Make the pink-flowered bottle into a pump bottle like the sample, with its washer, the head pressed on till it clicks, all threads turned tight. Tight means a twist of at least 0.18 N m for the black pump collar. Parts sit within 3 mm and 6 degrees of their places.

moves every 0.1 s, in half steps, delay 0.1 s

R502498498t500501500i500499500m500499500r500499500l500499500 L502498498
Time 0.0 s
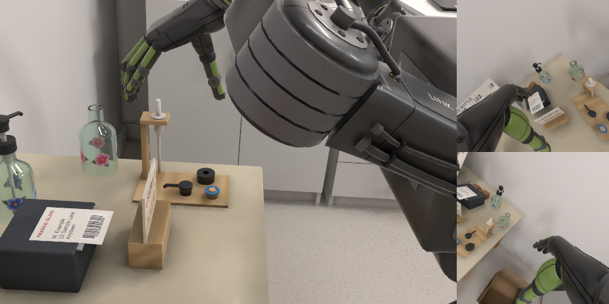C531 R506572507500600500400500496096t515488623i521606624m504606625r487607622l472604602e576566550 L484579417500600500600499505096t515512623i521394624m504394625r487393622l472396602e515541341

R500508498t500512501i500488501m500488500r500488500l500491505 L505498491
R498524500500498500500t500512501i500486501l500492504 L508496483
R492548501t500514501i500487501m500488500r500489500 L511492477
R486570500500496500500t500513500i500488500m500488500r500488500l501489503 L515490470
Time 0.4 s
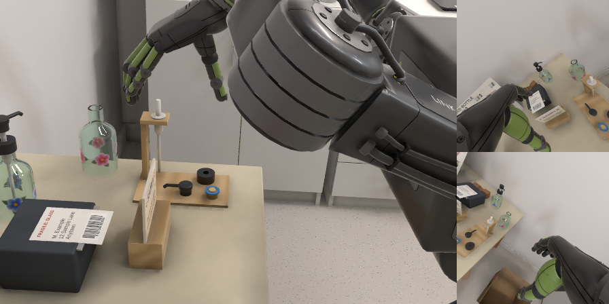C531 R505575507500600500400500495080t515499624i521593625m504595625r487596622l472596607e574571550 L485579415501600500600499505096t515512623i521394624m504394625r487393622l472396602e515541340

R473582491502494500500t500512500i500489500m500488500r500488500l500488502 L520490463
R457582481502494500500t500501500i500496500m500493500r500493500l500496501 L523490457
R455560473502494500500t500512500i500496500r500494500l500496499e502500500 L521490457
R460530472t500504500m500496500l500498499e513450509 L516490466
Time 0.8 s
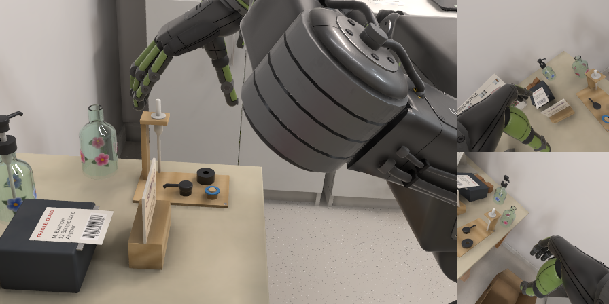C531 R498593505500600500400500492059t515509625i521583626m504584625r488584622l473585610e565590548 L489577407500600501600500505096t515512623i521394624m504394625r487393622l472396602e518541333

R467514478500498500500t500503500e505446507 L515492474
R467510478t500507499i500494499m500496499e478488499 L514494478
R463508474498498502500t500499500i500499500m500499500e448530486 L512494478
R447506462500496502500i500501500 L514490468
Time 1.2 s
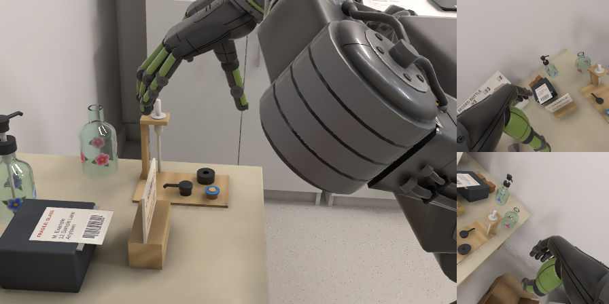C531 R492596501501600500401501490048t515516624i521578625m504580625r488580622l473582609e565583549 L492576402500600501600500505096t515512623i521394624m504394625r487393622l472396602e521541327

R429506448500494500500 L521488455
R420502435502494500500 L526488449
R420500433502494500500 L526488451
R420500435502494502500 L523490459
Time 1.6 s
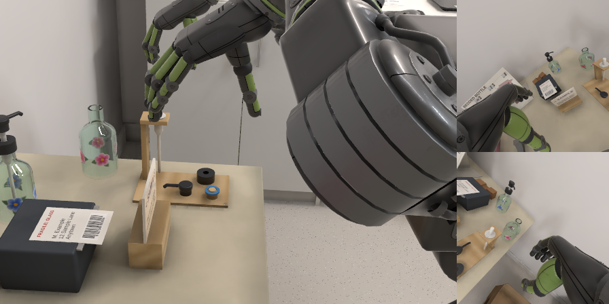C531 R475598489501600500401501485050t515514625i521579625m504580625r488580622l473582609e542594539 L496574393500600501600500505096t515512623i521394624m504394625r487393622l472396602e525542320

R420500439500494502500 L520490465
R421502441500494502500 L517492472
R420504439500496502500 L514492478
R428510440500498502500 L509494487
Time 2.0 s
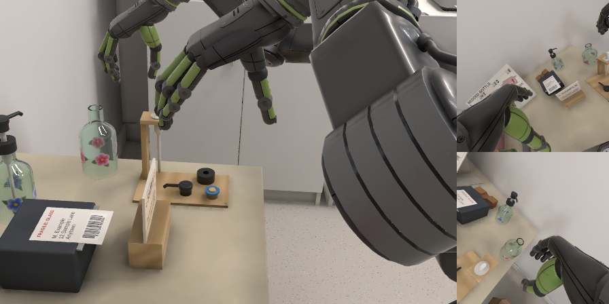C531 R457598476501600501402501481050t515514625i521579625m504580625r488580622l473582609e524596525 L500572386500600501600500504096t515512623i521394624m504394625r487393622l472396602e529543313

R437514443500498502500 L505498493
R454516455
R472514469
R486508486
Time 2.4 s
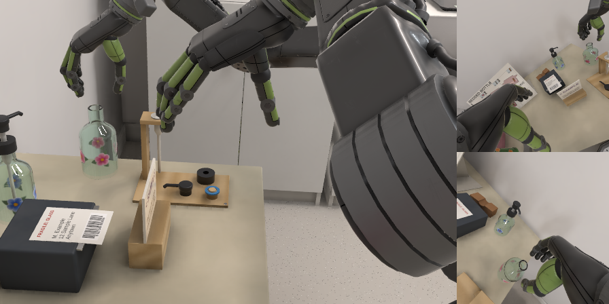C531 R445602464501600501402501479050t515514625i521579625m504580625r488580622l473582609e514595513 L500572384501600501600499505096t515512623i521394624m504394625r487393622l472396602e531543312

R495502495
hold
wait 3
R504496502 L502496500
R504494502500498500500
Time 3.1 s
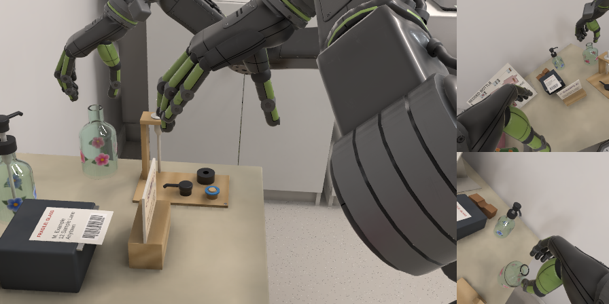C531 R444602463500600501402500480050t515514625i521579625m504580625r488580622l473582609e513596511 L500572384501600501600499504096t515512623i521394624m504394625r487393622l472396602e531543312

R504496500 L504496500
R502498500500500500500
R502498500
R502498500t500504500i500496500m500496500r500496500l500496500
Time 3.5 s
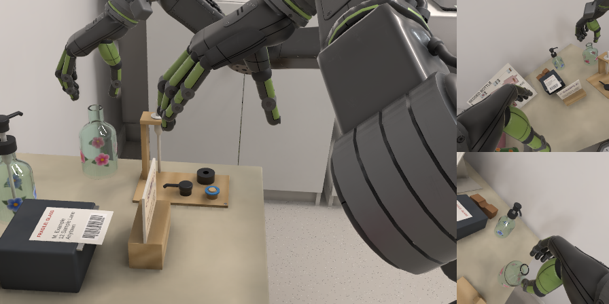C531 R444602463500600501402500479050t515514625i521579625m504580625r488580622l473582609e513596512 L500572384501600500600499504096t515512623i521394624m504394625r487393622l472396602e531543312

R502508498t500507499m500498499r500495500l500495500
R504520498t500502500i500498500m500498500r500498500l500497500
R504528500t501509499i500495500m500497500r500498500l500498500
R502530500498500502500t500500501i500498500m500498500
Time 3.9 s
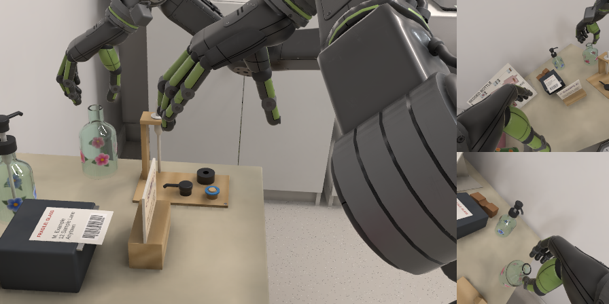C531 R444605463500600501402500479043t515519624i521576625m504577625r488577622l473578609e514597512 L500572384501600501600499504096t515512623i521394624m504394625r487393622l472396602e531543312

R502530500t500507499i500495499m500498500
R502528500t499497500i500501500
R502516500
hold
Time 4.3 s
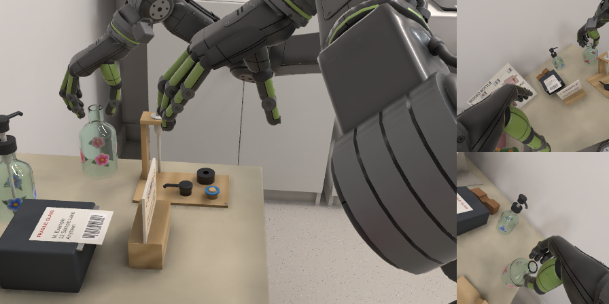C531 R444612463499600500402499479037t515522624i521573625m504575625r488575622l473577609e516601513 L500572384501600501600499504096t515512623i521394624m504394625r487393622l472396602e531543312

hold
R502496500t500503500i500496500m500497500r500496500l500496500
Rt500504500i500495500m500495500r500495500l500495500
R502496500t500504500i500495500m500495500r500495500l500495500
Rt500504500i500495500m500495500r500495500l500495500
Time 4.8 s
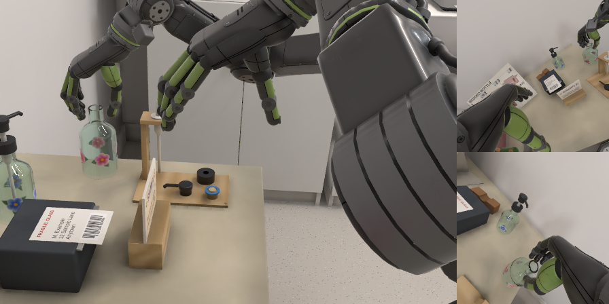C531 R444612463499600500402499479037t515521624i521572625m504573625r488573622l473574609e517601513 L500572384501600501600499504096t515512623i521394624m504394625r487393622l472396602e531543312

Rt500503500i500495500m500495500r500495500l500495500
Rt500503500i500495500m500495500r500494500l500495500
Rt500504500i500495500m500495500r500494500l500495500
Rt500504500i500499500m500495500r500494500l500495500
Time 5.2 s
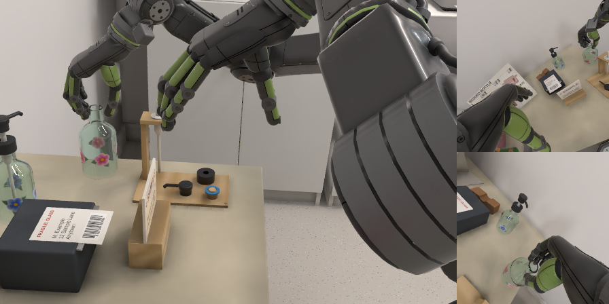C531 R444612463499600500402499479026t515525624i521566626m504566625r488567622l472568609e517601513 L500572384501600501600499504096t515512623i521394624m504394625r487393622l472396602e531543312

Rt500499500m500498500r500494500l500495500
Rt501509498i500494498m500498499l500496500
Rt502518495i499489497m500496498
R502496500t502518495
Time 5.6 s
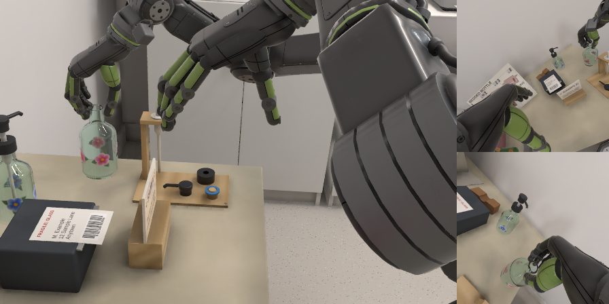C531 R444611463499600500402499479022t515527624i521564625m504563626r488558622l472561609e517601513 L500572384501600501600499504096t515512623i521394624m504394625r487393622l472396602e531543312

R502480500t501517495i499489497m500494498r500499500l500499500
R504464496t501517495i500488497l500499500
R512446482t501518494i500487496m501493497
R520436467t502521493i500486495m501492497
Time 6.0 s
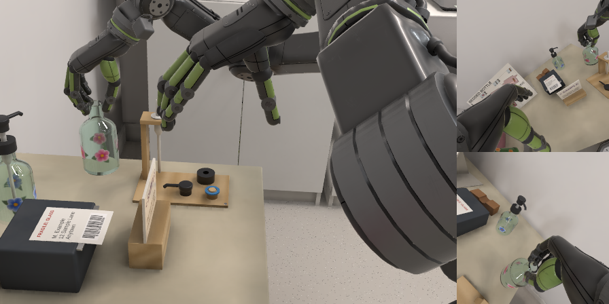C531 R444609463499600500402499479019t515529624i521564626m504564626r488557622l472560609e516600513 L500572385501600500600499504096t515512623i521394624m504394625r487393622l472396602e531543312

R529432454502500500500t502523492i499485495
R536436445t502524492
R542440443e474460469
R542440445e482446486
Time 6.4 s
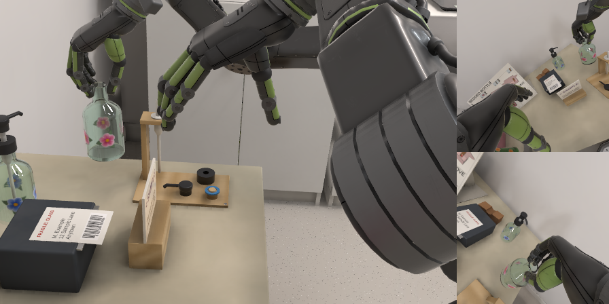C531 R450596454499600501402499479019t515530624i522563626m504563626r488557622l472559609e510593507 L500572384501600500600499504096t515512623i521394624m504394625r487393622l472396602e531543312

R544440444e487430495
R546440446e489416495
R548440448e495414495 Le504496500
R548440450498500500500e501412494
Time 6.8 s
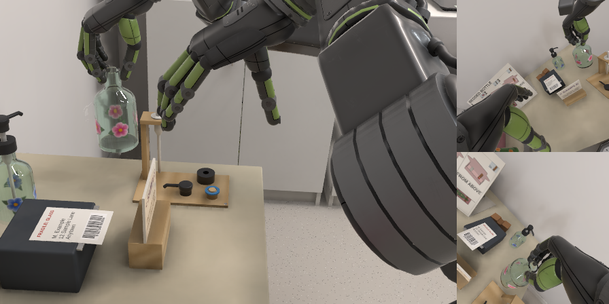C531 R459584442499600501402500479019t515530624i522563626m504564626r488557622l472559609e507579505 L500572384501600501600499504096t515512623i521394624m504394625r487393622l472396602e531544312

R549442454e505418493
R546450460e507428489
R535458470e509438491
R524472479e509454495
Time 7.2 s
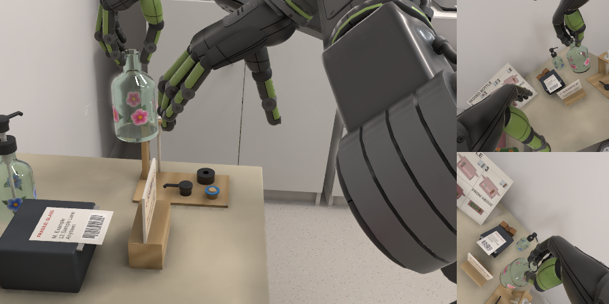C531 R469573432499600501402499479019t515530624i522563626m504564626r488557622l472559609e508561503 L500572384501600501600499504096t515512623i521394624m504394625r487393622l472396602e531543312

R513484490e506476497
hold
R502496502
Rt502523492i499484494m500491496
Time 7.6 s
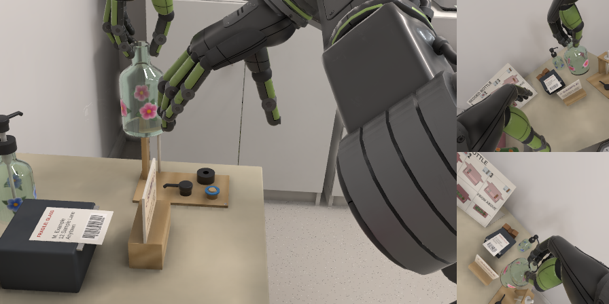C531 R472569429499600501402500479019t515530624i522563626m504564626r488557622l472559609e509555502 L500572384501600501600499504096t515512623i521394624m504394625r487393622l472396602e531543312

B499500500
B492503500
B479509500
B464516500
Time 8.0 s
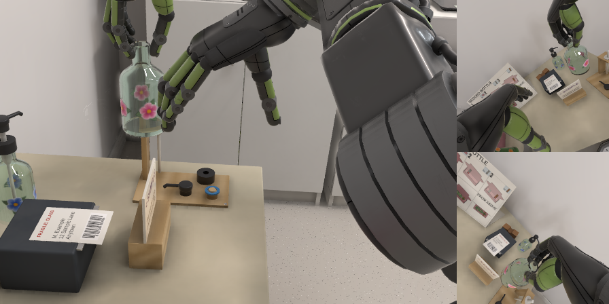C531 R472570429500600500402500479018t515530624i522563626m504563625r488557622l472559609e510555502 L501572384501600500600499505096t515512623i521394624m504394625r487393622l472396602e532543311

B454520500
B450521500
B453520500
B461516500
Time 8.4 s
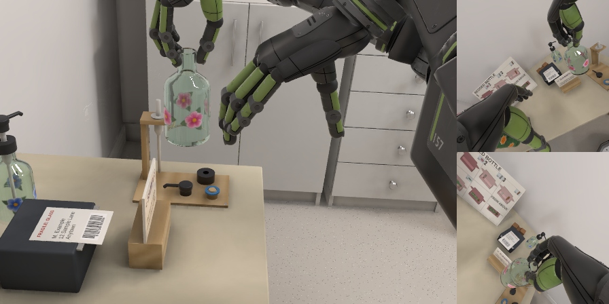C531 R489569423499600500402499479018t515530624i522563626m504563625r488557622l472559609e528555495 L517571378500600500600500504096t515512623i521394624m504394625r487393622l472396602e551543304

B474511500
B489505500
hold
hold
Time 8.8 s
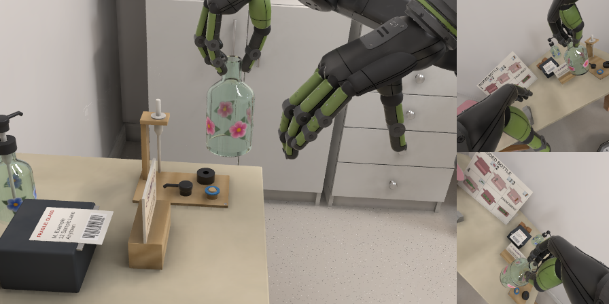C531 R504569417499600501402499479018t515530624i522563626m504563625r488557622l472559609e540555490 L533571372500600501600500504096t515512623i521394624m504394625r487393622l472396602e563543300

hold
R508494499500500500500
hold
R506494499
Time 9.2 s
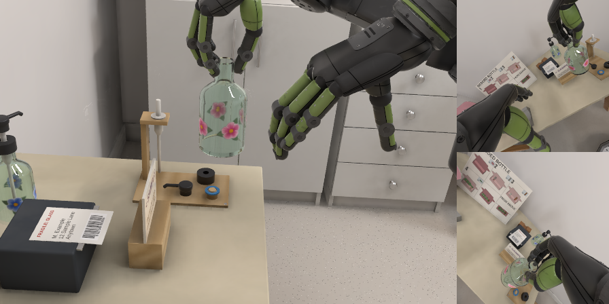C531 R502570418500600500402500479018t515530624i522563626m504563625r488557622l472559609e540555490 L531572373501600501600499504096t515512623i521394624m504394625r487393622l472396602e562543300

hold
hold
hold
R502512500
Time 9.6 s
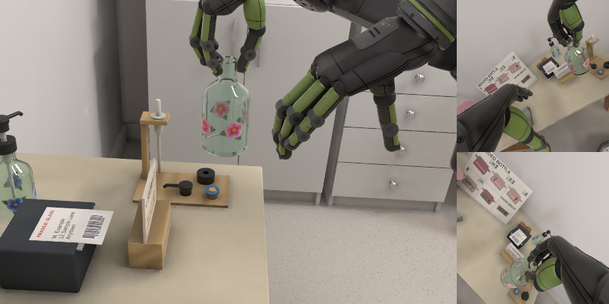C531 R503569417500600501402500479018t515530624i522563626m504563625r488557622l472559609e540555490 L531572372501600501600499504096t515512623i521394624m504394625r487393622l472396602e562543300

R504528500
R502548502
R500564502
R500574502
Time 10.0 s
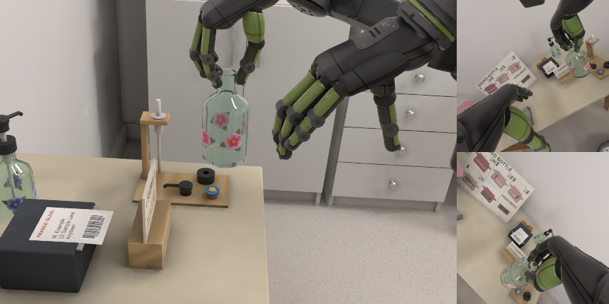C531 R503574417500600500402500479018t515530624i522563626m504563625r488557622l472559609e540559491 L532572372501600501600499504096t515512623i521394624m504394625r487393622l472396602e562543300

R502580502
R502580500
R502580500500500502500
R502574500e504538514
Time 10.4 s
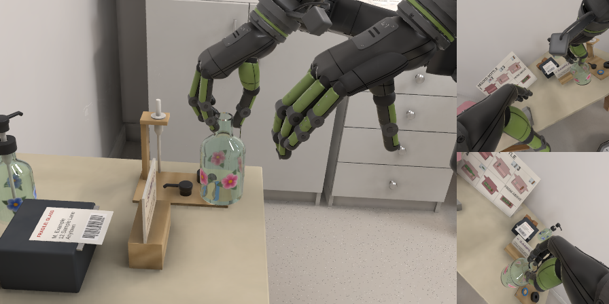C531 R503591417500600500402500479018t515530624i522563626m504563625r488557622l472559609e539569495 L531572372501600501600499504096t515512623i521394624m504394625r487393622l472396602e562543300

R502568502e506530515
R500550502
R502532502
R502514500
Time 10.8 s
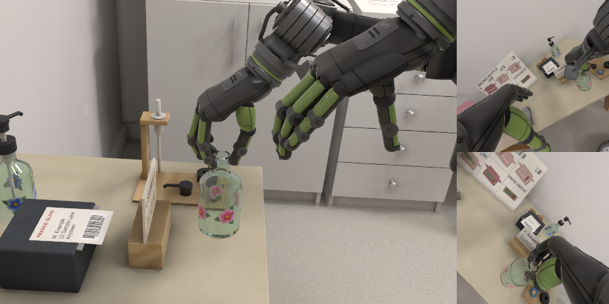C531 R503608418499600500402499479018t515530624i522563626m504563625r488557622l472559609e540576497 L532572372501600501600499504096t515512623i521394624m504394625r487393622l472396602e562543300

hold
hold
hold
R502498500
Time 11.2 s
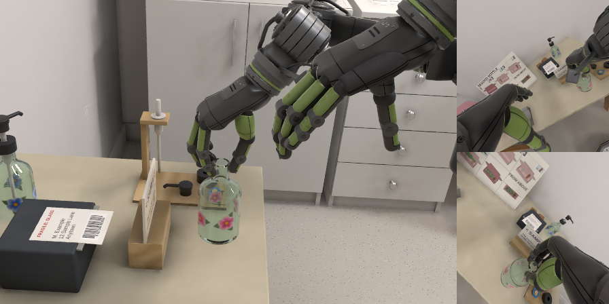C531 R503610417499600500402499479018t515530624i522563626m504563625r488557622l472559609e540577497 L531572372501600501600499504096t515512623i521394624m504394625r487393622l472396602e562543300

R502502500
R502506500
R502508502
R502506502
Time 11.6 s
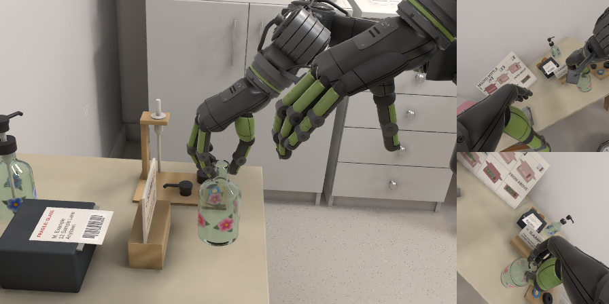C531 R503611417499600500402499479018t515530624i522563626m504563625r488557622l472559609e540578497 L531572372501600501600499504096t515512623i521394624m504394625r487393622l472396602e562543300

R502504500
R502496500
hold
hold
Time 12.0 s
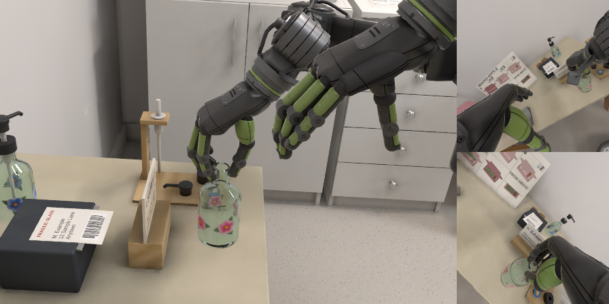C531 R503612417499600500402499479018t515530624i522562626m504563625r488557622l472559609e541578497 L532572372501600501600499504096t515512623i521394624m504394625r487393622l472396602e562543300

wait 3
R502498500t502521493i498486495
Rt501510497i499494498m501496498
Rt500499500i500501500m500501500
Rt500498500i501502500m500503500r500503500l500503500
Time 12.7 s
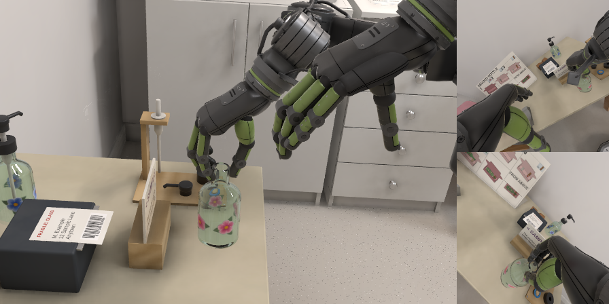C531 R503612417499600500402499479019t515529624i521563626m504563625r488557622l472559609e540578497 L532572372501600501600499504096t515512623i521394624m504394625r487393622l472396602e562543300

Rt500496500i501504500m500504500r500505500l500505500
Rt500488500i500513500m500511500r500516500l499515501
Rt500487500m500511500l500512501
Rt500493500i499508500l500512500
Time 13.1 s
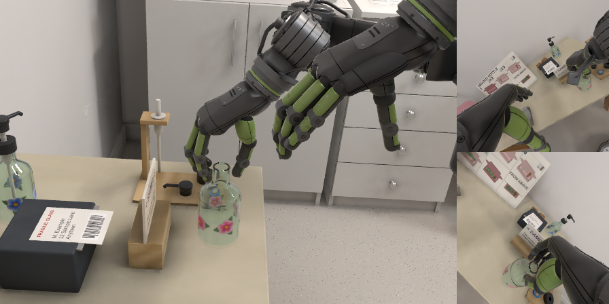C531 R503612417499600500402499479031t515523624i522569626m504569625r488564622l472566610e540578497 L532572372501600501600499504096t515512623i521394624m504394625r487393622l472396602e562543300

Rt500499500m500502500r500506500l501507499
Ri499500500
hold
hold
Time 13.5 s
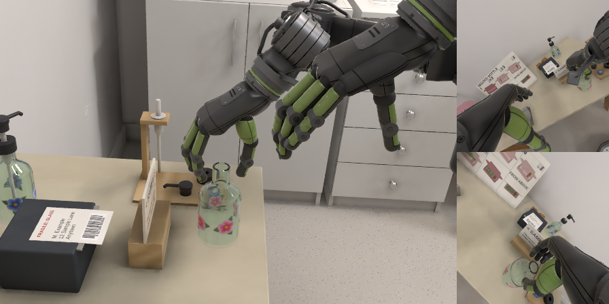C531 R503612417499600500402499479045t515517624i521577626m504576625r488576622l472578609e540578497 L532572372501600501600499504096t515512623i521394624m504394625r487393622l472396602e562543300

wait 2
R502496502
R502480502
R502456500
R502442500
R502440500
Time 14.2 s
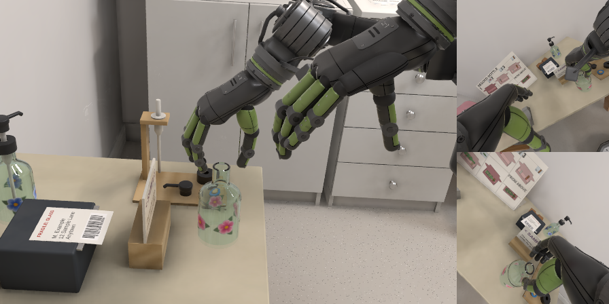C531 R503606417499600500402499479045t515517624i521577626m504576625r488576622l472579609e540576497 L531572372501600501600499504096t515512623i521394624m504394625r487393622l472396602e562543300

R504458500
R502480500
hold
hold
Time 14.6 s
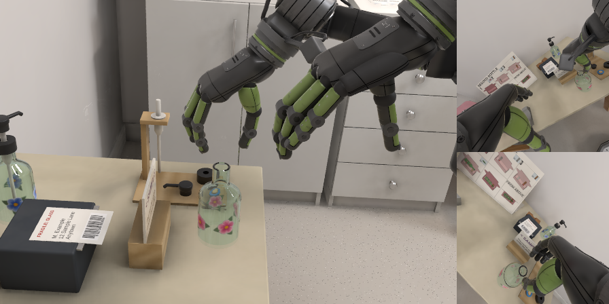C531 R503599417499600500402499479045t515517624i521577626m504576625r488576622l472579609e540572496 L532572372501600501600499504096t515512623i521394624m504394625r487393622l472396602e562543300

hold
Rt500499500i500502500m500499499
Rt500492501i499510501m501486492r500492496l501497500
Rt500481501i496521500m501472474r501473482l503481495
Rt500475499i495524498m502471462r502466462l506465480
Rt500479497i498517497m500484462r502476456l506465459
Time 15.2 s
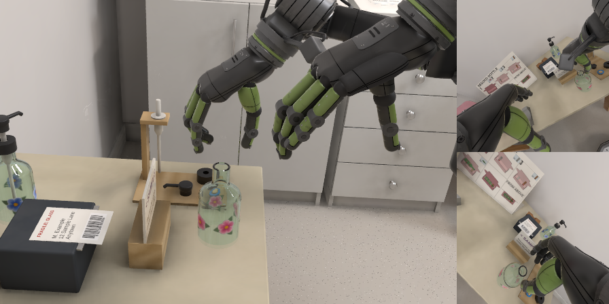C531 R503599417499600500402499479051t515508625i520588627m506560615r488564616l474572608e540572496 L532572372501600501600499504096t515512623i521394624m504394625r487393622l472396602e562543300

Ri498509498m500495479r501491468l502480460
Ri498503499m501499489r501498486l500497475
Rt500499500m501500495r500500496l500501492
Rr500500495l501501496
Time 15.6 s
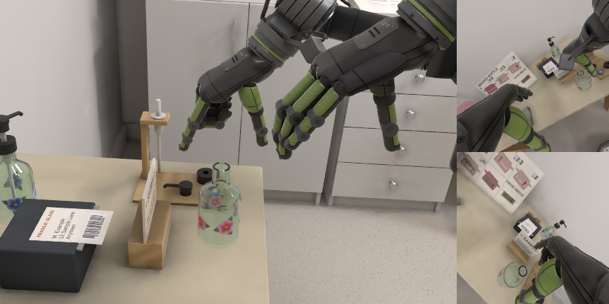C531 R503599417499600500402499479072t515488623i516606624m505544578r490540571l478538564e540572496 L532572372501600501600499504096t515512623i521394624m504394625r487393622l472396602e562543300

R502502504500498500500t501516502i500489502l501500497 L500500504504498502500
R501508508500494500500t501516501i500489502 L497504508508496503500
R500514514500490500500t500512500i500487500 L492512515517494504500
R498518518498488500500t500507496i500489493 L484518522525492507500
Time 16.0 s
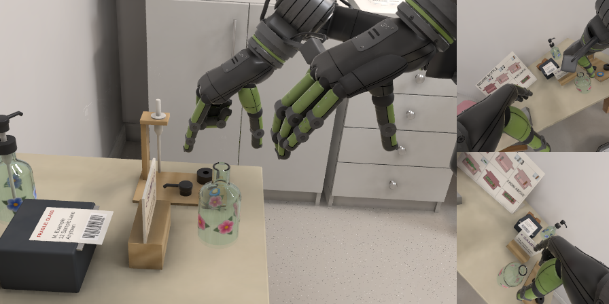C531 R503600418499600500403499477055t516500625i515596626m506544574r490540567l479539560e540573497 L531572373500600504600500506096t515512623i521394624m504394625r487393622l472396602e562544300

R498524520498484500500t500510489i500489488 L481520526529490509500
R497528525500482500500t501511484i501489484 L481522530531490510500
R497530529500480500500t500509486i501490489 L481524530531490510500
R498530532500478500500t500506495i500497498 L481526530533488510500
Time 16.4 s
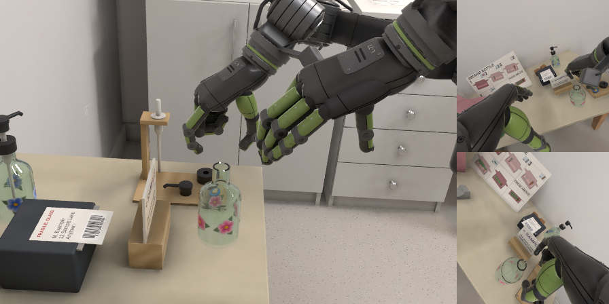C531 R502605422499600500405499468037t516511618i515582616m506544574r490540566l479539560e544577503 L527576379494598521599503512096t515512623i521394624m504394625r487393622l472396602e561550298

R496532533500478500500t499501500i500499500m500500499r500501499l500500499 L479526531533488510500
R496532533500478502500t500503498i500499498m499500500l501500500 L479524531533488510500
R496532533500478502500t500500499i500500498m500500499r500500499 L481524530533488510500
R496530533500478500500t501505497i501495497m500500497r500500497l500500498e530510533 L481526530533488510500
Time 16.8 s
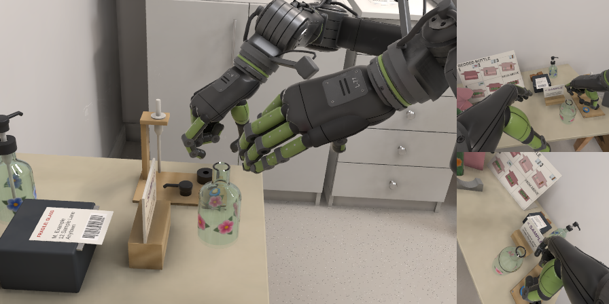C531 R501613429499600500413499451027t516518608i516576609m506544574r490540566l479539559e550582511 L521582387483588545597507523096t515512623i521394624m504394625r487393622l472396602e559557296

R496530533498478500500t501509497i501491497l500500497 L481528530533490510500
R496532533498478500500m500500497r500500497l501500497 L481526530533490510500e485544508
R498534532500480500500t500499500i499502501m500500503r500500503l500500502 L481526530531488510500e481542512
R496532531500480500500i499505502r500500502l500500502 L481526530533488510500e480550518
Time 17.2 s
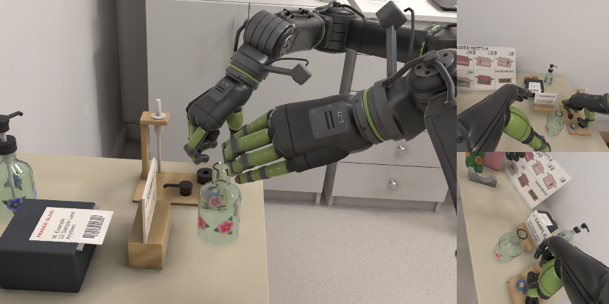C531 R500620436499600499422499437015t517526605i517568605m506544571r490540563l479539557e556585517 L517588394473573563594506533096t515512623i521394624m504394625r487393622l472396602e555567297

R497532529500478500500t500495502r500500502 L479526531533488510500e480554516
R497534525500480500500t500498501r500500501l500500501 L479526531533488510500
R498532518500482500500 L481526530531488510500
R499528512500486500500 L481524530531490510500
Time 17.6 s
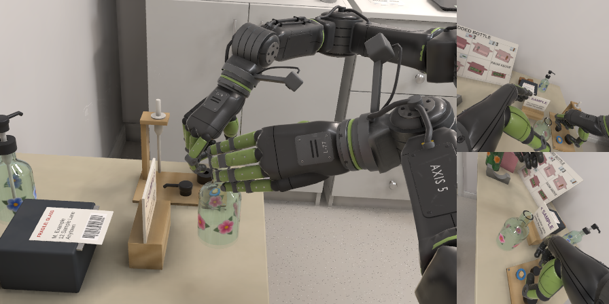C531 R499627442499600499433499426022t517522606i517572607m506544574r490540565l479539559e561588521 L512593402462554576591504542096t515512623i521394624m504394625r487393622l472396602e551578301

R501524508500490500500 L485522526527490509500e489576529
R500522504 L490514517521492506500e497566523
R502516502500498500500 L495508509513496505500e501542512
Le502520504
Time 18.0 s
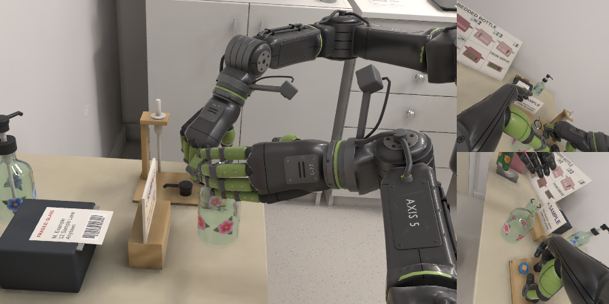C531 R498633445499600499439499421022t517522606i517573607m506544574r490540566l478539560e562590521 L508597408454536581587500549096t515512623i521394624m504394625r487393622l472396602e549592307

hold
R502496498
hold
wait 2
R502498496
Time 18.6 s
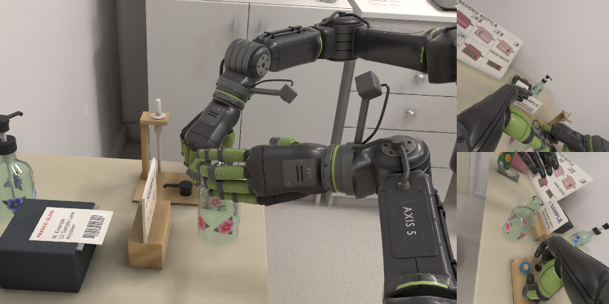C531 R498634445499600499439499421022t517522606i517573607m506544574r490540566l478539560e562590521 L507598408454534582587500549096t515512623i521394624m504394625r487393622l472396602e549595308

hold
hold
hold
R502504500t500502500i500499500 L499516506t500496501i500505501m500505500r500505500l500503502e501524512
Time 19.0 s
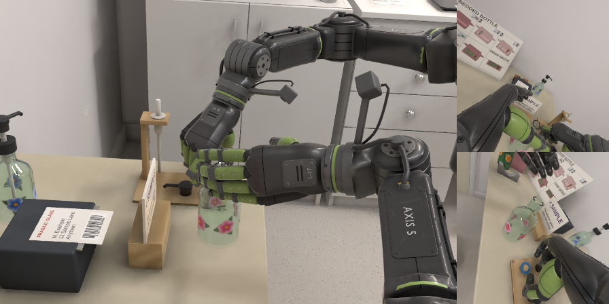C531 R498634444499600499439499421022t517522606i517573607m506544574r490540566l478539560e562590521 L507598408454534582587500549096t515512623i521394624m504394625r487393622l472396602e549595308

R502510500502498502500t500504499i500496499m500500498r500500498l501500498 L493538513e508556515
R502514500t500502500i500499500m500499500r500501500l501500500 L488562522t500496501i500507501m500505500r500505500l500503502e515582528
R502514498t501504499i501496499m500500498r500500499l500500499 L485576526t500494500i500505500m500505500r500505500l500504502e520584530
R504514498t500499501i500500501m500500501r500500501l500500501 L485584528502498500500t500497500i500501500m500501500r500505500l500504502e526584531
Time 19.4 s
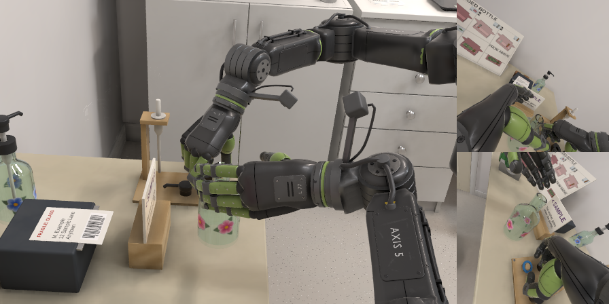C531 R498637444499600500440499420018t517524606i517570607m506544573r490540565l479539559e562591521 L506606411454534582587500549094t515508624i521400625m504399625r488398622l472399604e551605311

R504514498 L485582526t500494501i500501500m500501500e526570529
R502512500 L488564522500500500500t500499500e519546522
R502512500t500499500 L494544515t500494501i500504500m500502500e514534516
R502506498 L499522506t500490501i500506501m500504500e511522511
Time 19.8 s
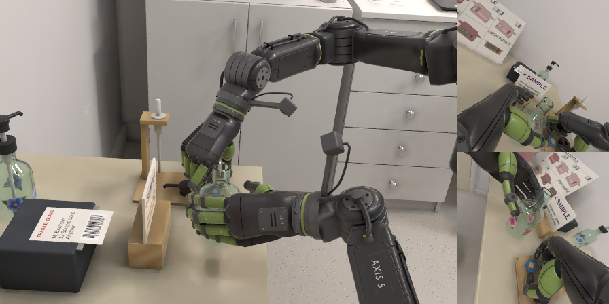C531 R498640444499600500440499420018t517524607i517570608m506544574r490540566l479539559e562592521 L502624417454534582587500549085t515502625i521403626m504401625r488403622l472402606e555619317

Lt500486501i500507501m500505500
Lt500504499i500497500m500501500
Li500495499
R500498500 Lt500511499
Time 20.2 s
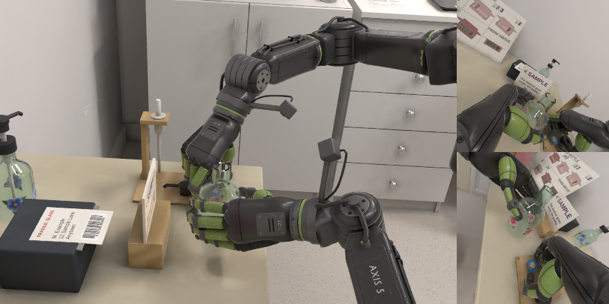C531 R499641444499600500440499420019t517523607i517570608m506544574r490540566l479539559e562593521 L502626418454534582587500549075t515496625i521407626m504405625r488403622l472403606e557622318

Lt500504499
hold
L500496496
hold
L502498498
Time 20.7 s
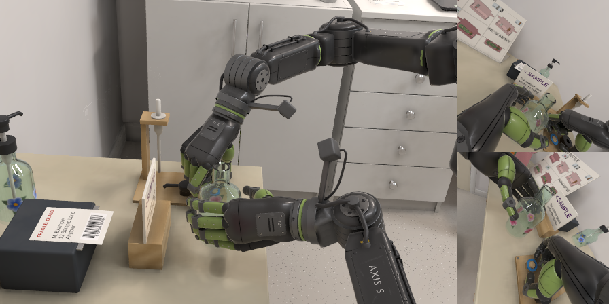C531 R498641444499600500440499420019t517523607i517570608m506544574r490540566l479539559e562593521 L502626418454534582587500549084t515502624i521404625m504404625r488403622l472403606e557622318

hold
hold
R504498498500502498500t501505500i501495500 L502500500t500493500i500505500m500505500r500505500l500502501
L504500502
Ri501495500 Lt500493500i500505500m500505500r500505500l501502501
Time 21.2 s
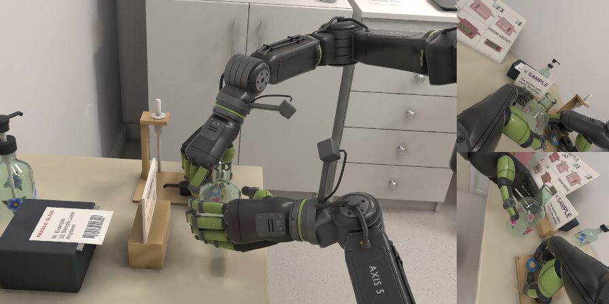C531 R499641444500600500439500421015t517526607i518567608m506544574r490540566l479539559e562593521 L502626418454534582587500549078t515499624i521407625m504406625r488406622l472403606e557622318

Rt500502500i500495500 Lt500494500i500505500m500505500r500505500l501504502
Rt500498499i500499499 Lt500494500i500505500m500505500r500505500
R502494498t500501498i500497498m500500498r500500499l500500499 Lt500494500i500505500m500505500r500505500l500504501
R502480498m500500497r500500497l501500497 Lt500495500i500505500m500499500r500505500l500507501
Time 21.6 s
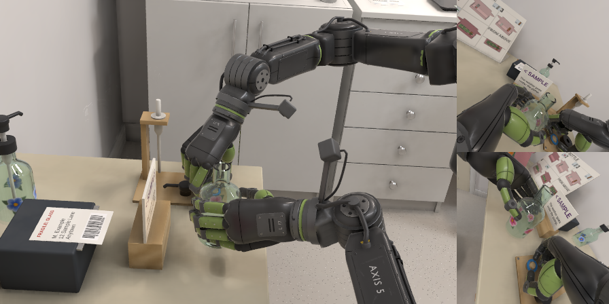C531 R499641444500600500439500421013t517527606i518564608m506544574r490540566l479539559e562593521 L502626418454534582587500549065t515492624i521412625m504412625r488412622l473408608e557622318

R502460496t500503499i500496499m500500497 Lt500497500i500501500m500501500r500505500l500507501
R502436486t500504499i501495499m500500497r500500497l501500497 L502498498t500492500i500503500m500502500
R505420471t500504499i501494498m500500497r500500497l500500498 Lt500488500i500505500m500504500r500501500
R507410459t500505498i501492497m500500497l500500498 Li500506500
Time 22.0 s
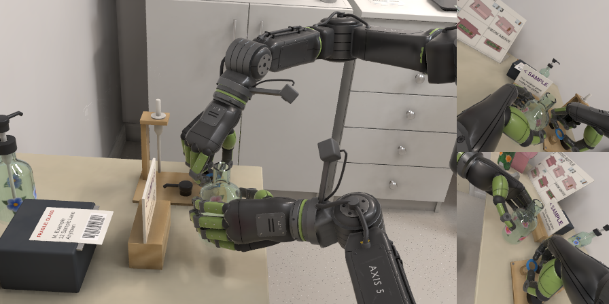C531 R499631442500600500439499421011t518528606i518564608m506544570r490540562l479539556e561590520 L502626418454534582587500549063t516491624i521413625m504412625r488415622l473415609e557622318

R508412449t500506498m500500497r500500497l500501498e465466474 Lt500487499i500507500l500501500
R509418439e460462467 Lr500502500
R512426432t500506497m500500497r500501497l501501498
R512440430 Lm500504499
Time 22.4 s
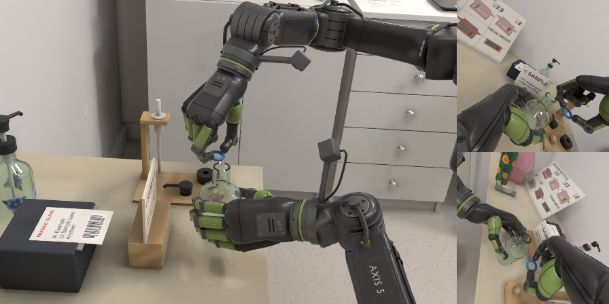C531 R500614431500600500439500421011t518528607i518564608m506544567r490540559l479540554e554583515 L502626418454534582587500549062t516490624i521414625m504412625r488414622l473416609e557622318

R512460434m500500497l500501498
R510484450
R506504469m500501498r499501499
R504510485
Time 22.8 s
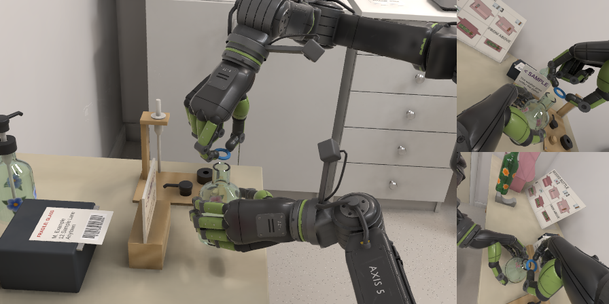C531 R502607419500600500439500421011t518528607i518564608m506544564r490541557l479541552e546579506 L502626418454534582587500549062t516490624i521414625m504412625r488414622l473416609e557622318

hold
Rt499506497r500501499l500501499
hold
hold
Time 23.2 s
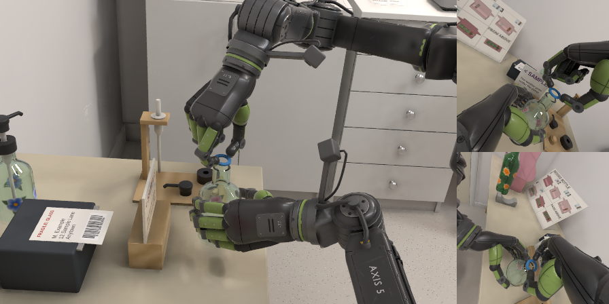C531 R502609418500600500439500421012t518528607i518564608m506545563r490542557l478541551e545580505 L502626418454534582587500549062t516490624i521414625m504412625r488414622l473416609e557622318

R500502500
R500508500
R500512500
R500512500
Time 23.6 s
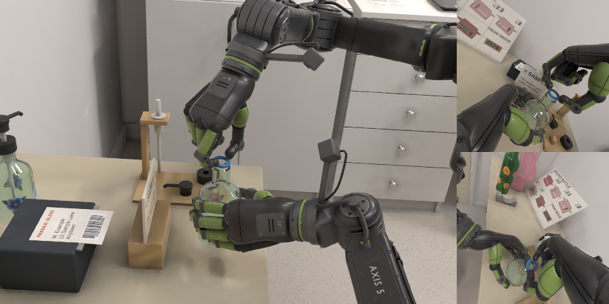C531 R502610418500600500439500421012t518528607i518564608m506545563r490542556l478542551e546580505 L502626418454534582587500549062t516490624i521414625m504412625r488414622l473416609e557622318

hold
hold
hold
Rt500503498i501496498
Rt501500500i500499500
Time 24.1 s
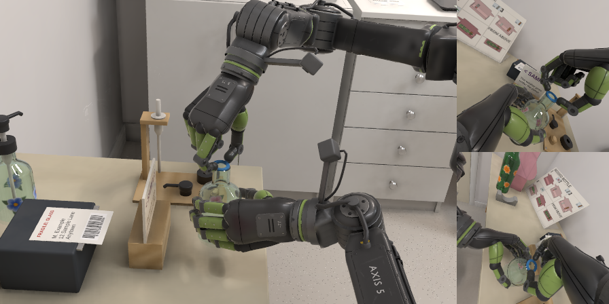C531 R502611419500600500439500421012t517528607i518564608m506545563r490542556l478542551e546581506 L502626418454534582587500549062t516490624i521414625m504412625r488414622l473416609e557622318

Rt500498500i500502500
Rt499495501i499505500
Rt499494500i499507499m500499503r500499502l500499501 Lt498488499m500503500
Rt499497499m500499507r500497503l501497503
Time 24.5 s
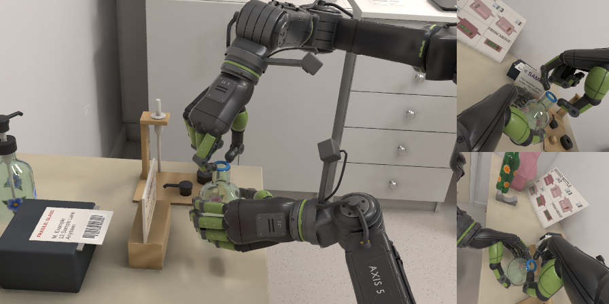C531 R502611419500600500439500421015t518526607i517566608m506545563r490542556l478542551e546581506 L502626418454534582587500549062t516490624i521414625m504412625r488414622l473416609e557622318

Rm500498507r500499506l500499504
Rm500500506r500499504l500499503
Rt500501500m500500505r500500503l501499506
Rr500500502
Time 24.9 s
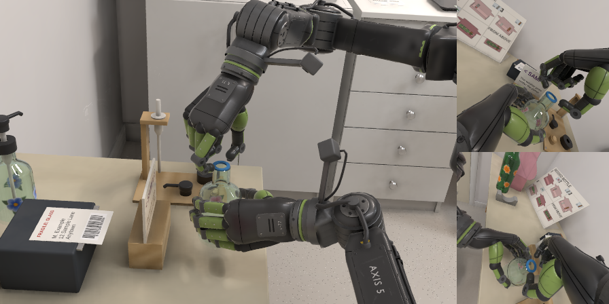C531 R502611419500600500439500421020t517523606i517571607m506543571r490540562l478540555e546581506 L502626418454534582587500549062t515490624i521414625m504412625r487414622l473416609e557622318

R502488500r500500502
R502474500r500500502
R495464511r500500502
R481464528498500500500r500500502
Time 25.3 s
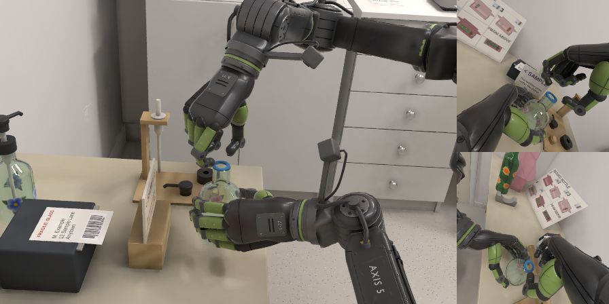C531 R502609419500600500439500421019t517523607i517571607m506543574r490540564l479539559e546580505 L502626418454534582587500549062t515490624i521414625m504412625r487414622l473416609e557622318

R464468551m500500501
R450474570496500502500
R443478579
R441482583496500502500e517494522
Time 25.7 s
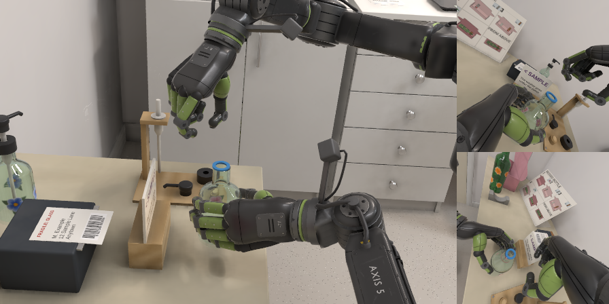C531 R493602431499600498439498421019t517524607i517571607m506543574r490540566l479539559e548579509 L502626418454534582587500549062t515490624i521414625m504412625r487414622l473416609e557622318

R443482581
R443480583498500504500
R445482579498500504500
R452492570498500502500
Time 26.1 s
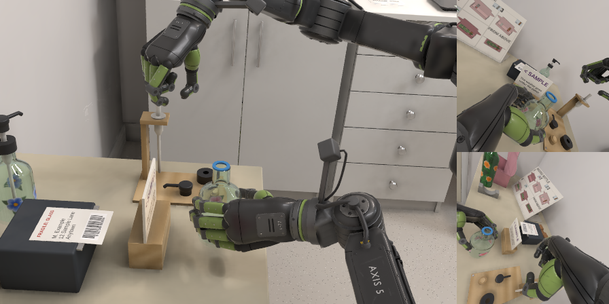C531 R480599449497600496439495421019t517524607i517571607m506543575r490540566l479539559e551578512 L502626418454534582587500549062t515490624i521414625m504412625r487414622l473416609e557623318

R464502551498500502500
R481514526
R493514509
R498506502 Lt500488499i499507500m500504500r501502500
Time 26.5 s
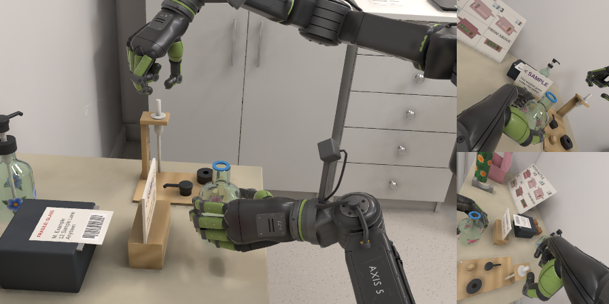C531 R473600458496600495440493421019t517524607i517571607m506543575r490540566l479539559e551579512 L502626418454534582587500549062t515490624i521414625m504412625r487414622l473416609e557623318

hold
hold
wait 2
R502506496t501505500i501495500
R501514494
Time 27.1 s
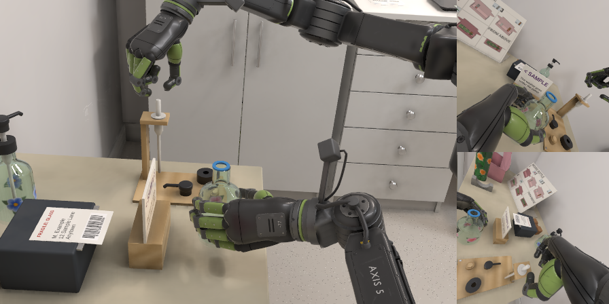C531 R473601459496600495439493421019t517524607i517571607m506543575r490540566l479539559e551579512 L502626418454534582587500549062t515490624i521414625m504412625r488414622l473416609e557623318

R502520496
R502518498500500502500i500495500
R502518498
R502516498t500501499
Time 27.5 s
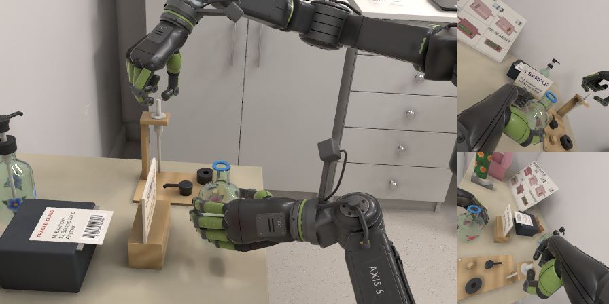C531 R473605458495600495439493421010t518529607i518564608m506543575r490540566l479539559e551581512 L502626418454534582587500549062t515490624i521414625m504412625r488414622l473416609e557623318

R502510500t500501500i500500501
Rt500501499i501498499m500500499
Rt500502500i500499500m500501500
Rt500502499i500497499m500500499
Rt500504500i500496500m500500501
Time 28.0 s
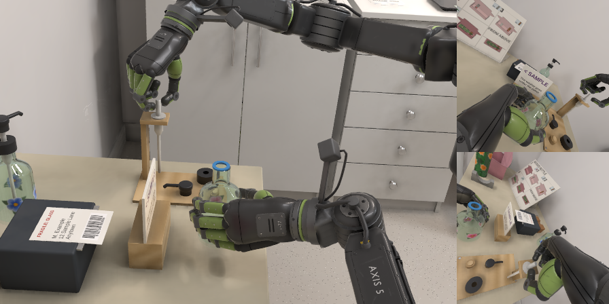C531 R473608458495600495439493421007t518531606i518562608m506544574r490540566l479539559e552583513 L502626418454534582587500549062t515490624i521414625m504412625r488414622l473416609e557623318

R502496498t500504500i501495500
R502494498i501496501
Rt500503500i501495500
Ri500495500
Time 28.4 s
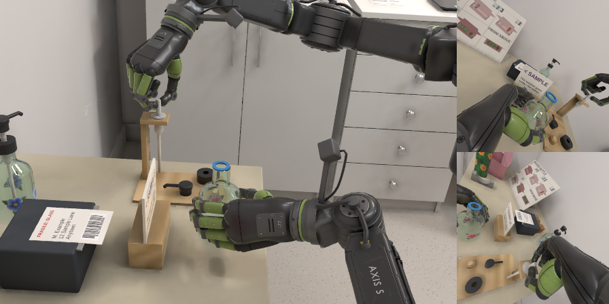C531 R473607458495600495439493421001t518535606i519557608m506543575r490540566l479539559e552582513 L502626418454534582587500549062t515490624i521414625m504412625r488414622l473416609e557623318

Rt500498500i500499499m500500499
Rt500501499i500498498m500500498r500500499l500500499
Rt501504497i501496497m500500497r500500497l500500498
R504494498t501506497m500500497l501500497
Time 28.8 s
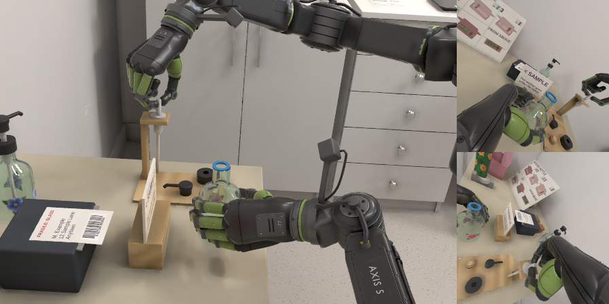C531 R473607458495600495439493421001t518534606i519555608m506543574r490540566l479539559e552582513 L502626418454534582587500549062t515490624i521414625m504412625r488414622l473416609e557623318

R504476498t501506498i501494498m500500497r500500497
R502452498t500506498m500500497r500500497l501501497e491474493
R502424498m500500497r500500497e486462488
R504402498i501494497m500500497r500500497l500500498e486450484
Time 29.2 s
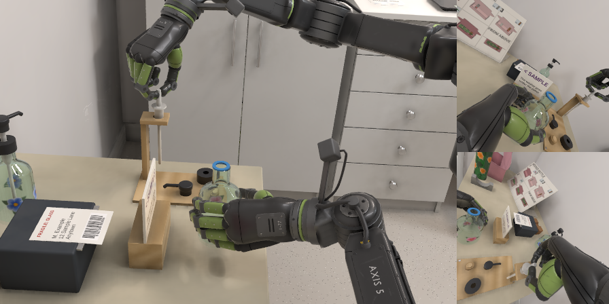C531 R473601458495600495439493421000t518535606i519555608m506543569r490540561l479539555e551580512 L502626418454534582587500549062t515490624i521414625m504412625r488414622l473416609e557622318

R504392498m500500497r500501497l500500498
R504398496
R505414491500498498500m500500497r500501498l500501498
R512438484500496498500
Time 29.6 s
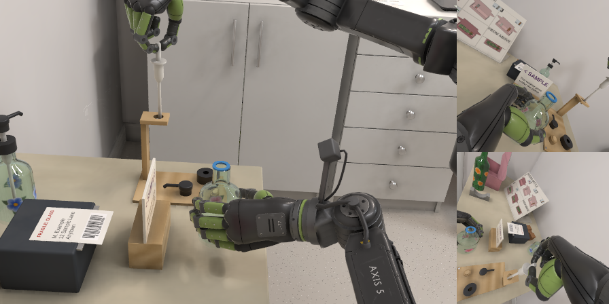C531 R473579458495600495439493421000t517535606i519554608m507544566r490541558l479540553e548570508 L502626418454534582587500549062t515490624i521414625m504412625r488414622l473416609e557622318

R528460462500492500500
R545476438500486502500m500501498r499501499l500501499
R557486421502482500500 Lt501488499i500506500r499502500
R564492412502482500500e493496489
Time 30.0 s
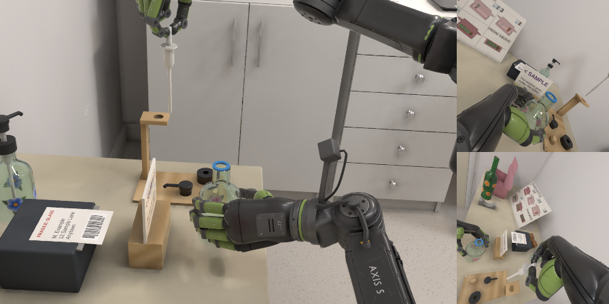C531 R480572448496600495446493416000t517535606i519554608m507544563r490541557l479541552e546565505 L502626418454534582587500549062t515490624i521414625m504412625r488414622l473416609e557622318

R566492408500482500500r500502499l500501499e492494487
R568492407498482500500e488494481
R566494410500480498500e485496476
R559500419500482498500e485498476
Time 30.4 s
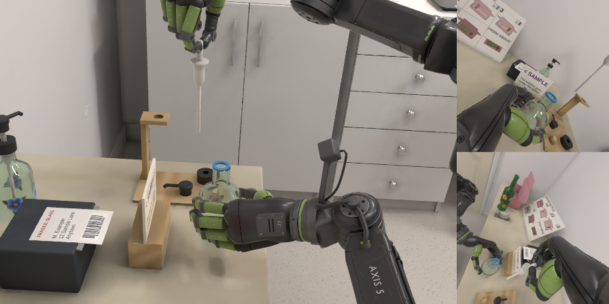C531 R493571429496600495458494410000t517535606i519554608m507545563r490543556l478542551e545565503 L502626418454534582587500549062t516490624i521414625m504412625r487414622l473416609e557623318

R545508438500486500500
R530514462500490500500
R514512482
hold
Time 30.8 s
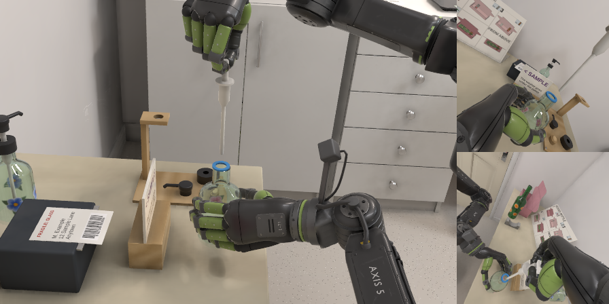C531 R502573418497600495467494406000t517535606i519554608m507545563r490543556l478542551e542565499 L502626418454534582587500549062t516490624i521414625m504412625r487414622l473416609e557622318

R502498500498500500500
hold
R502500500
R502512500498500500500
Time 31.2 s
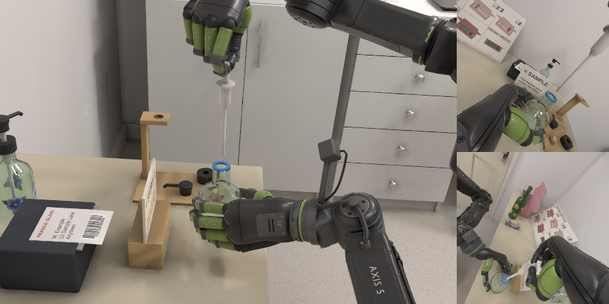C531 R502574418497600494467494406000t517535606i519554608m507545563r490543556l478542551e542565499 L502626418454534582587500549062t516490624i521414625m504412625r487414622l473416609e557622318

R502528502496500500500
R502546502
R502558500
R502564500 Lt499488499
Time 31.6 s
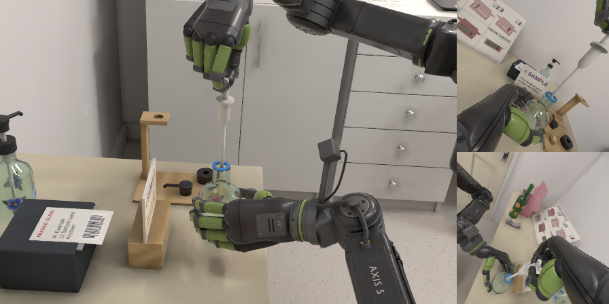C531 R502580418497600492467492406000t517535606i519555608m507545563r490543556l478542551e543570501 L502626418454534582587500549062t516490624i521414625m504412625r487414622l473416609e557622318

R502564500
R502556500
R502542500e508514513
R502524498e505504507
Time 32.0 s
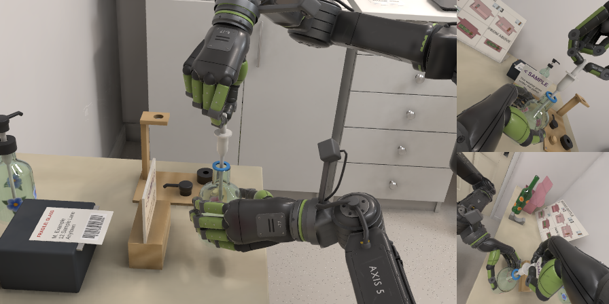C531 R502594418497600492467492406000t517535606i519555608m507545563r490543556l478542551e544577504 L502626418454534582587500549062t515490624i521414625m504412625r487414622l473416609e557622318

Re500502500
hold
hold
R502506500
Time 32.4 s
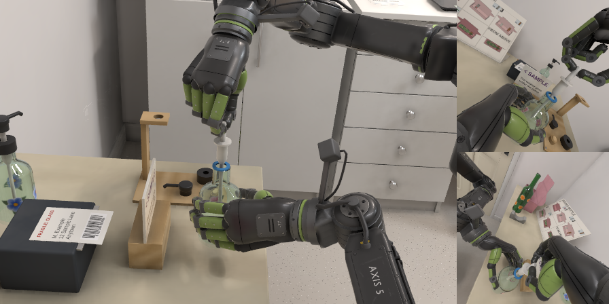C531 R502596418497600492467492406000t517535606i519555608m507545563r490543556l478542551e545578505 L502626418454534582587500549062t515490624i521414625m504412625r487414622l473416609e557623318

R500516500
R500522500
R502524500
R504524500
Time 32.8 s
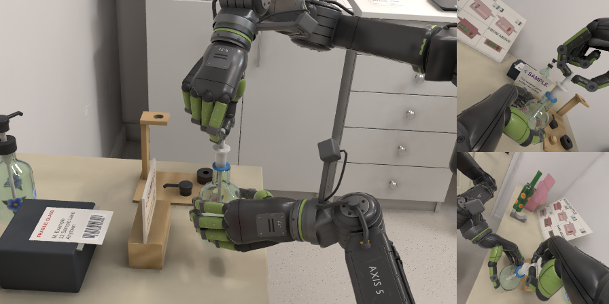C531 R502600418497600492467492406000t517535606i519555608m507545563r490543556l478542551e545580505 L502626418454534582587500549062t515490624i521414625m504412625r487414622l473416609e557623318

R504522500
R502520498
R502518498
R502510498
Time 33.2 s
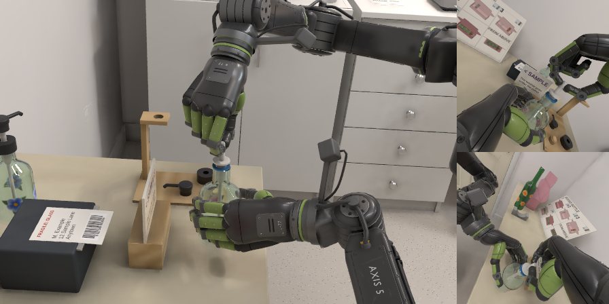C531 R502605418497600492467491406000t517535606i519555608m507545563r490543556l478542551e546582506 L502626418454534582587500549062t515490624i521414625m504412625r487414622l473416609e557623318

R502502500
hold
hold
Rt501503499i501497499
Rt500501500i500499500
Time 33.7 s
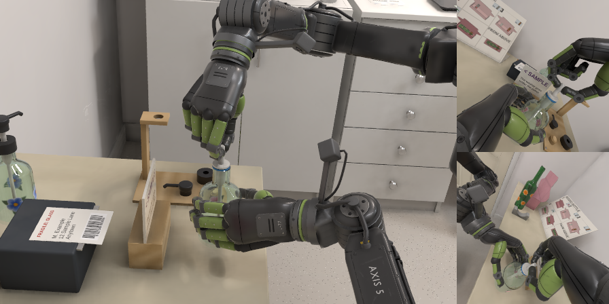C531 R502606418497600492467491406000t517535606i519555608m507545563r490543556l478542551e546583506 L502626418454534582587500549062t515490624i521414625m504412625r487414622l473416609e557623318

Rt500498500i500502500
Rt500495501i499504499
Rt499489500i498513499m500499503r500499502l500499501
Rt499488500i498515499m500499506r500496504l501497503
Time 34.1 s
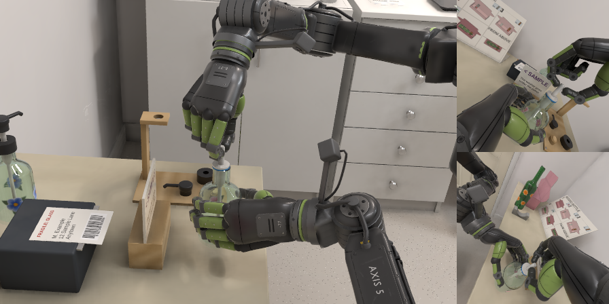C531 R502606418497600492467491406005t517532607i519558608m507544563r490543556l478542551e546583506 L502626418454534582587500549062t515490624i521414625m504412625r487414622l473416609e557623318

Rt500493500i499511500r500499505l500499504
Rt500499500m500500506r500499503l500499503
Rt500501500m500500506r500501505l501499506
hold
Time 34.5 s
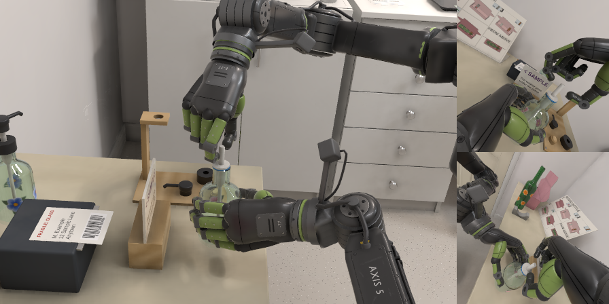C531 R502606418497600492467491406019t517523607i517571608m507543570r490541561l478540555e546583506 L502626418454534582587500549062t515490624i521414625m504412625r487414622l473416609e557623318

hold
Ri500499500r500500502
R502484498
R502460498r500499501
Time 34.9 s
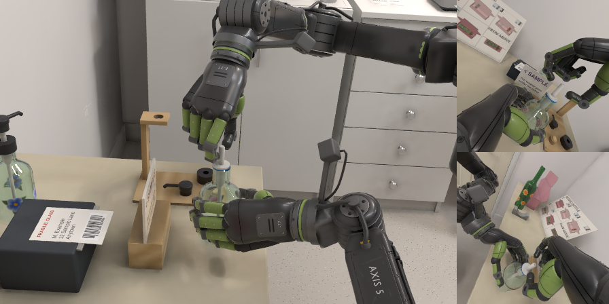C531 R502606418497600492467492406019t517523607i517571608m507543574r490541565l479539559e546583506 L502626418454534582587500549062t515490624i521414625m504412625r487414622l473416609e557623318

R502444498r500499501
R502438500
R502452500
hold
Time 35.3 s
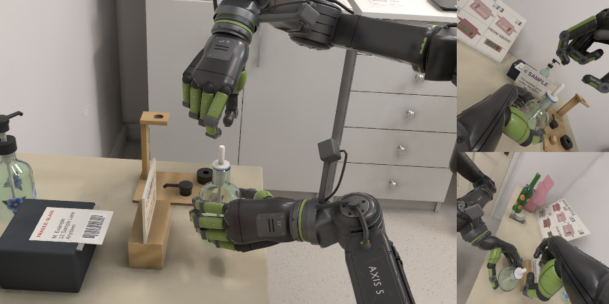C531 R502595418497600492467491406018t517523607i517570608m507543574r490540566l479539559e545579505 L502626418454534582587500549062t515490624i521414625m504412625r487414622l473416609e557623318

R502494498
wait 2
Rt500499501i499502502m500500501 Lr501502500
Rt501494508i499509510m499501512
Rt502482516i501522517m498513534
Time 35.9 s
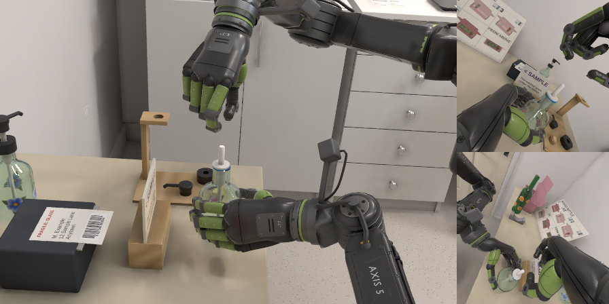C531 R502594418497600492467492406020t517523607i517571609m506543575r490540566l479539559e544577504 L502626418454534582587500549062t515490624i521414625m504412625r488414622l473416609e557623318

Rt499472515i503529513m499544547
Rt500472508i505522506m501557537
Rt498482501i506509500m502546516
Rt498492499i504504499m501525501
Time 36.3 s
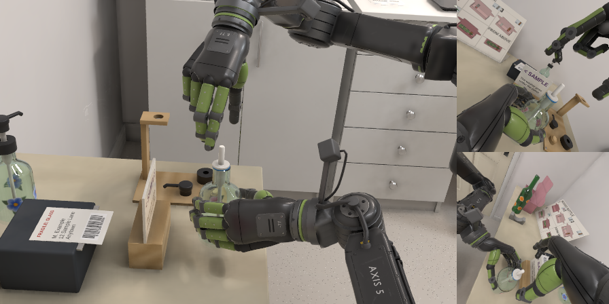C531 R502594418497600492467492406090t517492624i520603625m506591626r490540566l479539559e544577504 L502626418454534582587500549062t515490624i521414625m504412625r488414622l473416609e557623318

hold
hold
R501506508500508500500t499512501i501491500m500488500
R500514518500514500500t500511501i501490500
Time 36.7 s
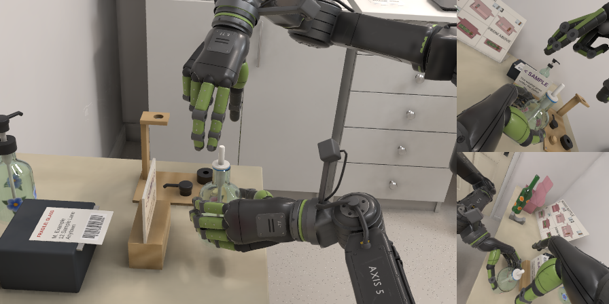C531 R502594418497600492466492406096t515488623i523602625m506606625r490540566l479539559e544577504 L502626418454534582587500549062t515490624i521414625m504412625r488414622l473416609e557623318

R497524529502522500500t500514500i501490499m500487500
R496532535502528500500t500512500i500491499m500488500
R495536541502532498500t500513500i500488500m500488500
R495538543502534498500t500512500i500488500m500488500e530504535
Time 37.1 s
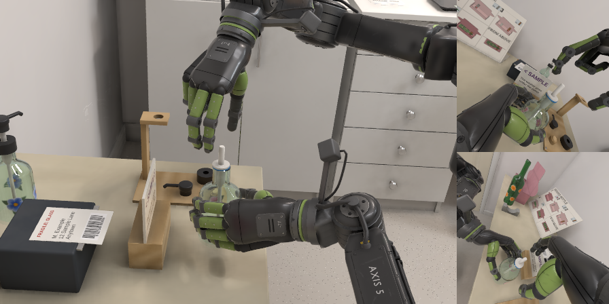C531 R501600425496600493450493414066t515506624i524587625m506587625r490540566l479539559e548579509 L502626418454534582587500549062t515490624i521414625m504412625r488414622l473416609e557623318

R495538543502534498500t500505500i500495500m500495500
R495538543502534498500t500503500i500496500m500496500
R495538545504534498500t500500501i500499500m500499500
R495536545502534500500t500505500i500496500m500497500r500500498l500501499
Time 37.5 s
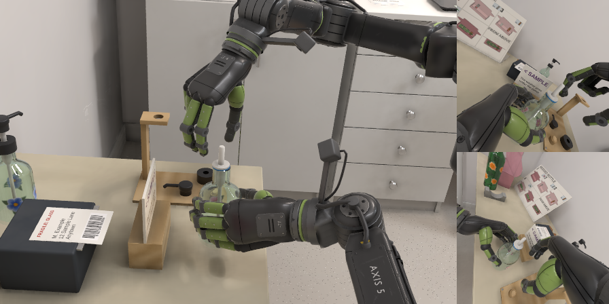C531 R499609434497600495430495429050t515514624i524578625m506579625r490540566l479539559e555581516 L502626418454534582587500549062t515490624i521414625m504412625r488414622l473416609e557622318

R495536545502536500500t500501500i500499500m500499500r499500500l500501500
R495536545502536498500t500506499i500497500m500497500r500500499l500500499
R495536545504534498500t500499500i500501500m501500500r500500501l500500501
R495538543504534498500t500499500
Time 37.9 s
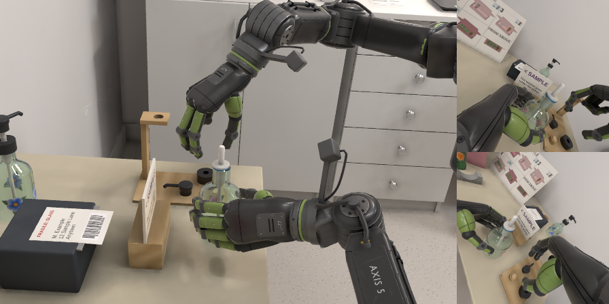C531 R498617444497600497414496450043t515518624i524576625m506576625r490540565l479539559e560583521 L502626418454534582587500549062t515490624i521414625m504412625r488414622l473416609e557622318

R495538543502534498500m500501500l500500501
R495538541502534500500
R496540537504532500500
R498538530504528498500
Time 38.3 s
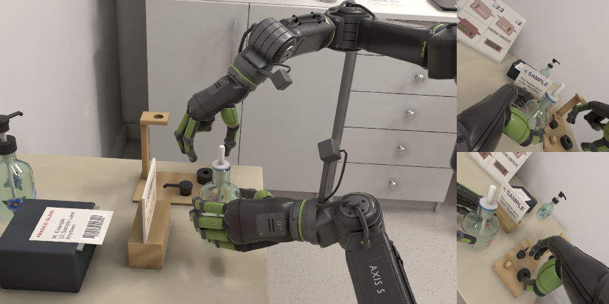C531 R496625454498600499404498473046t515516624i524577625m506577625r490540566l478539560e564586524 L502626418454534582587500549062t515490624i521414625m504412625r488414622l473416609e557622318

R498534520502522498500
R499526508502514500500
R500516502
R502504500500502502500
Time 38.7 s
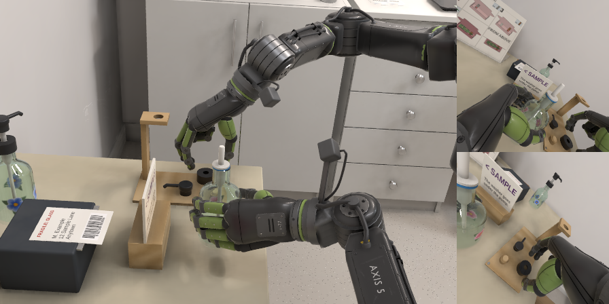C531 R496633458499600500401499487046t515516624i524577625m506577625r490540566l478539560e565588524 L502626418454534582587500549062t515490624i521414625m504412625r488414622l473416609e557622318

hold
R502496498500500500500
hold
hold
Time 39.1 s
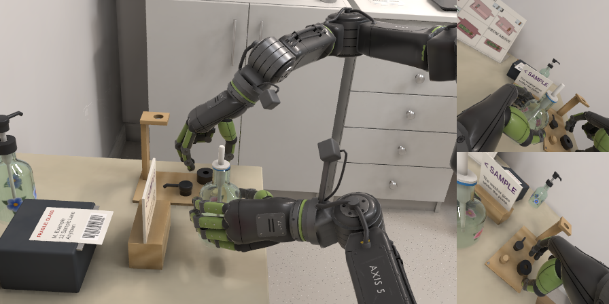C531 R496633458499600500401499487046t515516624i524577625m506577625r490540566l478539560e565589524 L502626418454534582587500549062t515490624i521414625m504412625r488414622l473416609e557622318

R502508496t500501500
R501520492t500505500i500498500m500498500r500500499l500500499
R501526494t500503500r499500500l501500500
R500522496t500504500i500498500m500498500r500500499
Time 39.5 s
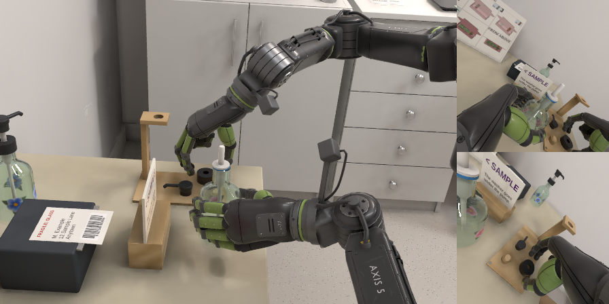C531 R496636457499600500401499487043t515519624i524576625m506576625r490540566l478539559e565590523 L502626418454534582587500549062t515490624i521414625m504412625r488414622l473416609e557622318

R502512500t500499500r500500501
R502502500t500499500
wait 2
Rt500505500i500495500m500495500
R500496498498498498500
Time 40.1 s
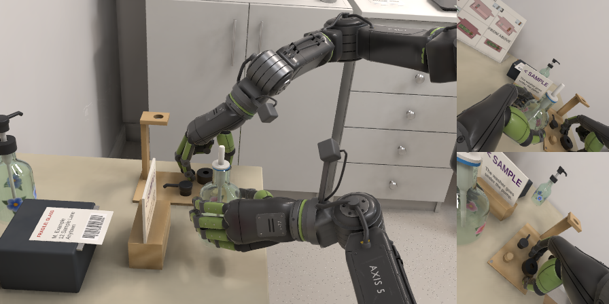C531 R496638457499600500401499487041t515519624i524575625m506575625r490540566l479539560e565591523 L502626418454534582587500549062t515490624i521414625m504412625r488414622l473416609e557622318

Rt500505500i500495500m500495500
R500496498500500500500t500504500i500495500m500495500
R502498498t500504500i500495500m500495500e498492502 Lt501488499r500502500
Rt500499500i500495500m500499500
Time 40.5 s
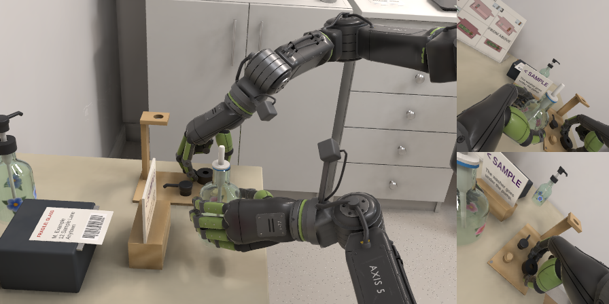C531 R495638457500600499401500486031t515523625i524570625m506570625r490540566l479539560e565591523 L502626418454534582587500549062t515490624i521414625m504412625r488414622l473416609e557622318

Rt500506498i500499499m500499499r500500499
R502496500t501512497i499497499m500496498r500500497l500500498
R502484498500494500500t501515497i499496499m500495498l500500497
R504468496500486500500t501510498i499496499r500500497
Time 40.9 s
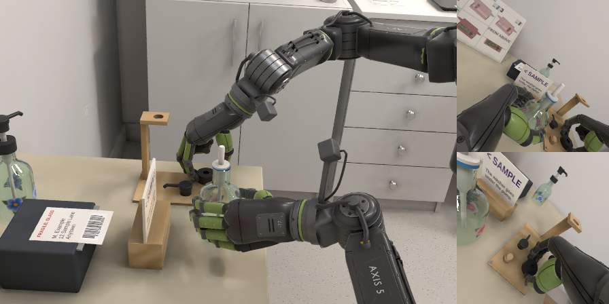C531 R495638457500600499401500487029t515524624i524568625m506568625r490540566l479539560e565590523 L502626418454534582587500549062t516490624i521414625m504412625r488414622l473416609e557622318

R507454487500472502500i499495498r500500497l501500497
R510444479500458502500r500500497
R511442471500450500500r500500497l501501498
R510440467500448500500t500511497i499494499r500500497l500500498
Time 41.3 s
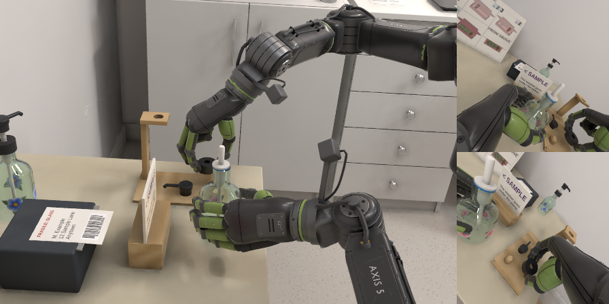C531 R496630455499600500405499467028t516526624i524568625m506568625r490540561l479539555e566587524 L502626418454534582587500549062t516490624i521414625m504412625r488414622l473416609e557622318

R511440460500448500500m500494498l500500498
R513442458500446500500r500501497l500500498
R511442456498446500500l500501498
R511442456498446500500t501512498
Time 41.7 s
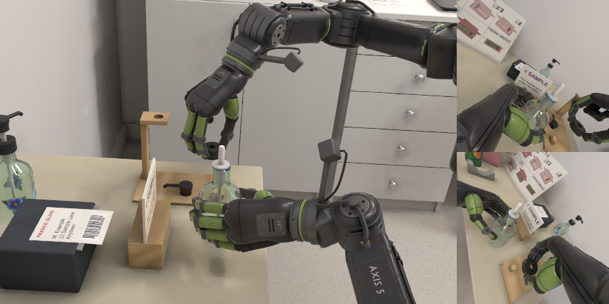C531 R499618447499600500425499434027t515526624i524568625m506568625r490540558l479540553e562583522 L502626418454534582587500549062t516490624i521414625m504412625r488414622l473416609e557622318

R511444454500446500500t501513497i499493499r500501499l500501499
R510444450500446500500m500493498l500501499e457482461
R510446448500446500500r500501499e454478455
R510446446500446502500i499493498r499501499 L502498500500500500500
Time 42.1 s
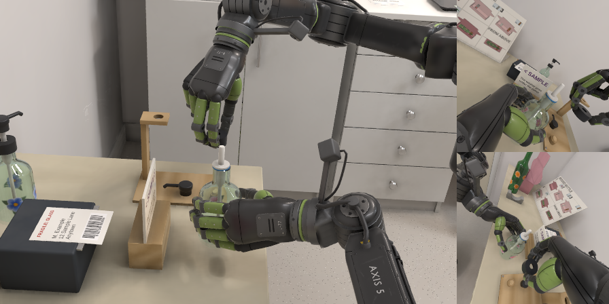C531 R501606438500600499457499410027t515526624i524568625m506568625r490541557l478541551e554580516 L502626418454534582587500549062t516490624i521414625m504412625r488414622l473416609e557622318

R510450444500446502500
R507452443500448500500
R505464443500452500500
R504478447500460500500
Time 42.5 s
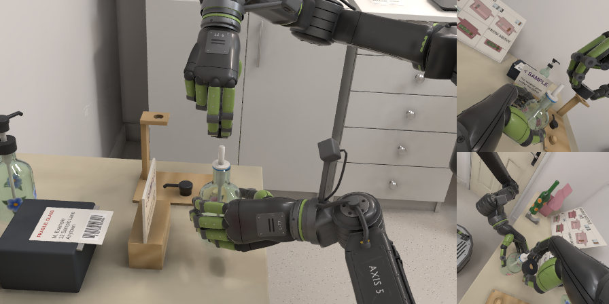C531 R502596426500600499496499400027t515526624i524567625m506568625r490542556l478541551e544576503 L502626418454535581587500550062t516490624i521414625m504412625r488414622l473416609e557623318

R504498463500468500500
R504512479500478502500
R503512492500490500500
hold
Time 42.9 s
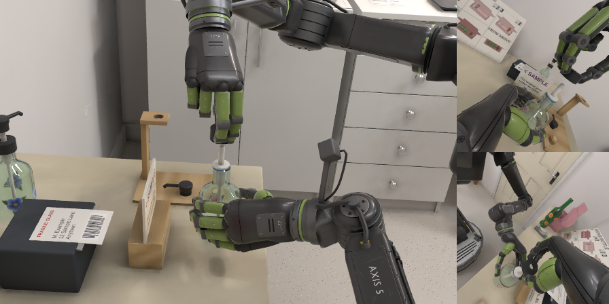C531 R502595418499600499521499402027t515526624i524567625m506568625r490542556l478541551e538576493 L502626418454535582587500549062t516490624i521414625m504412625r488414622l473416609e557623318

hold
R502498500500500502500
hold
hold
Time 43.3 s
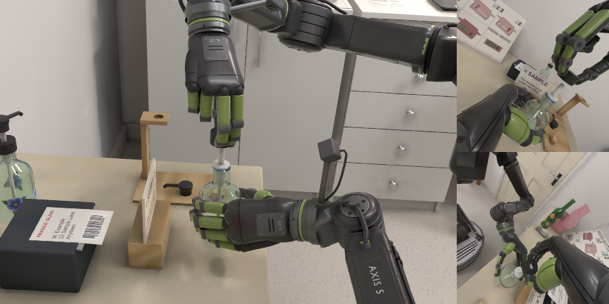C531 R502595418499600499522499402027t515526624i524567625m506568625r490542556l478541551e538576493 L502626418454535582587500549062t516490624i521414625m504412625r488414622l473416609e557623318

R502500504502500500500
R503504506504500500500
R503506506
R504508502
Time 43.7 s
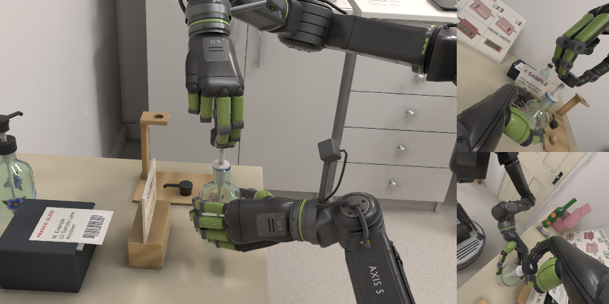C531 R502596419500600501522501402027t515526624i524567625m506568625r490542556l478541551e538576493 L502626418454535582587500549062t516490624i521414625m504412625r488414622l473416609e557623318

R502508500
R502510500
R502510500
R502508500
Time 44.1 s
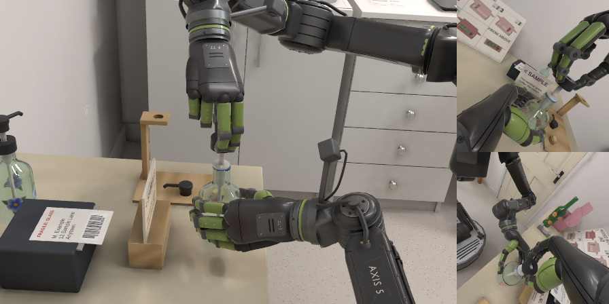C531 R502598419499600501522501402027t515526624i524567625m506568625r490542556l478541551e539577494 L502626418454535582587500549062t516490624i521414625m504412625r488414622l473416609e557623318

R502508500e500496504
R502508500e502498504
R502506500500500502500 Lt499488499i499507500m501503500
R502508500
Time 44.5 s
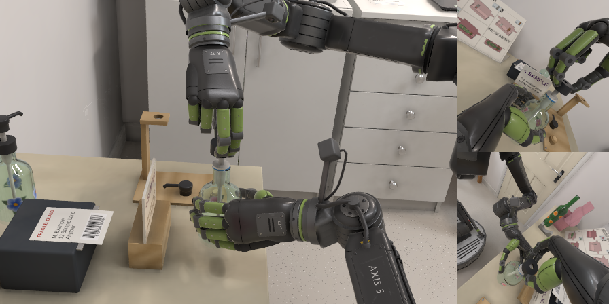C531 R502601419499600501522501402027t515526624i524567625m506568625r490542556l478541551e539577495 L502626418454535582587500549062t516490624i521414625m504412625r488414622l473416609e557622318

R502508500
R502508498
R502510498
R502510500
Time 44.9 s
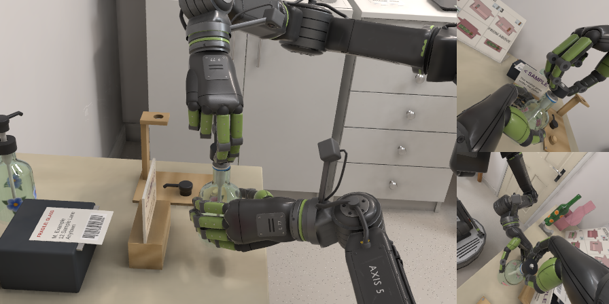C531 R502602419499600501522501402027t515526624i524567625m506568625r490542556l478541551e539579495 L502626418454535582587500550062t515490624i521414625m505412625r488414622l473416609e557622318

R502508500
R502508500
R502508498
R502508500
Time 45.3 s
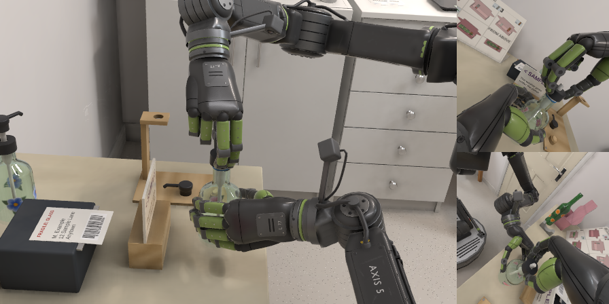C531 R502605419499600501522501402027t515526624i524567625m506568625r490542556l478541551e539580495 L502626418454535582587500550062t515490624i521414625m505412625r488414622l473416609e557622318

R504508500
R502508500
R502506500
hold
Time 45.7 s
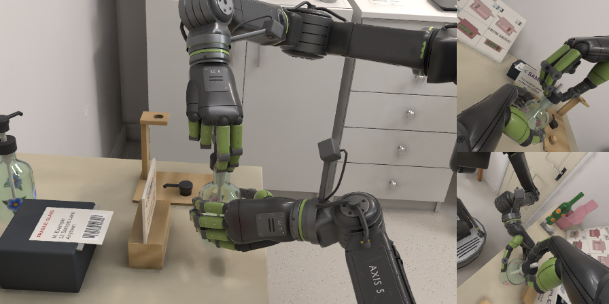C531 R503607419499600500522501402027t515525624i524567625m506567625r490542556l478541551e540581496 L502626418454535582587500550062t515490624i521414625m505412625r488414622l473416609e557622318

R502498500
Rt500514497m500494498r500501500
hold
hold
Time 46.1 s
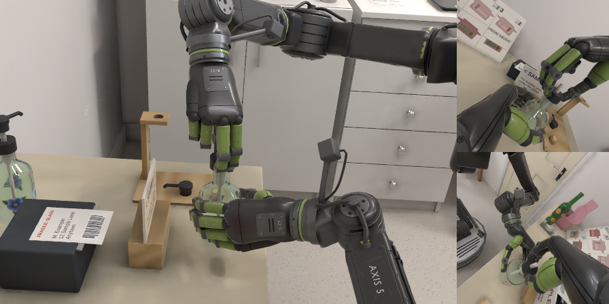C531 R503607419499600501522501402027t515525624i524567625m506567625r490542556l478541551e540581496 L502626418454535582587500549062t515490624i521414625m505412625r488414622l473416609e557622318

hold
hold
R502500500500524500500
R502500500500550500500
R502500502500574500500
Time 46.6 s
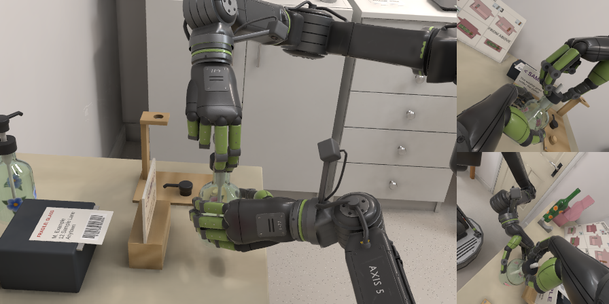C531 R503607419499600501510501400027t515525624i524567625m506567625r490543556l478541551e540581497 L502626418454535582587500549062t515490624i521414625m505412625r488414622l473416609e557622318

R500500500500592502500
R500500500500600502500
R502500500498598502500
R502500500498600502500
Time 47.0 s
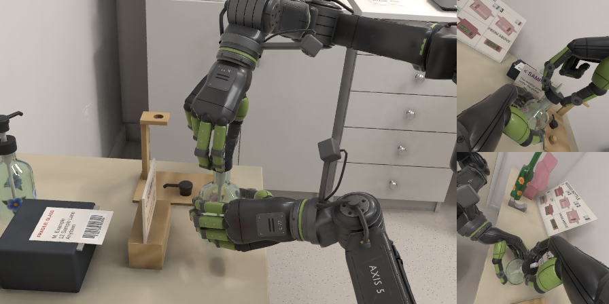C531 R503607419499600501447501415027t514525624i524567625m506567625r490543556l478541551e545579505 L502626418454535582587500549062t515490624i521414625m505412625r488414622l473416609e557622318

R502500500500602500500
R502500498500604500500
R502496498500606502500 Lt501488499i500507500m499504500
R502496498500608502500
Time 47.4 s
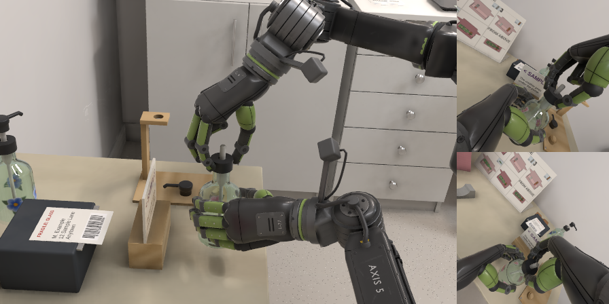C531 R503607419500600501403500475027t514526624i524567625m506568625r490543556l478541551e542574501 L502626418454535582587500549062t515490624i521414625m505412625r488414622l473416609e557622318

R502496498500608502500e468446415
R502496498500608502500e479412412
R502494500500608502500e491402408
R502494500500608502500e503404405
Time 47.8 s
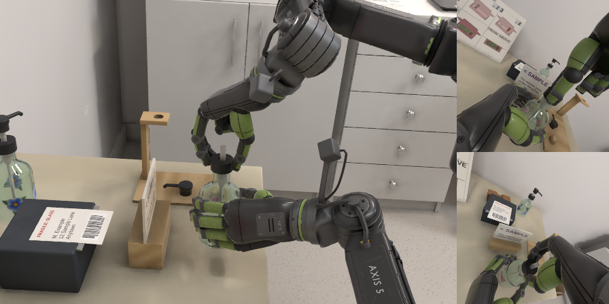C531 R503608418499600501414499551027t514526624i524567625m506568625r490543556l478541551e536563484 L502626418454535582587500549062t516490624i521414625m504413626r488414622l473416609e557622318

R502494500498608502500t502513497e511416406
R502492500498608502500e517430407
R502492500498608502500e521442409
R502492500498580502500e518462433
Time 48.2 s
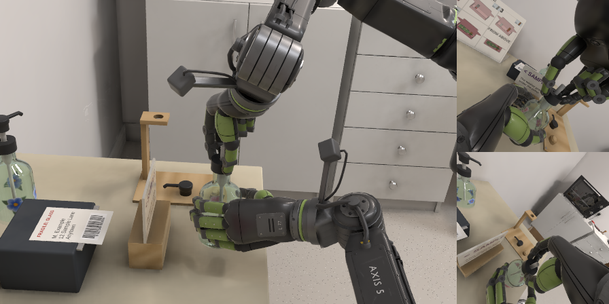C531 R503608419499600501477499597027t514525624i524567625m506568625r490543556l478541551e537546464 L502626418454534582587500549062t516490624i521414625m504413626r488414622l473416609e557622318

R502492500498538502500e508484469
hold
hold
R502498502500500500500
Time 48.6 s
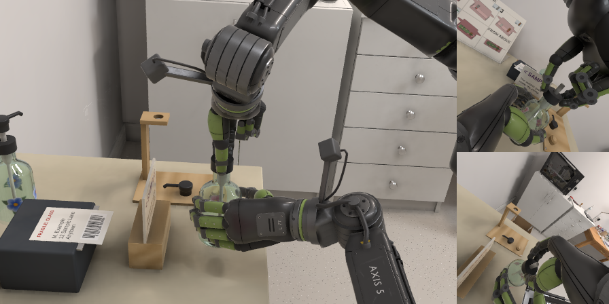C531 R503608418499600501504499600027t514525624i524567625m506568625r490543556l478541551e540541455 L502626418454534582587500549062t516490624i521414625m504413626r488415622l473416609e557622318

Rt503514497
Lt499488499
hold
hold
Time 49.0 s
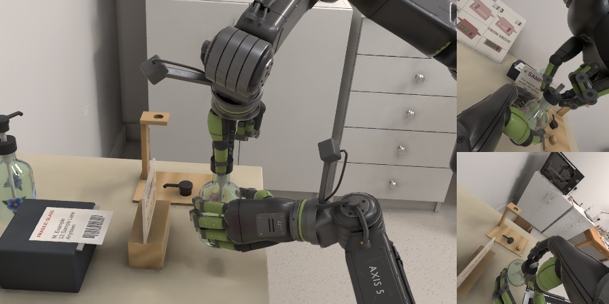C531 R503608418499600501504499600027t515525624i524568625m506567625r490543556l478541551e539541455 L502626418454534582587500549062t516490624i521414625m504413626r488415622l473416609e557622318

R502494502500498500500t501507498i500496499m500496499 Lt499485499i499507500m501504500
R502492502500494500500t500501500i500499500m500499500 Lt499477497i499512500m501506500r500503500
R502492500500492500500t500498500i500502500m500502500 Lt500476497
R502494500500482500500t500497500i500504500m500504500 Lt499475496i500514499m500507499l500501500
R502496502500446500500t500497500i500504500m500504500 Lt500476496
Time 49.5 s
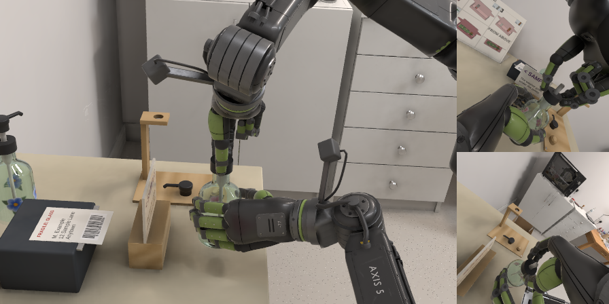C531 R503607418499600501500499600030t515523625i524568625m506568625r490543556l478541551e540540456 L502626418454535582587500549061t516489624i521414626m505413626r488415622l473416609e557622318

R500498502502410500500m500503500
R500498502502392500500r500499502l500500503e518474564
R502500502502388500500r500498506l500499503
R502498502502388500500r500499504l501498506
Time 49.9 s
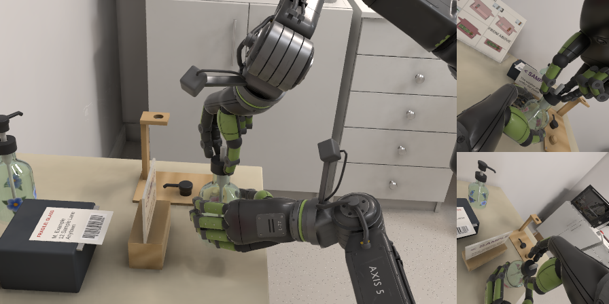C531 R502607418499600501446499584037t515521625i524572625m506572625r490542557l478541551e542536465 L502626418454535582587500549061t516489624i521414626m505413626r488414622l473417609e557622318

R502498502502388498500e520506600
R500498502502388498500r500500502l500500503
R500498502500392500500l500500502e524530604
R500500502500398500500r500500502l500500502
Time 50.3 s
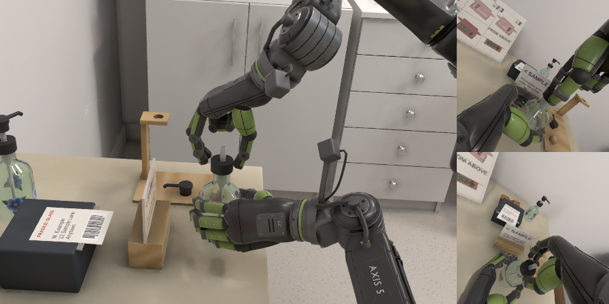C531 R503607419500600502401499516037t515521625i524572625m506573625r490541561l478540557e547537486 L502626418454535582587500549061t515489624i521414625m504413625r488414622l473417609e557622318

R502500502500402500500r500500502
R500500502500410498500r500500502e517540558
R498498500500418498500r500500502
R500498500500422500500
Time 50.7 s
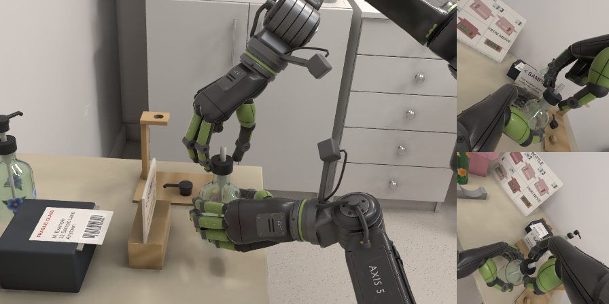C531 R503607419499600502416500446037t515521625i524572625m506573625r490541564l478540559e551545502 L502626418454535582587500550061t515489624i521414625m504413625r488414622l473417609e557622318

R500498500500422500500r500499501e488564522
R500500500500420498500r500499501e475586507
R502502500500416498500e467598492
R502502500502404498500e458592465
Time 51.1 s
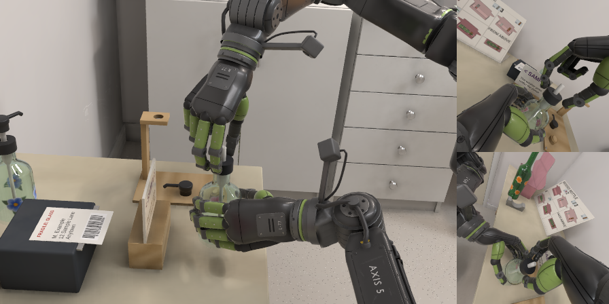C531 R503607419499600501460501409037t515521625i524572625m506573625r490540566l478540559e549559506 L502626418454535581587500550061t515489624i521414625m504413625r488414622l473417609e557622318

R504500498502402500500
R504498498500434500500
R504496498500474500500
hold
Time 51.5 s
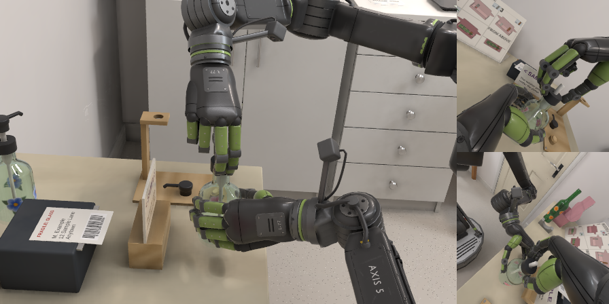C531 R503607419499600501517501401037t515521625i524572625m506573625r490540566l478540559e541572498 L502626418454535582587500549061t515489624i521414625m504413625r488414622l473417609e557622318

Lt502476496i499513499
hold
hold
R502500500500502500500t500506500i500495500m500495500
R502500500500504500500
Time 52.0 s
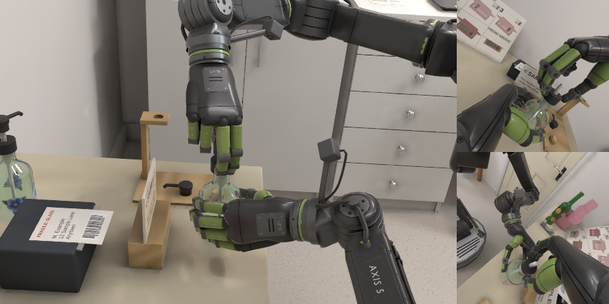C531 R503607419499600501522501402037t515521625i524572625m506573625r490540566l478540559e541572498 L502626418454535582587500549061t516489624i521414625m504413625r488414622l473417609e557622318

R502498500500508500500t500506500i500495500m500495500
R500498500500516502500t500501500i499499500m500499500
R500498500500548502500t501512497i499494499m500494498r500500499
R500498502500580502500t502523493i498489497m499489496r500500497l501500498e531464543
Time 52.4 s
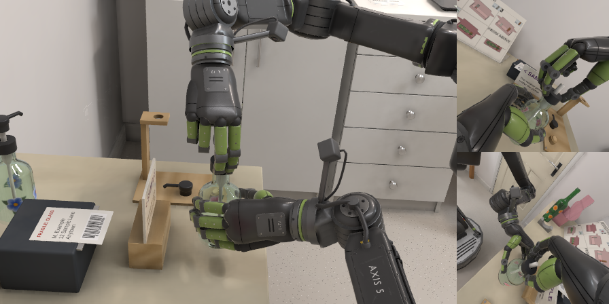C531 R503607419499600501511501401030t515525625i524569626m506570626r490540566l478540559e542572499 L502626418454535582587500549061t516489624i521414625m504413625r488414622l473417609e557622318

R500498502498590500500t503530489i498485495m499485494
R502498500498590500500i498485495r500500497l501501497
R502498500498588502500t503529489i498484495m500484494r500500497
R502498500498586502500l500500498e507456495
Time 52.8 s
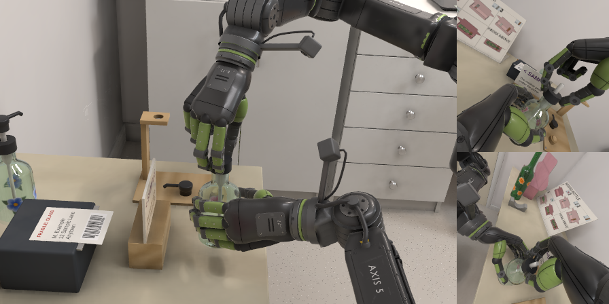C531 R503607419499600501448501414026t515528624i524568625m506568625r490540562l479540556e548564507 L502626418454535582587500549061t516488624i521414625m504412625r488414622l473417609e557622318

R502498498498586500500r500500497l500500498e499446478
R502498498500590500500
R502498498500598500500r500501497l500501498 Lt500477496i499514499m500508499
R500498498500604502500
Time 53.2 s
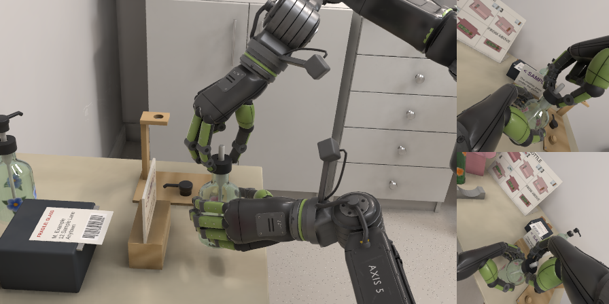C531 R503608419500600501407500463025t514528624i525568625m506568625r490540559l479540554e548554503 L502626418454535582587500549061t516489624i521414625m504412625r488414622l473417609e557622318

R500498498498608502500t504528489r500501498l500501498e467466409
R502498498498612502500
R502498500500614502500e472480397
R502498500500614500500t505529489m499485494r500501499l500500499e485468393
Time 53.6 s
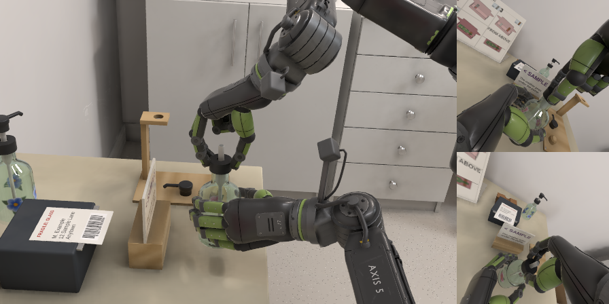C531 R503608419499600500405499532026t514527624i525567625m506568625r490541557l478542552e541548486 L502626418454535582587500549061t516489624i521414625m504413625r488414622l473417609e557622318

R502498500498614500500e497460394
R504498500498614500500e502470401 Lt499476496
R502498500500614500500r499501499e502488411
R502496500500596500500e504492429
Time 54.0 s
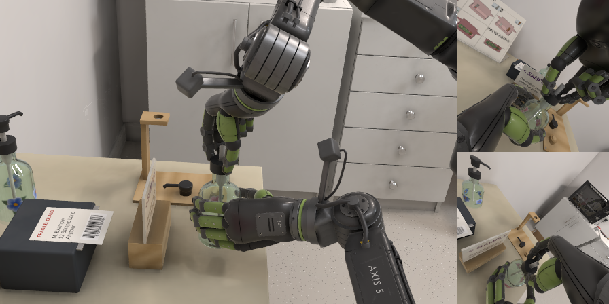C531 R503608419499600501470499595026t515527624i525567625m506567625r490542556l478542551e539541464 L502626418454534582587500549061t515489624i521414625m504413625r488414622l473417609e557622319

R502496500498554500500
hold
hold
hold
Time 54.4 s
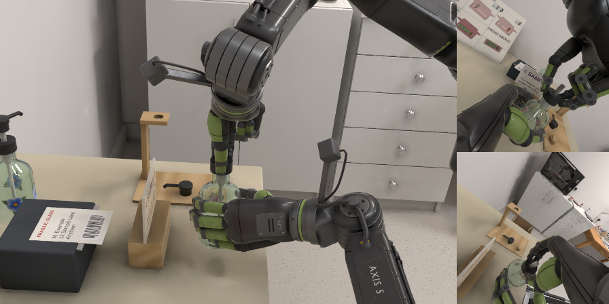C531 R503608419499600501503499600026t515527624i525567625m506567625r489543556l478542551e540541455 L502626418454535582587500549061t515489624i521414625m504413625r488414622l473417609e557622318

R502498500500498500500t503519495i498491498m500491497
R502498500500496500500t500503500i500498500m500498500
R502496502500492500500t500498500i500502500m500502500
R502498502500482500500t500497500i500504500m500504500
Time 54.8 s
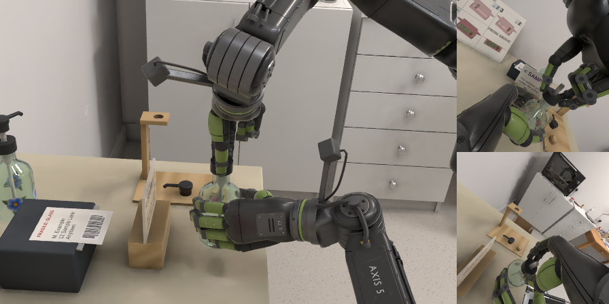C531 R503608419499600501501499600028t515525625i525567626m506568625r489543556l478542551e540540455 L502626418454535582587500549061t515489624i521414625m504413625r488414622l473417609e557622318

R500498502500448500500t500496500i500506500m500506500r500499501l500499501e511480523
R500498502500410498500t500497499i500504500m500504500r501497503
R502496502502392498500i499502500r500498506l501498505
R502496500502388500500i499500500r500499505l501499504e517482578
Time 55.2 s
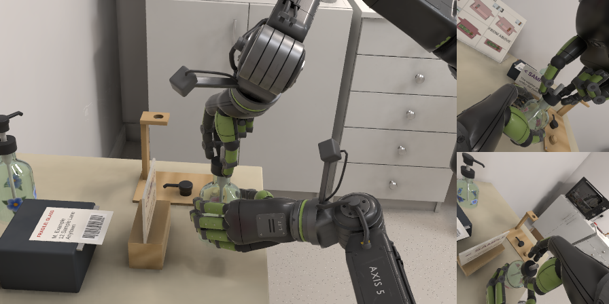C531 R502608419500600501455499590038t515520624i525573625m506573625r490540558l478541552e542537461 L502626418454535582587500549061t515489624i521414625m504413625r488414622l473417609e557622318

R502498500502388500500m501500500
R502498502500388500500t500501501r500500502l500500502e522504600
R500498502500388500500r500500502
R500498502500390500500r500500502l500500502
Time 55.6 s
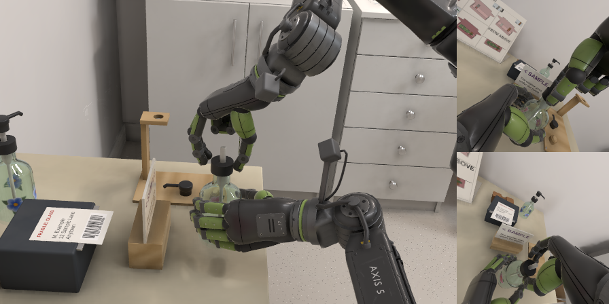C531 R503608419499600501404499527038t515520624i524573625m507573625r490540563l478540556e546535480 L502626418454535582587500549061t515489624i521414625m504413625r488414622l473417609e557622318

R500498502502396500500r500500502e523538592
R500500502502402500500r500500502l501500502
R500498500500410498500r500500502
R500498500498418498500e509540543
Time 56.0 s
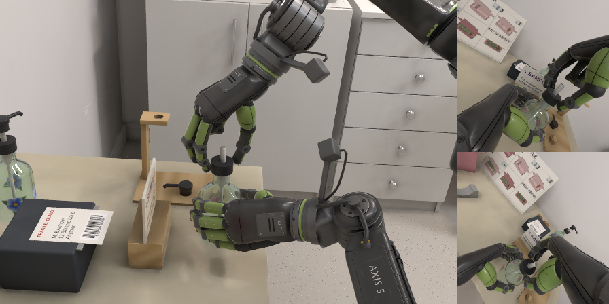C531 R503608419499600502408500461038t515521625i524573625m507573625r490540565l478539558e551542499 L502626418454535581587500550061t515489624i521414625m504413625r488414622l473417609e557622318

R500498500498422498500
R500498498500422500500e484574522
R500500498500418500500e471596508
R502502502502414498500e465604490
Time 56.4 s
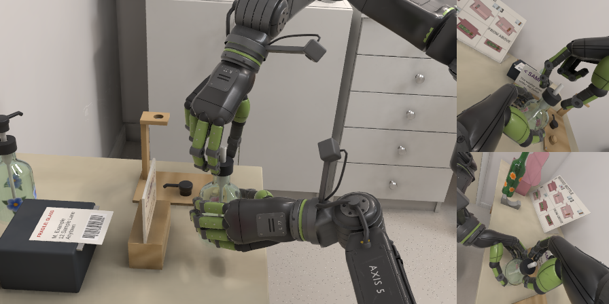C531 R503607418499600501452500412038t515521625i524573625m507573625r490540566l479539559e550553506 L502626418454535581587500550061t515489624i521414625m504413625r488414622l473417609e557622318

R502500502502406498500
R504500498500402498500
R504498496500434500500
R502498498500474502500
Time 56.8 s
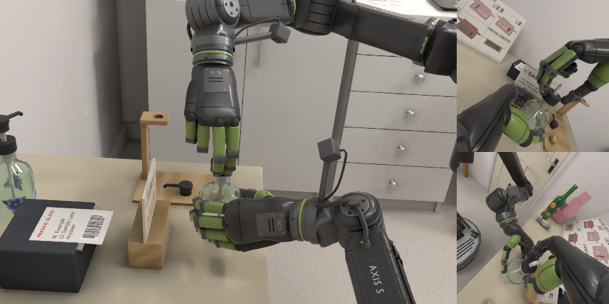C531 R503608419500600500517500401038t515521625i524573626m507573625r490540566l479539559e543570500 L502626418454535581587500550061t515489624i521414625m504413625r488414622l473417609e557622318

R502496500
R502498500500500500500
R502498500
Lt501476497i500513500
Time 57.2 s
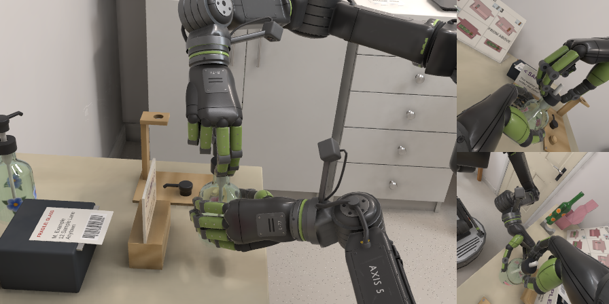C531 R503608419499600500522501402038t515521625i524573626m507573625r490540566l479539559e541571498 L502626418454535582587500549061t515489624i521414625m504413625r488414622l473417609e557622318

hold
hold
R502498502
L502500502
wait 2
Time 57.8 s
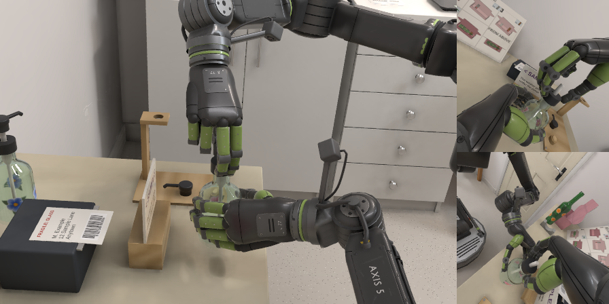C531 R503608419499600501522501402038t515521625i524573626m507573625r490540566l479539559e541571498 L502626418454535582587500549061t515489624i521414626m504413625r488414622l473417609e557622318

R502498500500502500500t500506500i500495500m500495500
R502498500500504500500
R502498500500508500500t500506500i500494500m500495500
R500500500500516500500t500501500i500498500m500499500
R500500500500546502500t501512497i499494498m499495498r500500499
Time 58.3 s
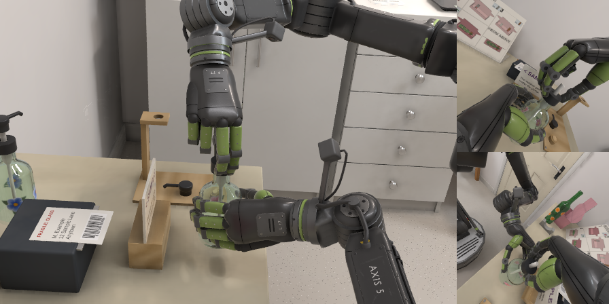C531 R503608419499600501520501402030t515525625i524570626m507570626r490540566l479539559e542571499 L502626418454534582587500549061t515489624i521414626m504413625r488414622l473417609e557622318

R500500502500580502500t503523493i498489497m499489496r500500497l500500497e531468543
R500498502498592502500t504530488i498485495m499486494 L502498500
R502498500498588500500t503529489i498484496r500500497l501500497
R502498498498584500500i498483495m500486494r500500497l501501498
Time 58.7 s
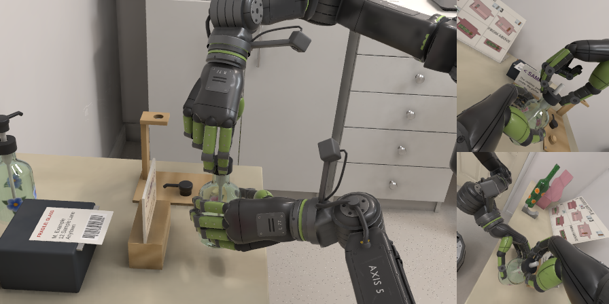C531 R503608419499600501478501402027t515527624i524569625m506568625r490540564l479539557e547565506 L502626418454535582587500549061t516489624i521414626m504412625r488414622l473417609e557622319

R502496498498582500500m500486495l501501498e507454493
R502496498498584500500r500500497l500500498e502446480
R502498498500588502500l500500498
R502498498500594502500r500501497l500500498
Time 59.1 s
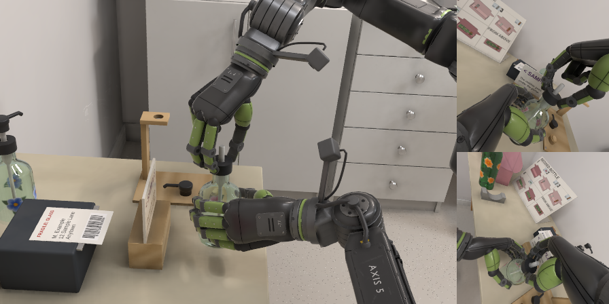C531 R503608419500600501421500439026t515528624i524569625m507568625r490540561l479540554e549556506 L502626418454535582587500549061t516489624i521414626m504412625r488414622l473417609e557622318

R500498498498600500500e471462429
R500498500498608500500r500501498l500501498
R500498500500612502500
R502498498500616502500e469480393
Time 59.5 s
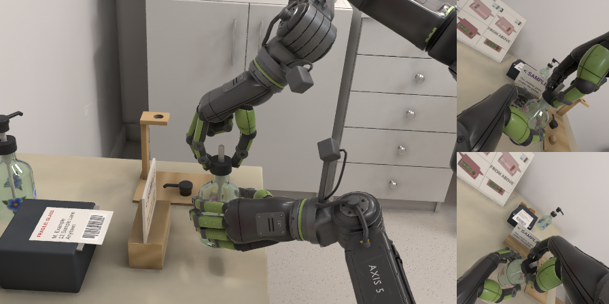C531 R503608419500600500400500507026t514527624i524568625m507568625r490541558l479541552e544548492 L502626418454535582587500549061t516489624i521414626m504412625r488414622l473417609e557622319

R502498498500616500500t504529489r500501499l500501499e477480392
R502498500500614500500e488480397
R502498500500612500500e497480404
R504498500500614500500t505530489m499487495r499502499e503480407
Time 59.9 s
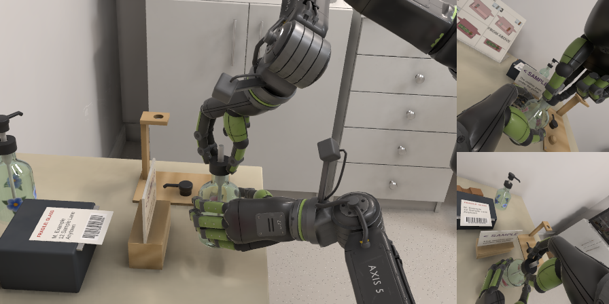C531 R503608419499600500431499572026t514527624i524568625m507568625r490541557l478542551e539544471 L502626418454535582587500549061t516489624i521414626m504412625r488414622l473417609e557622319

R502498500500604500500e503492425
R502498500500564500500
hold
R502498502498504498500
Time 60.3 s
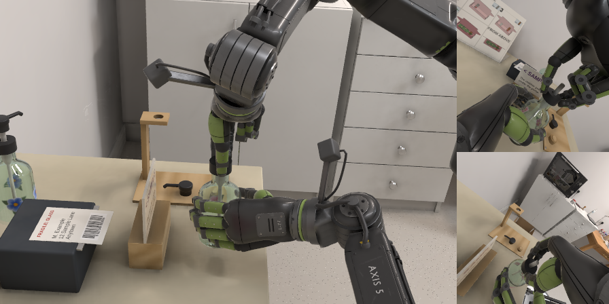C531 R502609419498600501499499600026t514527624i524568625m506568625r490543556l478542550e539542456 L502626418454534582587500549061t516489624i521414626m504412625r488414622l473417609e557622319

hold
Rt504521494i498489497m500491497
R504498502500498498500t501506498i499497499m500497499
R504498502500496498500t500499500i500501500m500501500
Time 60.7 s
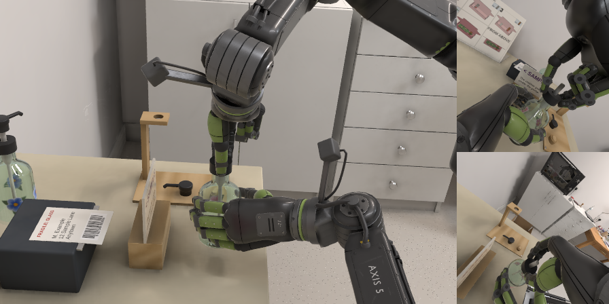C531 R502609419498600501503499600026t514527624i524568625m506568625r490543556l478542550e539542456 L502626418454534582587500549061t516489624i521414626m504412625r488414622l473417609e557622319

R502498502500492500500t500497500i500504500m500504500
R502498500500480500500t500495500i500505500m500506500
R502498500500442498500t501496500r500499502l500499501
R502498500502406498500i500501500m500502500r500498506l500499504e514474551
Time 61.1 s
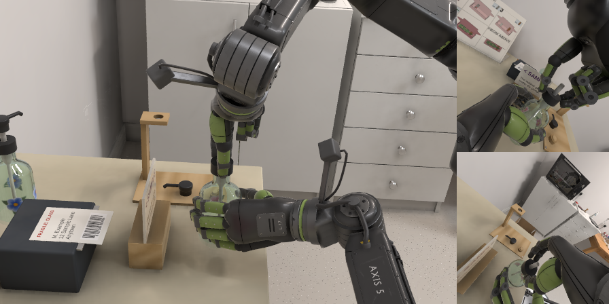C531 R502609419499600501490499600036t514521624i524572625m506572625r490543556l478542550e539541457 L502626418454535582587500549061t516489624i521414626m504413625r488414622l473417609e557622319

R502496502502392500500t501500500r500498504l501498507
R502496502502388500500r500499506
R500498502502390500500r500499505l500500502e521494592 Lt499476496m500508500
R500498502502390500500r500499505l500500502
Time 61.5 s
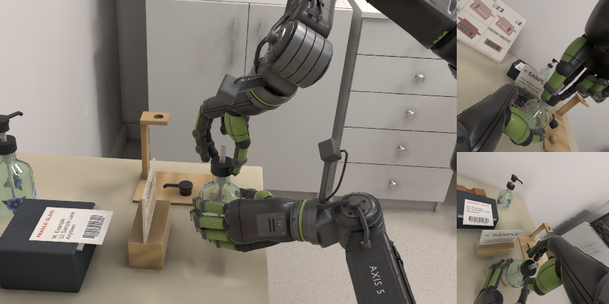C531 R503608419499600501428499570038t515520624i524573625m506573625r490541561l478540557e542537471 L502626418454534582587500549061t516489624i521414626m504413625r488414622l473417609e557622318

R502498502502388498500r500500502e525518606
R502498502500390498500r500500501
R500498502500398500500e525538592
R500500502500402500500l501499501
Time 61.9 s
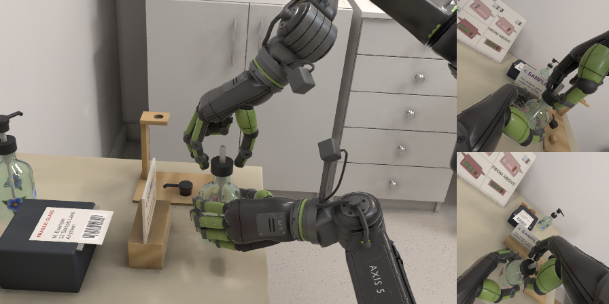C531 R503608419499600501401499485038t515520624i524573625m506573625r490540566l478540558e548540492 L502626418454535582587500549061t515489624i521414626m504412626r488414622l473417609e557622318

R500498500500412498500
R498498500500420498500e508536537
R500498500500422498500
R500498498500422498500e488564520
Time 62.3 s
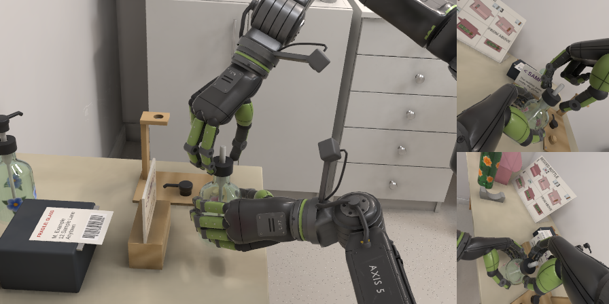C531 R503608419499600502430501428038t515520624i524573625m506573625r490540566l479539559e551548504 L502626418454535582587500550061t515489624i521414626m504412626r488414622l473417609e557622318

R500500498500420500500e475588507
R502502500500414500500e467598490
R502502500502402498500e460590465
R504500500502402498500
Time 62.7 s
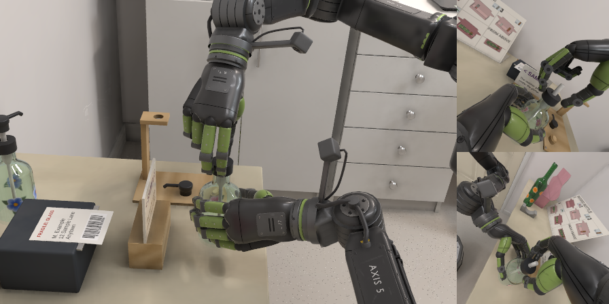C531 R503608419499600501476501403038t515520624i524573625m506573625r490540566l479539559e547565506 L502626418454535581587500550061t515489624i521414626m504412626r488414622l473417609e557622318

R504498498500436500500
hold
hold
hold
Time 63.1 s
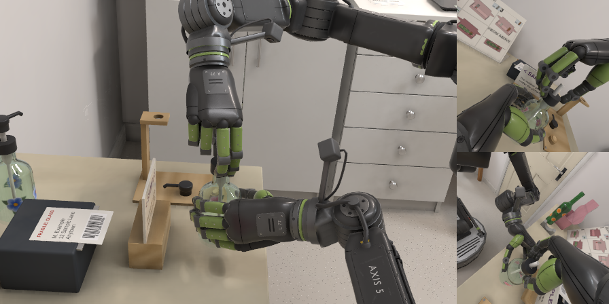C531 R503608419499600500522501402038t515520624i524573625m506573625r490540566l479539559e541572498 L502626418454535582587500549061t515489624i521414626m504412626r488414622l473417609e557622319

R500498498500502500500t500505500i500495500m500496500
R500498498500504500500
R502498500500508500500i500495500m500496500
R502498502500516500500t500504500i500501500m500496500
R500500502500548500500t500504500m500496500
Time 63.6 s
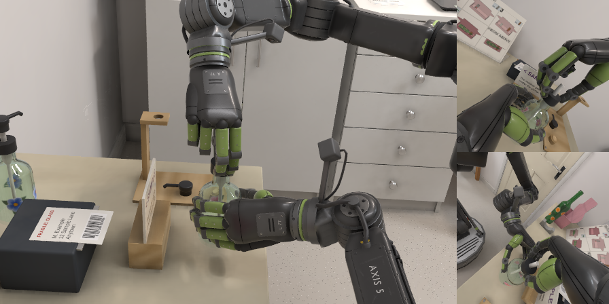C531 R503608419499600500519501402030t515525624i524570626m506570625r490540566l479539559e541572499 L502626418454535582587500549061t515489624i521414626m504412626r488414622l473417609e557622319

R500500500500580502500t501505499i499495499m500498499e531470545
R502498502500592502500t502514496i498489497m500494497r500500498l500500498
R502498500498588502500t503523492i498484496m500489495r500500497e527452527
R502498498498586500500t503527490i498482495m500487495l501500497
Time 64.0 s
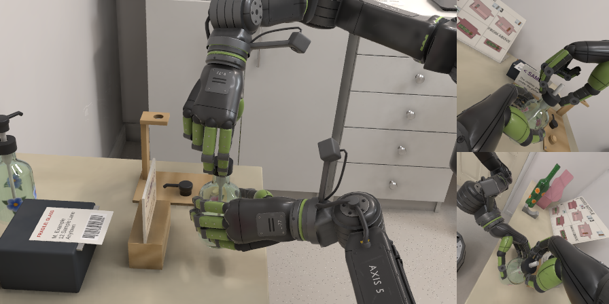C531 R503608419499600502471501404028t515527624i524570625m506569625r490540566l479539559e547567506 L502626418454535582587500549061t515489624i521414626m504412626r488414622l473417609e557622318

R502496498498584500500t503527490r500500497l501501497
R502496498498584500500r500500497e498456480
R502496498498590502500r500500497l500501498
R502498498500598502500t505526491i497484496r500500497l500500498
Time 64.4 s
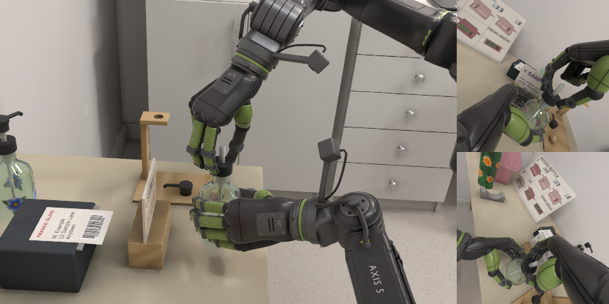C531 R503609419500600501420500440026t514528624i525569625m507567624r490540562l479540555e549558506 L502626418454535582587500549061t515489624i521414626m504412626r488414622l473417609e557622318

R502498498500602500500t505527490i497483495l500500498e469464427
R500498498500604500500r500501497l500501498
R500498498500606502500l500501498e469472405
R502498500500608502500 Lt501477496i499514499
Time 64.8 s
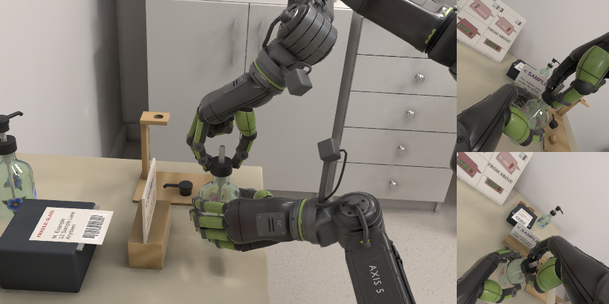C531 R503609419500600501400500499026t514527624i524568625m507567624r490540559l478540553e543550492 L502626418454535582587500549061t515488624i521414626m504412626r488414622l473417609e557622319

R502498500500606500500e482474399
R502498498500606500500t506528490r500501499l500501499e496456398
R502498500500588502500
R502498500500568502500e497494444
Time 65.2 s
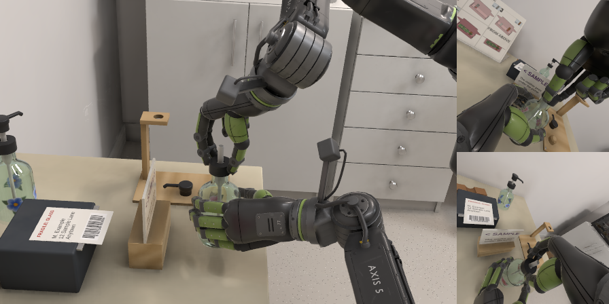C531 R503609419499600500435499576026t514527624i524568625m507567624r490541557l478541551e539544472 L502626418454535582587500549061t516488624i521413626m504412626r488414622l473417609e557622319

R502498502500556498500r500502499e501494456
R502498502500554498500e503490457
R502498500500552500500
R502498500500552500500e504496463 Lt498477496
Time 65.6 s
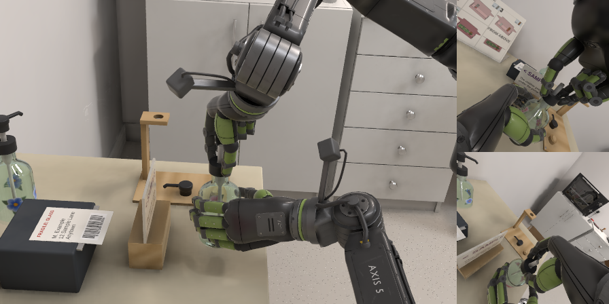C531 R503609419499600501474499597026t514527624i524568625m507567624r490543556l478542551e539542461 L502626418454535582587500549061t517488624i521413626m504412626r488414622l473417609e557622319

R502498502498552500500
R502498502498552500500e499506474
R502498502498552498500e501504472
R502498500498552498500e503502471
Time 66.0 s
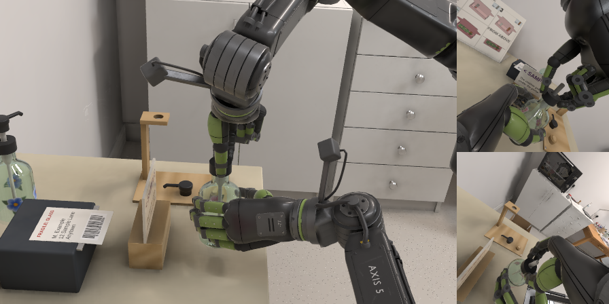C531 R503609419498600501507499600026t514527624i524568625m507567624r490543556l478542551e539542455 L502626418454534582587500549061t516488624i521414626m504412626r488414622l473417609e557622319

R502498500498552498500e499506476
R502498500498550498500e508492467
R500496500498534500500e513486470
R500496500498514500500t507528490m499489496
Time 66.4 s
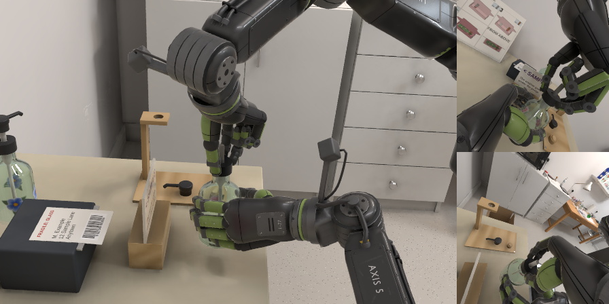C531 R503609419499600501548499588026t514527624i524568625m507567624r490543556l478542551e540541449 L502626418454534582587500549061t516489624i521414626m504413626r488414622l473417609e557622319

hold
hold
Rt504518495i498490497m500493498
R502498500498498500500t500503500i500498500m500499500
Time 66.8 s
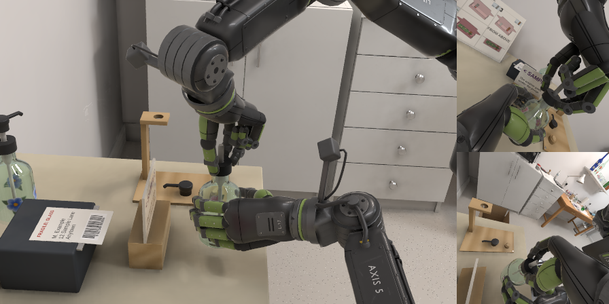C531 R503609419499600502553499585026t514527624i524568625m506567624r490543556l478542551e541541447 L502626418454534582587500549061t516489624i521414626m504413626r488414622l473417609e557622319

R502498500498492500500t500498500i500502500m500502500e493506507
R502498500500482498500t500497500i500504500m500504500e493508513
R502500502500448498500t501496500i500505500m500505500e495502525
R502498500500410498500t501497500i500503500
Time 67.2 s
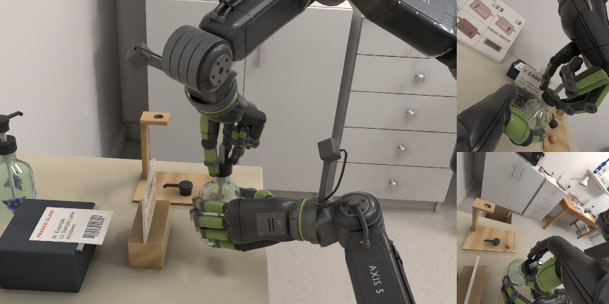C531 R503609419498600501549500587030t513524624i524570626m506569625r490543556l478542551e540541448 L502626418454535582587500549061t516489624i521414626m504413626r488414622l473417609e557622319

R504496500502390498500m501500500
R502496500502388500500m500499500r500498502l500499502
R502498502502390500500m500500501r500499504l500499503
R502498502502390500500r500497504l501498506e510490581
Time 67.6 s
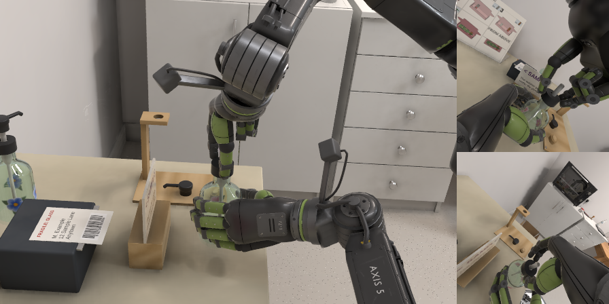C531 R503609419499600501475499597037t514521624i524573626m507572625r490543556l478542551e542536458 L502626418454535582587500549061t515489624i521414626m504413626r488414622l473417609e557623319

R502498502502388500500m500501500r500497504
R500498502502388500500r500498503
R500498502502388500500l500499502
R500498502502398500500t501500500r500500502l500500502e522520598
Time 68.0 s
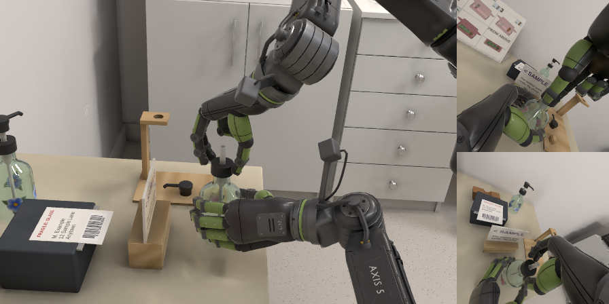C531 R503609419499600501417499556037t514521624i524573626m506572625r490539561l479540556e545535477 L502626418454535582587500549061t515489624i521414626m504413626r488414622l473417609e557623318

R500498502500436500500r500500502
R500498500500476500500
Rr500500502l501500501
hold
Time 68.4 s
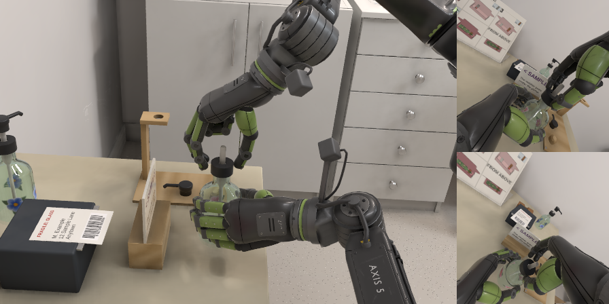C531 R503609419499600501400499499037t515521624i524573626m506573625r490539564l478540559e548538490 L502626418453535581587500550061t515489624i521414626m504413626r488414622l473417609e557622318

Rt500505500i499494500m500496500r500501502
hold
R502498502500504500500t500501500i500494500m500496500
R502498500500508500500t500499500i500494500m500496500
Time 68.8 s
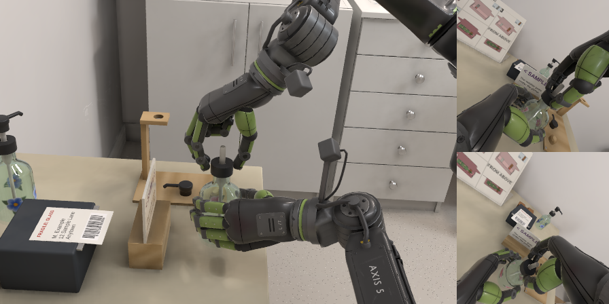C531 R503609419499600501400499499032t515523625i523569626m506570625r490540566l479540559e548538490 L502626418454535582587500550061t515489624i521414626m504413626r488414622l473417609e557622319

R502498500498514500500i500499500m500496501
R502498500498532500500m500496500
R502498500500548500500m500495500
R502498498500556500500t500503499i500497499m500499499e487486443
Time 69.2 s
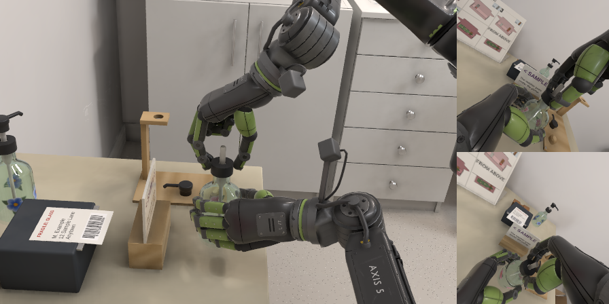C531 R503609419499600500400499508030t515521625i524567626m506566626r490540566l479540559e547537487 L502626418454535582587500549061t515489624i521414626m504413626r488414622l473417609e557622318

R502500498500556500500t501513498i499493498m500495498r500500499l500500499
R504498498500556500500t503524494i499488497m499491496r500500497l500500497
R504498500500558500500t504524494m499489496
R502498500500558500500t505521494i498489497r500500497e492498447
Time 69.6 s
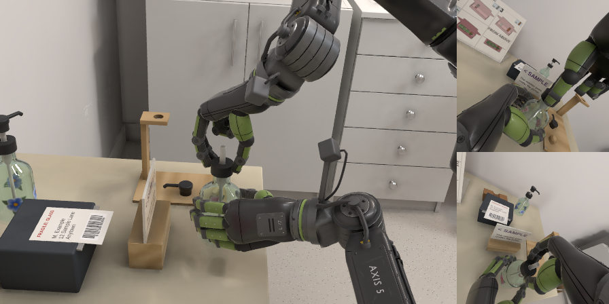C531 R503609419499600501411499546028t513523624i524566625m506565625r490540566l479540559e545535476 L502626418454535582587500549061t515489624i521414626m504413626r488414622l473417609e557622318

R502498500500556500500t506522494i498488497r500500497l500500498
R502498500500558500500t507525493i497487496m500487495l501500498
R502500500498556500500t509528491i497486495m500485493r500500497l501501498
R502500500498542500500t511529490i497486495r500500497l500501498 Lt501476497m500508499
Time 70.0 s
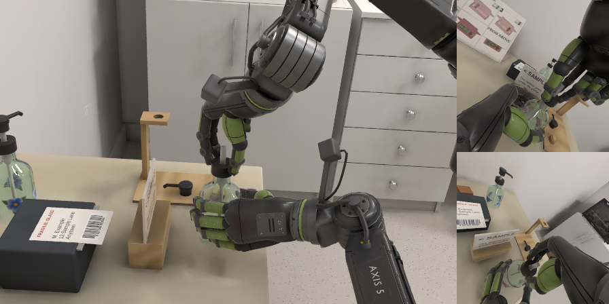C531 R503609419499600501443499582026t510524624i525564625m506565626r491540561l479540555e543536465 L502626418454534582587500549061t515489624i521414626m504413626r488414622l473417609e557622318

R502500500500528500500t513529490m499484493l500500498
R502498502500496500500t515529490m498484493r499501498l500500498 L502498502500500500500
hold
Rt516529490r500501498l500501499
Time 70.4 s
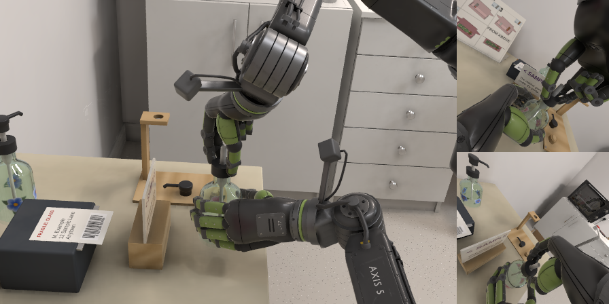C531 R503609419499600501458499591025t508525624i524564625m507565625r490540558l479540553e541537462 L502626418455534582587500548061t515489624i521414626m504413626r488414622l473417609e557622318

hold
hold
Rt513524493i498488496m499487495r500501500l500501499 Lt502478497i500512499m500507499
Rt505509499i499495499m500495499l500500499 Lt502480498i500511499
Rt500499500i500501500m500501500r500500501l500499500 Lt502482498i500510499m500506499
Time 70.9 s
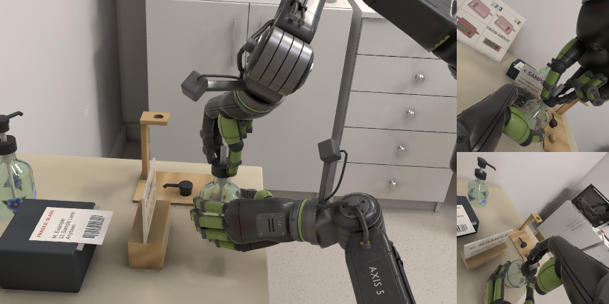C531 R503609419499600501455499589025t510524624i524564625m506565625r491541557l479541551e542537463 L502626418455535582588500548061t515489624i521414626m504413626r488414622l473417609e557622318

Rt500497500i500503500m500503500r500499500l500499501 Lt502483498r500503500
R502498500t501496500i500505500m500505500 Lt501484499i499509500
Rt504494500i499509500m500508500r500499502l501499502 Lt501485499m500505500
Rt505497500i499507500r499501505l501499505 Li499508500
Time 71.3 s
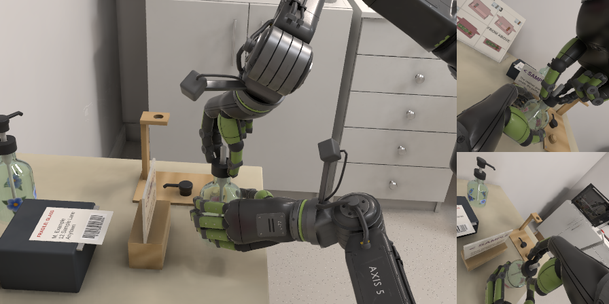C531 R503609419499600500456499590034t509520624i524568625m506569626r491541557l478541552e542537463 L502626418454535582587500549061t515489624i521414625m504413625r488414622l473417609e557622318

Rt504500500m500503499r500500506
Rt503502500r500500503 Lt501485499
Rr500500502l500500502
Rr500500502 Lt501486499
Rl500500502 Li500508500
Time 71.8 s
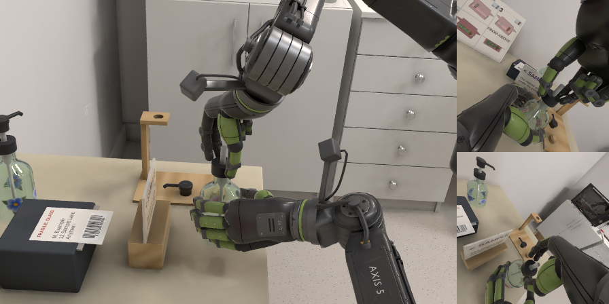C531 R503609419499600500456499590040t514519624i523574625m506574625r490541563l479540557e542537463 L502626418454535582587500549061t515489624i521414625m504412626r487414622l473417609e557622318

R502494500r500500502
R502480500
R502464502500502500500l500500501
R496452500500508502500r500500501
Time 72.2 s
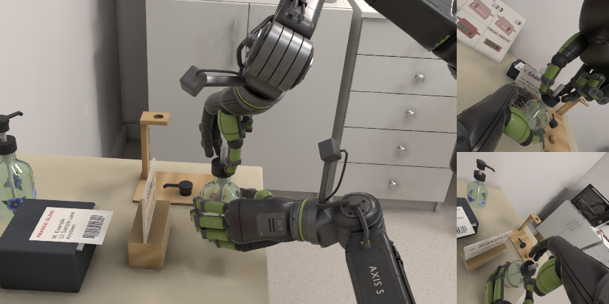C531 R503606419499600501456499590040t515520624i523574625m506574625r490541565l479540559e542536463 L502626418454535582587500549061t515489624i521414625m504412626r487414622l473417609e557622318

R488448501500516502500
R476470505502522502500
R465502514502522502500
R459536527502526502500e484528486
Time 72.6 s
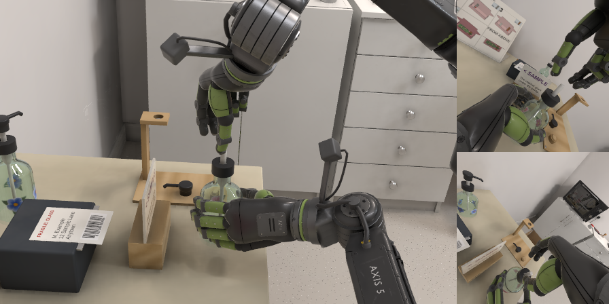C531 R499599419498600501466498594040t515520624i523574625m506574625r490541566l479539559e543534461 L502626418454535582587500549061t515489624i521414626m504412626r487414622l473417609e557622318

R459554541502532504500
R466564552503534506500
R473566560503534506500
R481566565502534504500
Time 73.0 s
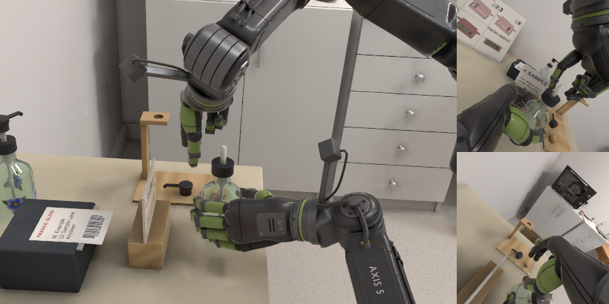C531 R490611429496600504491495599040t515520624i523574625m506574625r490541566l479539560e539542460 L502626418454535582587500549061t516490624i521414626m504413626r487414622l473417609e557622318

R488562566502534504500
R494562565502534504500e486536520
R499560557502532504500
R501552538502524504500
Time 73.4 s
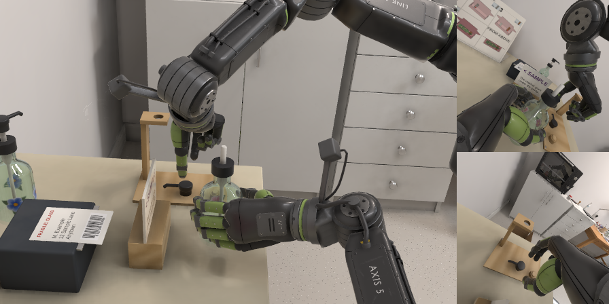C531 R487624441496600507513494599040t515520624i523574625m506574625r490541566l479539560e535551464 L502626418454535582587500549061t515490624i521414626m504413626r487414622l473417609e557622318

R502540520502514502500
R503520506500506502500
hold
hold
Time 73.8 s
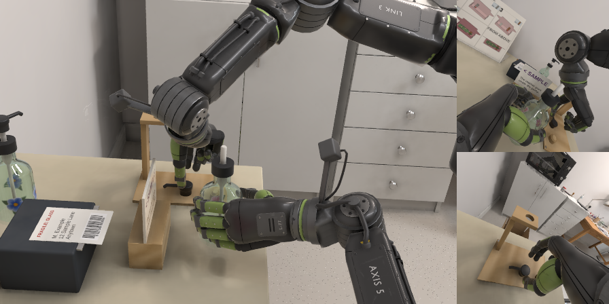C531 R487633446495600508525493596040t515520624i523574625m506574625r490541566l479539560e534557466 L502626418454535582587500549061t516490624i521414626m504413626r487414622l473417609e557622318

R500508498500498500500m500501500
R500520496t501504500i500498500m500499500r500500499
R502524496t500500501i501500500m500501500r499500500
R502522498t501504500i500498500m500498500r500500499
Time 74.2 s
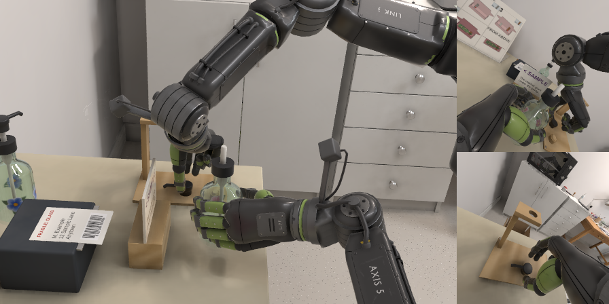C531 R487636446495600508525493597037t515521624i523573625m506574625r490541566l479539560e533558465 L502626418454535582587500549061t516490624i521414626m504413626r487414622l473417609e557622318

R502512500t500499500i500501500m500501500r500500501
Rt500505499i500497500m500498500r500500499
R502498500t500499500i500499500r500500501
hold
Rt500503500i500495500m500496500
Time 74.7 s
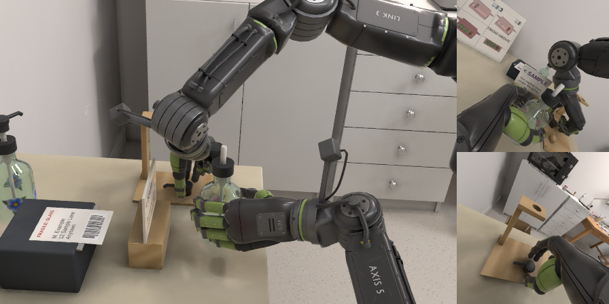C531 R487638446495600508525493597034t515523624i524571625m506572625r490540566l478539560e533560465 L502626418454535582587500549061t516490624i521414626m504413626r487414622l473417609e557622318

R502498502t500504500
R502498502500500498500i500495500m500496500
Rt500503500i500495500m500496500
Rt500503500i500495500m500496500
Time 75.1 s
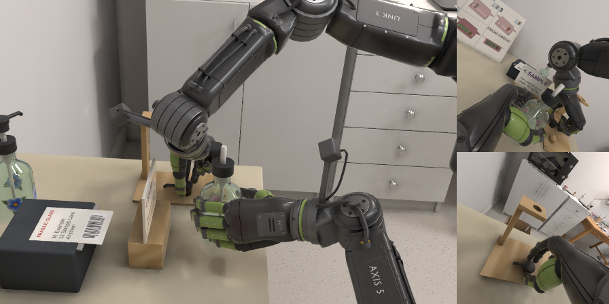C531 R487638446495600508525493597026t515526624i524566625m506568625r490540566l478540560e533560465 L502626418454535582587500549061t516490624i521414626m504413626r487414622l473417609e557622318

Rt500503500i500495500m500496500
Rt500501500i500499500m500496500
Rt500498500m500496500
Rm500496500
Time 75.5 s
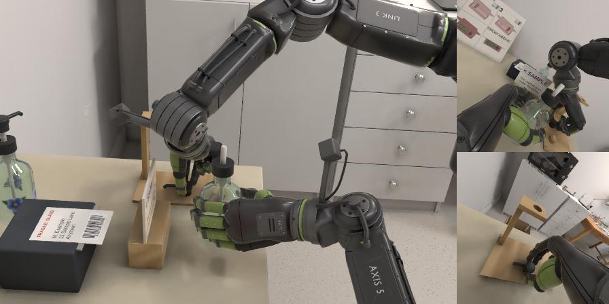C531 R487638446496600508525493597021t515527624i524563626m506563625r490540566l478540560e533560465 L502626418454535582587500549061t516490624i521414626m504413626r487414622l473417609e557622318

Rt500504499i499497499m500499500r500500499
R502496500t501514497i499493498m500497499r500500497l500500498
R502480500t501516496i499493498m500497498l501500497
R502460498500498500500t501515496i499492498m500495497r500500497
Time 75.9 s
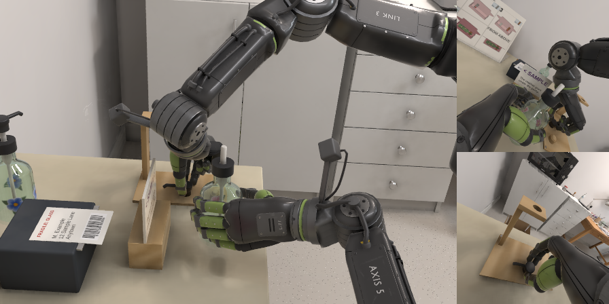C531 R487638446496600508525493597019t515528624i524562625m506562625r490540565l478540558e533560465 L502626418454535582587500549061t516490624i521414626m504413626r487414622l473417609e557622318

R506438485500496500500t501515496m500494497r500500497l501501498
R513422470500494500500t502515496i498491497r500500497l500500498
R517412458500494500500r500500497l500500498
R522412451500494500500r500500497l500500498
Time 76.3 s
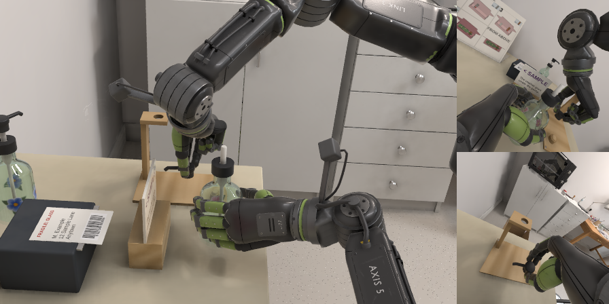C531 R489624442495600508521493597018t515529624i524562625m507562624r490540561l479540555e534554465 L502626418454535582587500549061t516490624i521414626m504413626r487414622l473417609e557622318

R526414449500494500500t502516495i499491497m499493497l500501498
R530416446500494500500t502515496m499494498r500501497l500501498
R534420446500494500500l500501498e522454463
R538424445500494500500l500501498e531444456
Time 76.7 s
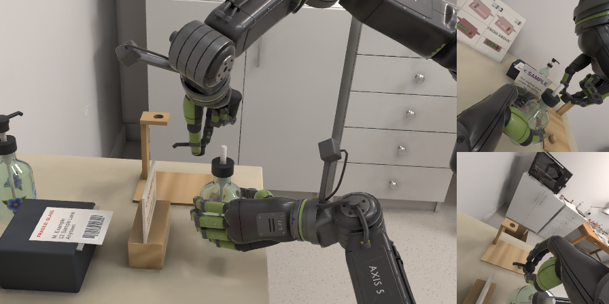C531 R493608432494600508517493598018t515529624i524562625m506562624r490541558l479541553e538545460 L502626418454535582587500549061t516490624i521414626m504413626r487414622l473417609e557622318

R538434449500494500500r499501499e533448456
R537450455e526462465
R530478468500498498500r499501499e510488481
R520500482r500501499e497506494 Lt499486499r501502500
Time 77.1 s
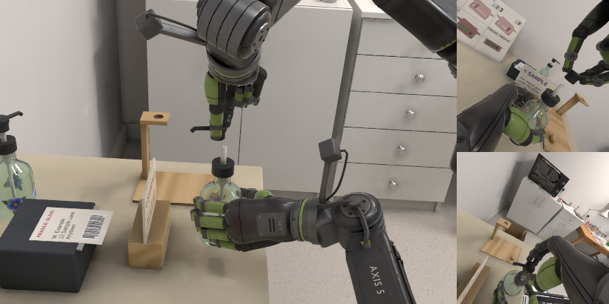C531 R501594421494599508514493599018t515529624i524562625m506562625r490542557l478542551e544534451 L502626418454535582587500549061t516490624i521414626m504413626r487414622l473417609e557622318

R509508493
hold
R502498502
hold
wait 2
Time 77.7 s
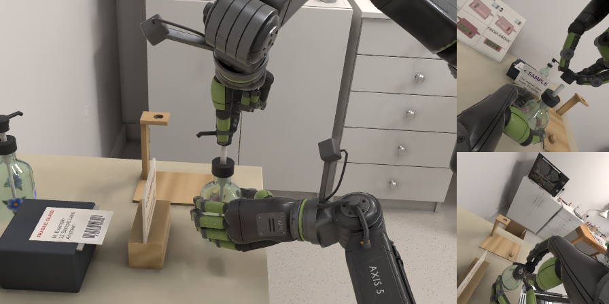C531 R503595418495600508513493599018t515529624i524562625m506562625r490543556l478542551e543535450 L502626418454535582587500549061t515490624i521414626m504413626r488414622l473417609e557622318

R502500502500498502500t503522493i498488496m500491496
R503506506t503524492i498487496m500490496
R503512508500500502500t503525491i497485495m500489495
R503518506
R502520502r500501500
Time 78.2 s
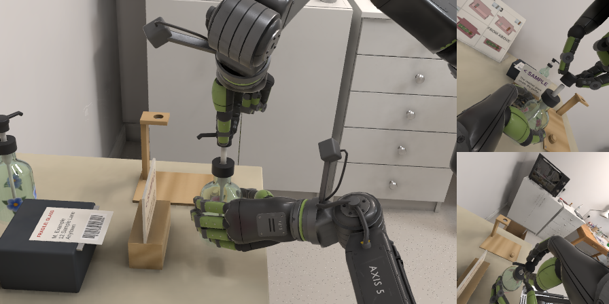C531 R503596419494599508512493599017t515530624i524561625m506561625r490543556l478542551e543535451 L502626418454535582587500549061t515490624i521414626m504413626r488414622l473417609e557622318

R502520500 Lt501486499r500502500
R502522500t504528489i498483494m499488495
R502522502t504532487i497482493m499487494 L500498500
R502522502t505535485i497480492m499485493
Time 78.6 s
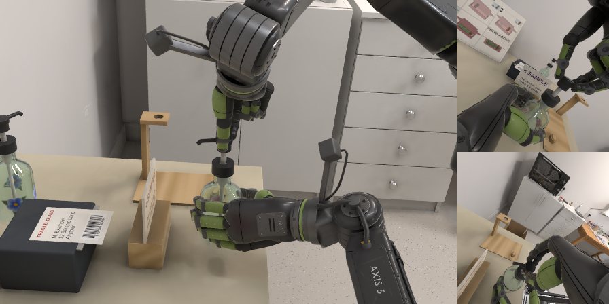C531 R503599419493599508513493599017t515530624i524561625m506561624r490543556l478542551e543536451 L502626418454535582587500549061t515490624i521414626m504413626r488414622l473417609e557622318

R502518502
R502520502
R500522502t504535485i496482493
R500524502
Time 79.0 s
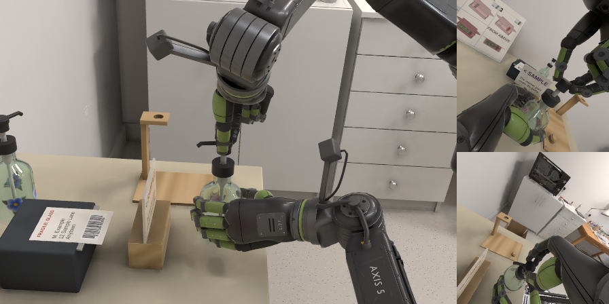C531 R503600419493599508513493599016t515530624i525561625m505561624r490543556l478542551e542537452 L502626418454534582587500549061t515490624i521414626m504413626r488414622l473417609e557622318

hold
R502526502
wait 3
R500516502
R500508502e503496494
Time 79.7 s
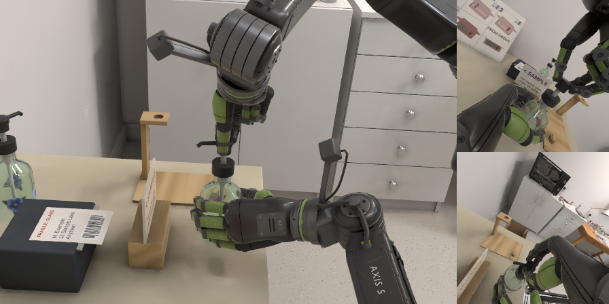C531 R503600419492599508513493599016t515530624i525561625m505561624r490543556l478542551e542537452 L502626418454534582587500549061t515490624i521414626m504413626r488414622l473417609e557622318

R500500502e509486491
R502494502e511486493
R502492502
Rt504531487i496483494m500486494
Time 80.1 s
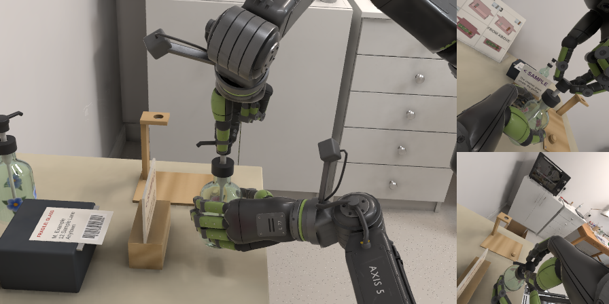C531 R503599419494599508513493599016t515530624i525561625m505561624r490543556l478542551e544534450 L502626418454534582587500549061t515490624i521414626m504413626r488415622l473417609e557622318

Rt503524491i497487495m501489495r500500499
Rt503528489i497485494m501487494
Rt502523492i497487496m500490496 Lt501489499i499505500m500503499
R502498502t500508498i499496499m499496499r500500501 Lt500496500i500502500m500501500r500501500
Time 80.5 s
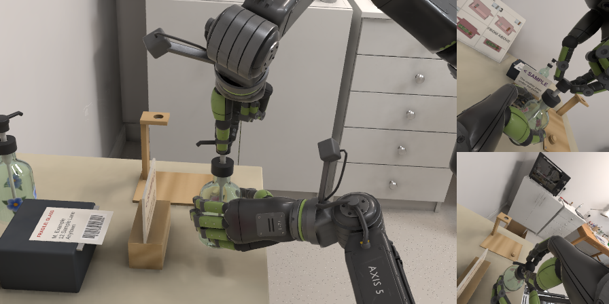C531 R503599419494599508513493599016t515530624i525561626m506561625r490543556l478542551e544534450 L502626418454535582587500549061t515490624i521414626m504413626r488415622l473417609e557622318

R502502502t500499500i500501500m499501500 Lt500501500i500499500m500499500r500499500l500499500
Rt500497500i500503500m499503500 Lt500503500i500497500m500497500r500496500l500497500
Rt500496500i500505500m499505500 Lt500505500i500495500m500495500r500494500l500494500
Rt500487499i499516499m500516500r500500503l500498504 Lt500518499i500484499m500484500r500487500l500483495
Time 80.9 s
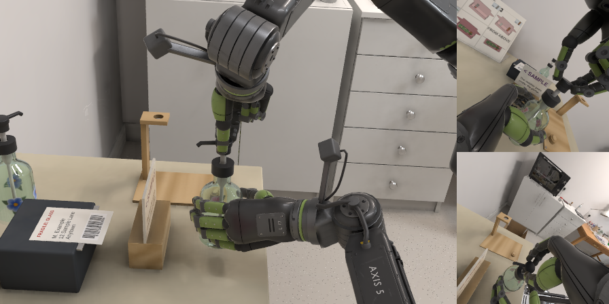C531 R503599419494599508513493599021t515527624i525563626m505563625r490543556l478542551e544534450 L502626418454535582587500549065t515492624i521413626m504411626r488413622l473416609e557622318

R502496500t500487499i499513499m501512500r500498506l500499503 Lt500518499i500487500r500484500l500484494
R502478502t500492500i499508500r500499504l501498506
R502456504t500499500i500501500r500497504 Lt500504499i500497499
R501438512r500498503l501499504 Ll500498499
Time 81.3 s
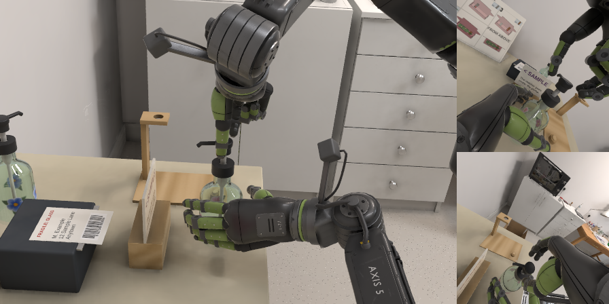C531 R503598419494599508513493599047t515515624i524577625m506576625r490542561l478540555e544534450 L502626418454534582587500549096t515511623i521398625m504396626r488396622l472398604e557622318

R501430522t500502500r500499503l500500502 L504496500
R500430534e523466521 L509492489i500497499
R501436540r500500502l500500501e529462523 L517488474
R500448536m501500500e526468519 L525480459
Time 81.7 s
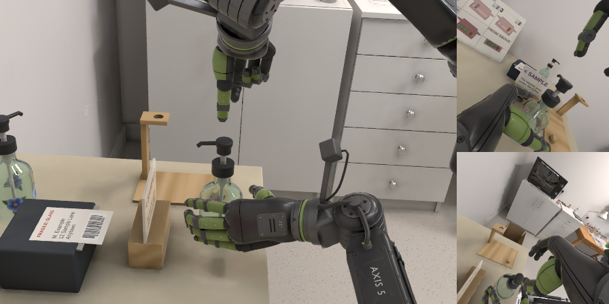C531 R503584423494599508513493599045t515517624i524576625m506576625r490540565l479539559e548528453 L503626417454534582587500549096t515511623i521400626m504396626r488395622l472397603e557622317

R501464526r500500501e518480512 L532476446
R502480514e511488507 L535476439
R500494504500500502500 L535478439
L535482439
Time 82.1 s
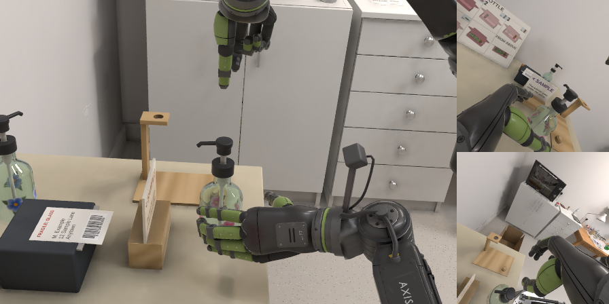C531 R503576429494599508513493599044t515517624i524576625m507576625r490540566l479539560e552523456 L509621406454535582587500549096t515511623i521399626m504396626r488395622l472397603e562619306

R502500502 L534488444e543476440
L529492454e537476451
L520496467
L510498485
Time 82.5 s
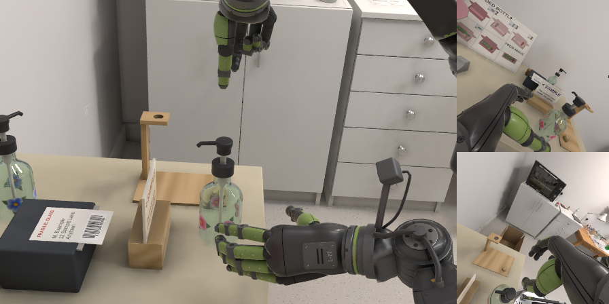C531 R502577429493599508513493599044t515517624i524576625m507576625r490540566l479539560e552523456 L515619394454534582587500549096t515511623i521398626m504396626r488395622l472397603e571614294

L504498498
hold
hold
L502498502
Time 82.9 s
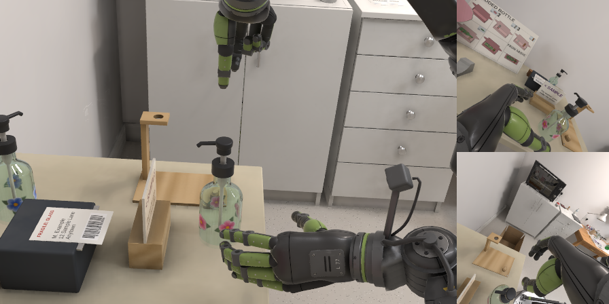C531 R502577429493599508513493599044t515517624i524576625m507576625r490540566l479539560e552523456 L517619392454534582587500549096t515511623i521398625m504396626r488395622l472397603e573613292

hold
hold
R502498504
hold
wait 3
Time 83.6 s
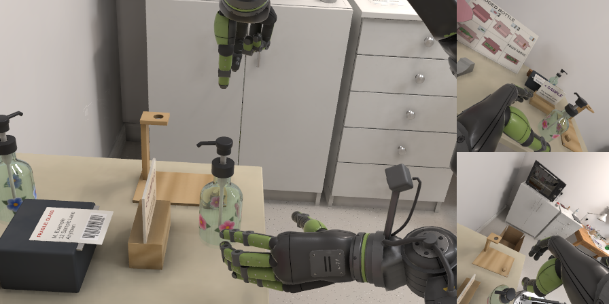C531 R502577429493599508513493599044t515517624i524576625m507576625r490540566l479539560e552523456 L517619392454534582587500549096t515511623i521398625m504396626r488395622l472397603e573613292

hold
hold
hold
hold
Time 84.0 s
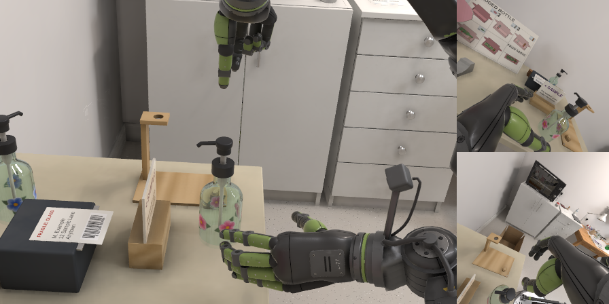C531 R502577429493599508513493599044t515517624i524576625m507576625r490540566l479539560e552523456 L517619392454534582587500549096t515511623i521398625m504396626r488395622l472397603e573613292

hold
hold
hold
hold
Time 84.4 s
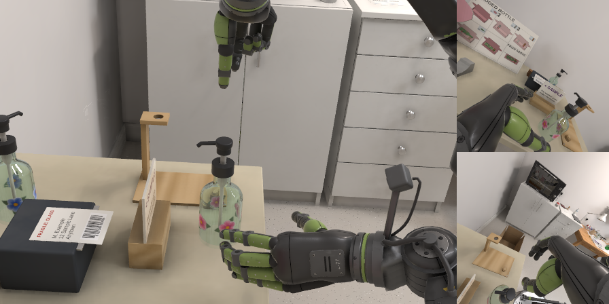C531 R502577429493599508513493599044t515517624i524576625m507576625r490540566l479539560e552523456 L517619392454534582587500549096t515511623i521398625m504396626r488395622l472397603e573613292

done
